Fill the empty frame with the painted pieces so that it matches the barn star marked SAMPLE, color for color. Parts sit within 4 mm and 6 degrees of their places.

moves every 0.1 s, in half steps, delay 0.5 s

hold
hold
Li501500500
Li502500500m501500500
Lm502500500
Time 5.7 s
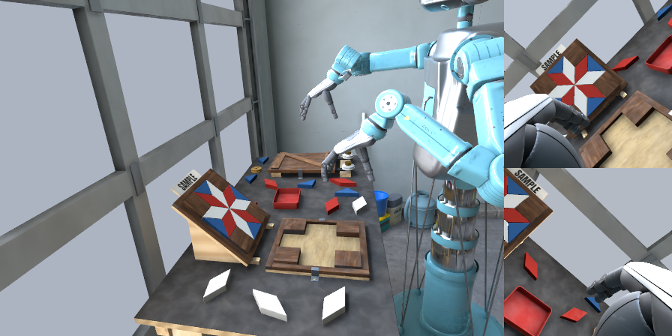C520 R555564551500600500405500532096t515488623i523605624m506606625e611526609 L557589458500600500595500468096t515512623i524395624m506394625e622575402

Li502500500
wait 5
Ri501500500
Ri502500500m501500500
Rm502500500
Rm502500500
hold
Ri501500500
hold
Li500502501
L500506510t500495501i500509501m500506500
L502516524500498500500t500489501i500514501m500512500
L503532544500496500500t500489501i500512500m500512500
L503546562500494500500t500487500i500510499m500512500
L503556578500492500500t500488500i500504500m500512500
L503560586500492500500t500494500i500505500m500510500
L504562588500492500500t500494500i500505500m500505500
L504562588502492500500t500498500i500502500m501500500
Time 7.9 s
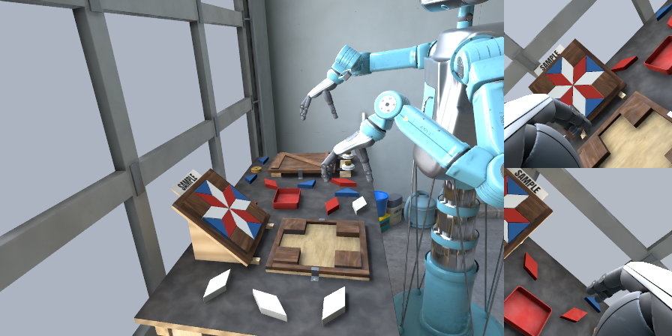C520 R555564551500600500405500532096t515488623i524605624m506606625e611526609 L557591461500600500595500469086t515505624i524406626m506402625e620577405

L504562590502492500500t500492500i500503500m500502500
L504562590500492502500t500499500i500501500m500501500
L504564588500492502500t500495500i500504500m500504500
L504564588500492500500t500502500i500501500m500501500
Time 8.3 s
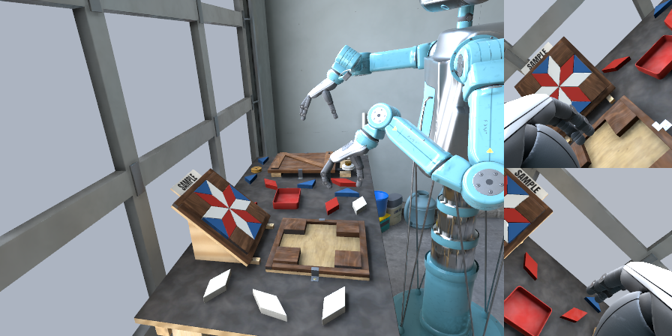C520 R555564551500600500405500532096t515488623i524605624m506606625e611526609 L557601475500600500596500474065t515493624i524412625m506414625e618584415

L504562588502492500500t500501500
L504562588502492500500i500499500m500499500e491508566
L505558586500492500500i500499500e465496551
L503550582500492502500e463492553
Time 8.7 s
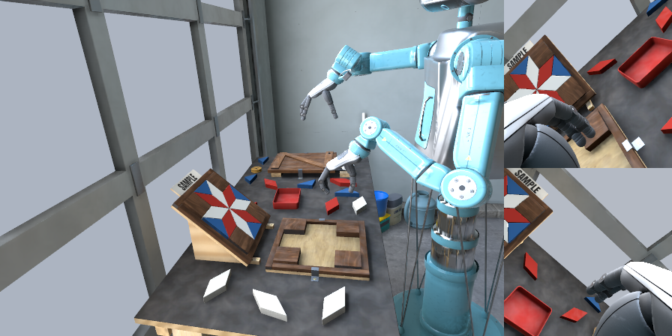C520 R555564551500600500405500532096t515488623i524605624m506606625e611526609 L558614494500600500598500480057t515488624i524416625m506416625e619592431

L501542566502492502500e481496552
L503536544
L502524522
L500510508500500500500
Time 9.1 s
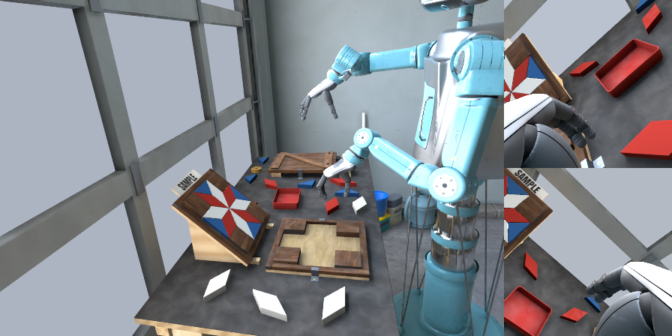C520 R555564551500600500405500532096t515488623i524605624m506606625e611527609 L560629515500600500599499486057t515489624i524417625m506417625e617595450

hold
hold
hold
L502510498
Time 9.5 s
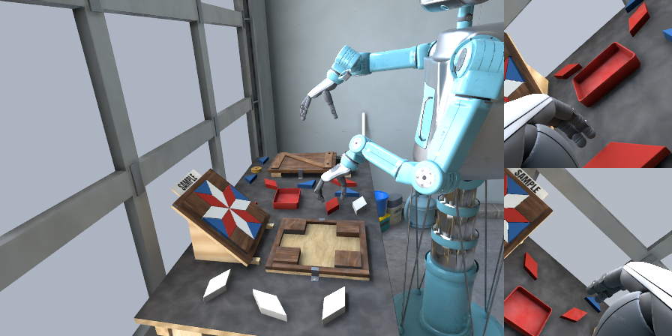C520 R555564551500600500405500532096t515488623i524605624m506606625e611527609 L560638527500600500600500490057t515489624i524417625m506417625e615595458

L502520498502500498500t500497500i500503500m500503500
L500524498t500492500i500509500m500508500
L500520500t500498500i500501500m500501500
L500514500t500494500i500503500m500503500
Lt500501500i500503500m500504500
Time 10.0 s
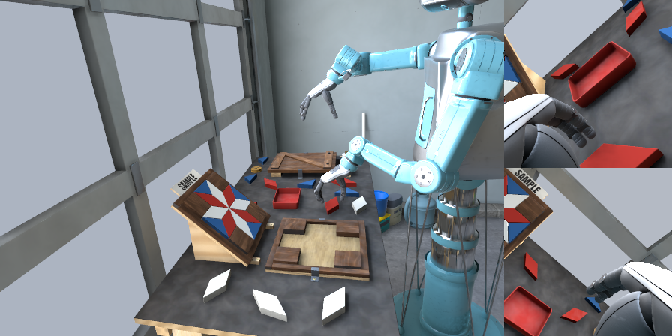C520 R555564551500600500405500532096t515488623i524605624m506606625e611527609 L560638528500600500600500491057t515489624i524417625m506417625e615595458

L500500500i500505500
Li500501500m500501500
Lt500493499i500500499m500500499
Lt501487499i500501500m500502499
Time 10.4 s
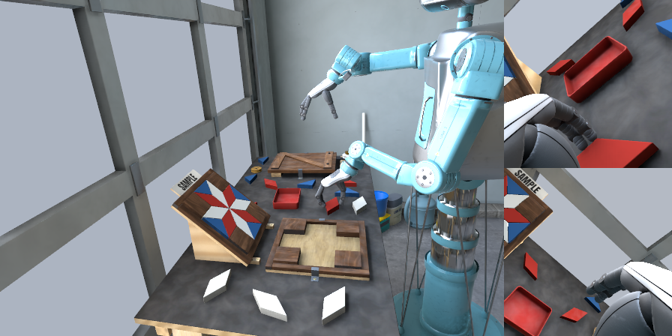C520 R555564551500600500405500532096t515488623i524605624m506606625e611527609 L560643528501600500600499491049t515485624i524421625m506421625e616595458

Lt501485498i499506499m500506498
L500490500t501488498
L500476500t500488498i499509499m500509498
L500456500500508500500
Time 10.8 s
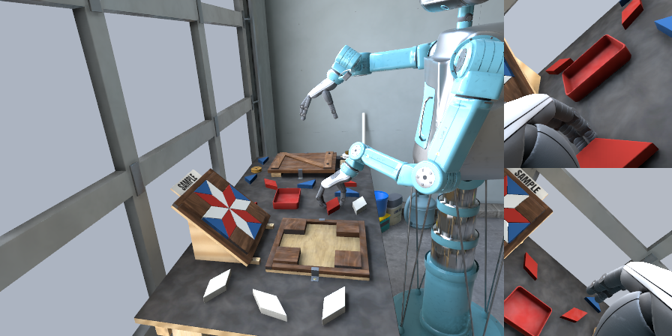C520 R555564551500600500405500532096t515488623i524605624m506606625e611527609 L560643528501600501600500491048t515486625i524424625m506424626e616595458

L500438500500522500500
L498444500498536500500m500507499
L498468500498548500500
L500486500500548500500e467486455
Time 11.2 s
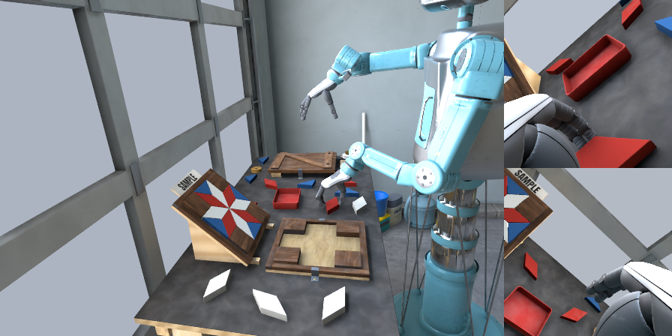C520 R555564551500600500405500532096t515488623i524605624m506606625e611527609 L560642528500600501600500491044t516482624i524423625m506423625e616595458

L500490500500538500500e471486463
L500492500500522500500e480490478
L500494500500510500500
hold
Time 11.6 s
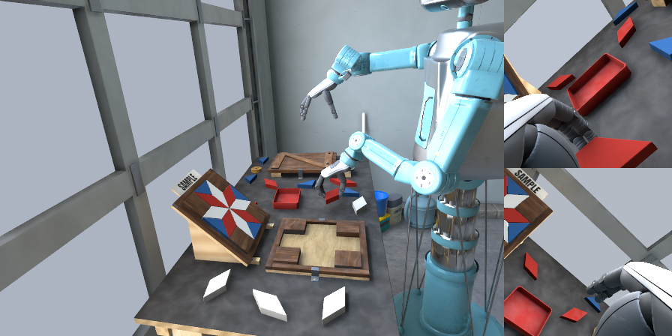C520 R555564551500600500405500532096t515488623i524605624m506606625e611527609 L560632528500600500597500476044t515483624i524425625m506424625e613594454

hold
hold
B502502503
B508509513
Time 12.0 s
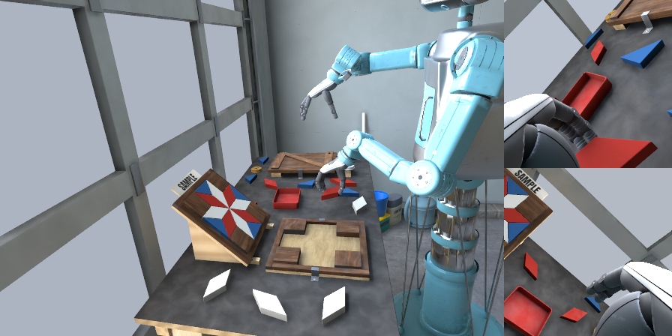C520 R555564551500600500405500532096t515488623i524605624m506606625e611526609 L560629528500600500587500451044t515483624i524425625m507424625e607591448

L498502500 B516519526
B524529539
B530537551
L498500498502500500500 B534543559
B537548564
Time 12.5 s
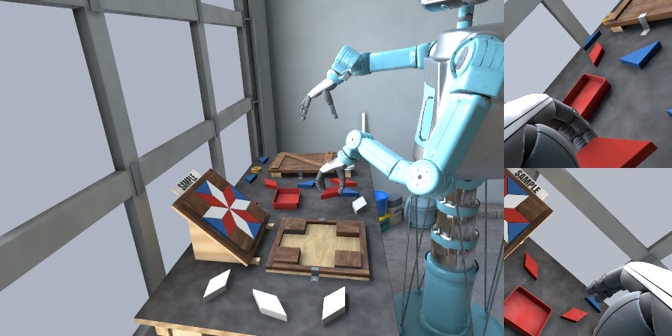C520 R555564551500600500405500532096t515488623i524605624m506606625e610527609 L560629527500600499587500450044t515483624i524425625m507424625e606591447

B538550566
B538549566
B536545562
B532540555
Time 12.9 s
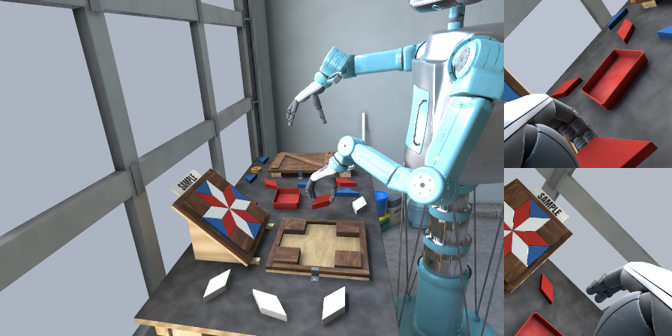C520 R535564526500600500402500518096t515488623i524605624m506606625e577527587 L543629503500600500593500462044t515483624i524425625m507424625e599591426

B526533546
B519524534
B512515521
hold
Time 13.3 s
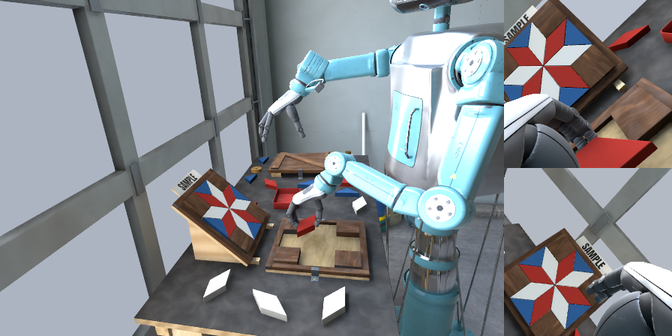C520 R514565488500600500400500501096t515488623i524605624m506606625e549527560 L526629467500600500598500479044t515483624i524425625m507424625e595591405

hold
Lt502487498i500506499 B500500500
R500502500 L500498500
R498510494e498494500 Le498508498
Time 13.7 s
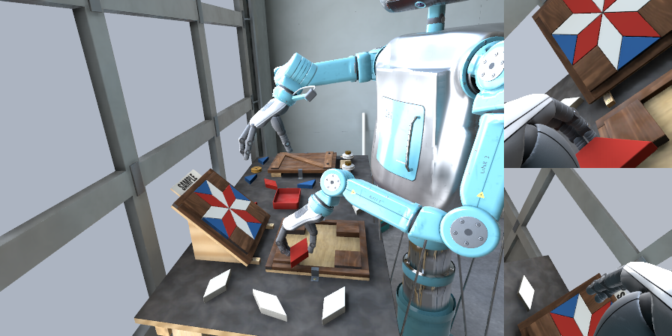C520 R502565455500600500401500486096t515488623i524605624m506606625e527526532 L517629437500600501600500494044t515483624i524425625m507424625e595591385

R500520498e496496502 Le494518498
R500526504e494504502 Le492526498
R500532502e494514502 L500496502e488532498
R498536498e492520500 Le486536498
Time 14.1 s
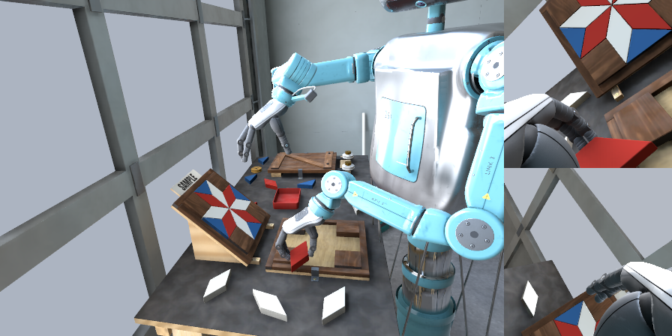C520 R502564453500600500401500485096t515488623i524605624m506606625e525527529 L517629434500600500600500495044t515483624i524424625m507424625e595591383

R500538498e492526500 Le484538498
R500538502e492526500 L500498500e484536500
R500534502e492524500 L500500500e484534500
R500530500e494520500 Le486530500
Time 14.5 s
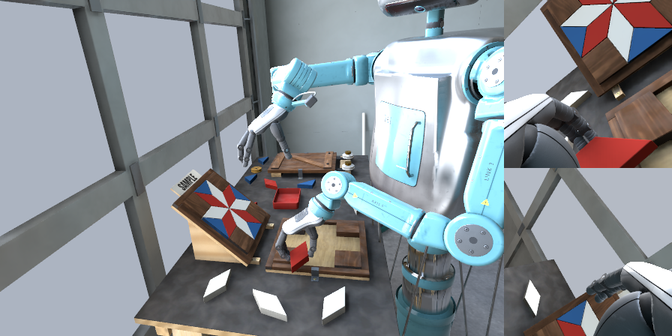C520 R502569453500600500401500485096t515488623i524605624m506606625e524527530 L517629434500600500600500495044t516483624i524424625m507424625e594596383

R500524500e494514500 Le488524502
R502514500 L500502500
hold
hold
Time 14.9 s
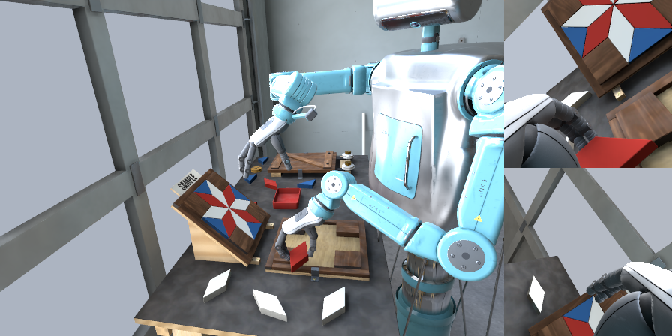C520 R501577452500600500401500485096t515488623i524605624m506606625e522533530 L517629434500600500600500495044t516483624i524424625m507424625e590604382

hold
hold
hold
hold
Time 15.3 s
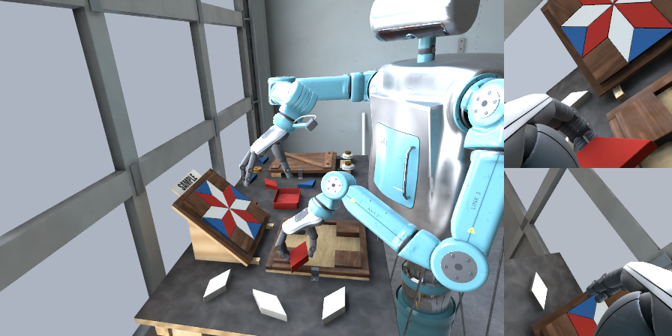C520 R502581452500600500401500485096t515488623i524605624m506606625e521535530 L517629434500600500600500495044t516483624i524424625m507424625e589607383

R496512516500506500500t500504501i500492501m500495500 L502500506500506500500t500487498
R493524534500512500500t500510501i500486501m500489500 L502502514500514500500
R491538556500518500500t500511501i500486501m500488500 L500504524500522500500
R493548574500524500500t500513500i500489500m500488500 L501506532500528500500
R499554586500526500500t500512500i500491500m500488500 L503506536500532500500
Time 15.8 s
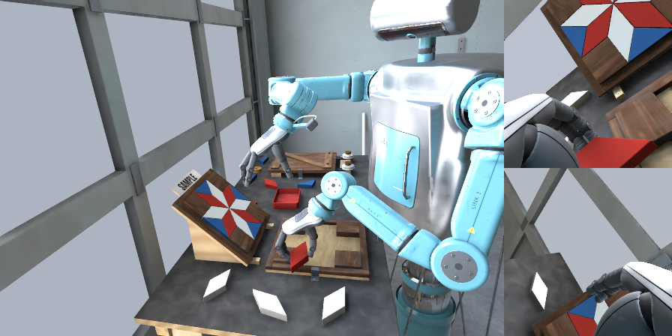C520 R502581452500600500401500485096t515488623i524605624m506606625e521535530 L517629434500600500600500495044t516483624i524424625m507424625e589607383

R504558592500526500500t500511500i500496500m500489500 L503506538500536500500
R508558594502526500500t500506500i500496500m500495500 L501506540500536500500
R510558596502524500500t500502500i500499500m501500500 L501504540502536500500
R512558596500522500500t500505500i500496500m500498500 L501502540502536500500
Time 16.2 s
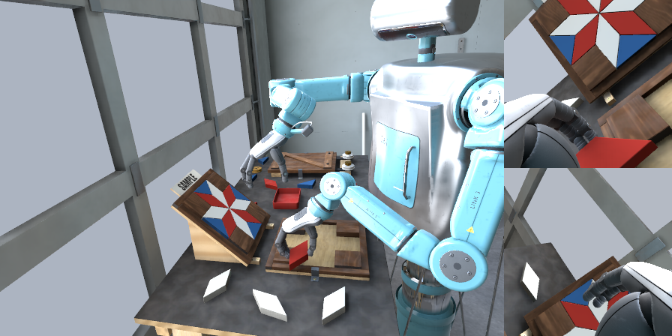C520 R500588463500600500400500497077t515500624i524590626m506594625e523538537 L517630438500600500598500481044t516483624i524424625m507424625e588606382

R510558596500520500500t500501500i500500499m500499500 L503500538500538500500
R506560594500518500500t500506500i500498500m500496500 L503500538500536498500
R500560592500516498500t500499500i500501500m500499500 L501502538500536498500
R492562592502516498500 L501504540500536500500
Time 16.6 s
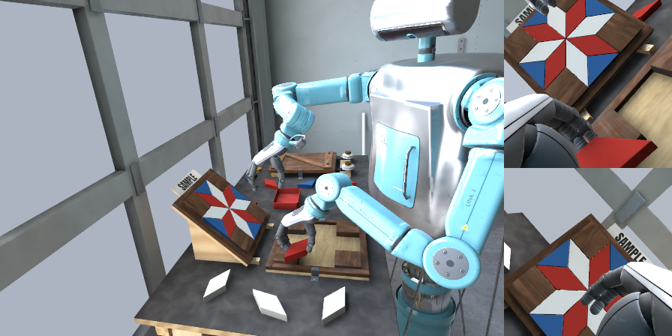C520 R501599480500600500401500514061t515509624i524585626m506585625e526543548 L518631445500600500591500459044t516483624i524424625m507424625e585605382

R482560592502514500500 L503504540502536500500
R468560587500512500500 L503506536502534500500
R455560581500510500500 L501510532500532500500
R441558573500508500500 L502512526500524500500
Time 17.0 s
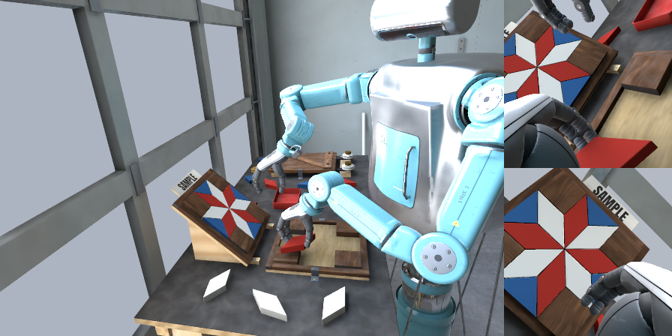C520 R503611500500600500404500527055t515513624i524583625m506583625e534549563 L518631453501600500577499437044t516483624i524424625m507424625e580603383

R429554565500506502500 L500510516500514500500
R423542553500504502500 L500508506
R423532541500504502500e480504482 L500502502502502500500
R438526525 L500500500
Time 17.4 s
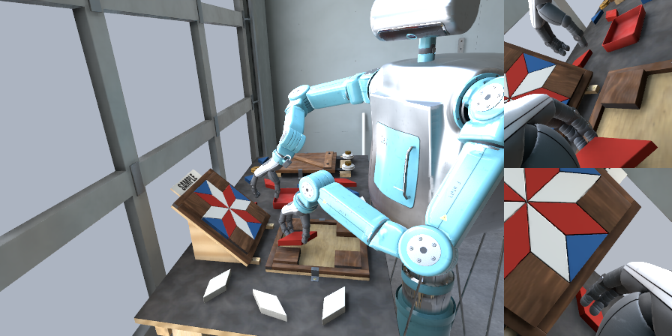C520 R497626521501600500407501537057t515511624i524583625m506583625e546552576 L519633462500600500556500417044t516483624i524424625m507424625e574600386

R460524515
R482514506
hold
hold
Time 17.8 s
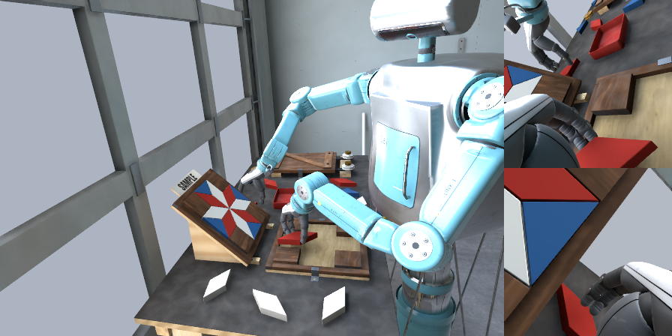C520 R482635532500600500409500541057t515511624i524584625m506583625e545554574 L519634464500600500551500414044t516483624i524424625m507424625e572599387

hold
R500500500
R502502502 L502500502498502500500
R504504506 L504500504498504498500
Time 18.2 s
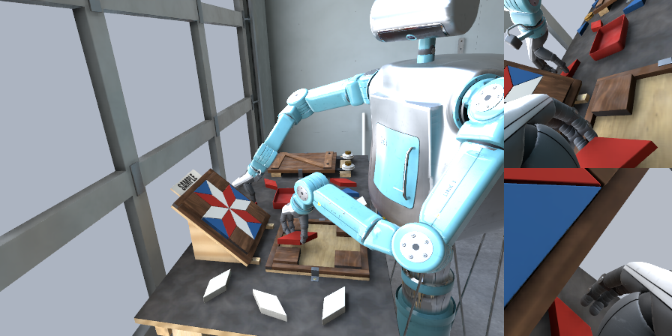C520 R476638535500600500409500541057t515511624i524584625m506583625e543555572 L519634464500600501551500414044t516483624i524424625m507424625e572600387

R504510506 L504504504
R502514504 L502510502
R502518500t500506500i500494500m500494500 L500514500
R500520500t500510500i500489500m500489500 L500514500
R500516500t500504500i500498500m500498500 L500514500
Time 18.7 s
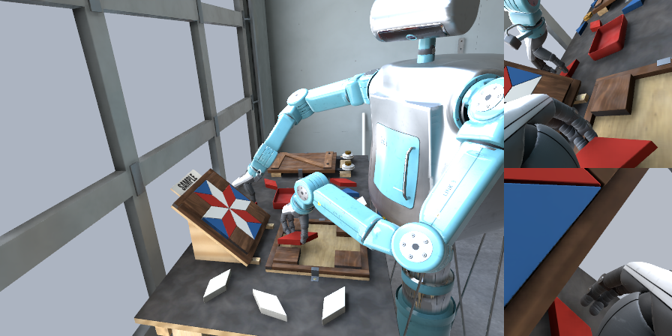C520 R477638535500600500409500541057t515511624i524584625m506583625e543555572 L519635464500600500550500413044t516483624i524424625m507424625e572600387

R500508500i500499500m500499500 L500516500
Rt500503500i500499500m500498500 L498516500t500493499i500503499m500503499
Rt500508499i499494499m500494499 L498516500t500501500i500501500m500501500
Rt501513498i499492499m500492498 L500512500i500499500m500499500
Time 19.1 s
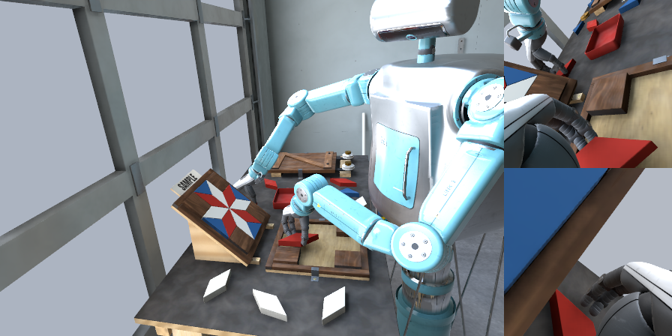C520 R477642535500600500409500541048t515515624i524579625m506578625e543557572 L519637465501600500549499413044t516483624i524424625m507424625e573600387

Rt501513498 L500506500t500501500i500498500m500498500
Rt501514498i500493499m500493498 Lt500501500i500497500m500497500
Lt500502500i500497500m500497500
L500502500
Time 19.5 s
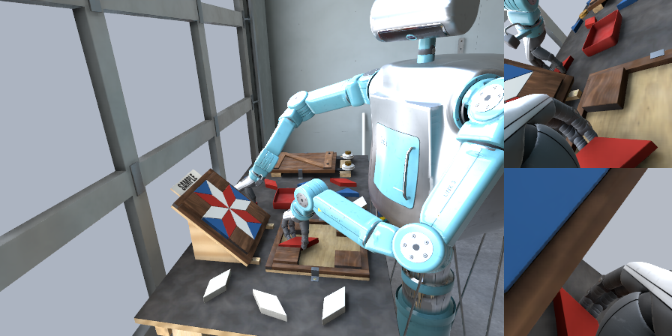C520 R477643535500600500409500541046t515516625i524577626m506577626e543557571 L519640465501600500549499413045t516483624i524424625m507424625e573600387

Lm500498500
hold
R500498500 L500496500
R500486500 L500482500
R500472500 L500468496t499502500i499497500m500498500
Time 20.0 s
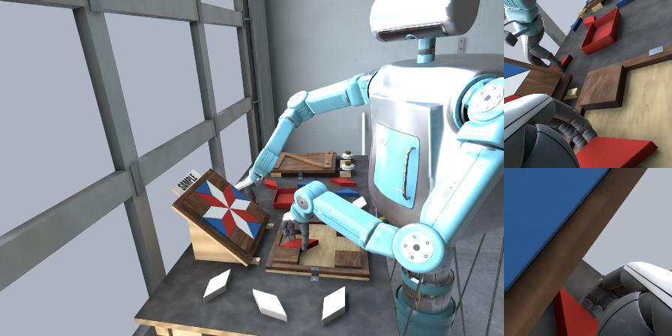C520 R477643535500600500409500541044t515517624i524576625m507576625e543557571 L519641465501600500549499413050t516486624i524421625m507421626e574601388

R498454500 L504460476t499503500i499496500m500497500
R498442500 L507460454500500502500
R500448500 L507470450
R500462500 L507482460
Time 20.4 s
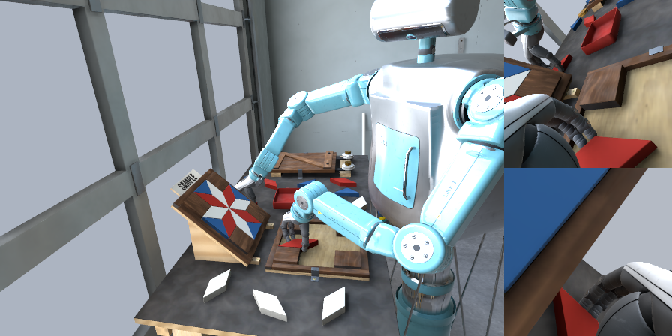C520 R477643535500600500409500541044t515517624i524576625m507576625e543557572 L519641465501600500549499413052t516487624i524420625m507419625e573600388

R500480500 L504492480
R500494500500500498500
hold
hold
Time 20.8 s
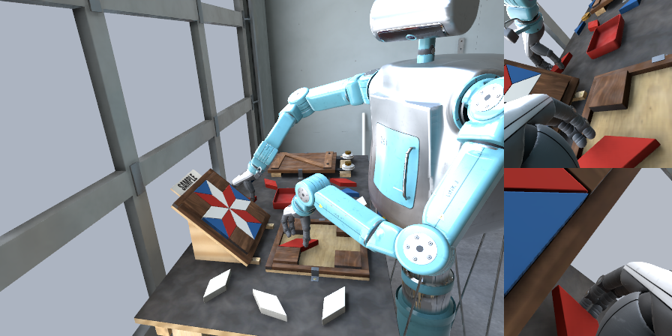C520 R477635536500600500409500541044t515517624i524576625m507576625e544553574 L520634460500600500549500413057t515489624i523417625m507417625e573599383

hold
B497498500
B487492500
L502500500 B474484500
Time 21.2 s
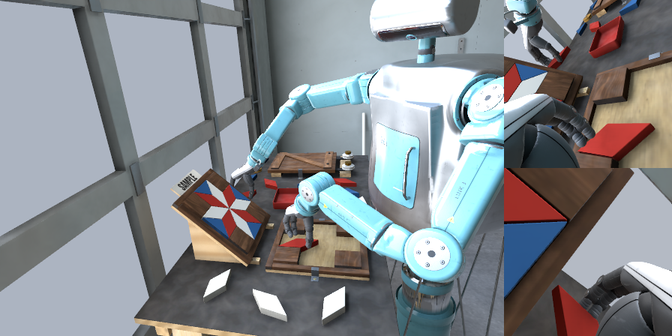C520 R477629535500600500409500541044t515517624i524576625m507576625e545551575 L521631455500600500549500413058t515490624i523417625m507417625e575598379

B462477500
B455472500
B453471501
B456473501
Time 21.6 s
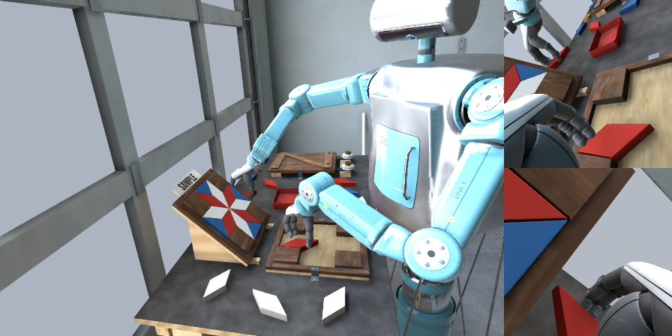C520 R478630537501600500409501541044t515517624i524576625m507576625e547551577 L522632456500600500549500413058t515490624i523417625m507417625e576598380

B464477500
B475484500
B489493500
hold
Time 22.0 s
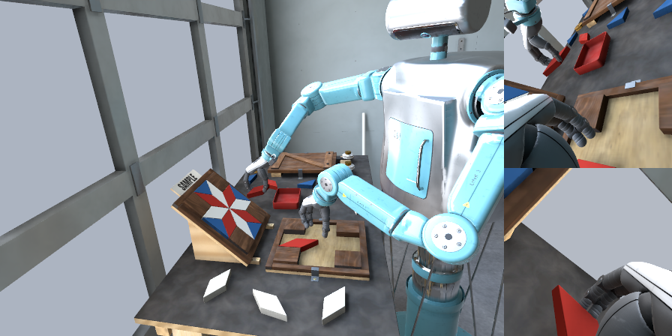C520 R493629549500600500409500541044t515517624i524576625m507576625e558551587 L537631468500600500549500413058t515490624i523417625m507417625e588598390

hold
hold
hold
hold
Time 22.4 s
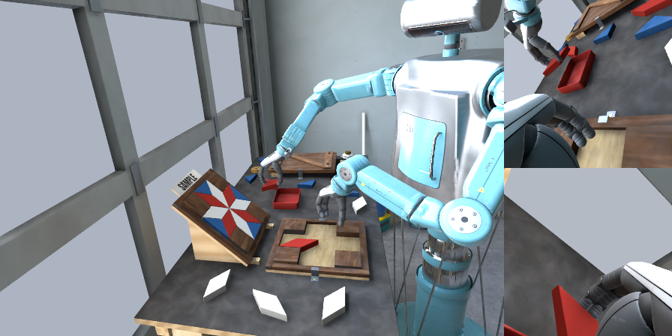C520 R506629560500600500409500541044t515517624i524576625m507576625e573551599 L550631480500600499549500413058t515490624i523417625m507417625e603598403

hold
R506502484500494500500 L496500484500496500500
R515502464500488500500 L493500466500490500500
R523504438500480500500 L489500442500482500500
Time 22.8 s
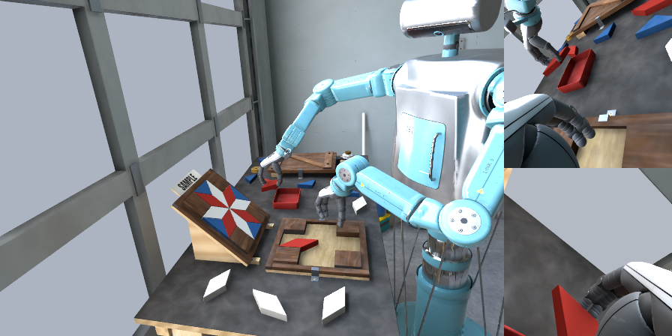C520 R505629560500600500409500541044t515517624i524576625m507576625e573551599 L549631479500600500549500413058t515490624i523417625m507417625e603598403

R529504420500472500500 L483500424500478500500
R536504409500468500500 L480500412500474500500
R538504403500466500500 L480500408500472500500
R538502401498464500500 L480500406500470500500
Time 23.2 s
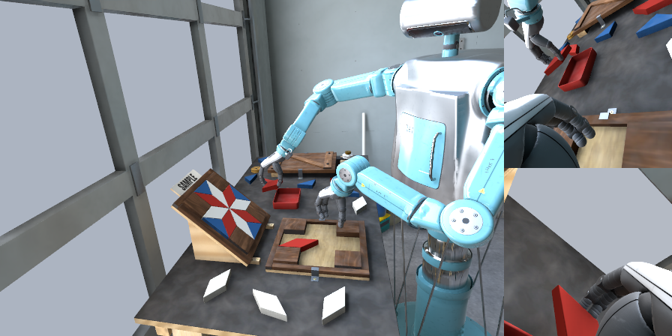C520 R506630557500600500408500538044t515517624i524576625m507576625e573551599 L549631477500600500551500414058t515490624i523417625m507417625e603598402

R538500401498464500500 L480500406500472500500
R538500401500466500500e471506459 L480500406500472500500
R538500401500466500500e467504451 L480500406498472500500
R538500401500464500500 L480500404498472500500
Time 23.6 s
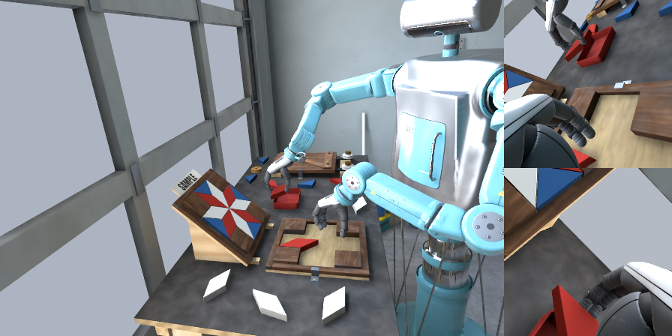C520 R514631538500600500401500516044t515517624i524576625m507576625e569554594 L545631458500600500567500425058t515490624i523417625m507417625e610597391

R538500401500464498500 L478500404500472500500
R538500401498466498500 L478500406500470500500
R538500401498466500500 L480500406500470500500
R536506407500466500500 L482500412498474502500
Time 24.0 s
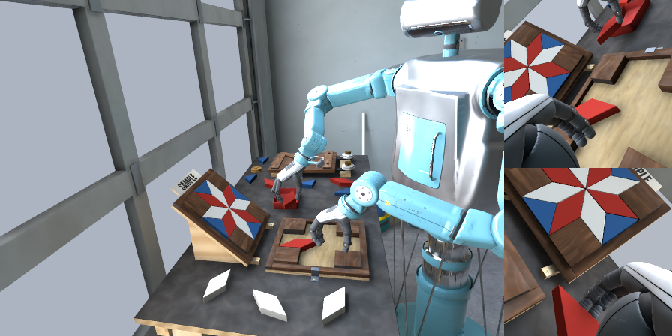C520 R521631517500600500400500491044t515517624i524576625m507576625e563556586 L540631439500600500581500441058t515490624i523417625m507417625e617594382

R531512417500470500500 L483500418498476500500
R523518438498478500500 L487500436500480500500
R515518462498486500500 L491500458500486500500
R506512482 L494500480
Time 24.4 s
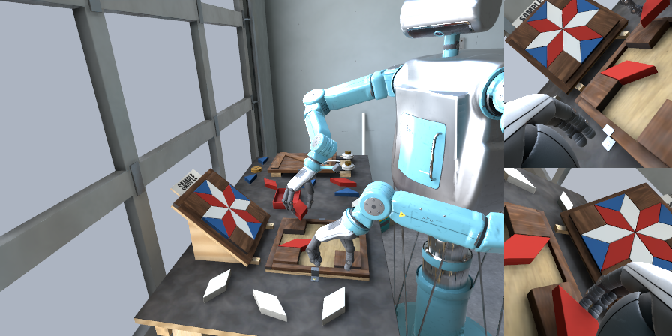C520 R529631496500600500406500466044t515517624i524576625m507576625e557558574 L536631419500600500591500459058t515490624i523417625m507417625e621590376

hold
hold
R500500502 L500500500
hold
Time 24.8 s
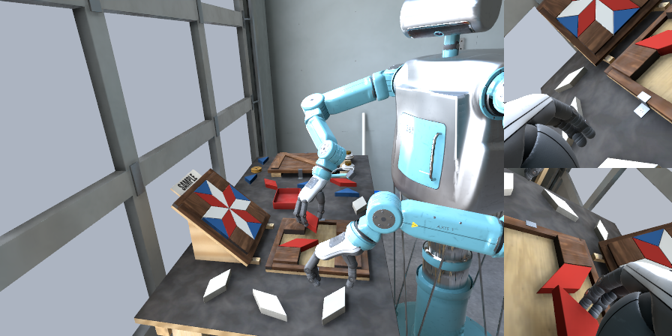C520 R534634482500600500413500450044t515517624i524576625m507576625e555561564 L533631405500600500596500473058t515490624i523417625m507417625e623588373

R502502500
R502508496500502502500
R500512496
R500514498
R500514500
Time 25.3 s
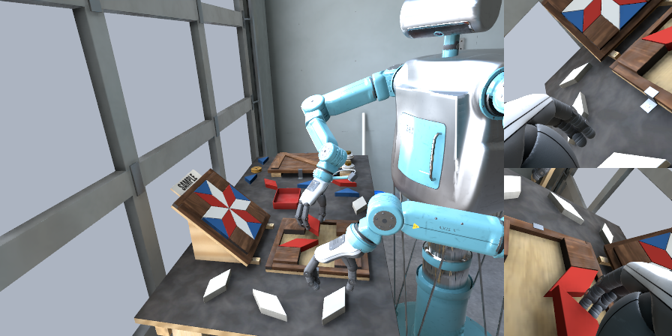C520 R535635482500600500414500450044t515517624i524576625m507576625e555561564 L533631404500600500596500473058t515490624i523417625m507417625e623588373

R500516502
R500516502t501507499i500497500m500497500
R500516500t501500500i500499500m500499500
R500512500t500499500i500501500m500501500
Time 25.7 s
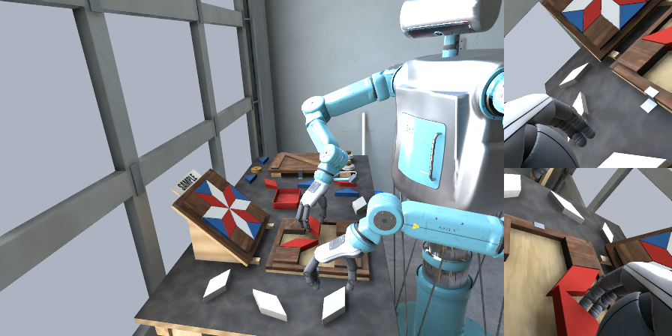C520 R535636481500600500413499451044t515517624i524576625m507576625e555562563 L533631404500600500596500473058t515490624i523417625m507417625e623588373

Rt500498500i500502500m500502500
R500502502t500498500i500503500m500503500
Rt500498500i500503500m500503500
R500502500i500502500
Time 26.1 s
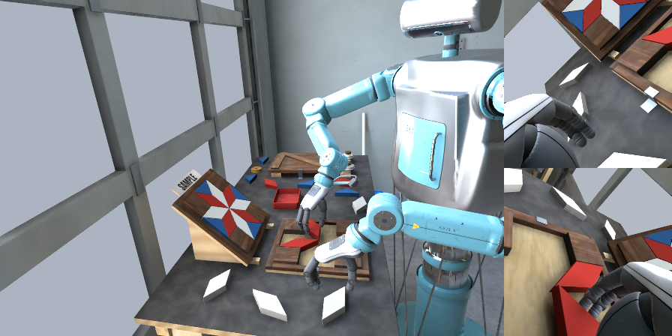C520 R535639482500600500413499450044t515517624i524576625m507576625e555564563 L533631404500600500596500473058t515490624i523417625m507417625e623588373

hold
hold
R500482500
R498466506t500498500i500503500m500502500
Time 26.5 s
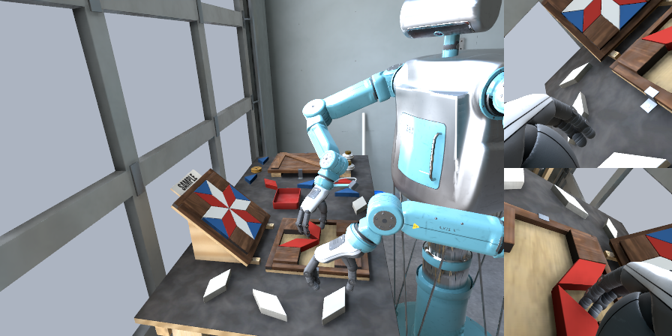C520 R535641482499600500413499450049t516514624i524578625m507578626e556565562 L533631404500600500596500473058t515490624i523417625m507417625e623588373

R487460530500504502500t500497500m500503500
R479464558502510500500
R471474582502514500500
R468480589500514500500
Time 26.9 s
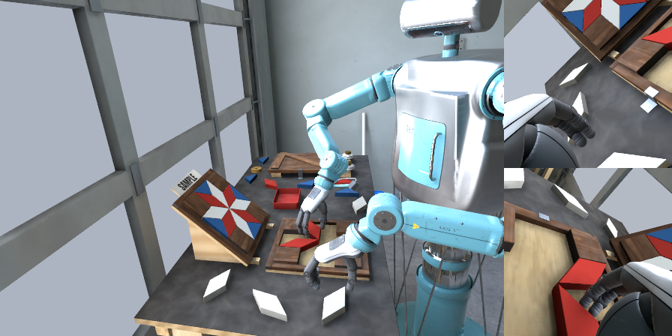C520 R535640482500600500413499450052t516513625i524580625m507580626e556565563 L533631404500600500596500473058t515490624i523417625m507417625e623588373

R468482593500514498500
R466476593500514498500e529464569
R466472591500514500500e531462565
R466472591500514500500
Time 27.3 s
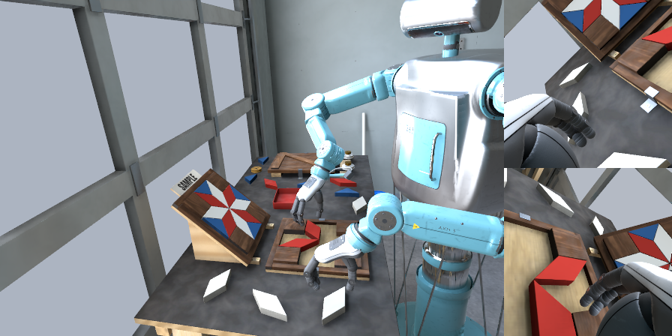C520 R531633492499600500410499456057t516511625i524583625m507583625e557559572 L533631404500600500596500473058t515490624i523417625m507417625e623588373

R466474591500516500500
R466472591500514500500 L500500500
R469472585500514498500
R473476580502512498500
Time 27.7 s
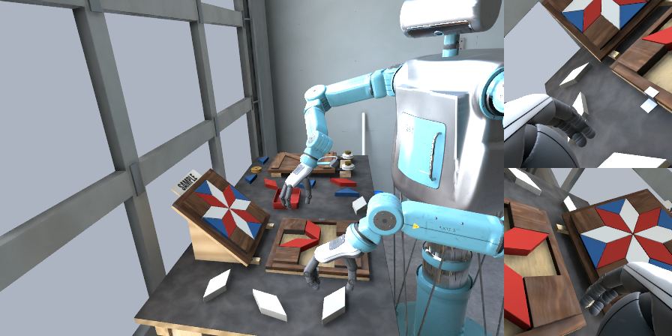C520 R524628512499600500406499465057t516510625i524583625m507583625e563552587 L532631404500600500596500473058t515490624i523417625m507417625e623588373

R479482562502510500500
R485488542500508500500
R492492520500504500500
hold
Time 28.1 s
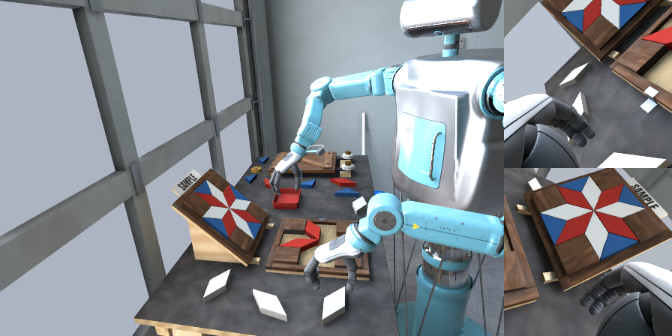C520 R517622531500600500403500475057t516510625i524583625m507583625e571547598 L533631404500600500596500473058t515490624i523417625m507417625e623588373

hold
R500502500
hold
hold
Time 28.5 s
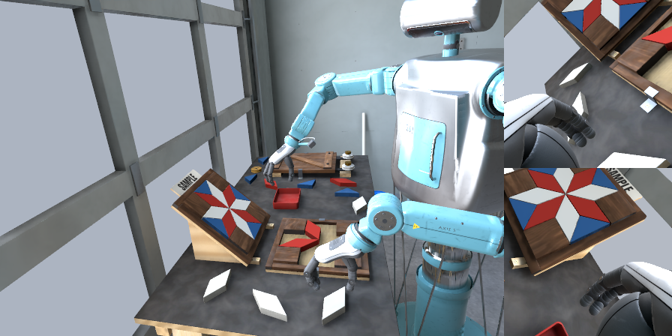C520 R514619540500600500402500481057t516510625i524583625m507583625e576545603 L533631404500600500596500473058t515490624i523417625m507417625e623588373

R502502498496502498500
R506504496492506494500
R510504494488512490500e498492500
R514506490482516486500
R516506486476520482500
R518506484472526478500
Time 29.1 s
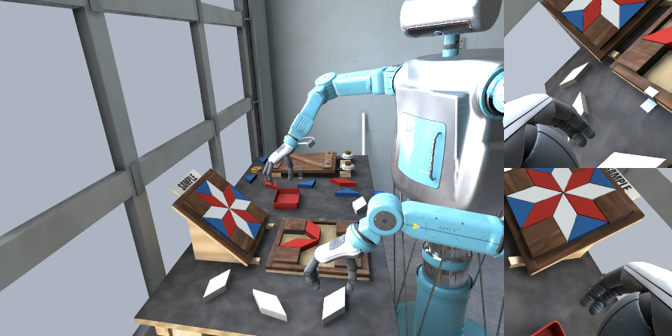C520 R514619540500600500402500480057t516510625i524583625m507583625e576545603 L533631404500600500596500473058t515490624i523417625m507417625e623588373

R520506480466532473500e502496502
R520502476463538469500e502492502
R518496474459542467500e504492504
R516492474455548463500e506500504
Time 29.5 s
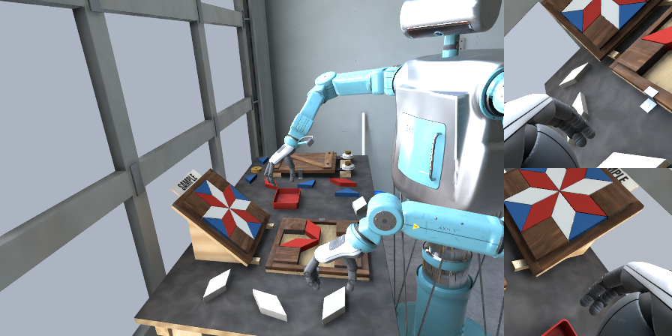C520 R516620539507599491401505488057t516510625i524583625m507583625e575544603 L533631404500600500596500473058t515490624i523417625m507417625e623588373

R512488474453556459500e506496506
R504482472449562455500e504496504
R496476474447566453500e506500504
R486470480445572449500e506498504
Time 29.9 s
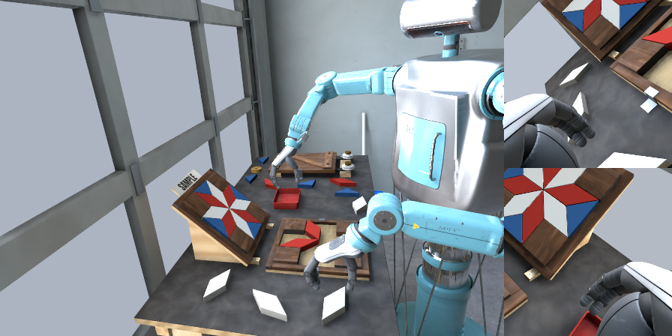C520 R521621533521590461404527509057t516510625i524583625m507583625e576543603 L532631404500600500596500473058t515490624i523417625m507417625e623588373

R476466486443576447500e504494504
R464464493441580445500e504496504
R454462503441584441500e508498506
R448464517439588439500e506498504
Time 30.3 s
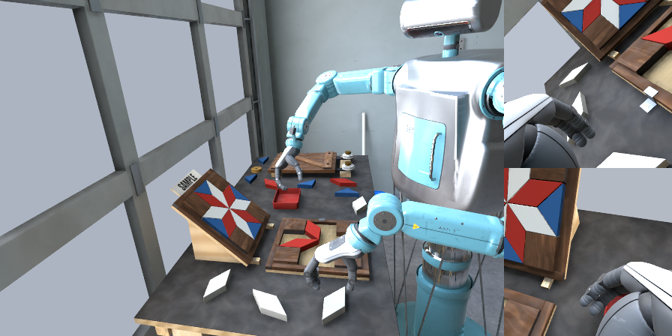C520 R523617526522567429422556528057t516510625i524583625m507583625e577543604 L533631404500600500596500473058t515490624i523417625m507417625e623588373

R441470531437590437500e508496506
R437476543437592437500e508498506
R437484555435594437500e508498506
R441492567435594437500e508496506
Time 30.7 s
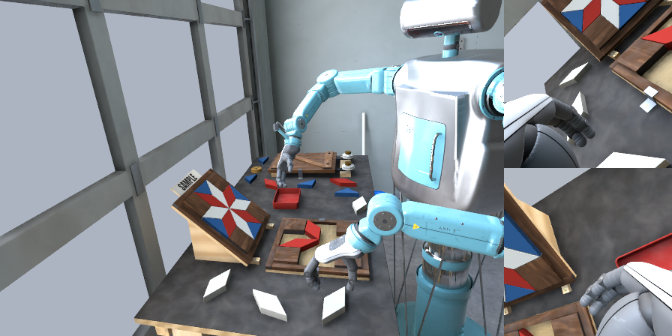C520 R516608522486523404474593526057t516510625i524583625m507583625e579542605 L533631404500600500596500473058t515490624i523417625m507417625e623588373

R447500577433594437500e508496506
R453508583433594439500
R462518587433592441500
R475522586433590443500
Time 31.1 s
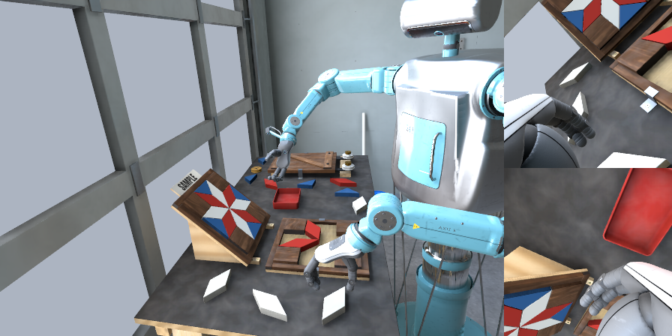C520 R503601529438502421518598488057t516510625i524583625m507583625e580542606 L533631404500600500596500473058t515490624i523417625m507417625e623588373

R487528586435590445500
R495532582437588449500
R505534576439584453500
R513536566441582455500
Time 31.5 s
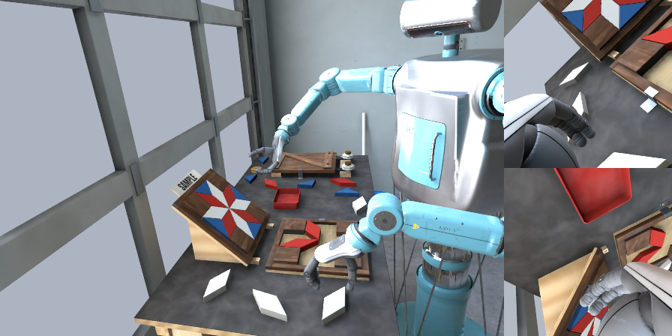C520 R490602546404514476527564429057t516510625i524583625m507583625e581541608 L533631404500600500596500473058t515490624i523417625m507417625e623588373

R517532558443578459500
R521532550447574461500
R523528544453568465500
R525526536457564469500
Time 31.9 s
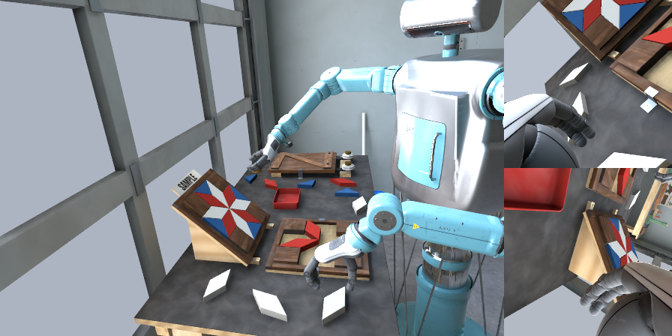C520 R487610568421556525479514403057t516510625i524583625m507583625e583540609 L533631404500600500596500473058t515490624i523417625m507417625e623588373

R526524528460558473500
R526520522464552475500
R522516516468546477500
R518514512474540482500
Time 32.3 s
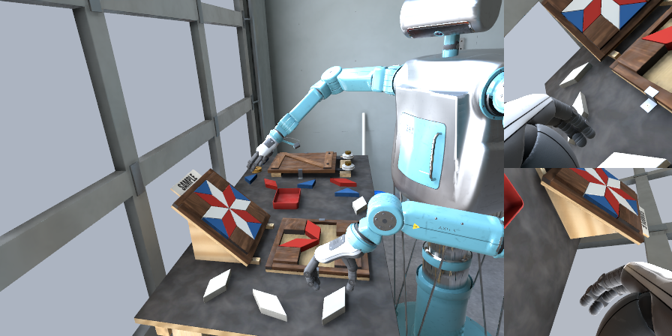C520 R493618581459586530431491429057t516510625i524583625m507583625e584539609 L533631404500600500596500473058t515490624i523417625m507417625e623588373

R516510510480532486500
R514508508484524488500
R510506504488518492500
R504504502492512496500
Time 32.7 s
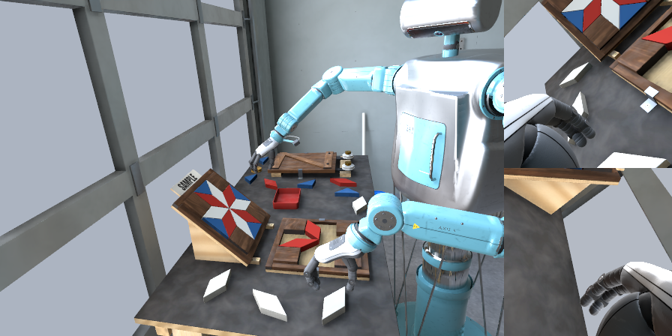C520 R499623586486598515407492465057t516510625i524583625m507583625e586540610 L533631404500600500596500473058t515490624i523417625m507417625e623588373

hold
hold
R502506504502490500500
R504512506502478498500
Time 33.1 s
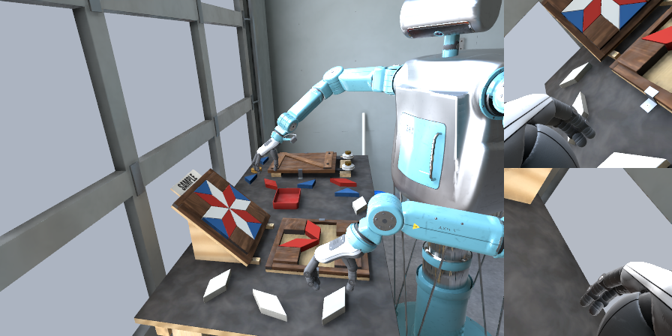C520 R503625587499600502401499487057t516510625i524583625m507583625e586541611 L533631404500600500596500473058t515490624i523417625m507417625e623588373

R504518510500470498500e498510498
R502520514500464500500e504524500
R504524516500460502500e504536500
R504526516500456500500e500544496
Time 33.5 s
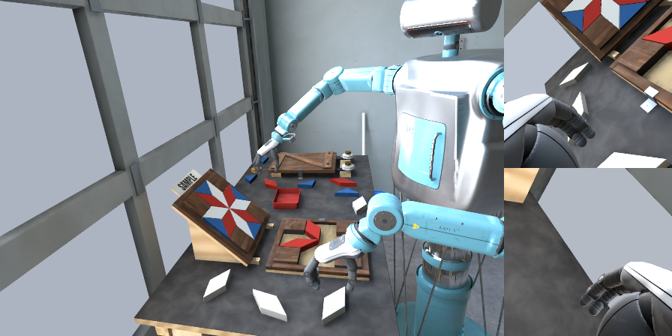C520 R503626587500600500400500490057t516510625i524583625m507583625e586541611 L533631404500600500596500473058t515490624i523417625m507417625e623588373

R504528516500452500500
R504528516500450500500
R504528516500450502500
R504524512500458502500
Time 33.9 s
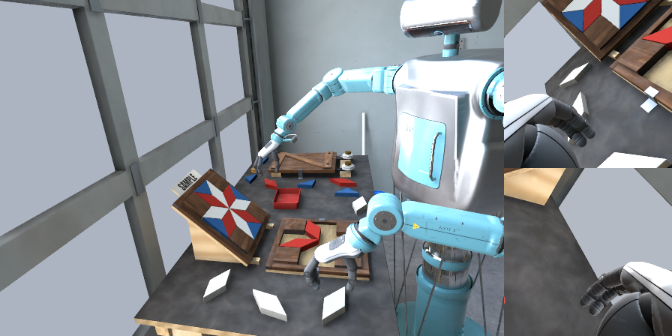C520 R504629590501600500405501468057t516510625i524583625m507583625e586545610 L533631404500600500596500473058t515490624i523417625m507417625e623588373

R504516508500470502500
R502508504500484500500
hold
hold
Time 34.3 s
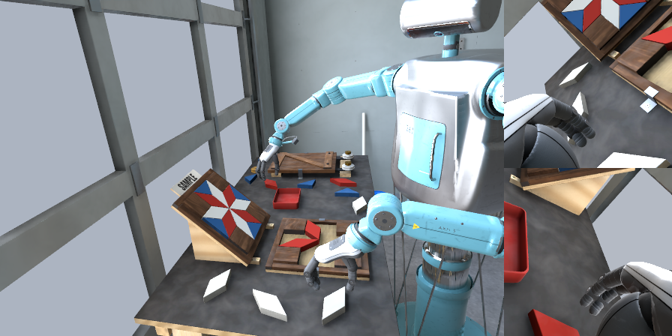C520 R505635593501600500421501439057t516510625i524583625m507583625e584554607 L533631404500600500596500473058t515490624i523417625m507417625e623588373

hold
R498510500
R496520502502500502500t500503500i499497500m500497500
R498526502t500509500i499491500m500491500
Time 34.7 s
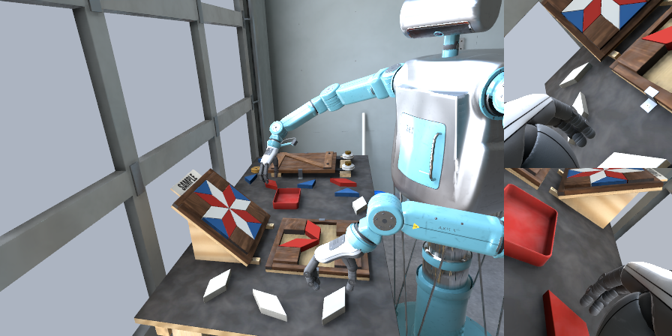C520 R506638595500600500434500425057t516510625i524583625m507583625e581558604 L533631404500600500596500473058t515490624i523417625m507417625e623588373

R500522500t500503500i500499500m500499500
R500514500t500507499i500497500m499497499
Rt500499500i500497500m500496500
Ri500495500
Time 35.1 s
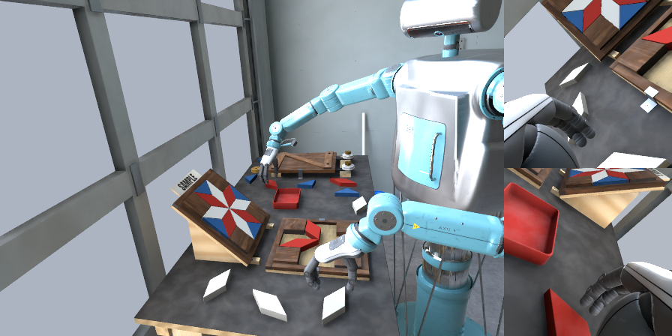C520 R505640595500600500434500425057t516510625i524583625m507583625e581558604 L533631404500600500596500473058t515490624i523417625m507417625e623588373

Rt500501500i500499500m501500500
Rt500509499i500499500m500500499
R500500500t501515498i500498500m499499499
Rt501515498i499496499m499496499
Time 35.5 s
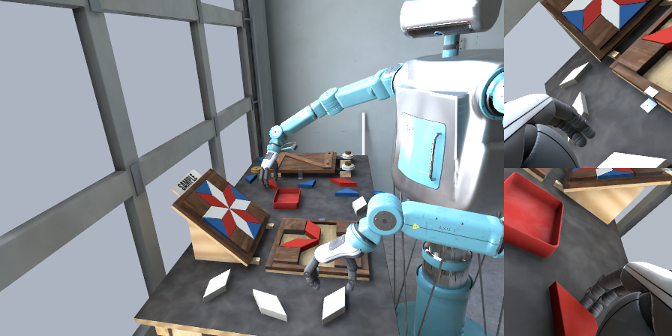C520 R505643595499600501434500425047t516516624i524578625m506579625e580561602 L533631404500600500596500473058t515490624i523417625m507417625e623588373

Rt501514498i499493499m499493499
R500496500i499492499
R500482500m500492498
R500464496
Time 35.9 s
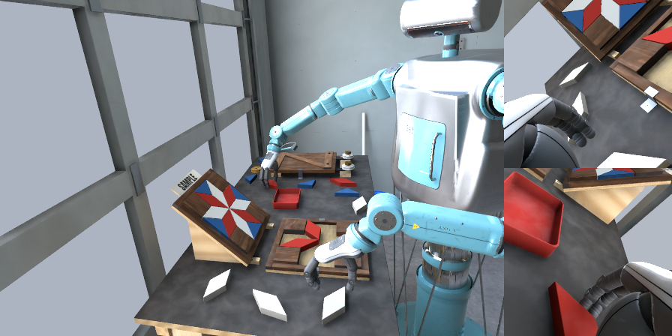C520 R505643595499600501434500425046t515517624i524577626m507577625e580561602 L533631404500600500596500473058t515490624i523417625m507417625e623588373

R506448474500502500500
R513442446500504500500
R519458418500506498500
R522478400498506500500e512468514
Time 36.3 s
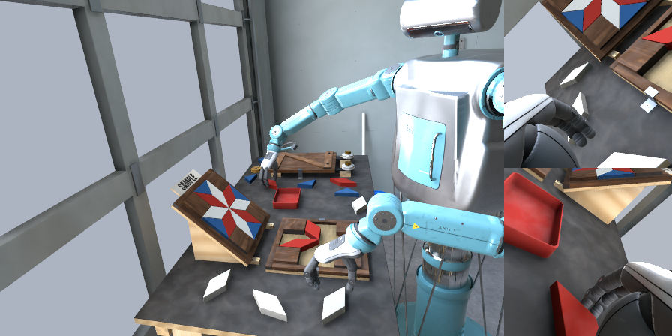C520 R505643595499600501434500425044t516518624i523577625m506577625e580561602 L533631404500600500596500473058t515490624i523417625m507417625e623588373

R524492392498506500500
R526496392498506500500
R526498390498508500500
R526500390498508500500
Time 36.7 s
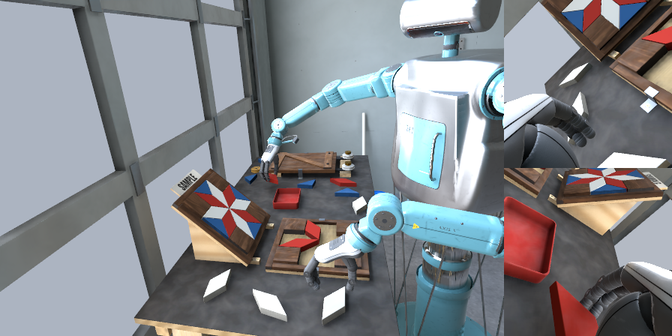C520 R508632585500600501432501427044t516518624i523577626m506577625e585552609 L533631404500600500596500473058t515490624i523417625m507417625e623588373

R526500390498508498500
R526500390500506498500
R526500392500508500500
R524500392500508500500
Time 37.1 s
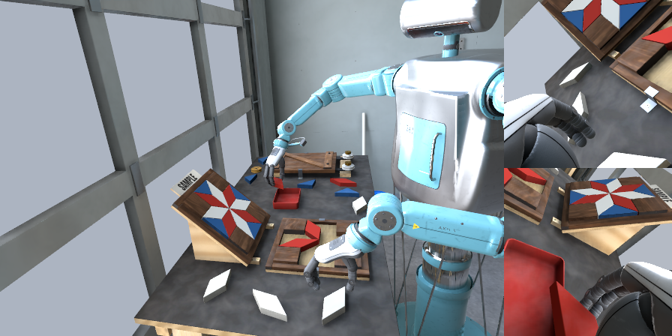C520 R512631565499600501429500430044t516518624i524577626m506577625e585548609 L533631404500600500596500473058t515490624i523417625m507417625e623588373

R524500392498508500500e461526459
R524500392498508500500e457526451
R524500392500508500500
R524500392500508500500
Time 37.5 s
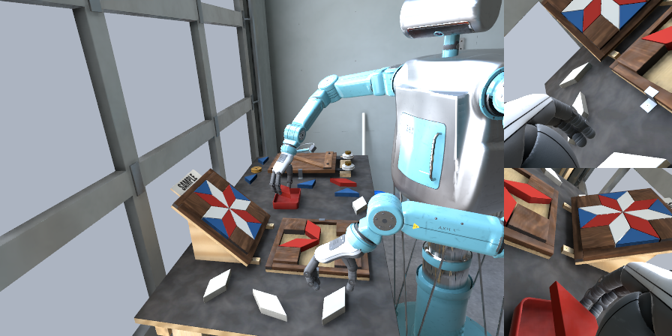C520 R517631542500600501426501433044t516518624i524577626m506577625e579548605 L533631404500600500596500473058t515490624i523417625m507417625e623588373

R526500392500508500500
R526500394500508502500
R526498392500506502500e461528415
R526500392500506500500e464524407
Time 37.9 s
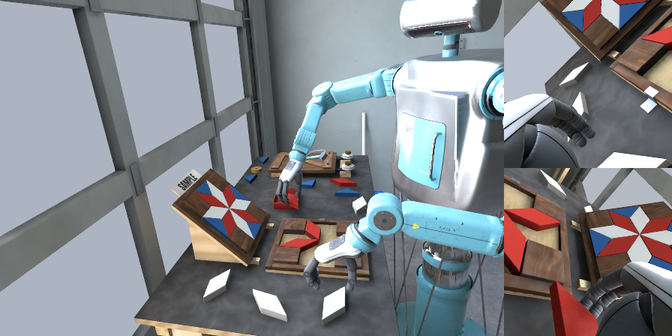C520 R523631517500600501422500438044t516518624i524577626m506577625e569555594 L533631404500600500596500473058t515490624i523417625m507417625e623588373

R524500392500506500500e472524403
R524500392500508500500e480526400
R526498392498508500500e486522396
R526502394498506500500e494520396
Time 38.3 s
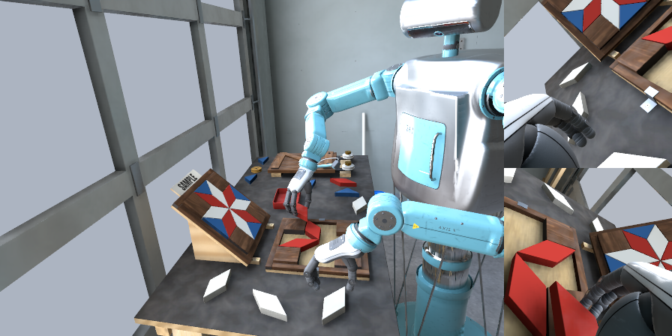C520 R528631494499600501418500442044t516518624i524577626m506577625e561563578 L533631404500600500596500473058t515490624i523417625m507417625e623588373

R524506400500506502500e502520398
R522510410500506502500e508518406
R517516432500504500500
R511518458
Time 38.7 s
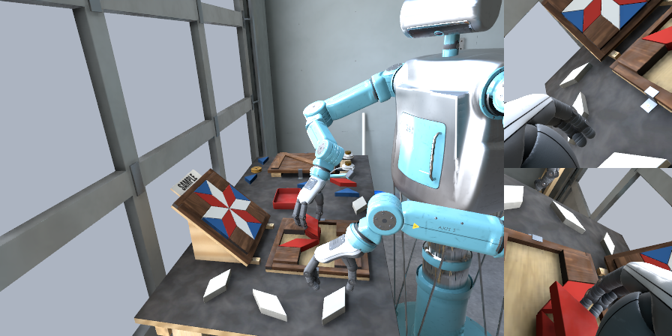C520 R533631475500600501416500446044t516518624i524577626m506577625e556566562 L533631404500600500596500473058t515490624i523417625m507417625e623588373

R504514482
hold
hold
hold
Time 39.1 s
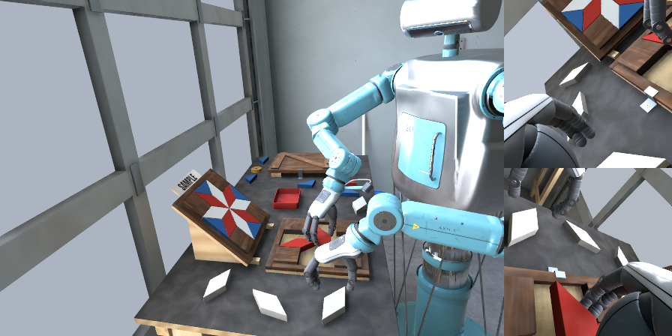C520 R537633455499600501413500450044t516518624i524577626m506577625e556570541 L533631404500600500596500473058t515490624i523417625m507417625e623588373

R500504500500502502500
R498510500
R500514502
R500514502
R500516500
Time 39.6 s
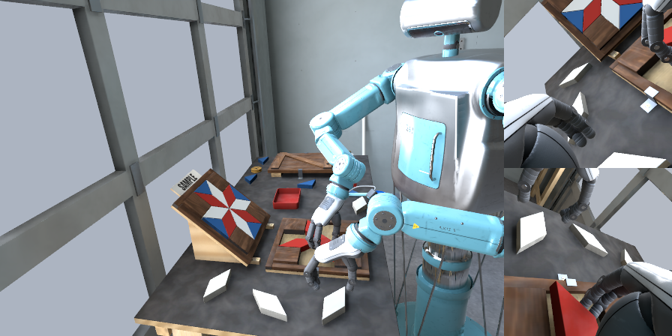C520 R538635451500600501413500450044t516518624i524577626m506577625e558572535 L533631404500600500596500473058t515490624i523417625m507417625e623588373

R500516498t500510498i500495499m500495499
R502516498t500503500i500498500m500498500
R502514500t500499500i500501500m500501500
R500510500t500499500i500502500
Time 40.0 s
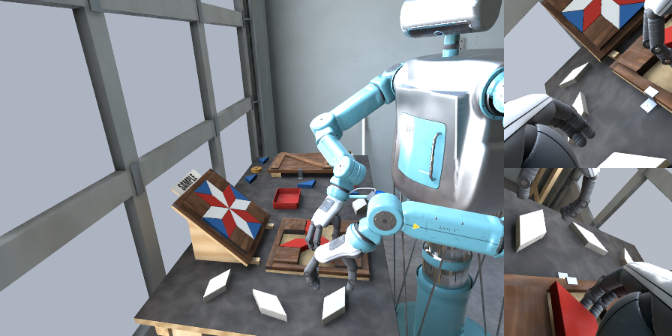C520 R538637451499600501413499451044t516518624i524577626m506577625e558573535 L533631404500600500596500473058t515490624i523417625m507417625e623588373

Rt500499500i500502500m500502500
Rt500498500i500503500m500503500
R500500500t500498500
Rt500497500
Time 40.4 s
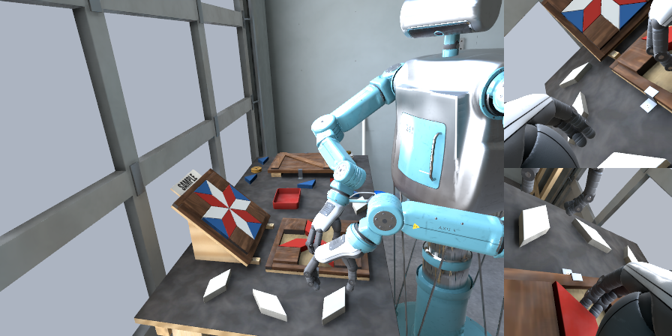C520 R538640451499600501413499451045t515517624i524577626m506577625e560576534 L533631404500600500596500473058t515490624i523417625m507417625e623588373

Rt500498500m499500500
Rt500499500m500499500
R500490500
R500474500
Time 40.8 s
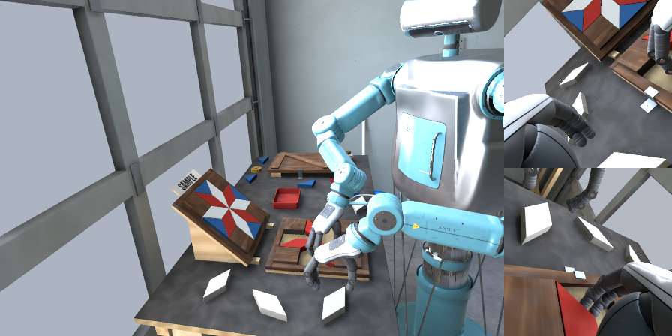C520 R538641451499600501413499451052t515514624i524581626m506581625e560576534 L533631404500600500596500473058t515490624i523417625m507417625e623588373

R506462518500496500500t500497500i500503500m500503500
R517460550500492500500e481476560
R529470581500488500500i500502500m500503500e482476588
R534484597500484500500e492482604
R536496603500482498500e504486610
R536500605500482498500e514484612
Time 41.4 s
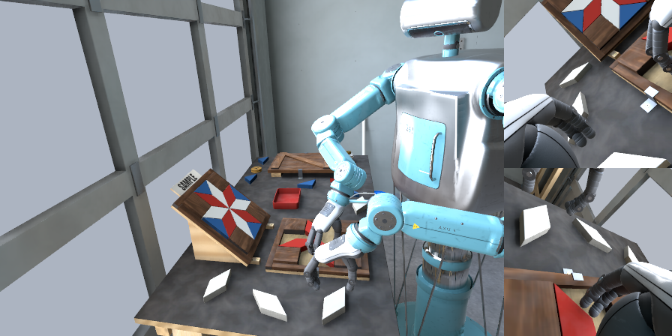C520 R538638451499600501413499451052t515513624i524581626m506580625e558574536 L533631404500600500596500473058t515490624i523417625m507417625e623588373

R536502607502484498500e522482610
R536502605502484498500e530478609
R536500605500482500500e540474609
R536500605500482500500e548468609
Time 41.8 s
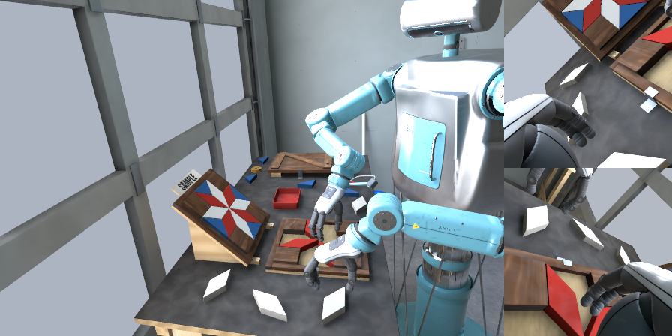C520 R544632468498600500418499443058t515511624i524583626m506583625e557570557 L533631404500600500596500473058t515490624i523417625m507417625e623588373

R536500605502484498500
R536500603502484498500
R536500603500482498500
R536502605500482498500
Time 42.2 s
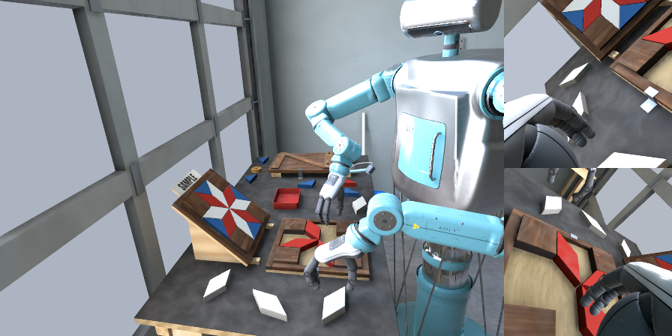C520 R552633490499600500426499433058t515511624i524583626m506583625e563566580 L533631404500600500596500473058t515490624i523417625m507417625e623588373

R536502605500484498500
R536502605502484500500
R536500605502484500500
R536500601500482498500
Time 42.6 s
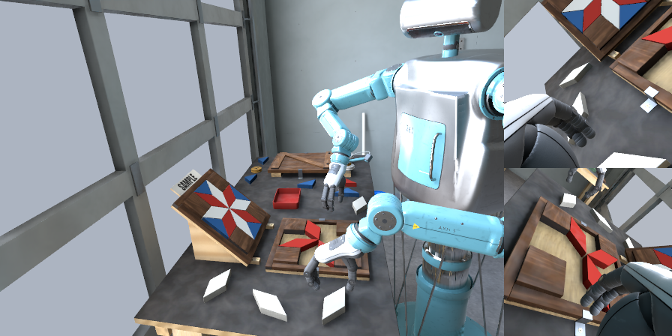C520 R559632509499600500433500425058t515511624i524583626m506583625e573560597 L533631404500600500596500473058t515490624i523417625m507417625e623588373

R532502595500484498500
R529502587500486500500
R529500581500486500500e562458509 Le500498500
R525500576502486500500e544452505
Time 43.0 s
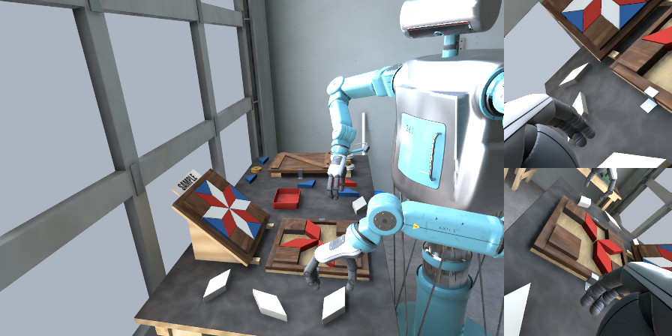C520 R568633534499600500445500417058t515510624i524583626m506583625e600548616 L533631404500600500596500473058t515490624i523417625m507417625e623588373

R525502574502486500500
R523502574502488500500
R527508576500488500500
R529516579500486500500
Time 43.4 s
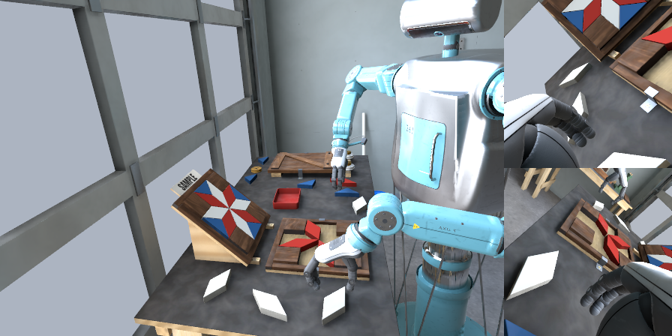C520 R574633551500600500453500412058t515510624i524583626m506583625e616542621 L533631404500600500596500473058t515490624i523417625m507417625e623588373

R523524562498488500500
R513528540500492500500
R506522518
R502510506
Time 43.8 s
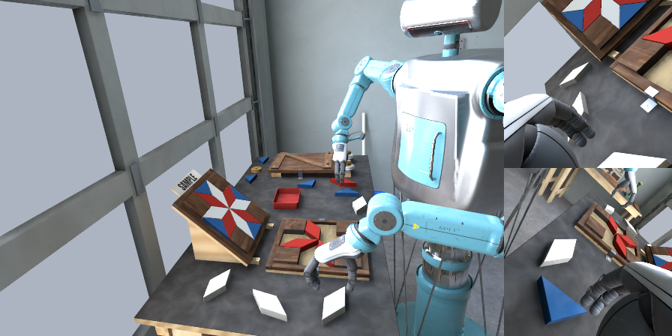C520 R579633567500600501461500408058t515510624i524583626m506583625e625534621 L533631404500600500596500473058t515490624i523417625m507417625e623588373

hold
hold
R500510500500498498500
R500522500t500503500i500497500m500497500
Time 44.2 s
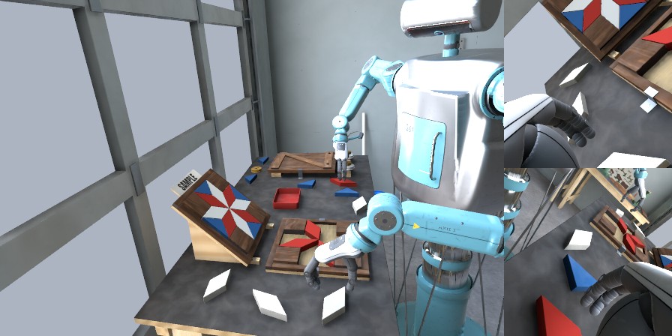C520 R584638580500600500468500405058t515510624i524583626m506583625e631535621 L533631404500600500596500473058t515490624i523417625m507417625e623588373

R500526500t500509500i500492500m500492500
R502522500t500502500i500499500m500499500
R500512500t500506500i500498500m500498500
R500504500t500499500i500496500m500496500
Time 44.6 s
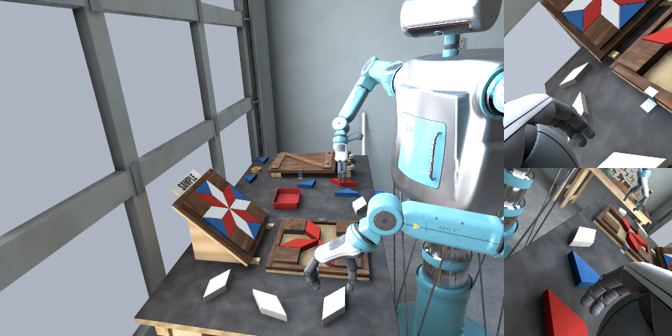C520 R584638580500600500468500405058t515510624i524583626m506583625e630536621 L533631404500600500596500473058t515490624i523417625m507417625e623588373

Rm500495500
Ri500494500m500495500
R500500500t500505500i500500499m500500499
Rt501512498i500499499m500499499
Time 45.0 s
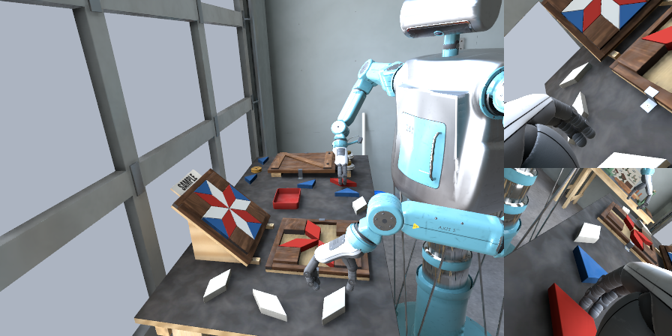C520 R584643580501600500469500405048t515516625i524578626m506578625e627538621 L533631404500600500596500473058t515490624i523417625m507417625e623588373

Rt501517497i499497499m500497499
Rt501514498i499495500m500495499
Ri499492499m500493498
R500500498
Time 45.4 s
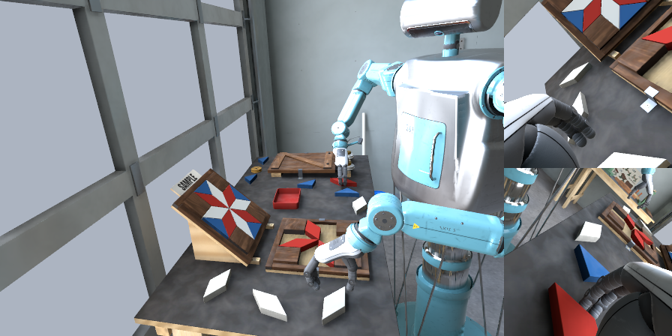C520 R584643580500600500469500405046t515514625i524575626m506575625e627538621 L533631404500600500596500473058t515490624i523417625m507417625e623588373

hold
Rt501513498m500494499
hold
hold
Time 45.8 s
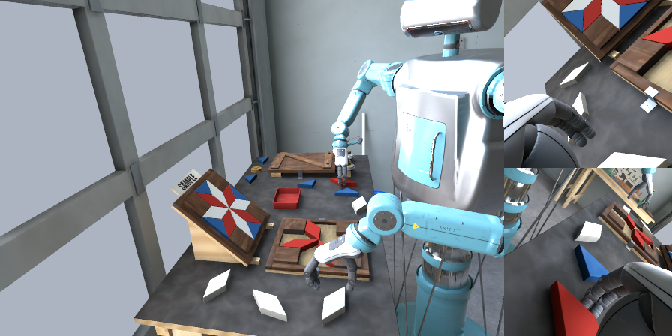C520 R584643580500600500469500405044t516518624i524577625m506577625e627538621 L533631404500600500596500473058t515490624i523417625m507417625e623588373

R500482500 L490502502500496500500
R498462496500498500500 L480504504500490500500
R490446472500494500500 L466506505500486500500
R485444444500488500500 L454508505500482500500
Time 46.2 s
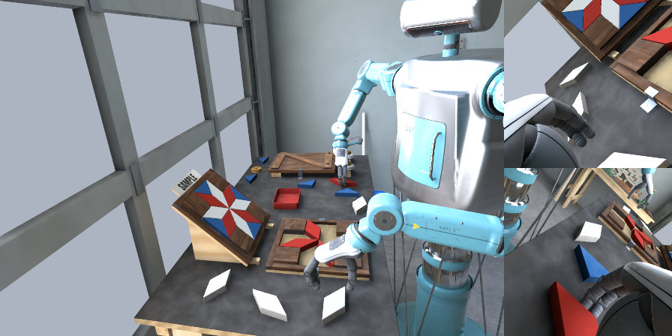C520 R584644580500600500469500405044t515517624i524576625m507576625e627538621 L533631404500600500596500473058t515490624i523417625m507417625e623588373

R475458418500482500500 L444506507500478500500
R472478401498478500500 L442502507500476502500
R470492393498476500500 L442500509498476502500
R470498391500476500500 L442500509498476500500
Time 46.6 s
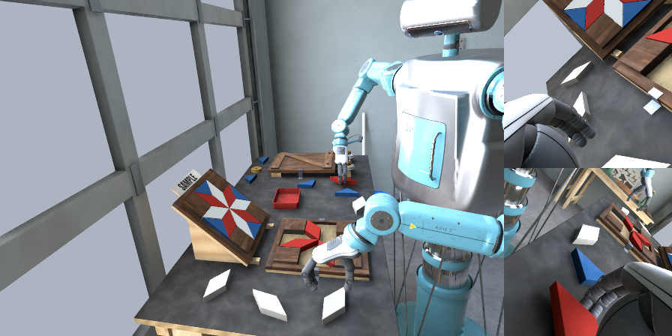C520 R584640580500600500469500405044t515518624i524576625m507576625e629536621 L531632404500600500597500476058t515490624i523417625m507417625e622589374

R470500389500478500500 L440500509500474500500
R468500389498478500500 L440500507500474500500
R468498391498476500500 L442504507500476502500
R470498393500476500500e395548448 L444508507500476502500
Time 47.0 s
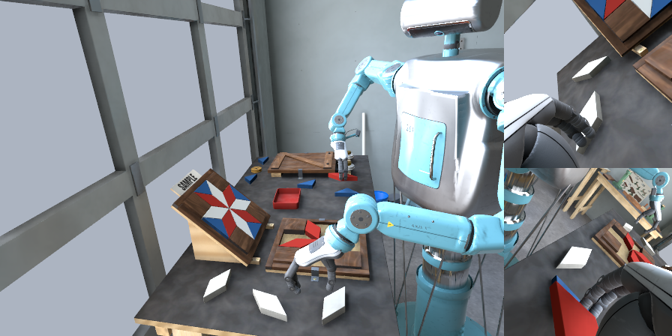C520 R579631562500600500483500401044t515518624i524576625m507576625e618538621 L518633406500600500600500493058t515490624i523417625m507417625e610591384

R470500391500478500500e393542436 L448516507500478500500
R470500391500478500500 L454520505498482500500
R470500391500476500500 L468522503498488502500
R470498391498476502500 L484520504500492502500
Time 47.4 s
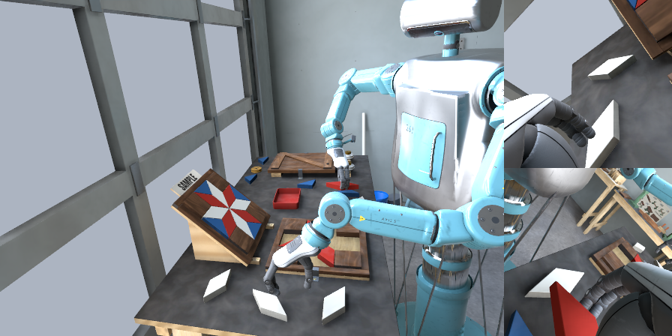C520 R573631541500600500498500400044t515518624i524576625m507576625e603547618 L507633407501600500600499509058t515490624i523417625m507417625e601591391

R470498391498476500500
R470498391500476500500 L500504500
R470500391500476500500e438516389
R470500391498478502500e450512387
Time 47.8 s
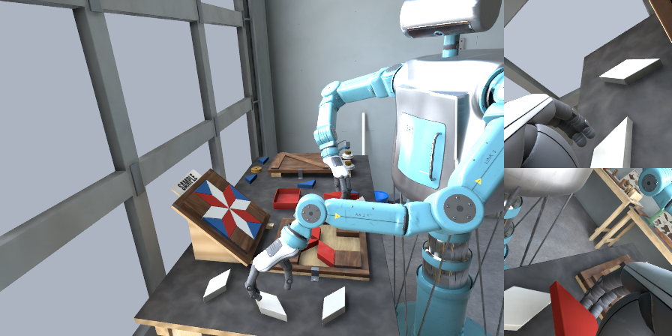C520 R566631519501600501515500401044t515518624i524576625m507576625e581556605 L496636409501600500597499525058t515490624i523417625m507417625e591588401

R472504397498478502500 L500500500
R476510410500480500500
R483518434500486500500
R489520458498492502500
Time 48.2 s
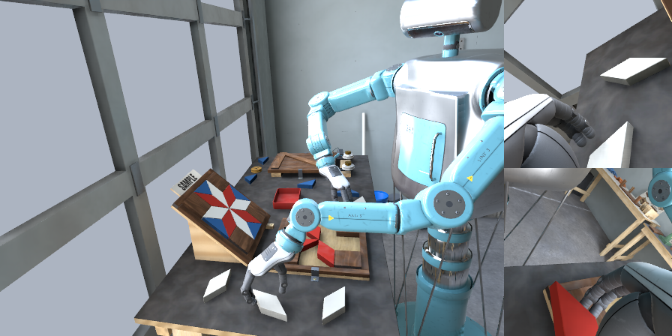C520 R560631496501600501532500405044t515518624i524576625m507576625e564563584 L494638409500600500596500528058t515490624i523417625m507417625e590587403

R494514480498496502500
hold
hold
hold
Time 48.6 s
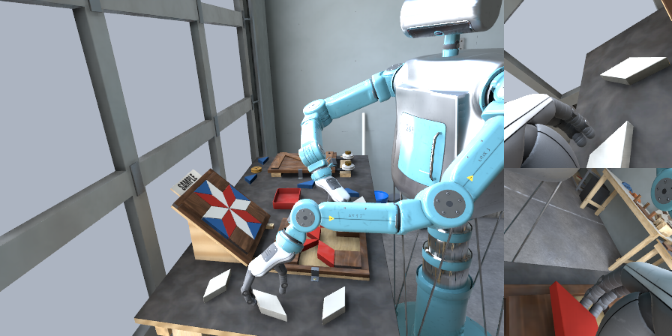C520 R554632475501600501547500412044t515518624i524576625m507576625e556566561 L494638409500600500596500528058t515490624i523417625m507417625e590587403

hold
hold
R500500502
hold
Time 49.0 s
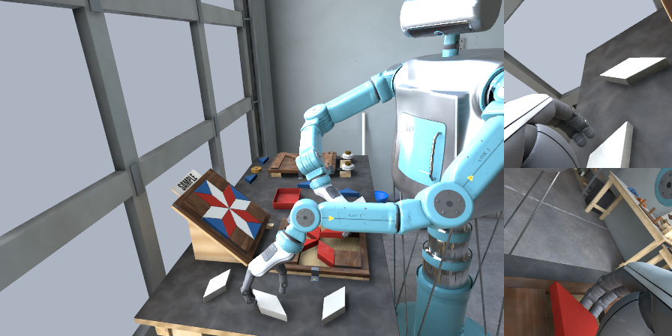C520 R552635469500600500551500414044t515518624i524576625m507576625e556568554 L494638409500600500596500528058t515490624i523417625m507417625e590587403

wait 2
R498506500 L500510498
R498510500502502500500 L500520498500502500500t500497500i500503500m500503500
R498514498 L500524498t500491500i500509500m500509500
R500514500 L500520498t500498500i500501500m500501500
R500516500 L500512500t500494499i500502500m500502499
R500516500t500510498i500495499m499495499 Lt500501500i500503500m500504500
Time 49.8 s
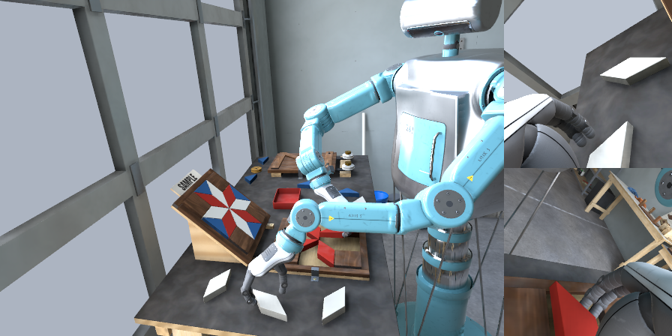C520 R552635469500600500551500414044t515518624i524576625m507576625e556568555 L494638409500600500596500528058t515490624i523417625m507417625e590587403

R502516500t500503500i500498500m500498500 Lm500505500
R502514502t500499500i500501500m500501500 Li500505500m500505500
R500510502t500499500i500502500 Lt500499500i500501500m500501500
Rt500499500i500502500m500502500 Lt501493500i500501500m500502500
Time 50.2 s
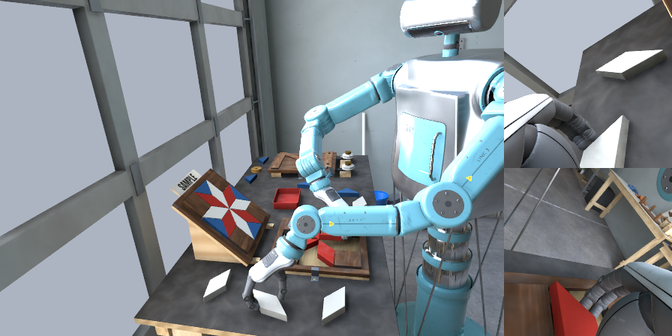C520 R552638469500600501550501413044t515518624i524576625m507576625e556570554 L494643409500600500596500527049t515485624i523421625m507421626e590587404

Rt500498500i500502500m500503500 Lt501487499i500503500m499504499
Ri500502500 Lt501485498i500505499m499506498
Rt500498500i500501500m500501500 Li500506499
Lt501486498i499508499m500508498
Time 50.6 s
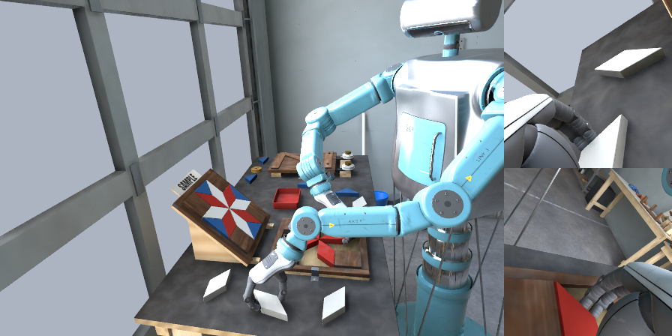C520 R552641470500600501550501413046t515516624i524577625m507577625e557572553 L494643409500600500596500527047t515486624i523425625m507425625e590587404

R500500500
R500490500 L500492500t500486498
R500474500 L500482500
R498462518t500499500i500501500m500501500e492474526 L504466504
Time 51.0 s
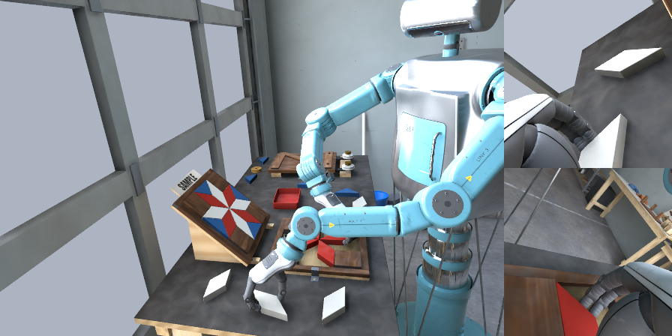C520 R552641470500600501550501413050t515515624i524579625m507580625e557572553 L494643409500600500596500527044t515483625i524424626m506424626e590587404

R497462552e495470556 L512454510500498500500
R497470584500502500500e507474582 L526452522500496500500
R496484602500504500500e520482594 L539460535500494500500
R494494606500504500500e528484595 L549474545500494500500
R494500608500504498500e534486591 L553488549500494498500
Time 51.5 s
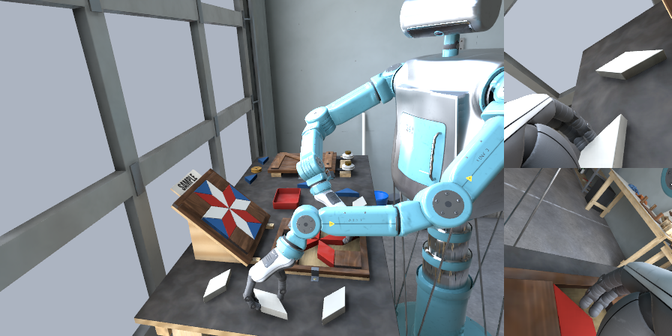C520 R552638470500600501550501413051t515513624i524580625m507580625e556569555 L494641409500600500596500527044t515483625i523425626m506425625e590587403

R494502608e541486587 L553496549500494498500
R494500610500504500500e545484581 L553498549500494500500
R496500608500504500500e547482575 L555500551500494500500
R494500608e549480569 L555500551500494498500
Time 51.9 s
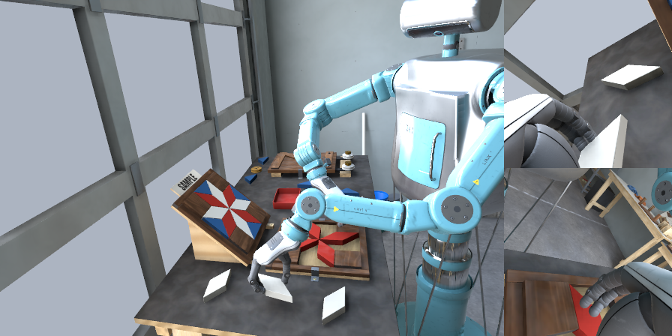C520 R551633485499600501549501413053t515513624i524580625m507581625e558565569 L499632413500600500595500530044t515483625i523425626m506425625e593590401

R494502608502504498500 L553500551500494498500
R492502610 L553500549500492498500
R494502610500504500500 L555502549500492498500
R494500608500504500500 L555500549500494500500
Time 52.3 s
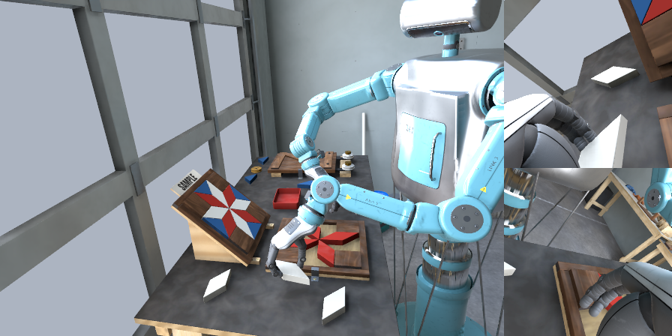C520 R550632510500600500546500411053t515513624i524580625m507581625e569561591 L512630424499600500594501534044t515483625i523425626m506425625e601597403

R496500608500504500500 L555500551500494500500e520516518
R494500608500504500500 L555502549500494500500
R494502608 L553502549500494498500
R494502608502504500500 L553502551500494498500
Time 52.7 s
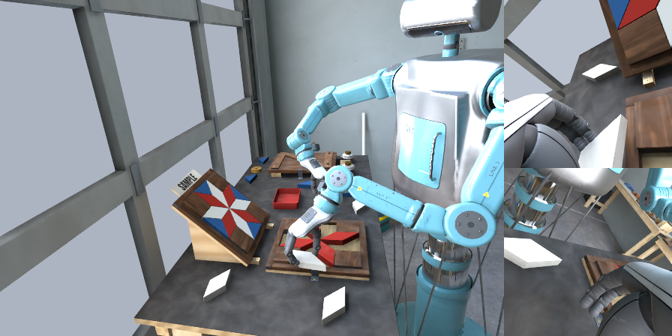C520 R549633530500600500544500410053t515513624i524580625m507581625e577558601 L522630434500600500592500539044t515483625i523425626m506425625e605601406

R494506604502504500500 L551506549498494498500
R494514596 L549510545500494500500
R495522576500502500500 L539514535500494500500
R497528550e496502498 L528518524
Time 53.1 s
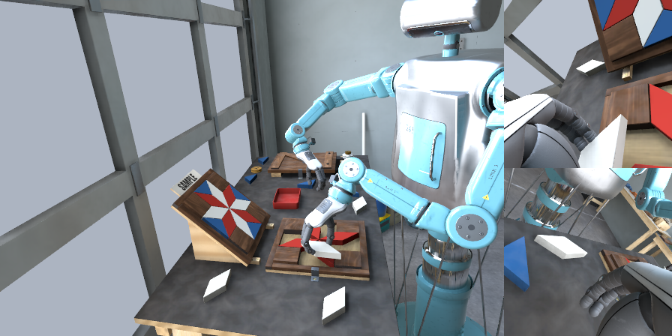C520 R548633556500600499541499409053t515513624i524580625m507581625e589553611 L535631445500600500590500543044t515483625i523425626m506425625e611606411

R500524526 L514516512
R498512508
hold
hold
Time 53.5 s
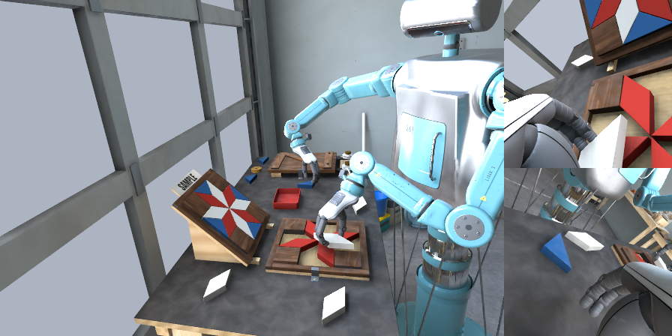C520 R547635577500600500539500408053t515513624i524580625m507581625e593552613 L546632455500600500588500547044t515483625i523425626m506425625e616609417

R500500500
hold
hold
hold
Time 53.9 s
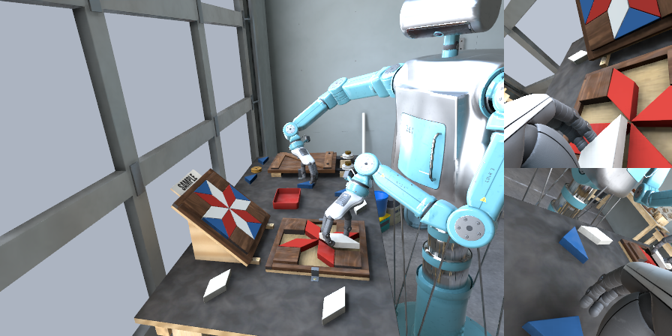C520 R547638582500600499539499408053t515513624i524580625m507581625e592553612 L548635457500600500588500548044t515483625i523425626m506425625e617610418

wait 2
R502510500502502500500 L500504498500498502500
R502520502t500503500i500497500m500497500 L502510498500496502500
R502524502t500509500i500492500m500492500 L504514500
R500520500t500502500i500499500m500499500 L502512502t500489498i500505499m500505499
R500512500t500506500i500498500m500498500 L500510500t500496500i500502500m500502500
Rt500502500i500497500m500497500 L498506500t500501500i500499500m500499500
Rt500504500 L500504500t500501500m500499500
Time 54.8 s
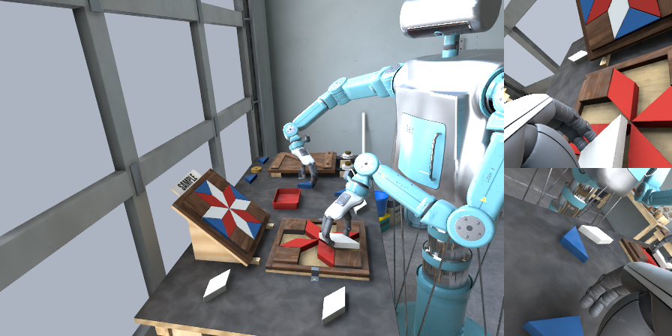C520 R547640582500600500538500407053t515513624i524580625m507581625e592553612 L548635457499600500587501549044t515483625i523425626m506425625e618610418

Rt500504500i500495500m500495500 L500502500t500501500i500498500m500498500
Rt500502500i499500500m500499500 L500502500t500502500i500497500m500498500
Rt501507499i499498500m500498500 Lt500503500i500497500m500497500
Rt501512497i499496499m500496498 Li500497500
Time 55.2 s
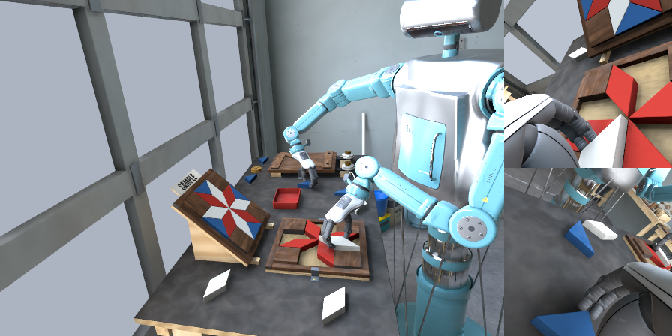C520 R547643582500600501538501407044t515518624i524577625m507577625e591555611 L549637457499600500587501550045t515484625i524424626m507424626e619610418

Rt501514497i500494499m500495498 Lt500501500
Ri500492499m500493498
R500490500i499492499 L500496498500502500500t501499500
R500474500 L498486494500506500500
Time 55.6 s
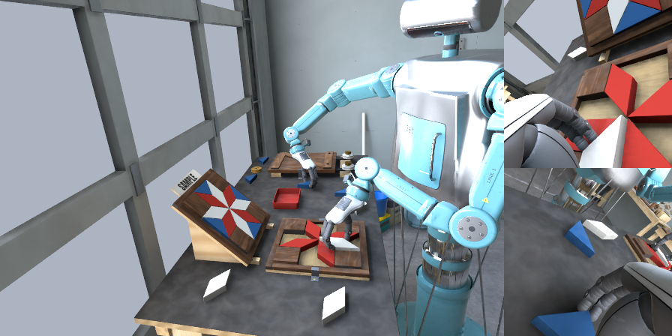C520 R547643582500600501538501407040t515519625i524574625m507574625e591555611 L549638457499600500587501550049t515486625i524422626m507422626e619610418

R502456484500508500500 L494480484500514500500t501502500i500497500m500497500
R505442458500522500500 L491480470500524500500e497488448
R507448430498536500500 L489482458500534500500t500502500
R508468410500548500500 L487486452500540500500
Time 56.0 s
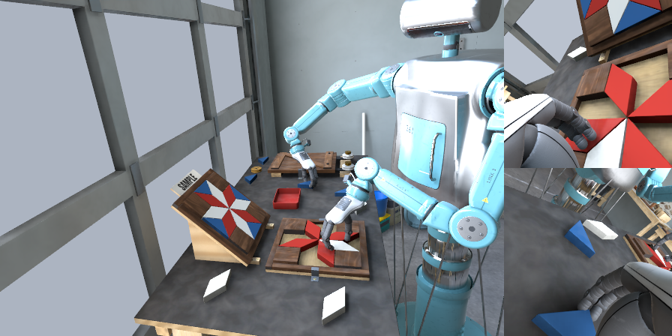C520 R547643582500600501538501407037t515522624i524574625m506574625e591555611 L548638457499600500587501550053t514488625i524420626m507420626e619610418

R510488398500554500500 L487492450500542500500
R512496392498556500500 L485496450500544500500
R512498398498554500500 L487498452500540500500
R512500408498550500500 L487500456500536500500
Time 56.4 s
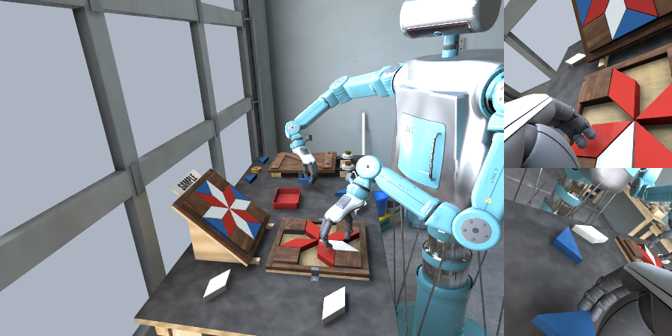C520 R548635578500600501531501405037t515521624i524573626m506573625e595551614 L547635454499600500591501541056t515488625i524417626m507418626e618609413

R509500416498544500500 L489500462500532500500
R511500420498542500500 L489500464500530500500
R509500422498540500500 L491500466502530500500
R509500424498540500500 L491500464502530500500
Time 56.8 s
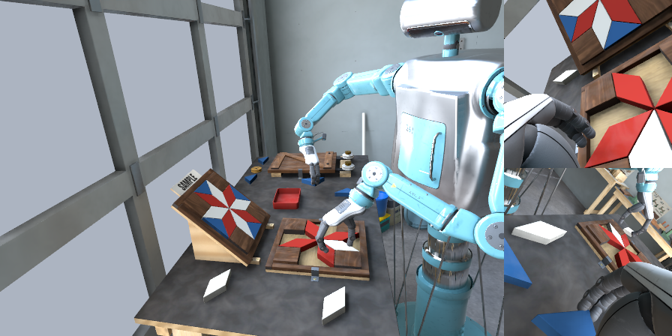C520 R550631555500600501490501400037t515521624i524573626m506573625e599548616 L544633442499600500600501508057t515489625i524417626m507417626e620603393

R507500416500544500500 L489500460500532498500
R508500404500552500500 L487500456500538498500
R506498396500556500500e441586429 L487500452500540500500
R508498394498558502500e442596407 L487502450500542500500
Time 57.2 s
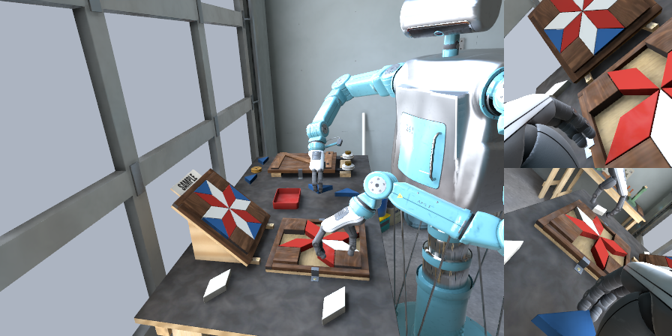C520 R552631538500600501460501408037t515521624i524573626m506573625e595552614 L542633435499600500599501484057t515489625i524417626m507417626e621596383

R508498394498558502500e444600385 L487502450500542500500
R510500394500558500500e454600363 L485500448500542500500
R510500392502558500500e465590345 L485504450500542500500
R512500392500558500500e481578336 L485508450500544500500
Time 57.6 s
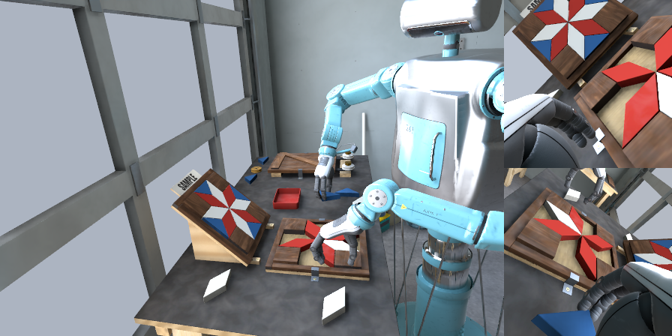C520 R554631522501600501436501423037t515521624i524573626m506573625e588562608 L540632427500600500593500463057t515489625i524417626m507417626e621591376

R512500392500558500500e495562334 L489514454500542500500
R512500394502556500500e509546334 L489518458500538500500
R512504398502552502500e521528342 L491520470500528500500
R514510404500548502500e528516360 L494520482500516500500
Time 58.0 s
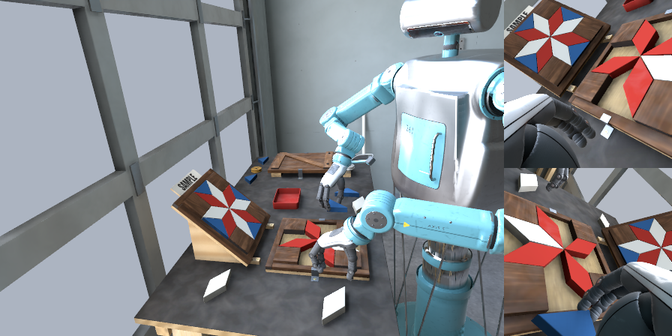C520 R556631497501600500408501460037t515521624i524573626m506573625e575586577 L536633415500600500576500434057t515489625i524417626m507417626e618582370

R511514426500538500500e522500396 L498514492500508500500
R507518452500524500500e509490434
R502514476500512500500e501490470
hold
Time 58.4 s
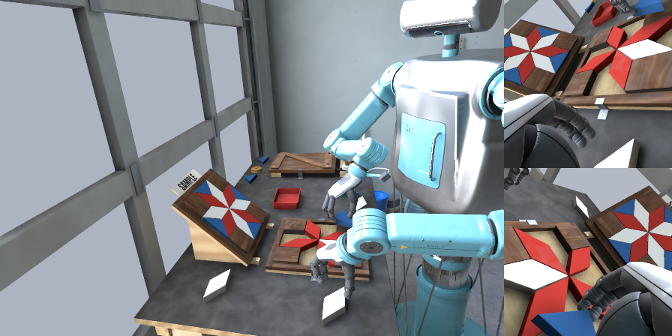C520 R558631475501600500400501501037t515521624i524573626m506573625e576597543 L534636406500600500554500416057t515489625i524417626m507417626e613581371

hold
hold
R500506500498500502500 L502510500
R500512500e494496504 L502520500t500497500i500502500m500503500
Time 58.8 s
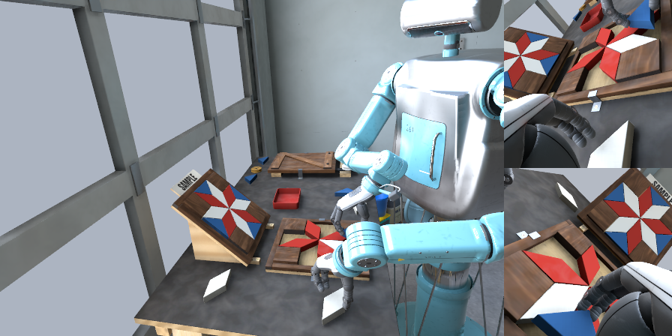C520 R559634462501600500403501524037t515521624i524573626m506573625e579596528 L533638404500600500550500413057t515489625i524417626m507417626e612581372

R502514500500500504500e488492502 L500524500t500492500i500508500m500505500
R502512500502498506500t500509499i499495499m500495499e490492498 L498520500t500490500i500511500m500505500
R502510498504498510500t500503500i500498500m500498500e498498494 L500512500t500496500i500505500m500506500
R504510498504500514500t500499500i500501500m500501500e504500492 L500506500498500500500t500501500m500506500
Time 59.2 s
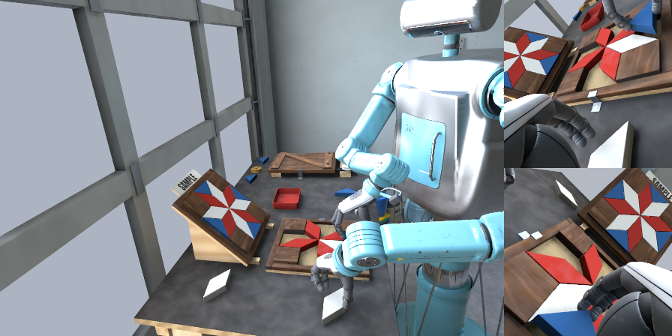C520 R560634461501600500403501526037t515521624i524573626m506573625e579596527 L533638404500600500550500413057t515489625i524417626m507417626e612581372

R504508498502500510500t500499500i500502500m500502500 Lt500498499i500502499m500501499
R502506500502500506500t500499500i500502500m500502500 Lt500492499i500505499m500502499
R500502500t500498500i500503500m500503500 Lt501486498i500507499m500503499
Rt500497500i500503500m500503500 Lt501485498m500505499
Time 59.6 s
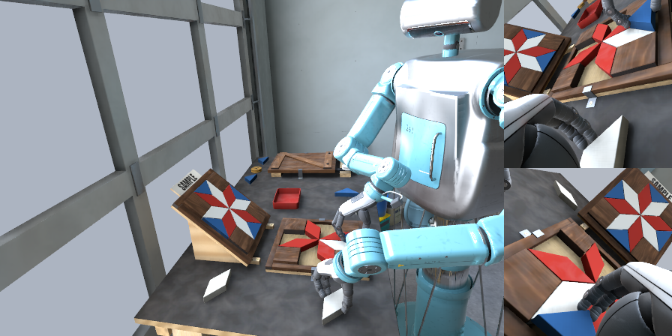C520 R560637461497600500403497525037t515521624i524573625m506573625e577595526 L533643404500600500550500413046t515483625i524423626m507422626e612583373

Li499508499m499506499
hold
hold
R500492500i499500500 L500486500
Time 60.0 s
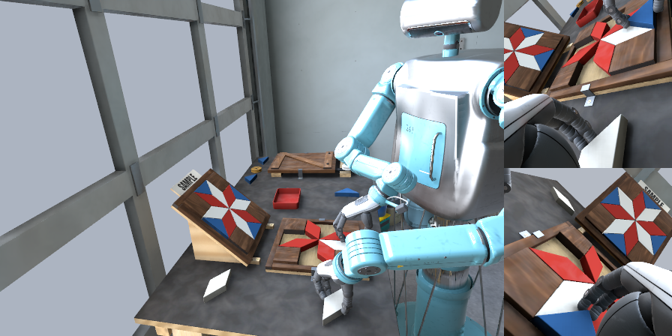C520 R560639460490600502404490525041t515519624i524575626m506575625e578595525 L533643404500600499550499413046t515484624i524424625m507423625e612583374

R502480498498500500500t500498500i499502500m500502500e506506500 L500472500
R500470504498498498500t500496500i500503500m500503500e560546509 L498456504
R498468518498500494500i500503500e594568514 L498448510
R491478538500502492500e576552521 L498452524
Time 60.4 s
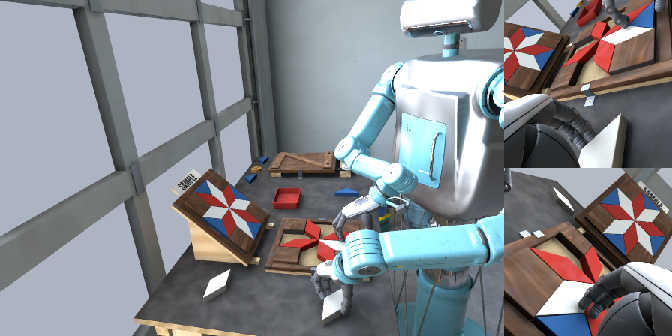C520 R560639460490599502404490525046t515517624i524578626m506578625e578595525 L533643404500600499550499413044t515483624i524424625m506424625e612583374

R489490546500502490500e540528529 L493466542
R489496542500500490500e517516530 L491478546502500500500
R493498530498500492500e510510522 L493486536
R498500516e506506514 L498492520
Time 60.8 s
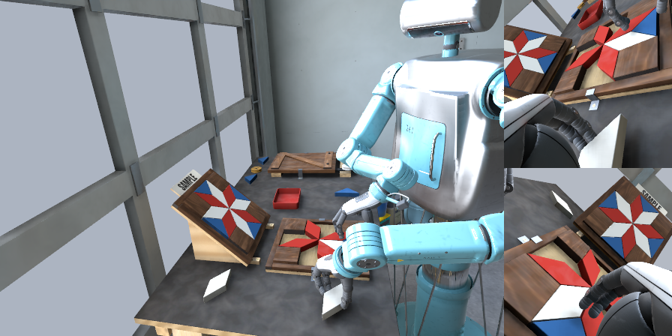C520 R560635460491600501403491524049t515515624i524579626m506579625e582598526 L533638404500600499550499413044t515483624i524424625m506424625e612581372

R500500506
R500500502
hold
hold
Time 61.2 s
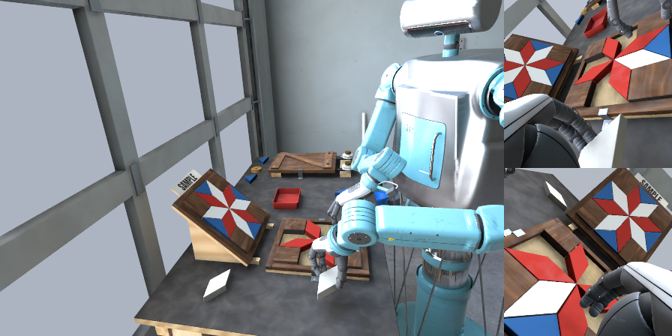C520 R559632468498600500403498525053t515513624i524581626m506581625e593606531 L532630411500600500550500413044t515483624i524424625m506424625e610579372

B500499501
B496493504
B490482510
B483470517
B477459523
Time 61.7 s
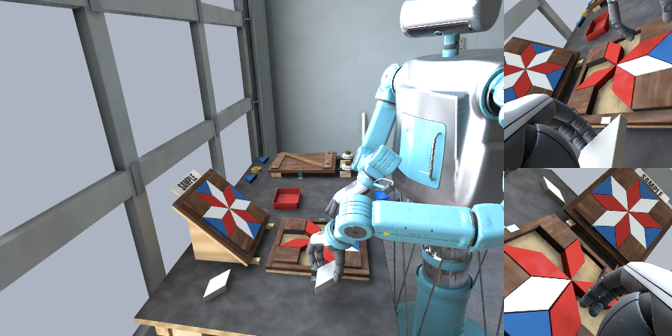C520 R558632470500600500403500525053t515513624i524581626m506581625e594607533 L532629414500600500550500413044t515483624i524424625m506424625e609580373

B474452527
B472448530
B471446531
B471446531
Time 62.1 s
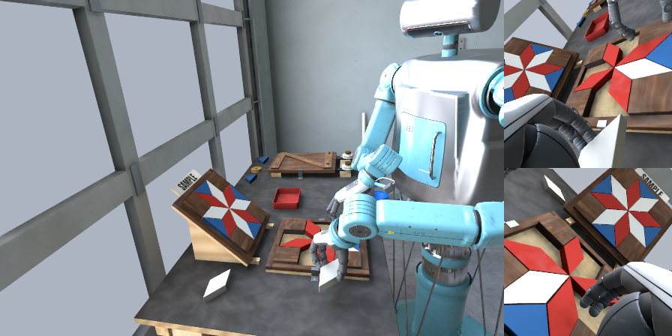C520 R562632475500600500403500522053t515513624i524581626m506581625e595607539 L537630418500600500552500415044t515483624i524424625m506424625e616580379

B472449529
B475455525
B480464520
B486474515
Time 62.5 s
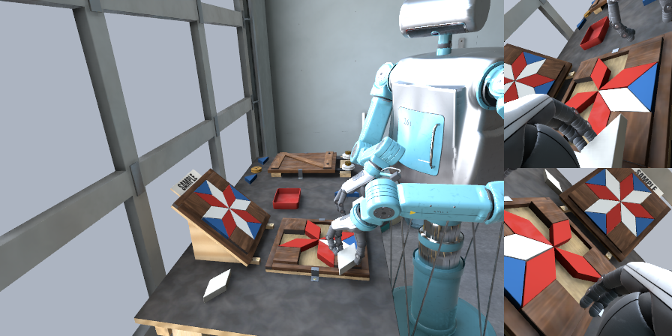C520 R570632490500600500401500515053t515513624i524581626m506581625e598607553 L550629431500600500559500419044t515483624i524424625m506424625e629580395

B492485509
hold
hold
hold
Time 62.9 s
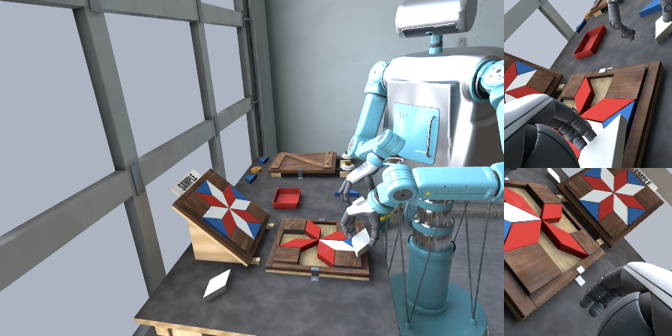C520 R578631507500600500400500507053t515513624i524581626m506581625e601607572 L563629446500600500565500424044t515483624i524424625m506424625e645580418

hold
hold
hold
hold
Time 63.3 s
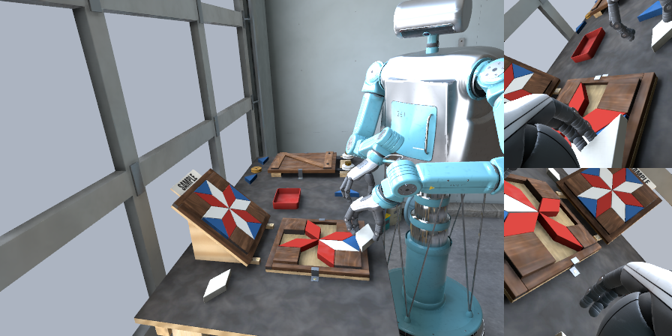C520 R580632511500600500400500504053t515513624i524581626m506581625e602607579 L566629450500600500567500426044t515483624i524424625m506424625e650580426

R496486510e528510500 L496502508500502500500
R488472524e550518505 L490502518
R475470552500504500500e546520523 L482504528500504500500
R463476575e527518544 L477504536500508500500
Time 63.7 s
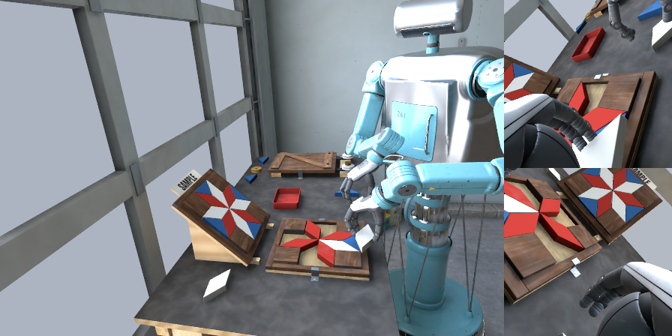C520 R580632511500600500400500504053t515513624i524581626m506581625e601607579 L566629450500600500567500426044t515483624i524424625m506424625e650580426

R454486595500506500500 L473506544500510500500
R450494601500506502500 L471504546500508500500
R450500603502506502500 L471502546498508500500
R450500603502506500500 L471500546498508500500
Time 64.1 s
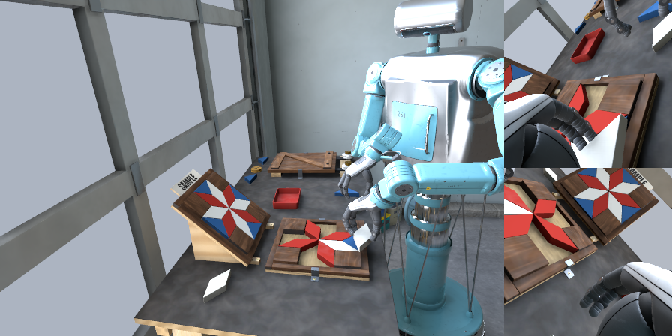C520 R577627516500600499400500505053t515513624i524581626m506581625e609610581 L564630453500600500566500425044t515483624i524424625m506424625e648580427

R450500603500506500500 L469500545500508500500
R450500603500506500500 L469502545500508500500
R450500603502506500500 L471502548500508500500
R450500603502506500500 L473506546500510500500
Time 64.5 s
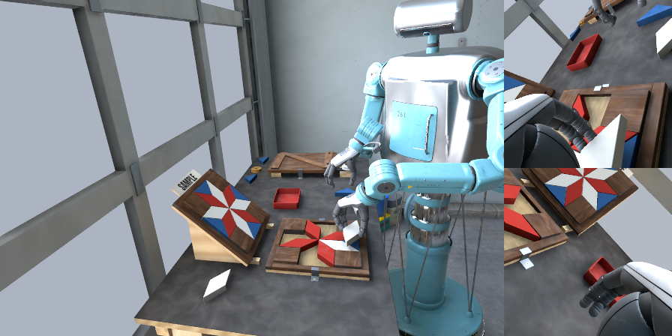C520 R569625534500600499400500508053t515513624i524581626m506581625e609612592 L559631461500600500561500421044t515483624i524424625m506424625e642582431

R450500603500506500500 L473510542500508502500
R448500603500506500500 L475512538500506502500
R448500603500506502500 L484514528500506500500
R450502603502506502500 L490514516
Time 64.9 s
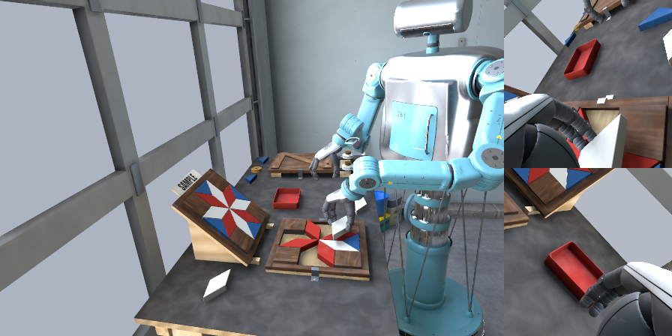C520 R557625558500600500401500513053t515513624i524581626m506581625e609610615 L552631472500600499556499417044t515483624i524424625m506424625e632582438

R450500603502506500500 Lt500486498m501505499
R450500603500506500500e507460564
R450500603500506500500 L500500500
R450500605500506502500
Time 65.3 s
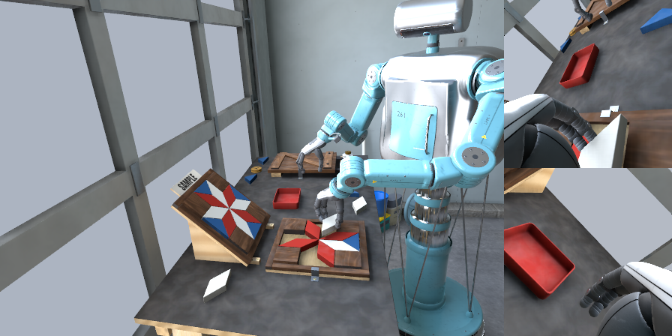C520 R546625580500600499401500517053t515513624i524581626m506581625e611604631 L547634480500600499551499414044t515483624i524424625m506424625e626582444

R450500603500506502500
R450500603
R450500603502506500500
R450500603502506500500
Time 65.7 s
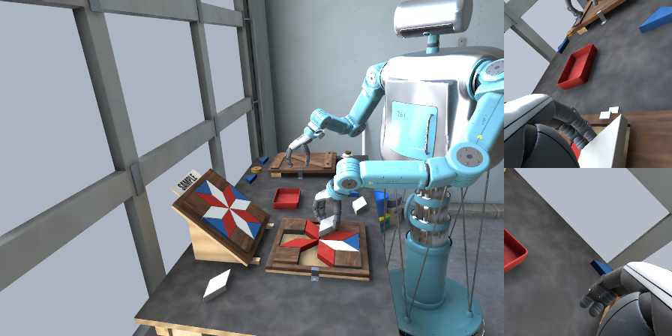C520 R537625599500600500402500521053t515513624i524581626m506581625e612599641 L546635480500600499551500414044t515483624i524424625m507424625e625583445

R450500603500506500500
R450500603500506500500
R448500603502506502500
R448500603502506502500
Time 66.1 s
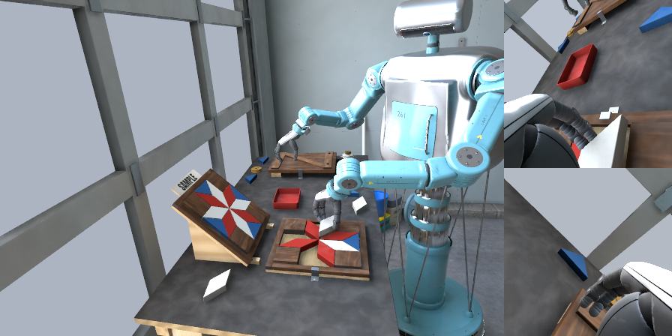C520 R527625621500600499403500524053t515513624i524581626m506581625e614592650 L546635480500600500551500414044t514483624i524424625m507424625e625583445

R450500603500506500500 Lt502486498
R450500603500506500500
R450506603502506502500
R452516599502506502500
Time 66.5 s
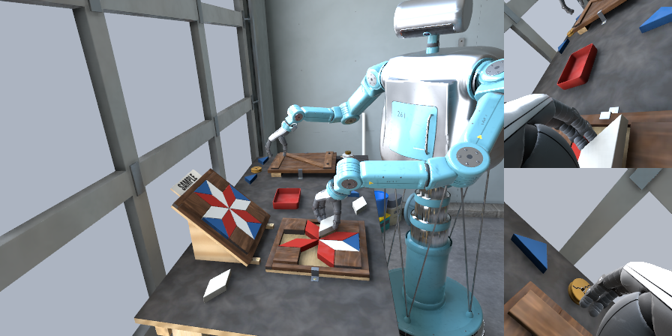C520 R515625645500600499404500529053t515513624i524581626m506581625e609585655 L546635480500600500551500414044t514483624i524424625m507424625e625583445

R461538585
R467556567502504500500
R479560538
R490548514
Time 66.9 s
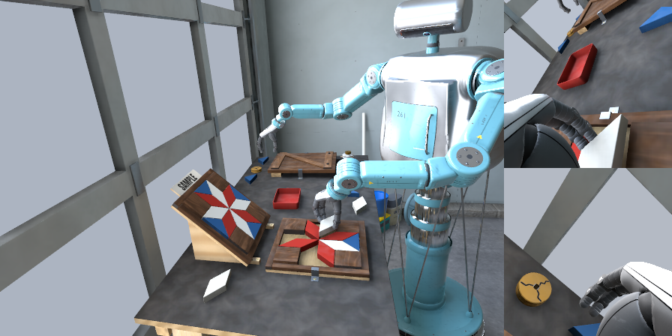C520 R506626664500600499405501532053t515513624i524581626m506581625e603580656 L546635480500600499551500414044t515483624i524424625m507424625e625583445

R498530502
hold
hold
hold
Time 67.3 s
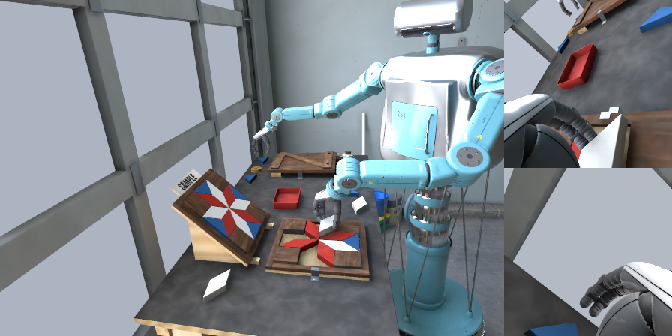C520 R498635682500600499406500535053t515513624i524581626m506581625e587576649 L546635480500600499551499414044t515483624i524424625m507424625e625583445

Lt503486498m499506498
R500502500
R500510500 L500506502500498500500
R502518500t500504500i500497500m500497500 L500510502500496502500
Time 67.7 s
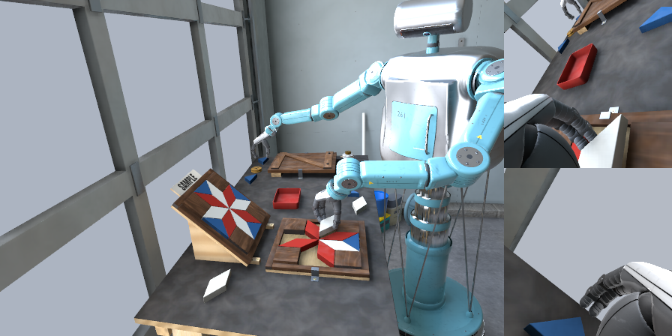C520 R497639682500600500406500535053t515513624i524581626m506581625e585577647 L546635480500600499551500414044t515483624i524424625m507424625e625583445

R502520500t500509500i500492500m500492500 L500512502
R502518500t500503500i500499500m500499500 L500512500500498500500t500489498i499506499m500504499
Rt501506499i500497499m500497499 L500510498500500500500t500496500i500502500m500501500
R498504500t500503500i500496500m500496500 L498506496500502500500t500501500i500499500m500499500
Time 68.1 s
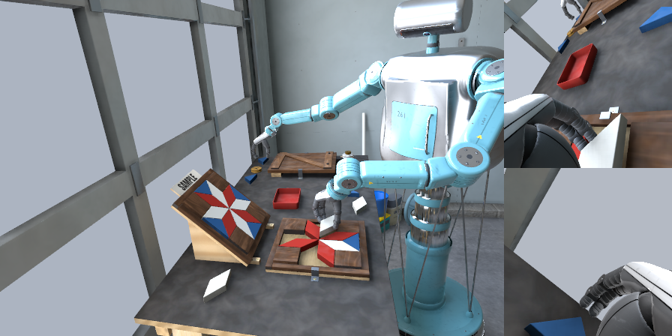C520 R497639682500600500406500535053t515513624i524581626m506581625e585577647 L546635480500600499551500414044t516483625i524424625m507424625e625583445

Rt500504500m500495500 L498504498t500501500i500499500m500499500
Rt500498500i500496500m500496500 L498502500500502500500t500502500i500498500m500498500
Rt500503500i500500499m500500499 L500502500t500502500i500497500m500498500
Rt501509498i499498499m500498499 Lt500503500m500497500
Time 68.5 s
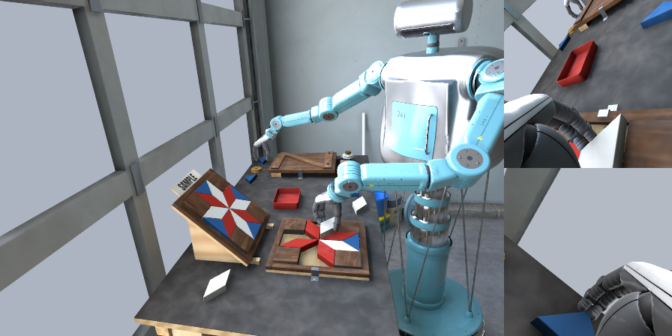C520 R498643682500600500406500535044t515518624i524577626m506577625e584577645 L546637481499600500553500415044t516483624i524424625m506424625e626584446

Rt501515497i499497499m500496498 Lt500502500m500498500
Ri499495500m500495499 Lt499501500
Rt501512498i499494499m500494499 Lt499500500
R500490500i499493499 L500494498t499499500
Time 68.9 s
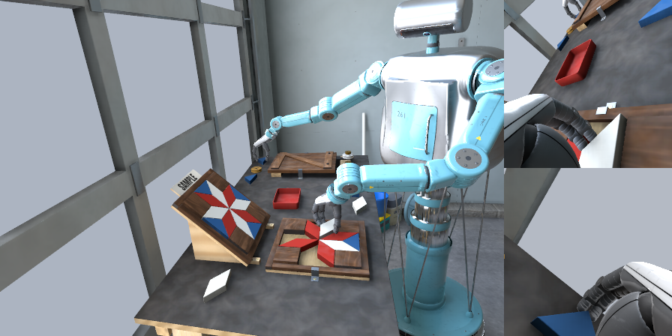C520 R498643682500600500406500535040t515518624i524573625m506573625e584577645 L546638480499600499551500414049t516486625i524422625m507422625e626584446

R500472500 L500486494500498500500
R502448496 L500480482500490500500t500502500i500496500m500496500
R506426484500496500500 L501478464502480500500
R511422460500490500500 L499482450502474500500i500497500m500497500
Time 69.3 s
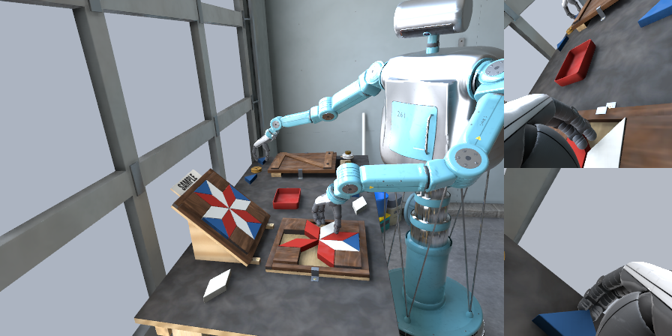C520 R498643682500600500406500535037t515522624i524574625m506574625e584577645 L546638480499600499551500414053t516488625i524420625m507420625e626584446

R515430430500482500500 L499488442500470500500
R522454408498478500500 L499494438500468500500
R526478396498474500500 L499498436500468500500
R526494392498472500500 L497500436500466500500
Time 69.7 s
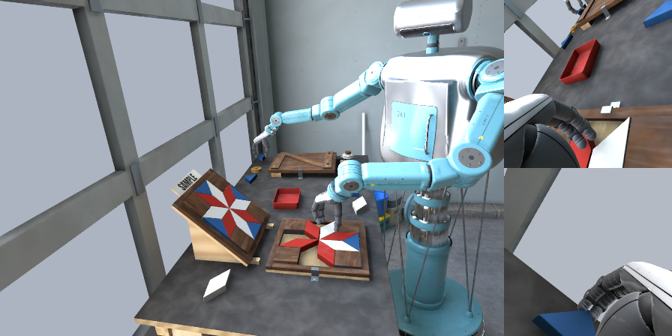C520 R498634681500600500406500534037t515522624i524574625m506574625e589576650 L546634476499600500557500418056t515488625i524418625m507418625e628583443

R526502392498472498500 L499500438500466500500
R526502392498472498500 L499500438500468500500
R526500390500472500500e512510498 L499500438500468500500e516490480
R524500390500474500500 L497500438500468500500
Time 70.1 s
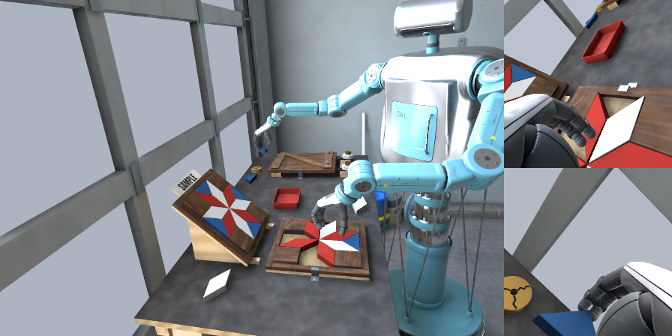C520 R501623666499600500403499523037t515522624i524574625m506574625e596576655 L546633465499600500572501431057t515489625i524417625m507417625e631583439

R526502392498474500500 L497500436498468500500
R526500392498472500500 L499500438500466500500
R526500392498472500500 L499500438500466500500
R524500392498472500500 L499500436500468500500
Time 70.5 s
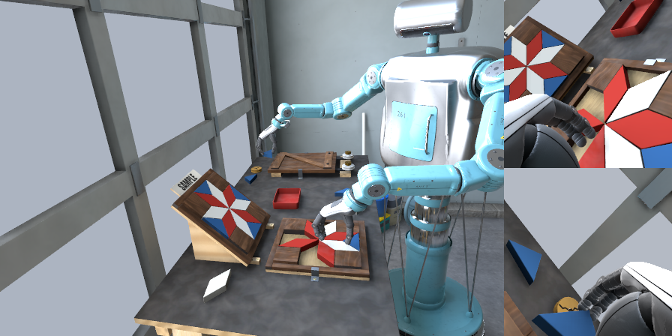C520 R507623641500600500400500500037t515522624i524574625m506574625e603580655 L545633451500600500588501453057t515489625i524417625m507417625e637582434

R524500392500472500500 L497500438500468500500
R526500392500474498500 L497498438500466500500
R526500392498474498500 L499496438498466500500
R526498392498472500500 L499496438498468500500
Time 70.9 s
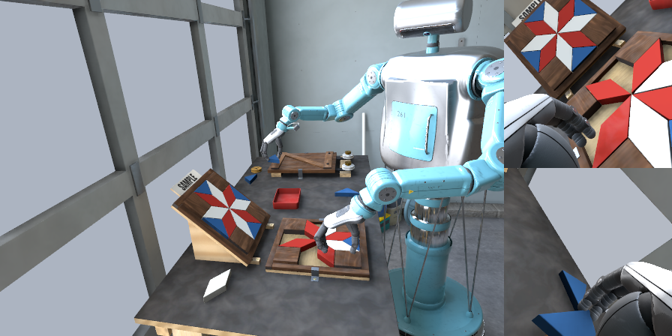C520 R513623618499600500402500481037t515522624i524574625m506574625e602583653 L545633437500600500597500475057t515489625i524417625m507417625e639581432

R526498392500472500500 L499496442500472500500
R526500392500472500500 L499496452500476500500
R524500392498474500500 L499496466500482500500
R526500392498474500500t500511498m500494498 L498498480500488500500
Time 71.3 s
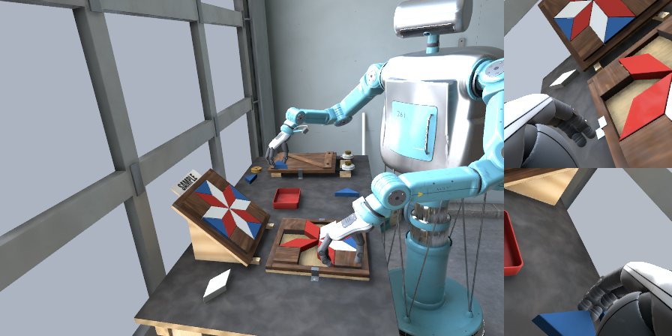C520 R518623595500600500407500462037t515522624i524574625m506574625e598587647 L545632424500600500600500499057t515489625i524417625m507417625e640579431

R526500392500472500500
R526500392500472500500 L500500498
R524500392498474500500
R526500392498474500500
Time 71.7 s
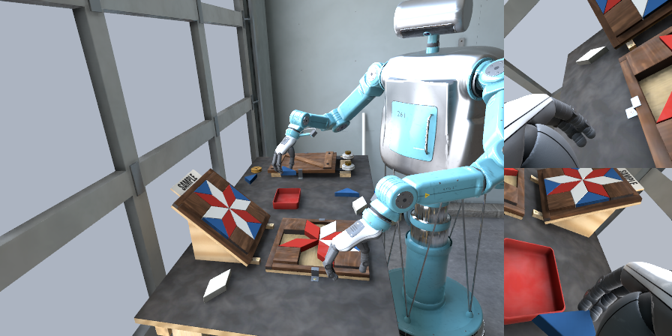C520 R523623573500600500417500445037t515522624i524574625m506574625e592592637 L544632414500600501599500517057t515489625i524417625m507417625e639578430

R526498392500472500500
R526498392500472500500
R526500392500474500500
R526500392498474500500
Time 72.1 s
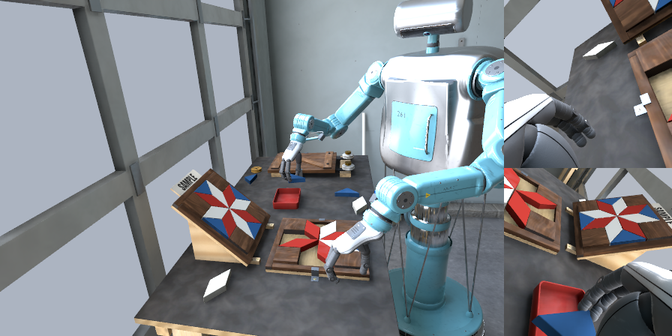C520 R528623553500600500428500431037t515522624i524574625m506573625e587595627 L544631413500600500598500519057t515489625i524417625m507417625e638578430

R526498392498474500500
R526502394498472500500
R526506394500472500500
R524518402500476500500
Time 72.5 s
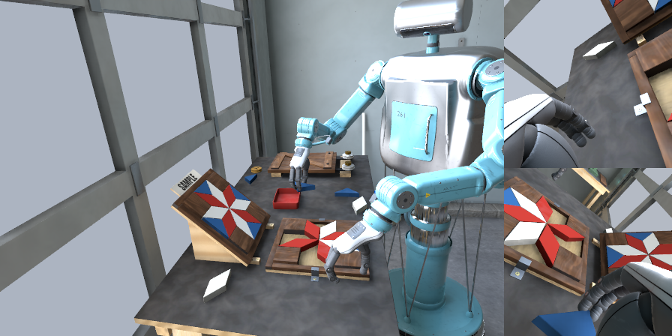C520 R533623530500600500443500418037t515522624i524574625m506573625e582596612 L544631413500600500598500519057t515489625i524417625m507417625e639578430

R521538414498480500500
R515550440498486500500
R509548468498492502500
R502534488500496502500
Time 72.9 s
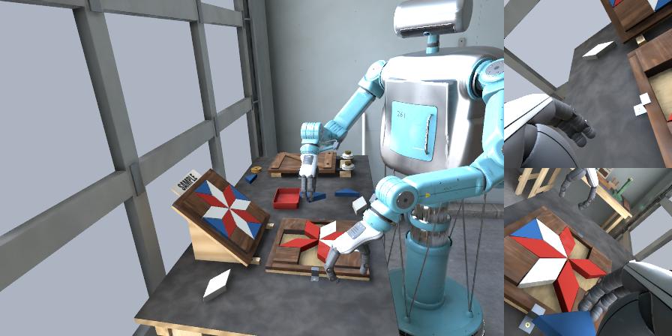C520 R539623508500600500460500408037t515522624i524574625m506573625e578594594 L544631413500600500598500519057t515489625i524417625m507417625e638578430

hold
R500504500
hold
hold
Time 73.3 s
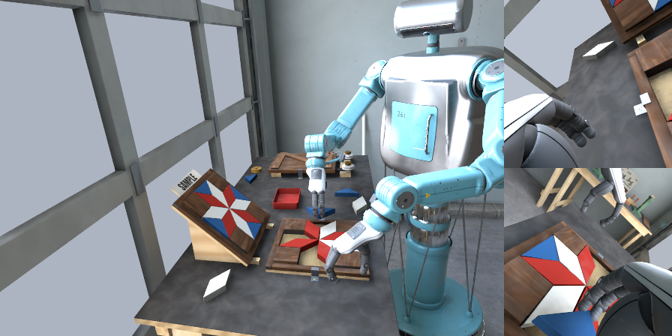C520 R543632491500600500473500404037t515522624i524574625m506573625e579592579 L544632413500600500598500519057t515489625i524417625m507417625e639578430

R500506500498500498500
R498512500
R498514502498500500500
R500510502494500502500t500509498i500496499m500496499
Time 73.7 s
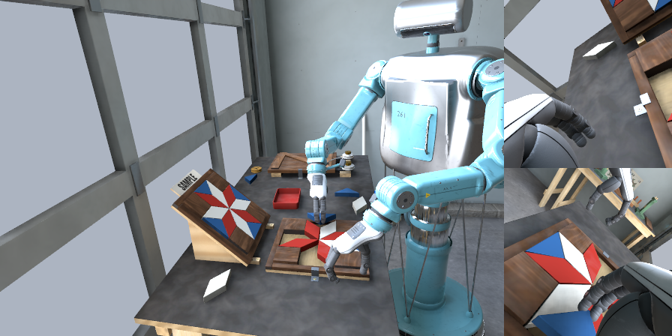C520 R543634491500600500473500404037t515522624i524574625m506573625e579592578 L544631413500600500598500519057t515489625i524417625m507417625e639578430

R502512502490500502500t500503500i500499500m500499500
R502510502486500504500t500499500i500501500m500501500
R502508504488502504500t500499500i500501500m500501500
R500504504t500498500i500502500m500502500
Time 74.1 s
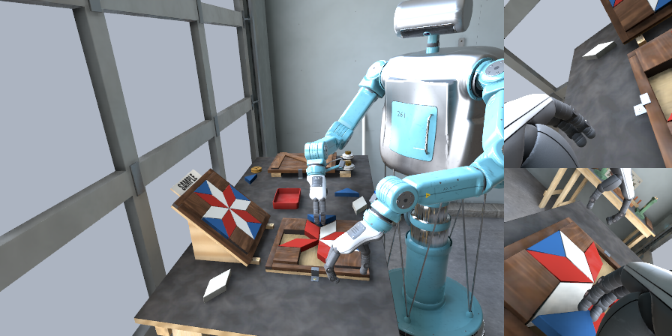C520 R542636491500600499473499404037t515522624i524574625m506573625e580593578 L544632413500600500598500519057t515489625i524417625m507417625e639578430

R500502500498500500500t500498500i500503500m500503500
Rt500497500
hold
hold
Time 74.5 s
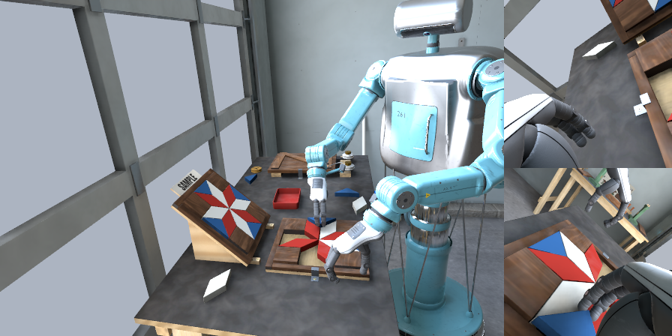C520 R543638491498600492473492404039t515520624i524575625m506575625e582595581 L544632413500600500598500519057t515489625i524417625m507417625e639578430

hold
Rt500499500
hold
hold
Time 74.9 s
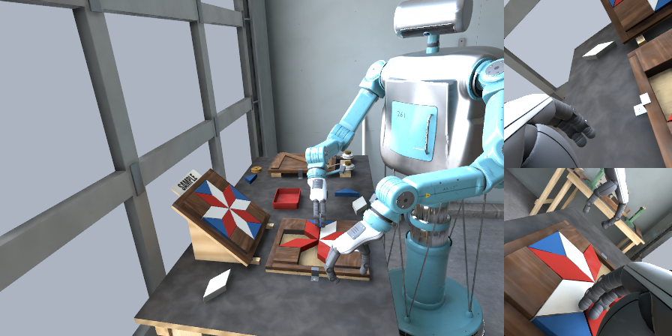C520 R543639491498599490473490404045t515518624i524577625m506577625e582596583 L544632413500600500598500519057t515489625i524417625m507417625e639578430

hold
R500482500 L506500514500504500500
R498460504500502500500t501497500i500503500m500503500 L511502532500508500500
R488442524500510500500 L519504552500514500500
R477436548500518498500 L525506568500518500500
R465450575500526496500t500498500e485498558 L529506579500522500500
R454472591502534496500e489500568 L531504585500522500500
R448488599502538496500 L531502587500524500500
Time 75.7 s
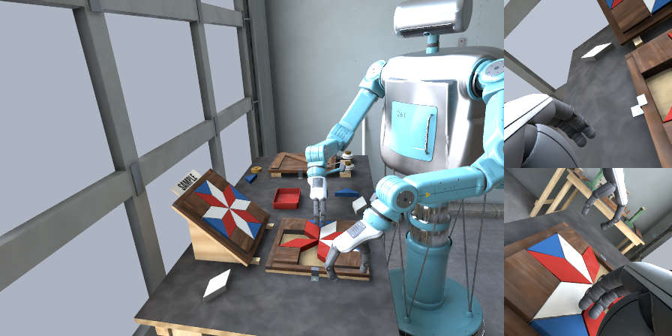C520 R543636491498599490473490404046t515516624i524578625m506578625e582596583 L545631415500600500599500517057t515489625i524417625m507417625e639578430

R450496601502538496500 L531502587500524498500
R450500603502538496500 L531500587502524498500
R450502603502540496500 L533500587502524500500
R448502601502540496500 L533500587500524500500e512506500
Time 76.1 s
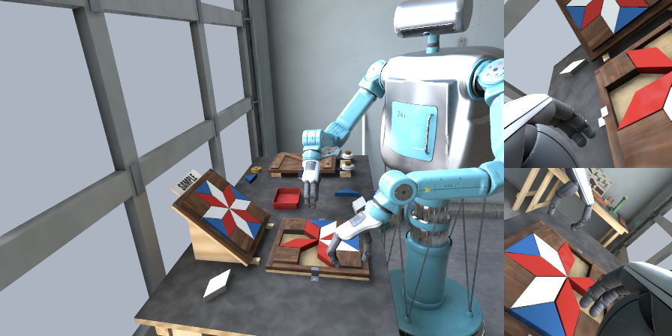C520 R537625503498600490459490409052t515513624i524580625m506580625e579595590 L550632429499600500600501504057t515489625i524417625m507417625e646581429

R448502601504538496500 L531502587500522500500
R448500601504538496500 L529500585502522500500
R448500601502538498500 L531500587502524498500
R450502601502538498500 L533500587500524498500
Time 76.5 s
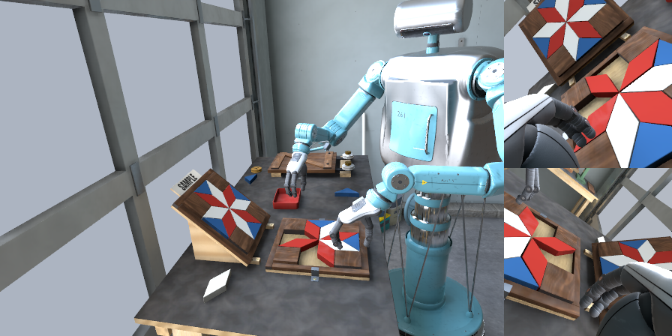C520 R527624524498600492435493424053t515513624i524580625m506581625e580596604 L557633448500600500599500486057t515489625i524417625m507417625e651584429

R450500601502540498500 L531500587500524500500
R448500601504540498500 L531500587500524500500
R448500601504538498500 L531500587500524500500
R450500601502538498500 L531500587502524500500
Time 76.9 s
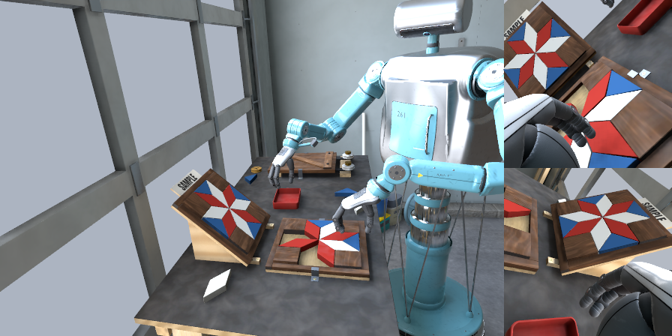C520 R516624546499600494416496445053t515513624i524580625m506581625e582596614 L563633466499600500595501470057t515489625i524417625m507417625e653586430

R450500603502540498500 L531500587502524498500
R450500601502540498500 L531500587500522500500
R448500601504538500500 L531500587500522500500
R448500601504538500500 L533502587500524500500
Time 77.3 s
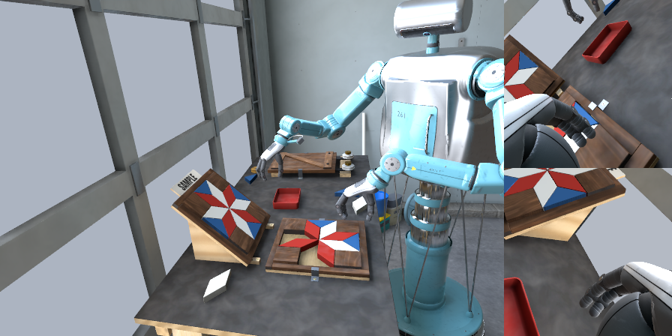C520 R504624570499600496403498474053t515513624i524580625m506581625e583593623 L571633486500600500588500452057t515489625i524417625m507417625e652590434

R448500599504538500500 L531504585500524500500
R452502595502536500500 L529512579500522500500
R456502587502534500500 L525518570500520498500
R467504567502526500500 L517524548500514500500
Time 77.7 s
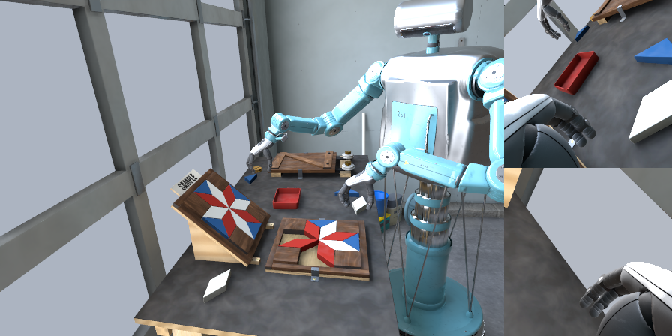C520 R495624589500600497400500499053t515513624i524580625m506581625e582591626 L577633502500600500580500440057t515489625i524417625m507417625e649593438

R477506544502518500500 L510526528502508500500
R490504522 L506518512
hold
hold
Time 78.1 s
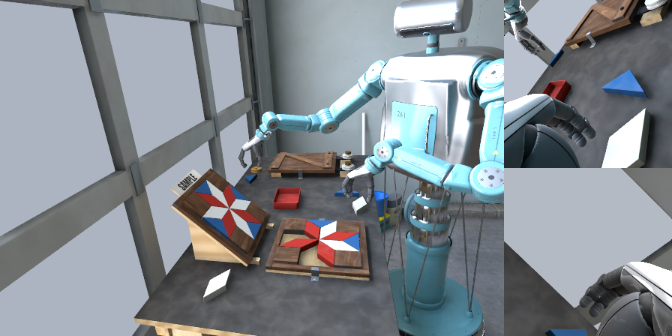C520 R485625609500600498403501526053t515513624i524580625m506581625e578587626 L583634519500600500569500427057t515489625i524417625m507417625e645597446

hold
L498510498
L498520498t500497500i500503500m500503500
L500522498t500492500i500508500m500508500
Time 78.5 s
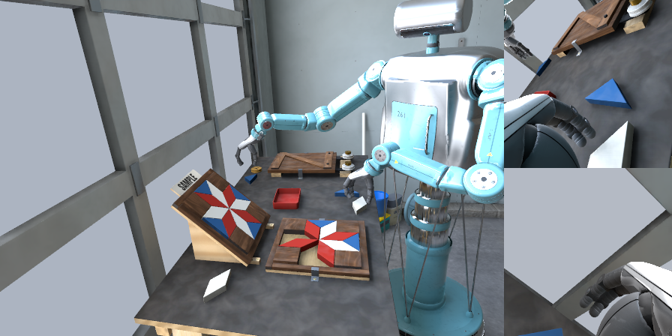C520 R480625618500600499407501536053t515513624i524580625m506581625e574584625 L585638525500600500565500424057t515489625i524417625m507417625e644599450

L500520498t500498500i500501500m500501500
Lt500494500i500502500m500502500
L500504500t500498500i500504500m500503500
Lt500496500
Lt500501500i500501500m500505500
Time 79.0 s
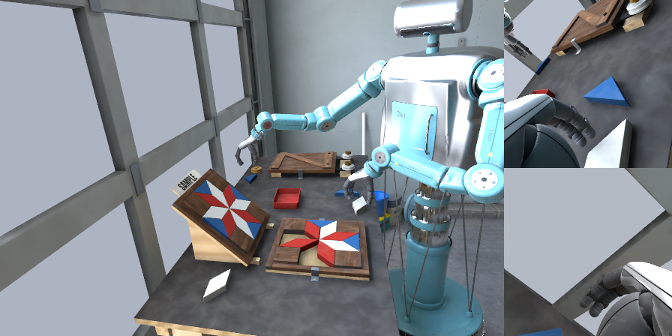C520 R481625618500600499407500536053t515513624i524580625m506581625e575584625 L585640525500600500565500424057t515489625i524417625m507417625e645600450

Lt500495499i500501500m500501500
Lt500489498i499503499m500502499
Lt501484497i499506499m500504499
R500506500 L500490500t501486498
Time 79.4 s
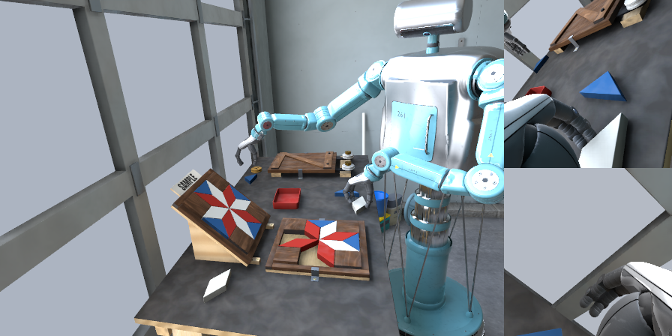C520 R481625618500600499407500536053t515513624i524580625m506581625e575584625 L585643524500600500565500424047t515483625i524421626m507421625e646600450

R500514500 L500472500i500508499m499507498
R500524500 L486454492500492500500
R500534500 L466444475498478500500
R498542500 L443450457500464500500m500506499
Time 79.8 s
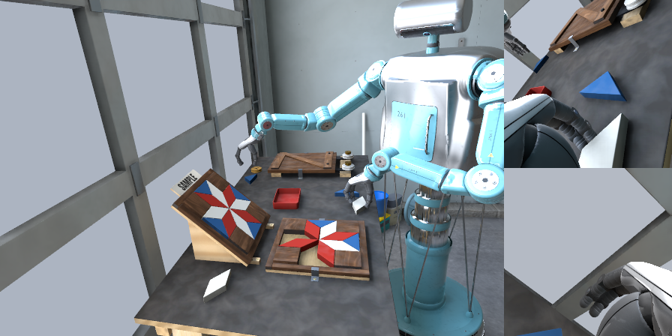C520 R481625618500600499407500536053t515513624i524580625m506581625e575584625 L585643524500600500565500424045t515482624i524423625m507422625e646600450

R498544500 L427468443500452500500
R500538500 L417486435500446500500
R500528500 L413496432500444500500
R500516500 L413498434500444500500e474494516
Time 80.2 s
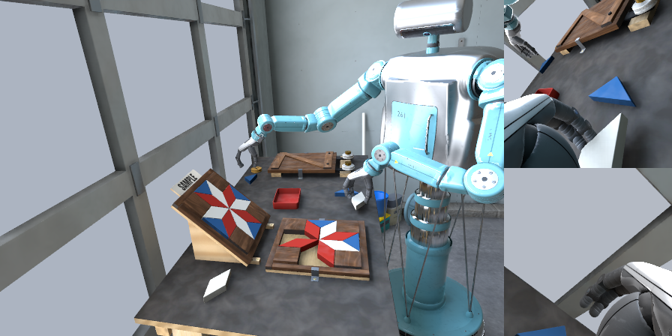C520 R480630618500600499407500536053t515513624i524580625m506581625e575585624 L582635522500600500570500429044t515482624i524423625m506423625e643599450

L413500432498444500500e468492519
R500502500 L413500432498444502500e464492525
L413500434500444502500e459490529
L413500434500444502500
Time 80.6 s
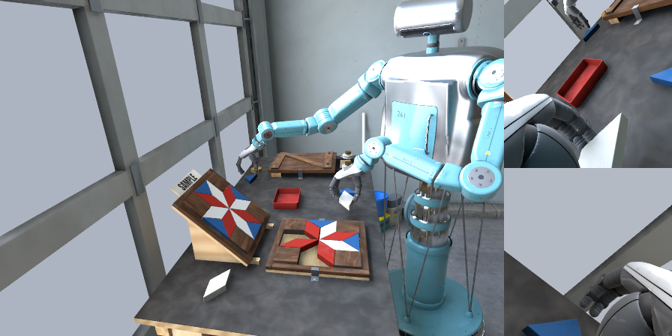C520 R480637618500600499407500536053t515513624i524580625m506581625e575586622 L568631511500600500589500454044t515482624i524423625m506423625e641598450

L413500432498444502500
L417504435498446502500
L421508441498448500500
L435514451498458500500
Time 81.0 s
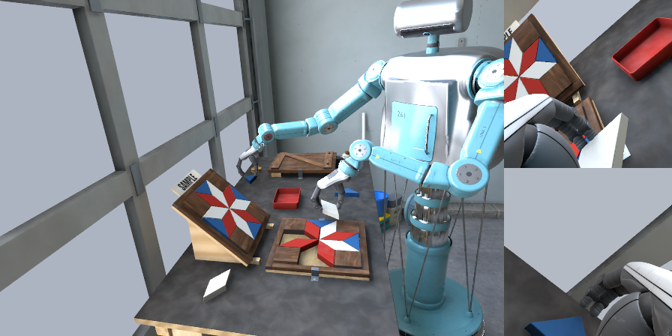C520 R480639618500600499407500536053t515513624i524580625m506581625e575587622 L547630495500600501600500498044t515482624i524423625m506423625e632596456

L455518467498472502500
L476518482498484502500
L490510492
hold
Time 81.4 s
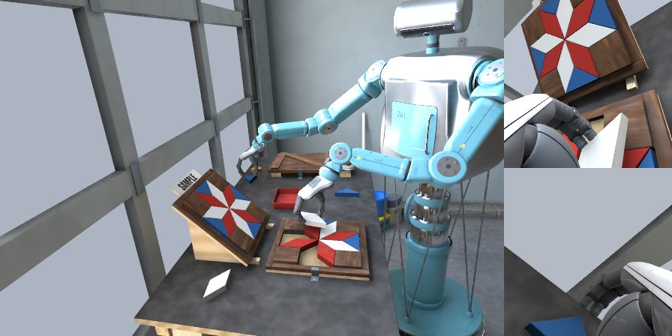C520 R480639618500600500407500536053t515513624i524580625m506581625e575587622 L530631482501600500593499537044t515482624i524423625m506423625e621590465

L500500500500500502500
hold
hold
R500510500502502500500 L498506502
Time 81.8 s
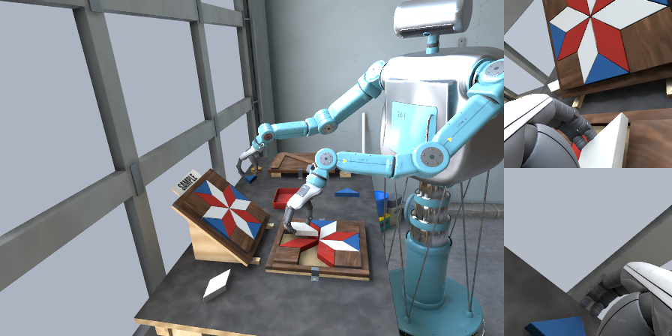C520 R480639618500600499407500536053t515513624i524580625m506581625e575587622 L523634477500600500587500550044t515482624i524423625m506423625e615586469

R500518500t500503500i500497500m500498500 L496510502500498500500
R500522500t500509500i500492500m500492500 L498512502
R500518502t500502500i500499500m501500500 L500510500t501490499i499505500m500505499
R500510502t500506500i499498500m500498500 L502510500t500497500i500502500m500502500
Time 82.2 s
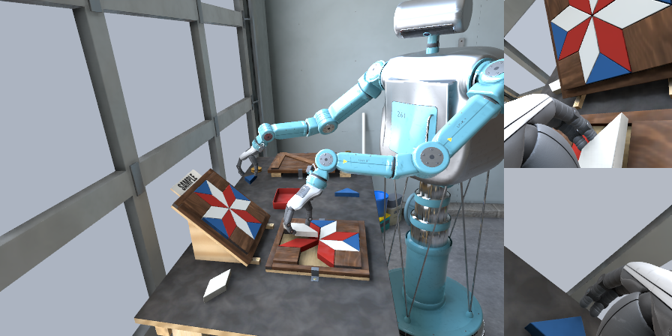C520 R480639618500600499407500536053t515513624i524580625m506581625e575587622 L523634477499600500586501550044t515482624i524423625m506423625e616587469

R500504500t500502500i500497500m500497500 L502506498t500501500i500499500m500499500
Rt500504500 L504506498t500501500i500499500m500498500
Rt500504500i500495500m500495500 Lt500501500i500498500m500498500
Rt500501500i499500500m501500500 Lt500502500i500497500m500497500
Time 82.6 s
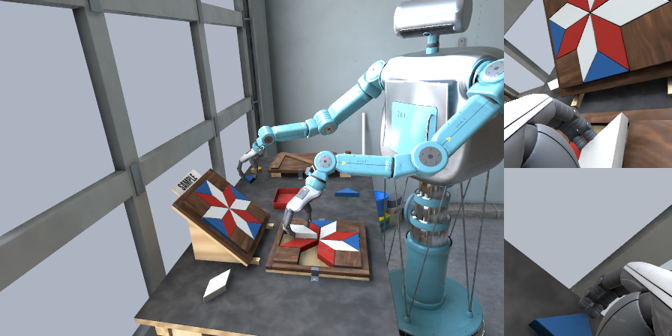C520 R480642618500600500407500537044t515517624i524576625m506576625e575587621 L523636477499600500586501551044t515482624i524423625m506423625e615586470

Rt500506499i499498499m500498499
Rt501511498i499496499m500496499 Lt500503500i500499500m500499500
Rt501513497i500494499m500494498
Rt501512498 Lt500501500
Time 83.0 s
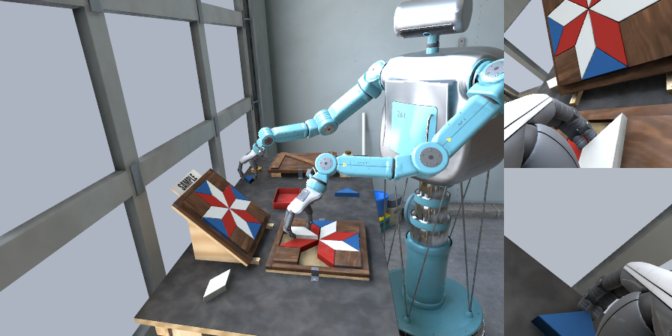C520 R480643618500600500407500537040t515519624i524574625m506574625e575587620 L523638477500600500586500551047t515484625i524422626m507421625e616587470

R500490500t501512498i499493499m500493498 L500496500
R500472500 L500488500
R500446498500492500500 L502480492t500503500i500497500m500497500
R502422494500476500500 L508474480
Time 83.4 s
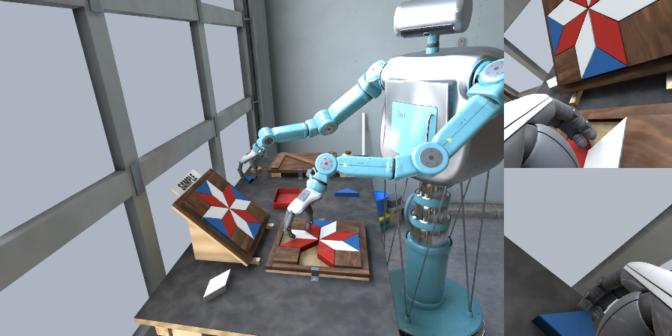C520 R480643618500600500407500537038t515521624i524573625m506574625e575587620 L523638477499600500586501551052t515486625i524420626m507419625e616587470

R506418486500458500500e505478548 L513478470
R508434482500440500500 L515488462500502498500
R510462478500428500500 L513494466
R508482476500422500500 L508494474
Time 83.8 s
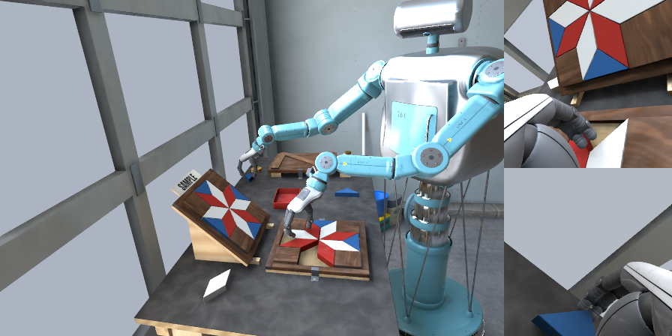C520 R480639618500600500407500537037t516521624i524573625m506573625e575587621 L523636477499600500586501551052t515487625i524420626m507419625e616587470

R508494476498424498500 L506494484
R506498478498430498500
R506498482500442500500
R506494486500456500500
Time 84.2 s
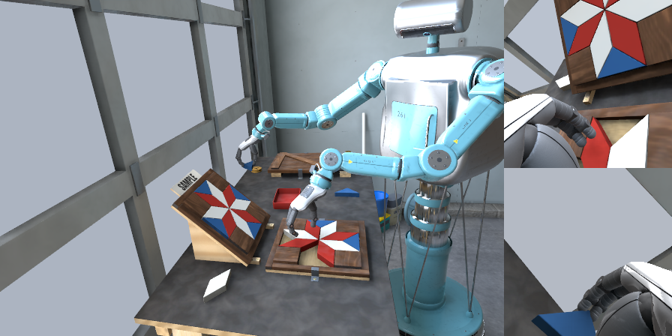C520 R482624615500600501400500503037t516521624i524573625m506573625e576583629 L526632470500600500586500550058t515489625i524417626m507417625e618588465

R504492492500472500500
hold
hold
hold
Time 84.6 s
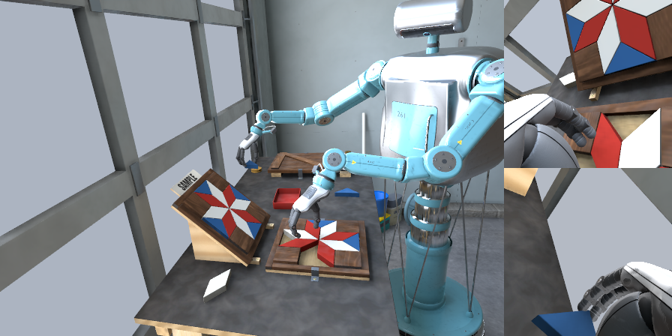C520 R483623610500600500412500453037t516521624i524573625m506573625e574579632 L527632468500600500587500550058t515489625i524417626m507417625e619588462

B502502499
B507507497
B514515493
B521522490
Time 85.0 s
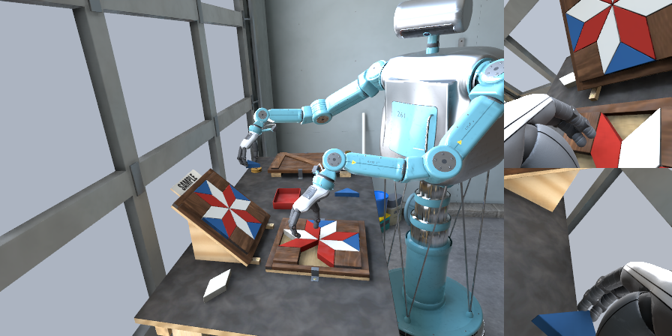C520 R484622609500600500421500439037t516521624i524573625m506573625e572577631 L527632468500600500587500550058t515489625i524417626m507417625e619588462

B527529487
B533534484
B538539482
B542543480
B544546479
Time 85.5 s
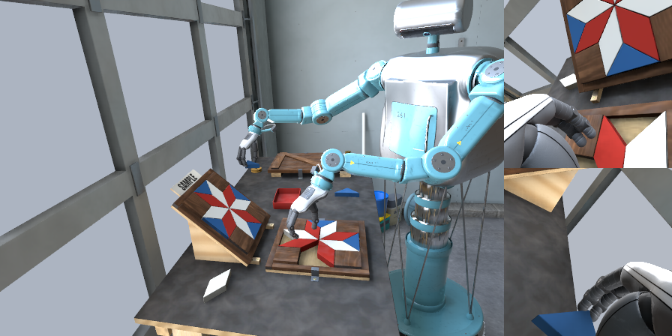C520 R483622606500600500420500440037t516521624i524573625m506573625e571577625 L524631464500600500587500549058t515489625i524417626m507417625e615588456

B546548478
B547548478
B546547478
B544544479
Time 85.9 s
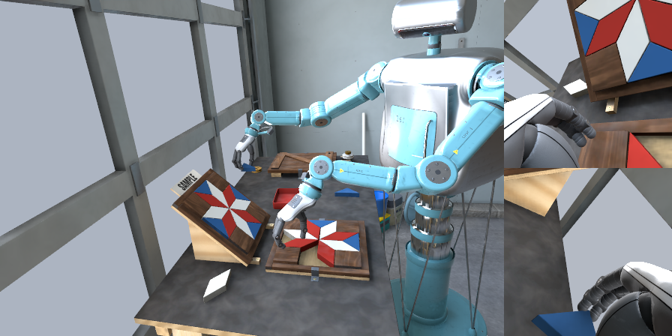C520 R478622597500600500417500444037t516521624i524573625m506573625e567577614 L513631453500600500589500545058t515489625i524417626m507417625e605588443

Rt500512498m500495499 L500498502 B540541481
B536538483
B531533485
B526526487
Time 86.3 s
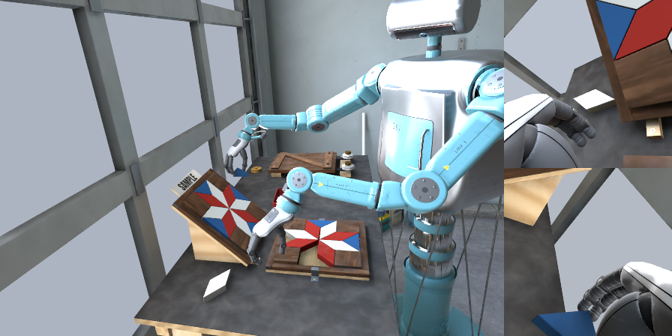C520 R470622582500600500414500449037t516521624i524573625m506573625e560577593 L495632437500600500592500539058t515489625i524417626m507417625e586588420

B519520490
B512513494
hold
hold
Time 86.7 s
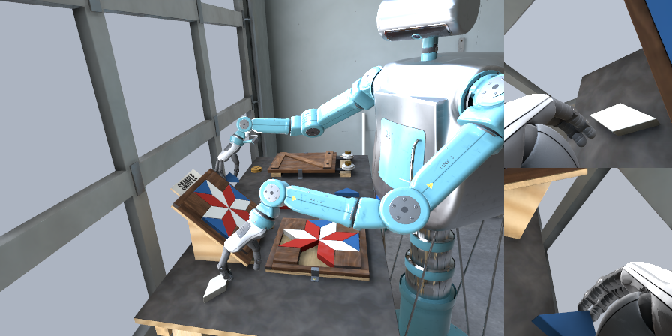C520 R461622569500600500411500455037t515521624i524573625m506573625e551577572 L476632422500600500594500533058t515489625i524417626m507417625e565588398

hold
hold
hold
hold
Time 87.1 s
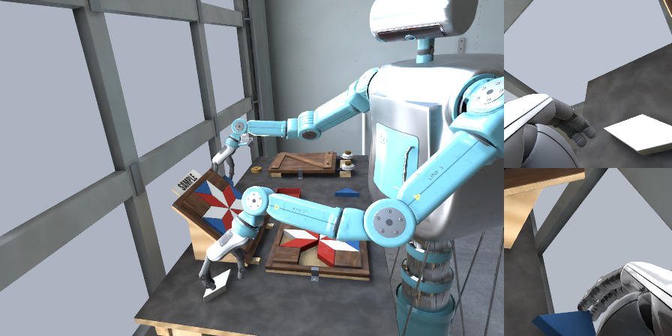C520 R457622564500600500410500457037t515521624i524573625m506573625e548577567 L469632417500600500595500531058t515489625i524417626m507417625e559588393

hold
R518502498500492500500 L496502506500504500500
R540502495500484500500 L492506510500510500500
R568506491500472500500 L488508518500518500500
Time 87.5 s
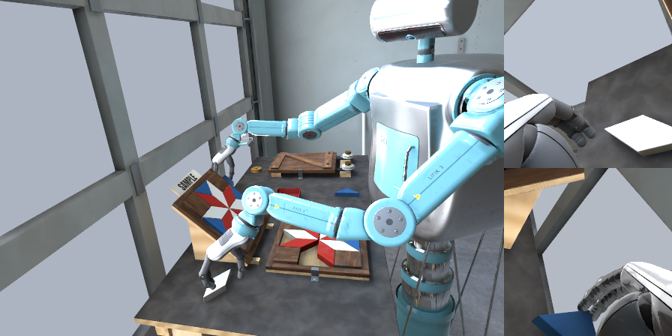C520 R458622564500600500410500457037t515521624i524573625m506573625e548577567 L469631418500600500595500531058t515489625i524417626m507417625e559588393

R588508486500462500500 L484510524500522500500
R602508480500454498500 L482512526500526500500
R606508474500448498500 L480514528500528500500
R607510466498444498500 L479514530500530500500
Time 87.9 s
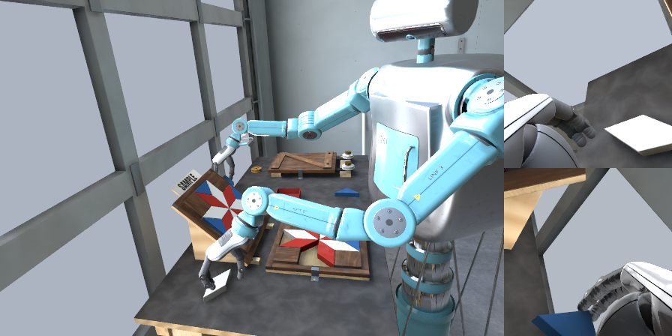C520 R460622564500600500411500454037t515521624i524573625m506573625e552578569 L469632418500600500596500529058t515489625i524417626m507417625e558588393

R605512460498442498500 L479512530502530500500
R599512454498438498500 L480510526502526502500
R593512446498436500500 L482510524500524502500
R585512437500434500500 L488510518500518500500
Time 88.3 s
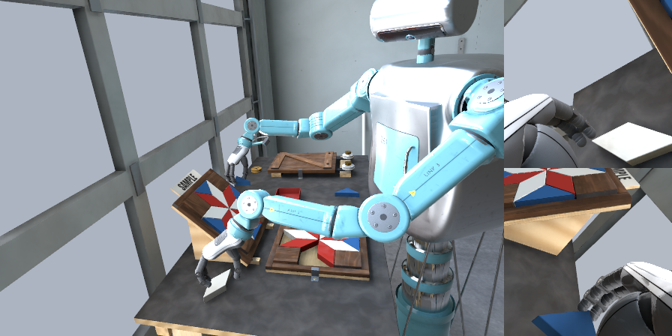C520 R475623561500600501424500435037t515521624i524573625m506573625e563580576 L466634422500600499599500515058t515489625i524417626m507417625e556586395

R577512429500434498500 L492510512500512500500
R565512421500432498500 L496506506
R554512413498432498500
R542514407498432498500
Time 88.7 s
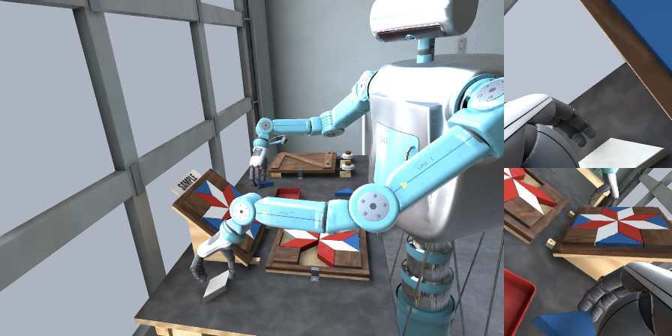C520 R497625553500600501457500410037t515521624i524573625m506573625e575580582 L462636428500600500600500494058t515489625i524417626m507417625e553582399

R530512402500434498500
R518508396500436500500
R508506392500438500500
R498502392500440500500e419516413
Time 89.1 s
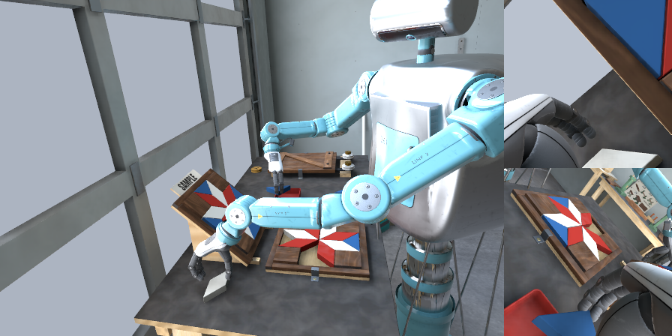C520 R515628536499600501510501401037t515521624i524573625m506573625e575583580 L460638431500600500599500484058t515489625i524417626m507417625e551579403

R490500390500442500500e411492414
R482500390498444500500e406472412
R476504394500448500500e414468400
R472508399500452500500e426468393
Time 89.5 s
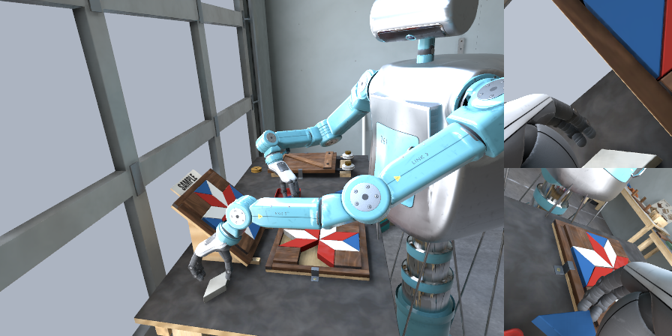C520 R520631515499600500555501416037t515521624i524573625m506573625e562589567 L460638431500600500599500485058t515489625i524417626m507417625e551579403

R472512409500458500500e442468393
R475516432498470500500e464476411
R483516456500482502500 L500500500
R492512480500492502500
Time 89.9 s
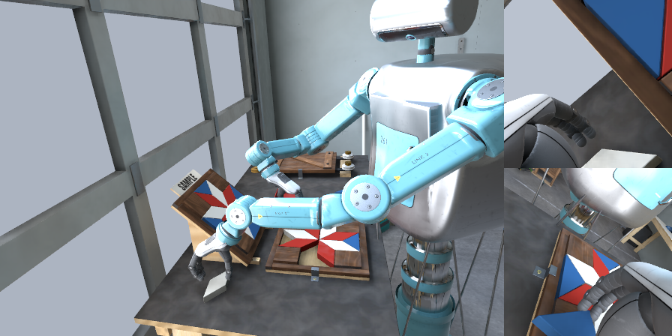C520 R518631495500600500582500442037t515521624i524573625m506573625e547587553 L460638431500600500599500485058t515489625i524417626m507417625e551579403

hold
hold
hold
R500500500
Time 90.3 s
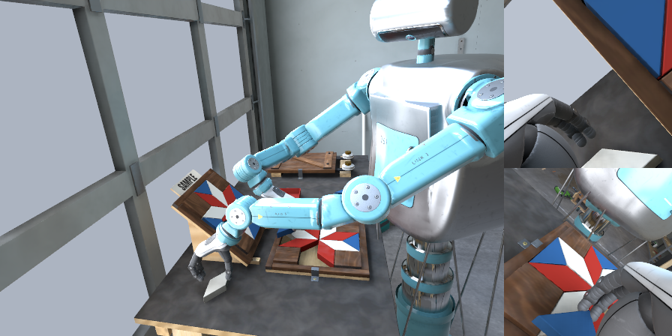C520 R512634476500600500596500471037t515521624i524573625m506573625e534581529 L460638431500600500599500485058t515489625i524417626m507417625e551579403

hold
L502500502
hold
Rt502512498m500494499 L500502500
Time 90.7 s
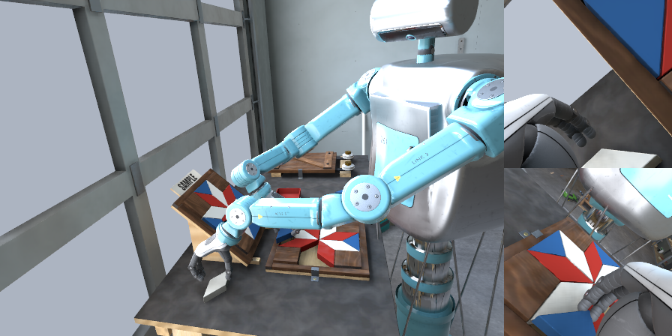C520 R511635474500600500596500473037t515521624i524573625m506573625e534580528 L460638431500600500599500485058t515489625i524417626m507417625e551579403

hold
hold
hold
R502500500500498498500 L504502494e500502486
R506500498 L508506490502498500500
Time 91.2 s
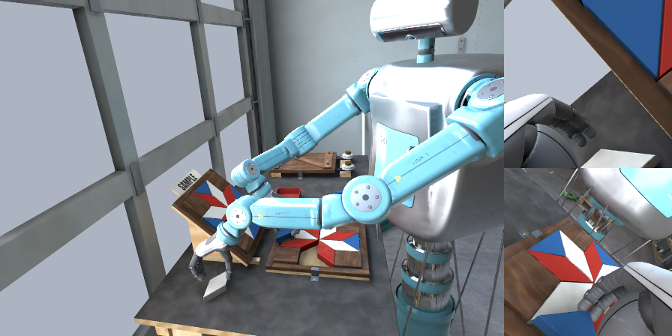C520 R511635474500600500596500472037t515521624i524573625m506573625e534581528 L460638431500600500599500485058t515489625i524417626m507417625e551579403

R504504498 L506512490
R502508498 L502516496t500497500i500503500m500503500
R500510500498500498500 L500518500t500491500i500508500m500508500
R500512500498500494500t500509498i499495499m500496499 L500516502t500498500i500501500m500501500
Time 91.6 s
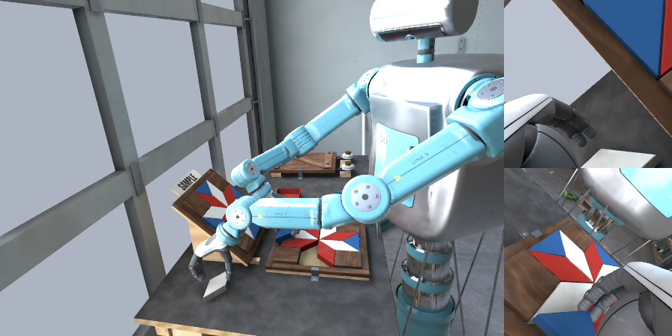C520 R511635474500600500596500473037t516521624i524573625m506573625e534581527 L460639431500600500599500485058t515489625i524417626m507417625e551579402

R498512502496500490500t500503500i500498500m500499500 L500510500t501494499i499502499m500503499
R496512502496498486500t500499500i500501500m500501500e494490480 L500504500t500501500i500504500m500504500
R498508502496500488500t500499500i500502500m500501500e492486486 Li500505500
R498504500498500494500t501498500i500502500m500502500e494490492 Li500501500m500499500
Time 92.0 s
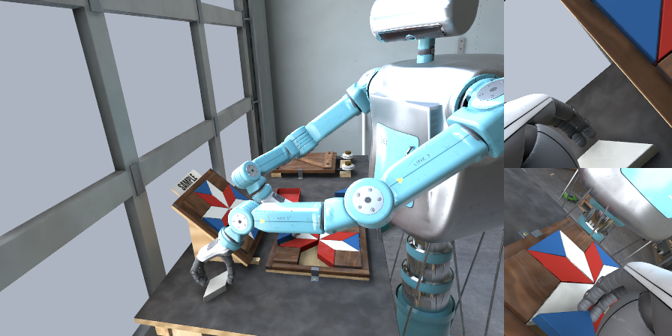C520 R512636474501600500596499473037t516521624i524573625m506573625e534581527 L461642430500600501599500485052t515487625i524420626m507419625e552580401

R500502500t501498500i500503500m500502500e496496498 Lt501494500m500499500
Rt501497500i500503500m500503500 Lt501487498i499501499m500501499
Rt500498500 Lt501485498i499505500m500506499
Rt500498500i500501500 Lt500488498i499507499
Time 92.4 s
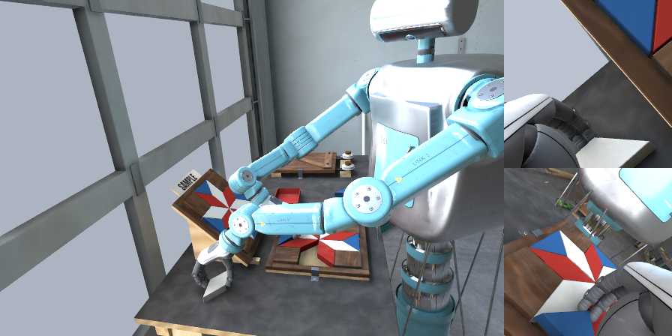C520 R512638474509600498596491474039t515520625i524574625m506574626e534581524 L461643430500600501599500486047t515484624i524423625m507422625e552580402

Rt499499500 Lt500489498i500509499m499508498
Rm501500500
Lt501488498
R502500502 Lm500507499
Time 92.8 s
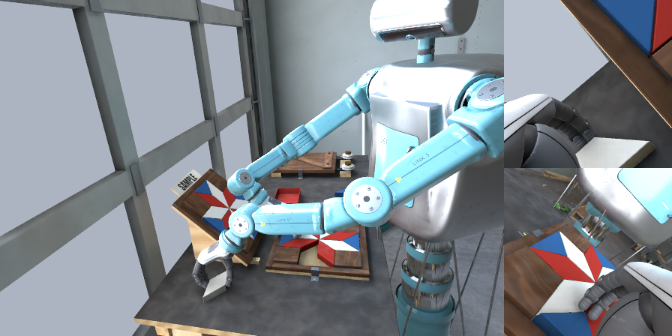C520 R512639474510599497596490474045t516517624i524577625m506577626e533579523 L461643430500600501599500485045t515481624i524422625m507422625e552580402

hold
hold
hold
R502484504 L500486500
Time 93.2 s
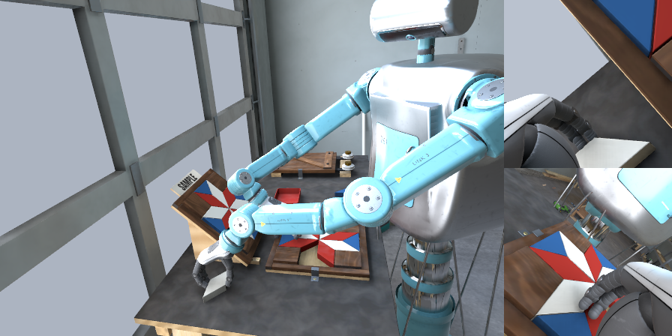C520 R512639474510599497596490474046t516516624i524577625m506578626e533579523 L461643430500600501599500485044t515482624i524424625m506423625e552580402

R510468512500502500500t500497500i500503500m500502500 L502470498
R531464535502508500500t500492500i500508500m500508500 L516456486
R555474559502514500500t500488500i500511500m500511500 L532452475
R569484575502516502500i500509500 L555460465500502498500
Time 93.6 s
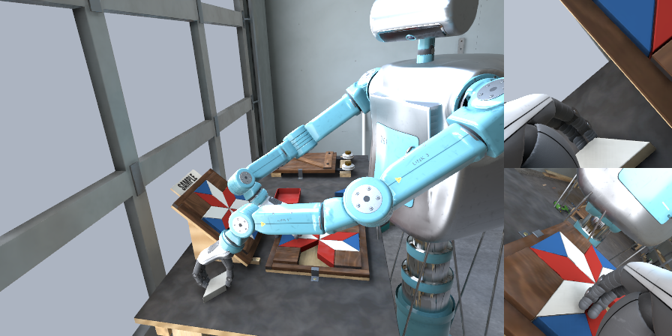C520 R512639474510599497596490474046t515516624i524577625m507578626e533579524 L461643430500600501599500485044t515482624i524424625m507423625e552580402

R575494581502518502500 L569470461500504498500
R577498583502518502500t500498500 L581484467
R579500583502518500500 L584492477500504500500
R579500583502518500500 L586496495500504500500
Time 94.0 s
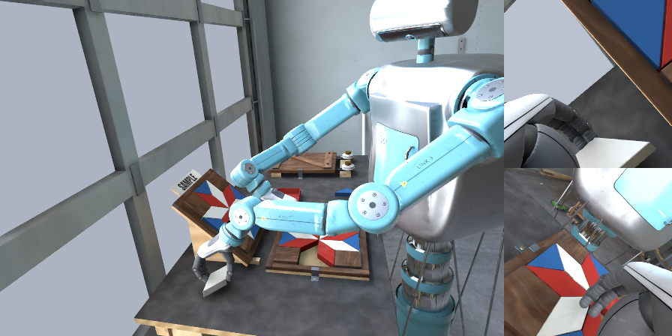C520 R516633479509600497595490470055t515512625i524582625m507582626e534580531 L463636428500600500599500485044t515482624i524424625m507423625e553581397

R577500583502518500500e572462603 L586498513500504498500
R577500583502518502500 L581502533500504498500
R577500583502518502500 L573502547500504498500
R577500583502518502500 L567502559500504498500e522520506
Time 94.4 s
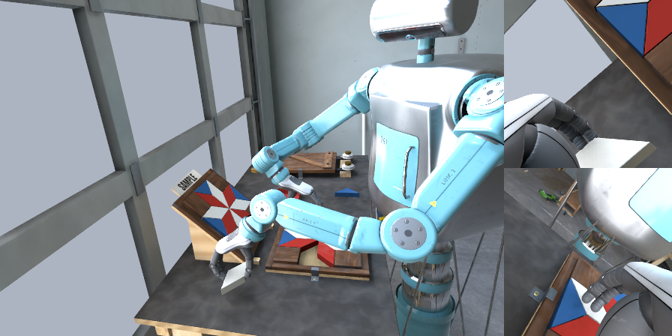C520 R534632498506600498590493456070t515504625i524589625m507589626e549582562 L480631420500600500599501483044t515482624i524424625m507423625e566591379

R577500583502518502500 L563500565500504500500
R577500583502518502500 L559500567500504500500
R575498583502518502500 L557500567500504498500
R575500583500518502500 L559502567500504498500
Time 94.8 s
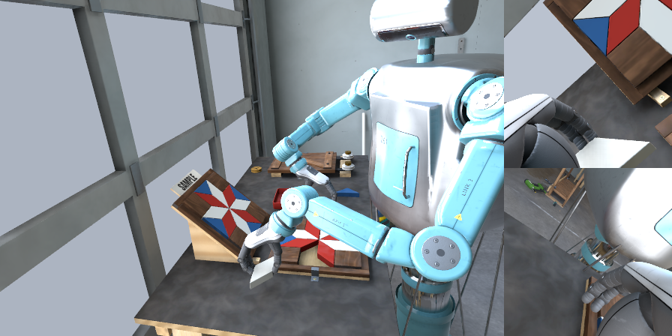C520 R548632513505600499584495446070t515504625i524589625m507589626e561576578 L495630425500600500598500481044t515482624i524424625m507423625e574595375

R575502583500518502500 L561504563500504500500
R571512579502518502500 L561508557500504500500
R561522569502516502500 L557512545
R541532549500510502500 L545516531500502498500
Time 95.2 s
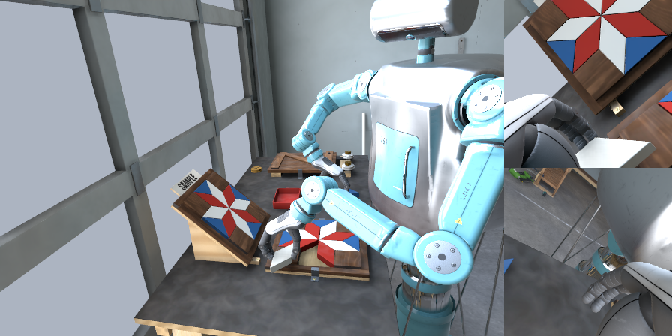C520 R564632531502600499576498435070t515504625i524589625m507589626e577555594 L508630438500600500598500478044t515482624i524424625m507423625e578599378

R524532528500506500500 L530518517500502498500
R510520510 L514512506
R504508502
L500500500
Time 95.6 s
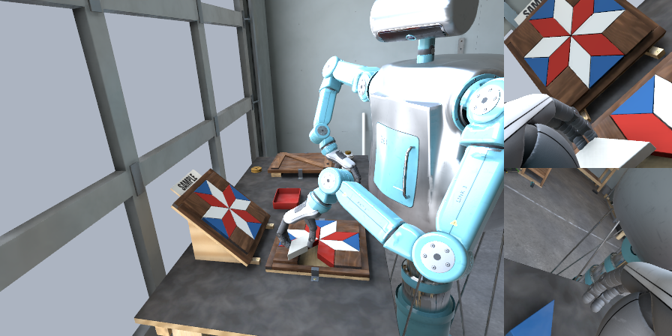C520 R580633547501600500567500426070t515504625i524589625m507589626e584529597 L521632450500600500597500475044t515482624i524424625m507423625e582604384

R500500500
hold
hold
R498510500 L500506498502498502500
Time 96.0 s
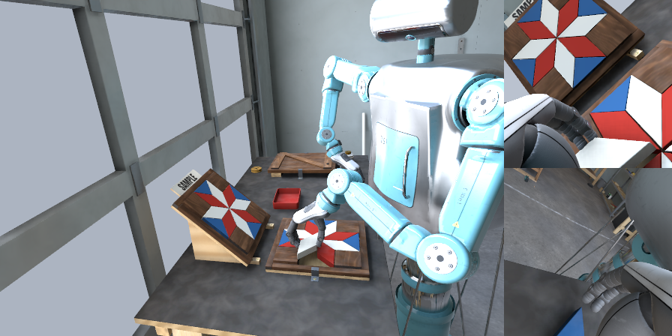C520 R584638553500600500564500423070t515504625i524589625m507589626e584528597 L526634454500600500597500475044t515482624i524424625m507423625e585606386

R498520502t500502500i500497500m500497500 L500512498502496504500
R498524502500498502500t500508500i500491500m500492500 L500514498
R500520502t500511500i500487500m500488500 L500512500t501490499i499505500m500505499
R500512500t500511500i500494500m500493500 L500510500500502500500t500497500i500502500m500502500
Rt500498500i500495500m500501500 L500506502t500501500i500499500m500499500
Rt500502500i499499500m500498499 L500504502t500501500i500499500
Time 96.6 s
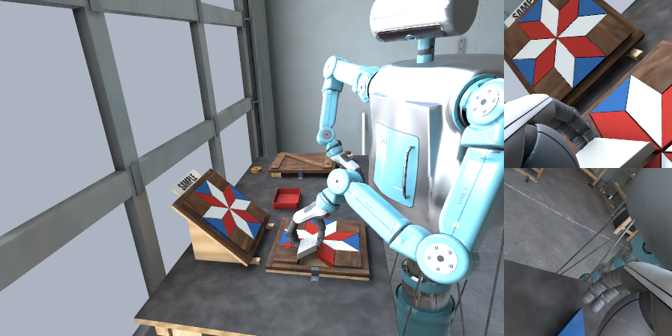C520 R584640553500600500564500423070t515504625i524589625m507589626e584530597 L526635453500600501597501475044t515482624i524424625m507423625e587607386

Rt500507500i499497500m500495499 Lt500501500i500498500m500498500
Rt500513499i499495500m500492499 Lt500502500i500497500m500497500
Rt500514499m500493499 L500500500
Rt500514498i499494499m500492498 Lt500502500i500499500
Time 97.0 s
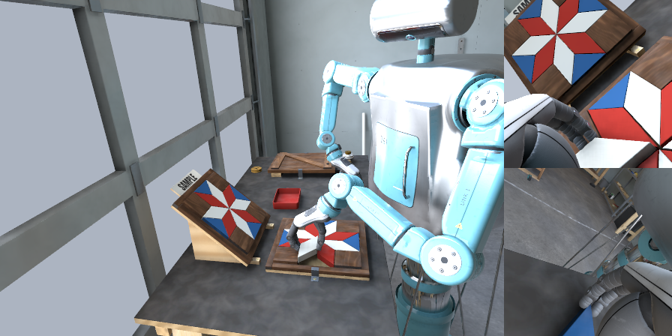C520 R584643553499600500565500424055t515511625i524580625m506581626e584533597 L526637453499600501597502476045t515483625i524423625m507423625e587607386

Rt501514498i499493499m500491498
hold
R500490500 L500496498
R500474500 L500486494i500499500e490494492
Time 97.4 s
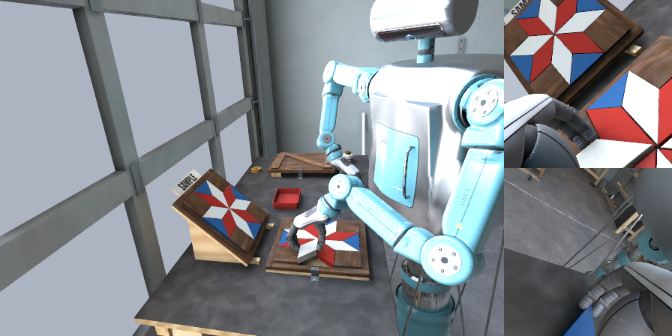C520 R584643553499600500565500424053t515511625i524578625m506580625e584533597 L526638454499600501597501475049t515485625i524421625m507421625e587607386

R494456488 L496480480500498500500t500505500i500494500m500495500
R485444464 L495478464500496500500t500511500i500489500m500490500
R473450438 L493476450500492500500t500516500i500485500m500485500
R461468417 L491474442500492498500i500488500
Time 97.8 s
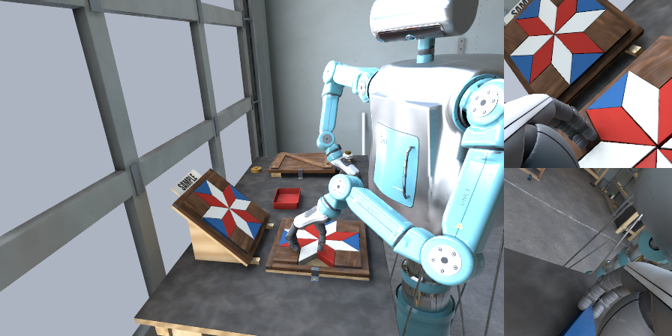C520 R584643553499600500565500424050t515513624i525576625m505579625e584532597 L526638454499600501597501475052t515486625i524420625m507419625e587607386

R458484405 L491472442500492498500
R456494403 L491470442498492500500
R454500401500500500500 L493468444498492500500
R454502401 L493468442500492500500
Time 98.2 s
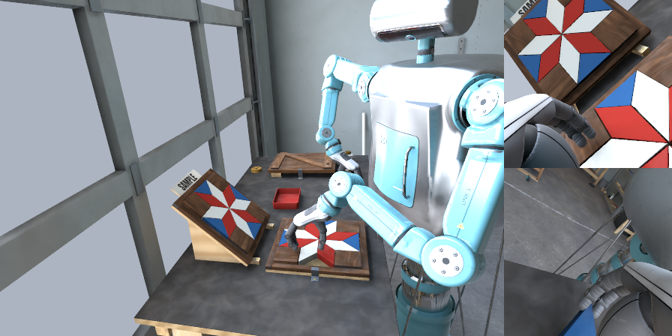C520 R582635550499600500565501424049t515513624i525576625m505579625e584526597 L525634450499600501597502477060t515490625i524415626m507415625e586606383

R454500401500500500500e459630459 L491470442500490498500
R456500401 L491470442500490498500
R456500401500498500500 L491468442500492500500
R456500401 L493470442498492500500
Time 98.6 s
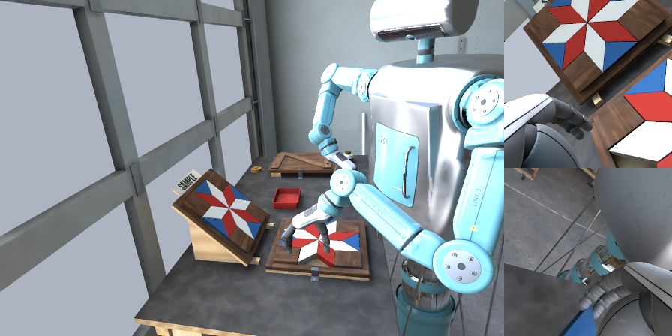C520 R573630529499600500565501424049t515513624i525576625m505579625e580546597 L523628436499600500599501483085t515503625i524403626m507404625e588603374

R456500401 L493470444498492500500e501476464
R456500401t499513499m502491499 L493472448500492500500
R454500401 L493476456500494500500
R456500401498498502500 L495482468500496498500
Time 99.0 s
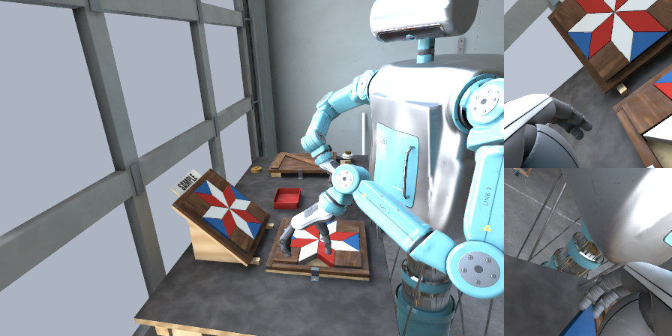C520 R564631511500600500565501424049t515513624i525576625m505579625e574567590 L522622426500600501599500489085t515503625i524403626m507404625e588600368

R456500401 L496490480500496500500
R456500401 L498496492500498500500
R454500401
R454500401500498500500t502513499m501491498
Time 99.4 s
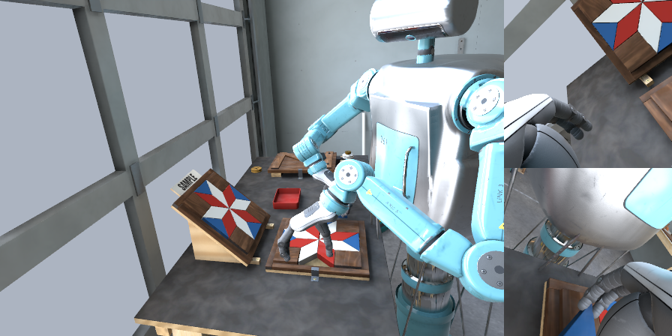C520 R555631490500600501566501425049t515513624i525576625m505579625e561585572 L520616414499600500600501495085t515503625i524403626m507404625e589595361

R456502405
R460508411
R467514429
R479518452498500502500
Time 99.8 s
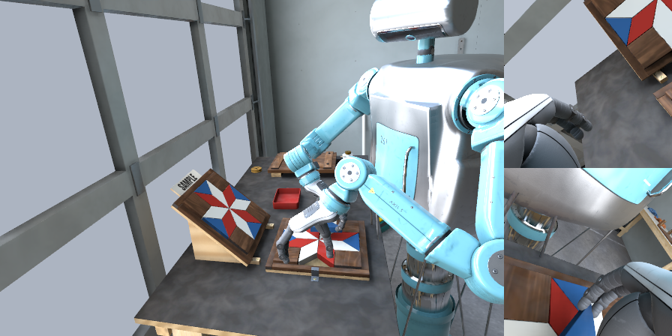C520 R545631469500600500566501425049t514513624i525576625m506580626e550591551 L520613409500600500600500497085t515503625i524403626m507404625e589594358

R488516474
R494508490
R498502498
hold
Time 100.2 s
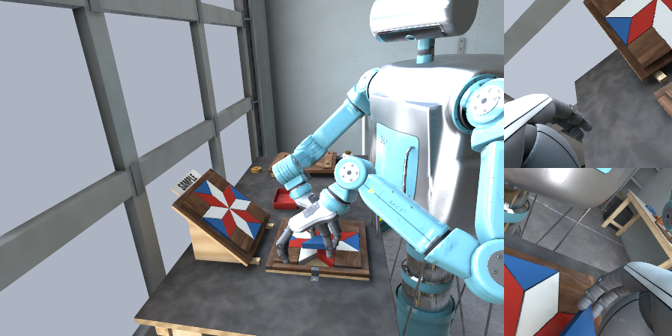C520 R536632449500600501567501426049t515513625i525576625m506579626e542591530 L520613409500600500600500497085t515503625i524403626m507404625e589593358

hold
R502506502
R502510502500502500500i497495499
R500510500502502496500
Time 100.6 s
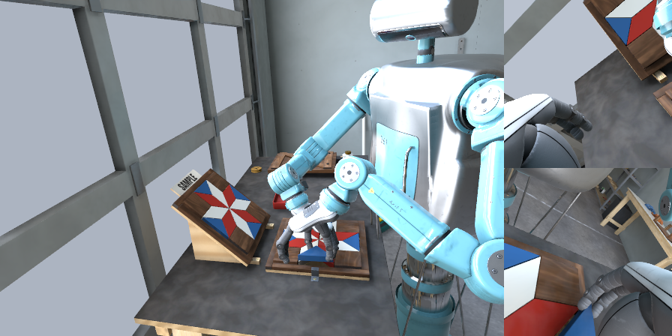C520 R532635442500600500567500426049t515513625i525576625m506579626e542591522 L520613409500600500600500497085t515503625i524403626m507404625e589593358

R498510500506502492500t501510499i498496499m501493498
R498508498512500488500t500503500i500499500m500498500
R496508496514500484500t500499500i501501500m500501500
R498506496512500486500t500499500i500502500m500501500
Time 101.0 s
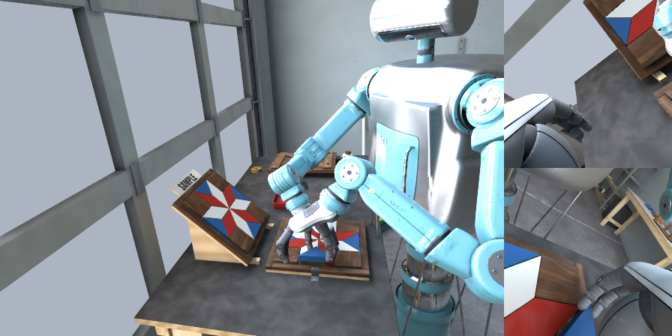C520 R533636443499600500567500426049t515513625i525576625m506579626e542591523 L520613409500600500600500497085t515503625i524403626m507404625e589594358

R498504498t500498500i500502500m501502500
R500502500502500498500t500498500i500503500m501503500
Rt500496500i500504500m501504500
Rt500497500i500504500m500503500
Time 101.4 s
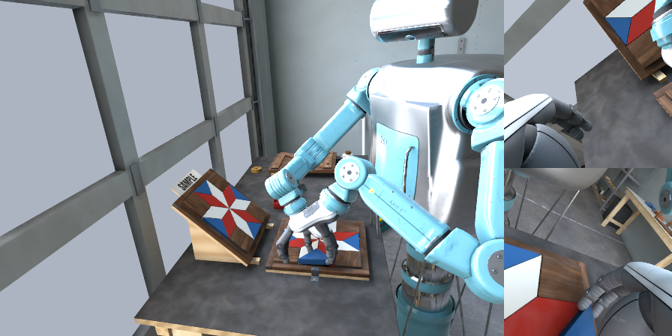C520 R532638442508599507567500425051t515512625i525576625m505580626e541590518 L520613409500600500600500497085t515503625i524403626m507404625e589593358

Rt500497500
Ri500501500
R500492506
R502480514500502500500
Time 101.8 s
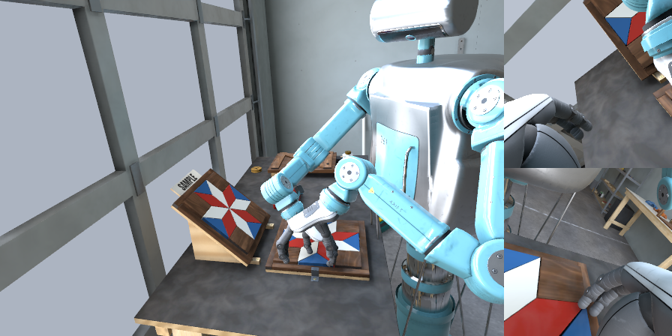C520 R532638442511599510567500425056t515510625i526579625m506583626e541589516 L520613409500600500600500497085t515503625i524403626m507404625e589593358

R507472536500506502500t500494500i499508500m500506500
R517476568498510504500t500490500i499514501m500511500
R520476592498512504500t500490499i499514500m500511499
R522472604498514504500t501494500
R524468606498514504500
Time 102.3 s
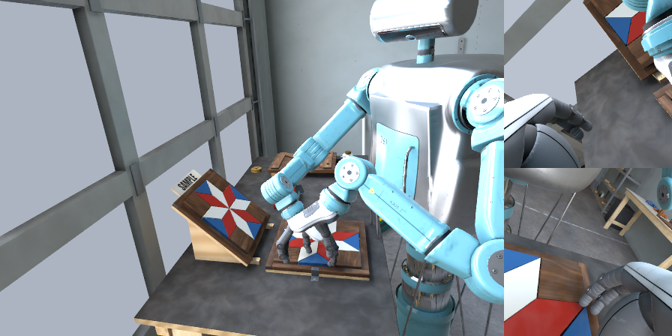C520 R533637443511599510566500425061t515507625i526581625m506585626e540589518 L520613409500600500600500497085t515503625i524403626m507404625e589594358

R524466606498514506500i499501500m500501500
R524464604496514504500
R524464604496516504500
R524464606498516504500
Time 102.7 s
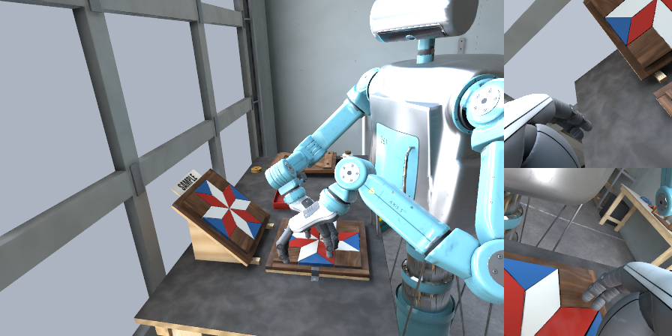C520 R535632455509599508562501421080t515499625i525594626m506594626e543591532 L520613409500600500600500497085t515503625i524403626m507404625e589594358

R524464606498514504500
R522466602496514504500e566414607
R520470596496512504500
R517474582498510502500
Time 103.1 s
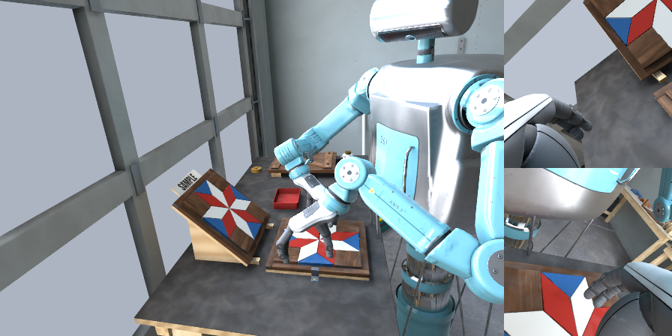C520 R540625477505600505553502415085t515497625i524597625m506597625e551588557 L520613409500600500600500497085t515503625i524403626m507404625e589593358

R513480560500508502500
R507488536500506502500
hold
R500500504
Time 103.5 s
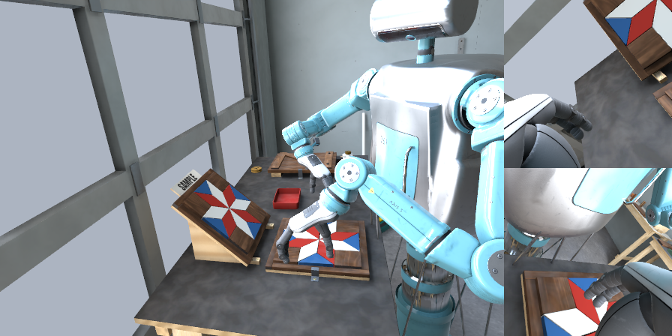C520 R545618499502600502543501410085t515497625i524597625m506597625e564575581 L520613409500600500600500497085t515503625i524403626m507404625e589593358

hold
hold
hold
hold
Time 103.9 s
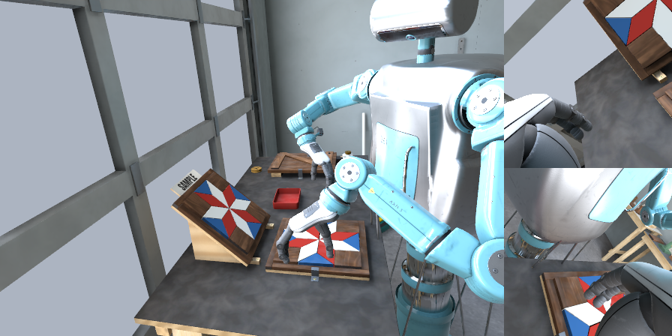C520 R548613512499600500537500407085t515497625i524597625m506597625e574557593 L520613409500600500600500497085t515503625i524403626m507404625e589593358

hold
hold
hold
hold
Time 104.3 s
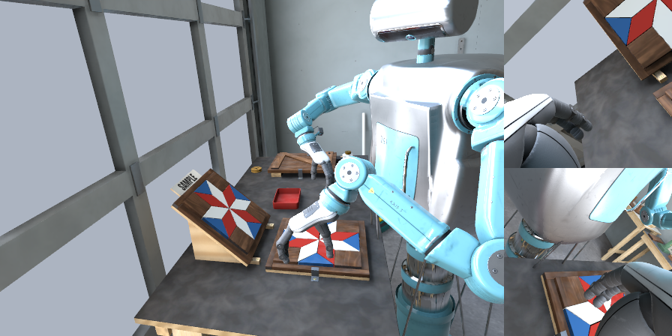C520 R548613513500600500537500407085t515497625i524597625m506597625e574557593 L520613409500600500600500497085t515503625i524403626m507404625e589593358

hold
hold
hold
hold
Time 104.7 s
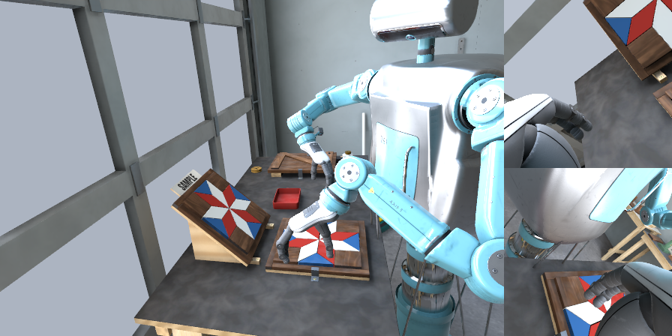C520 R548613513500600500537500407085t515497625i524597625m506597625e574557593 L520613409500600500600500497085t515503625i524403626m507404625e589593358

hold
hold
hold
hold
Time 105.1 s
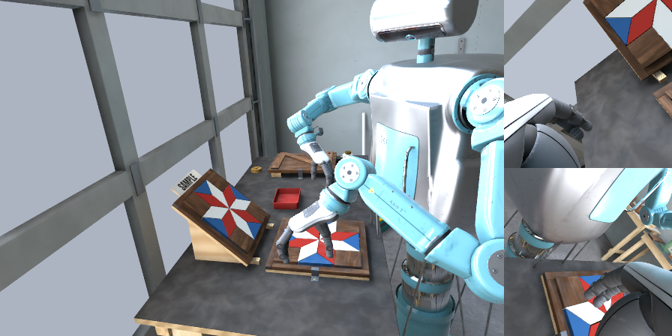C520 R548613513500600500537500407085t515497625i524597625m506597625e574557593 L520613409500600500600500497085t515503625i524403626m507404625e589593358

done
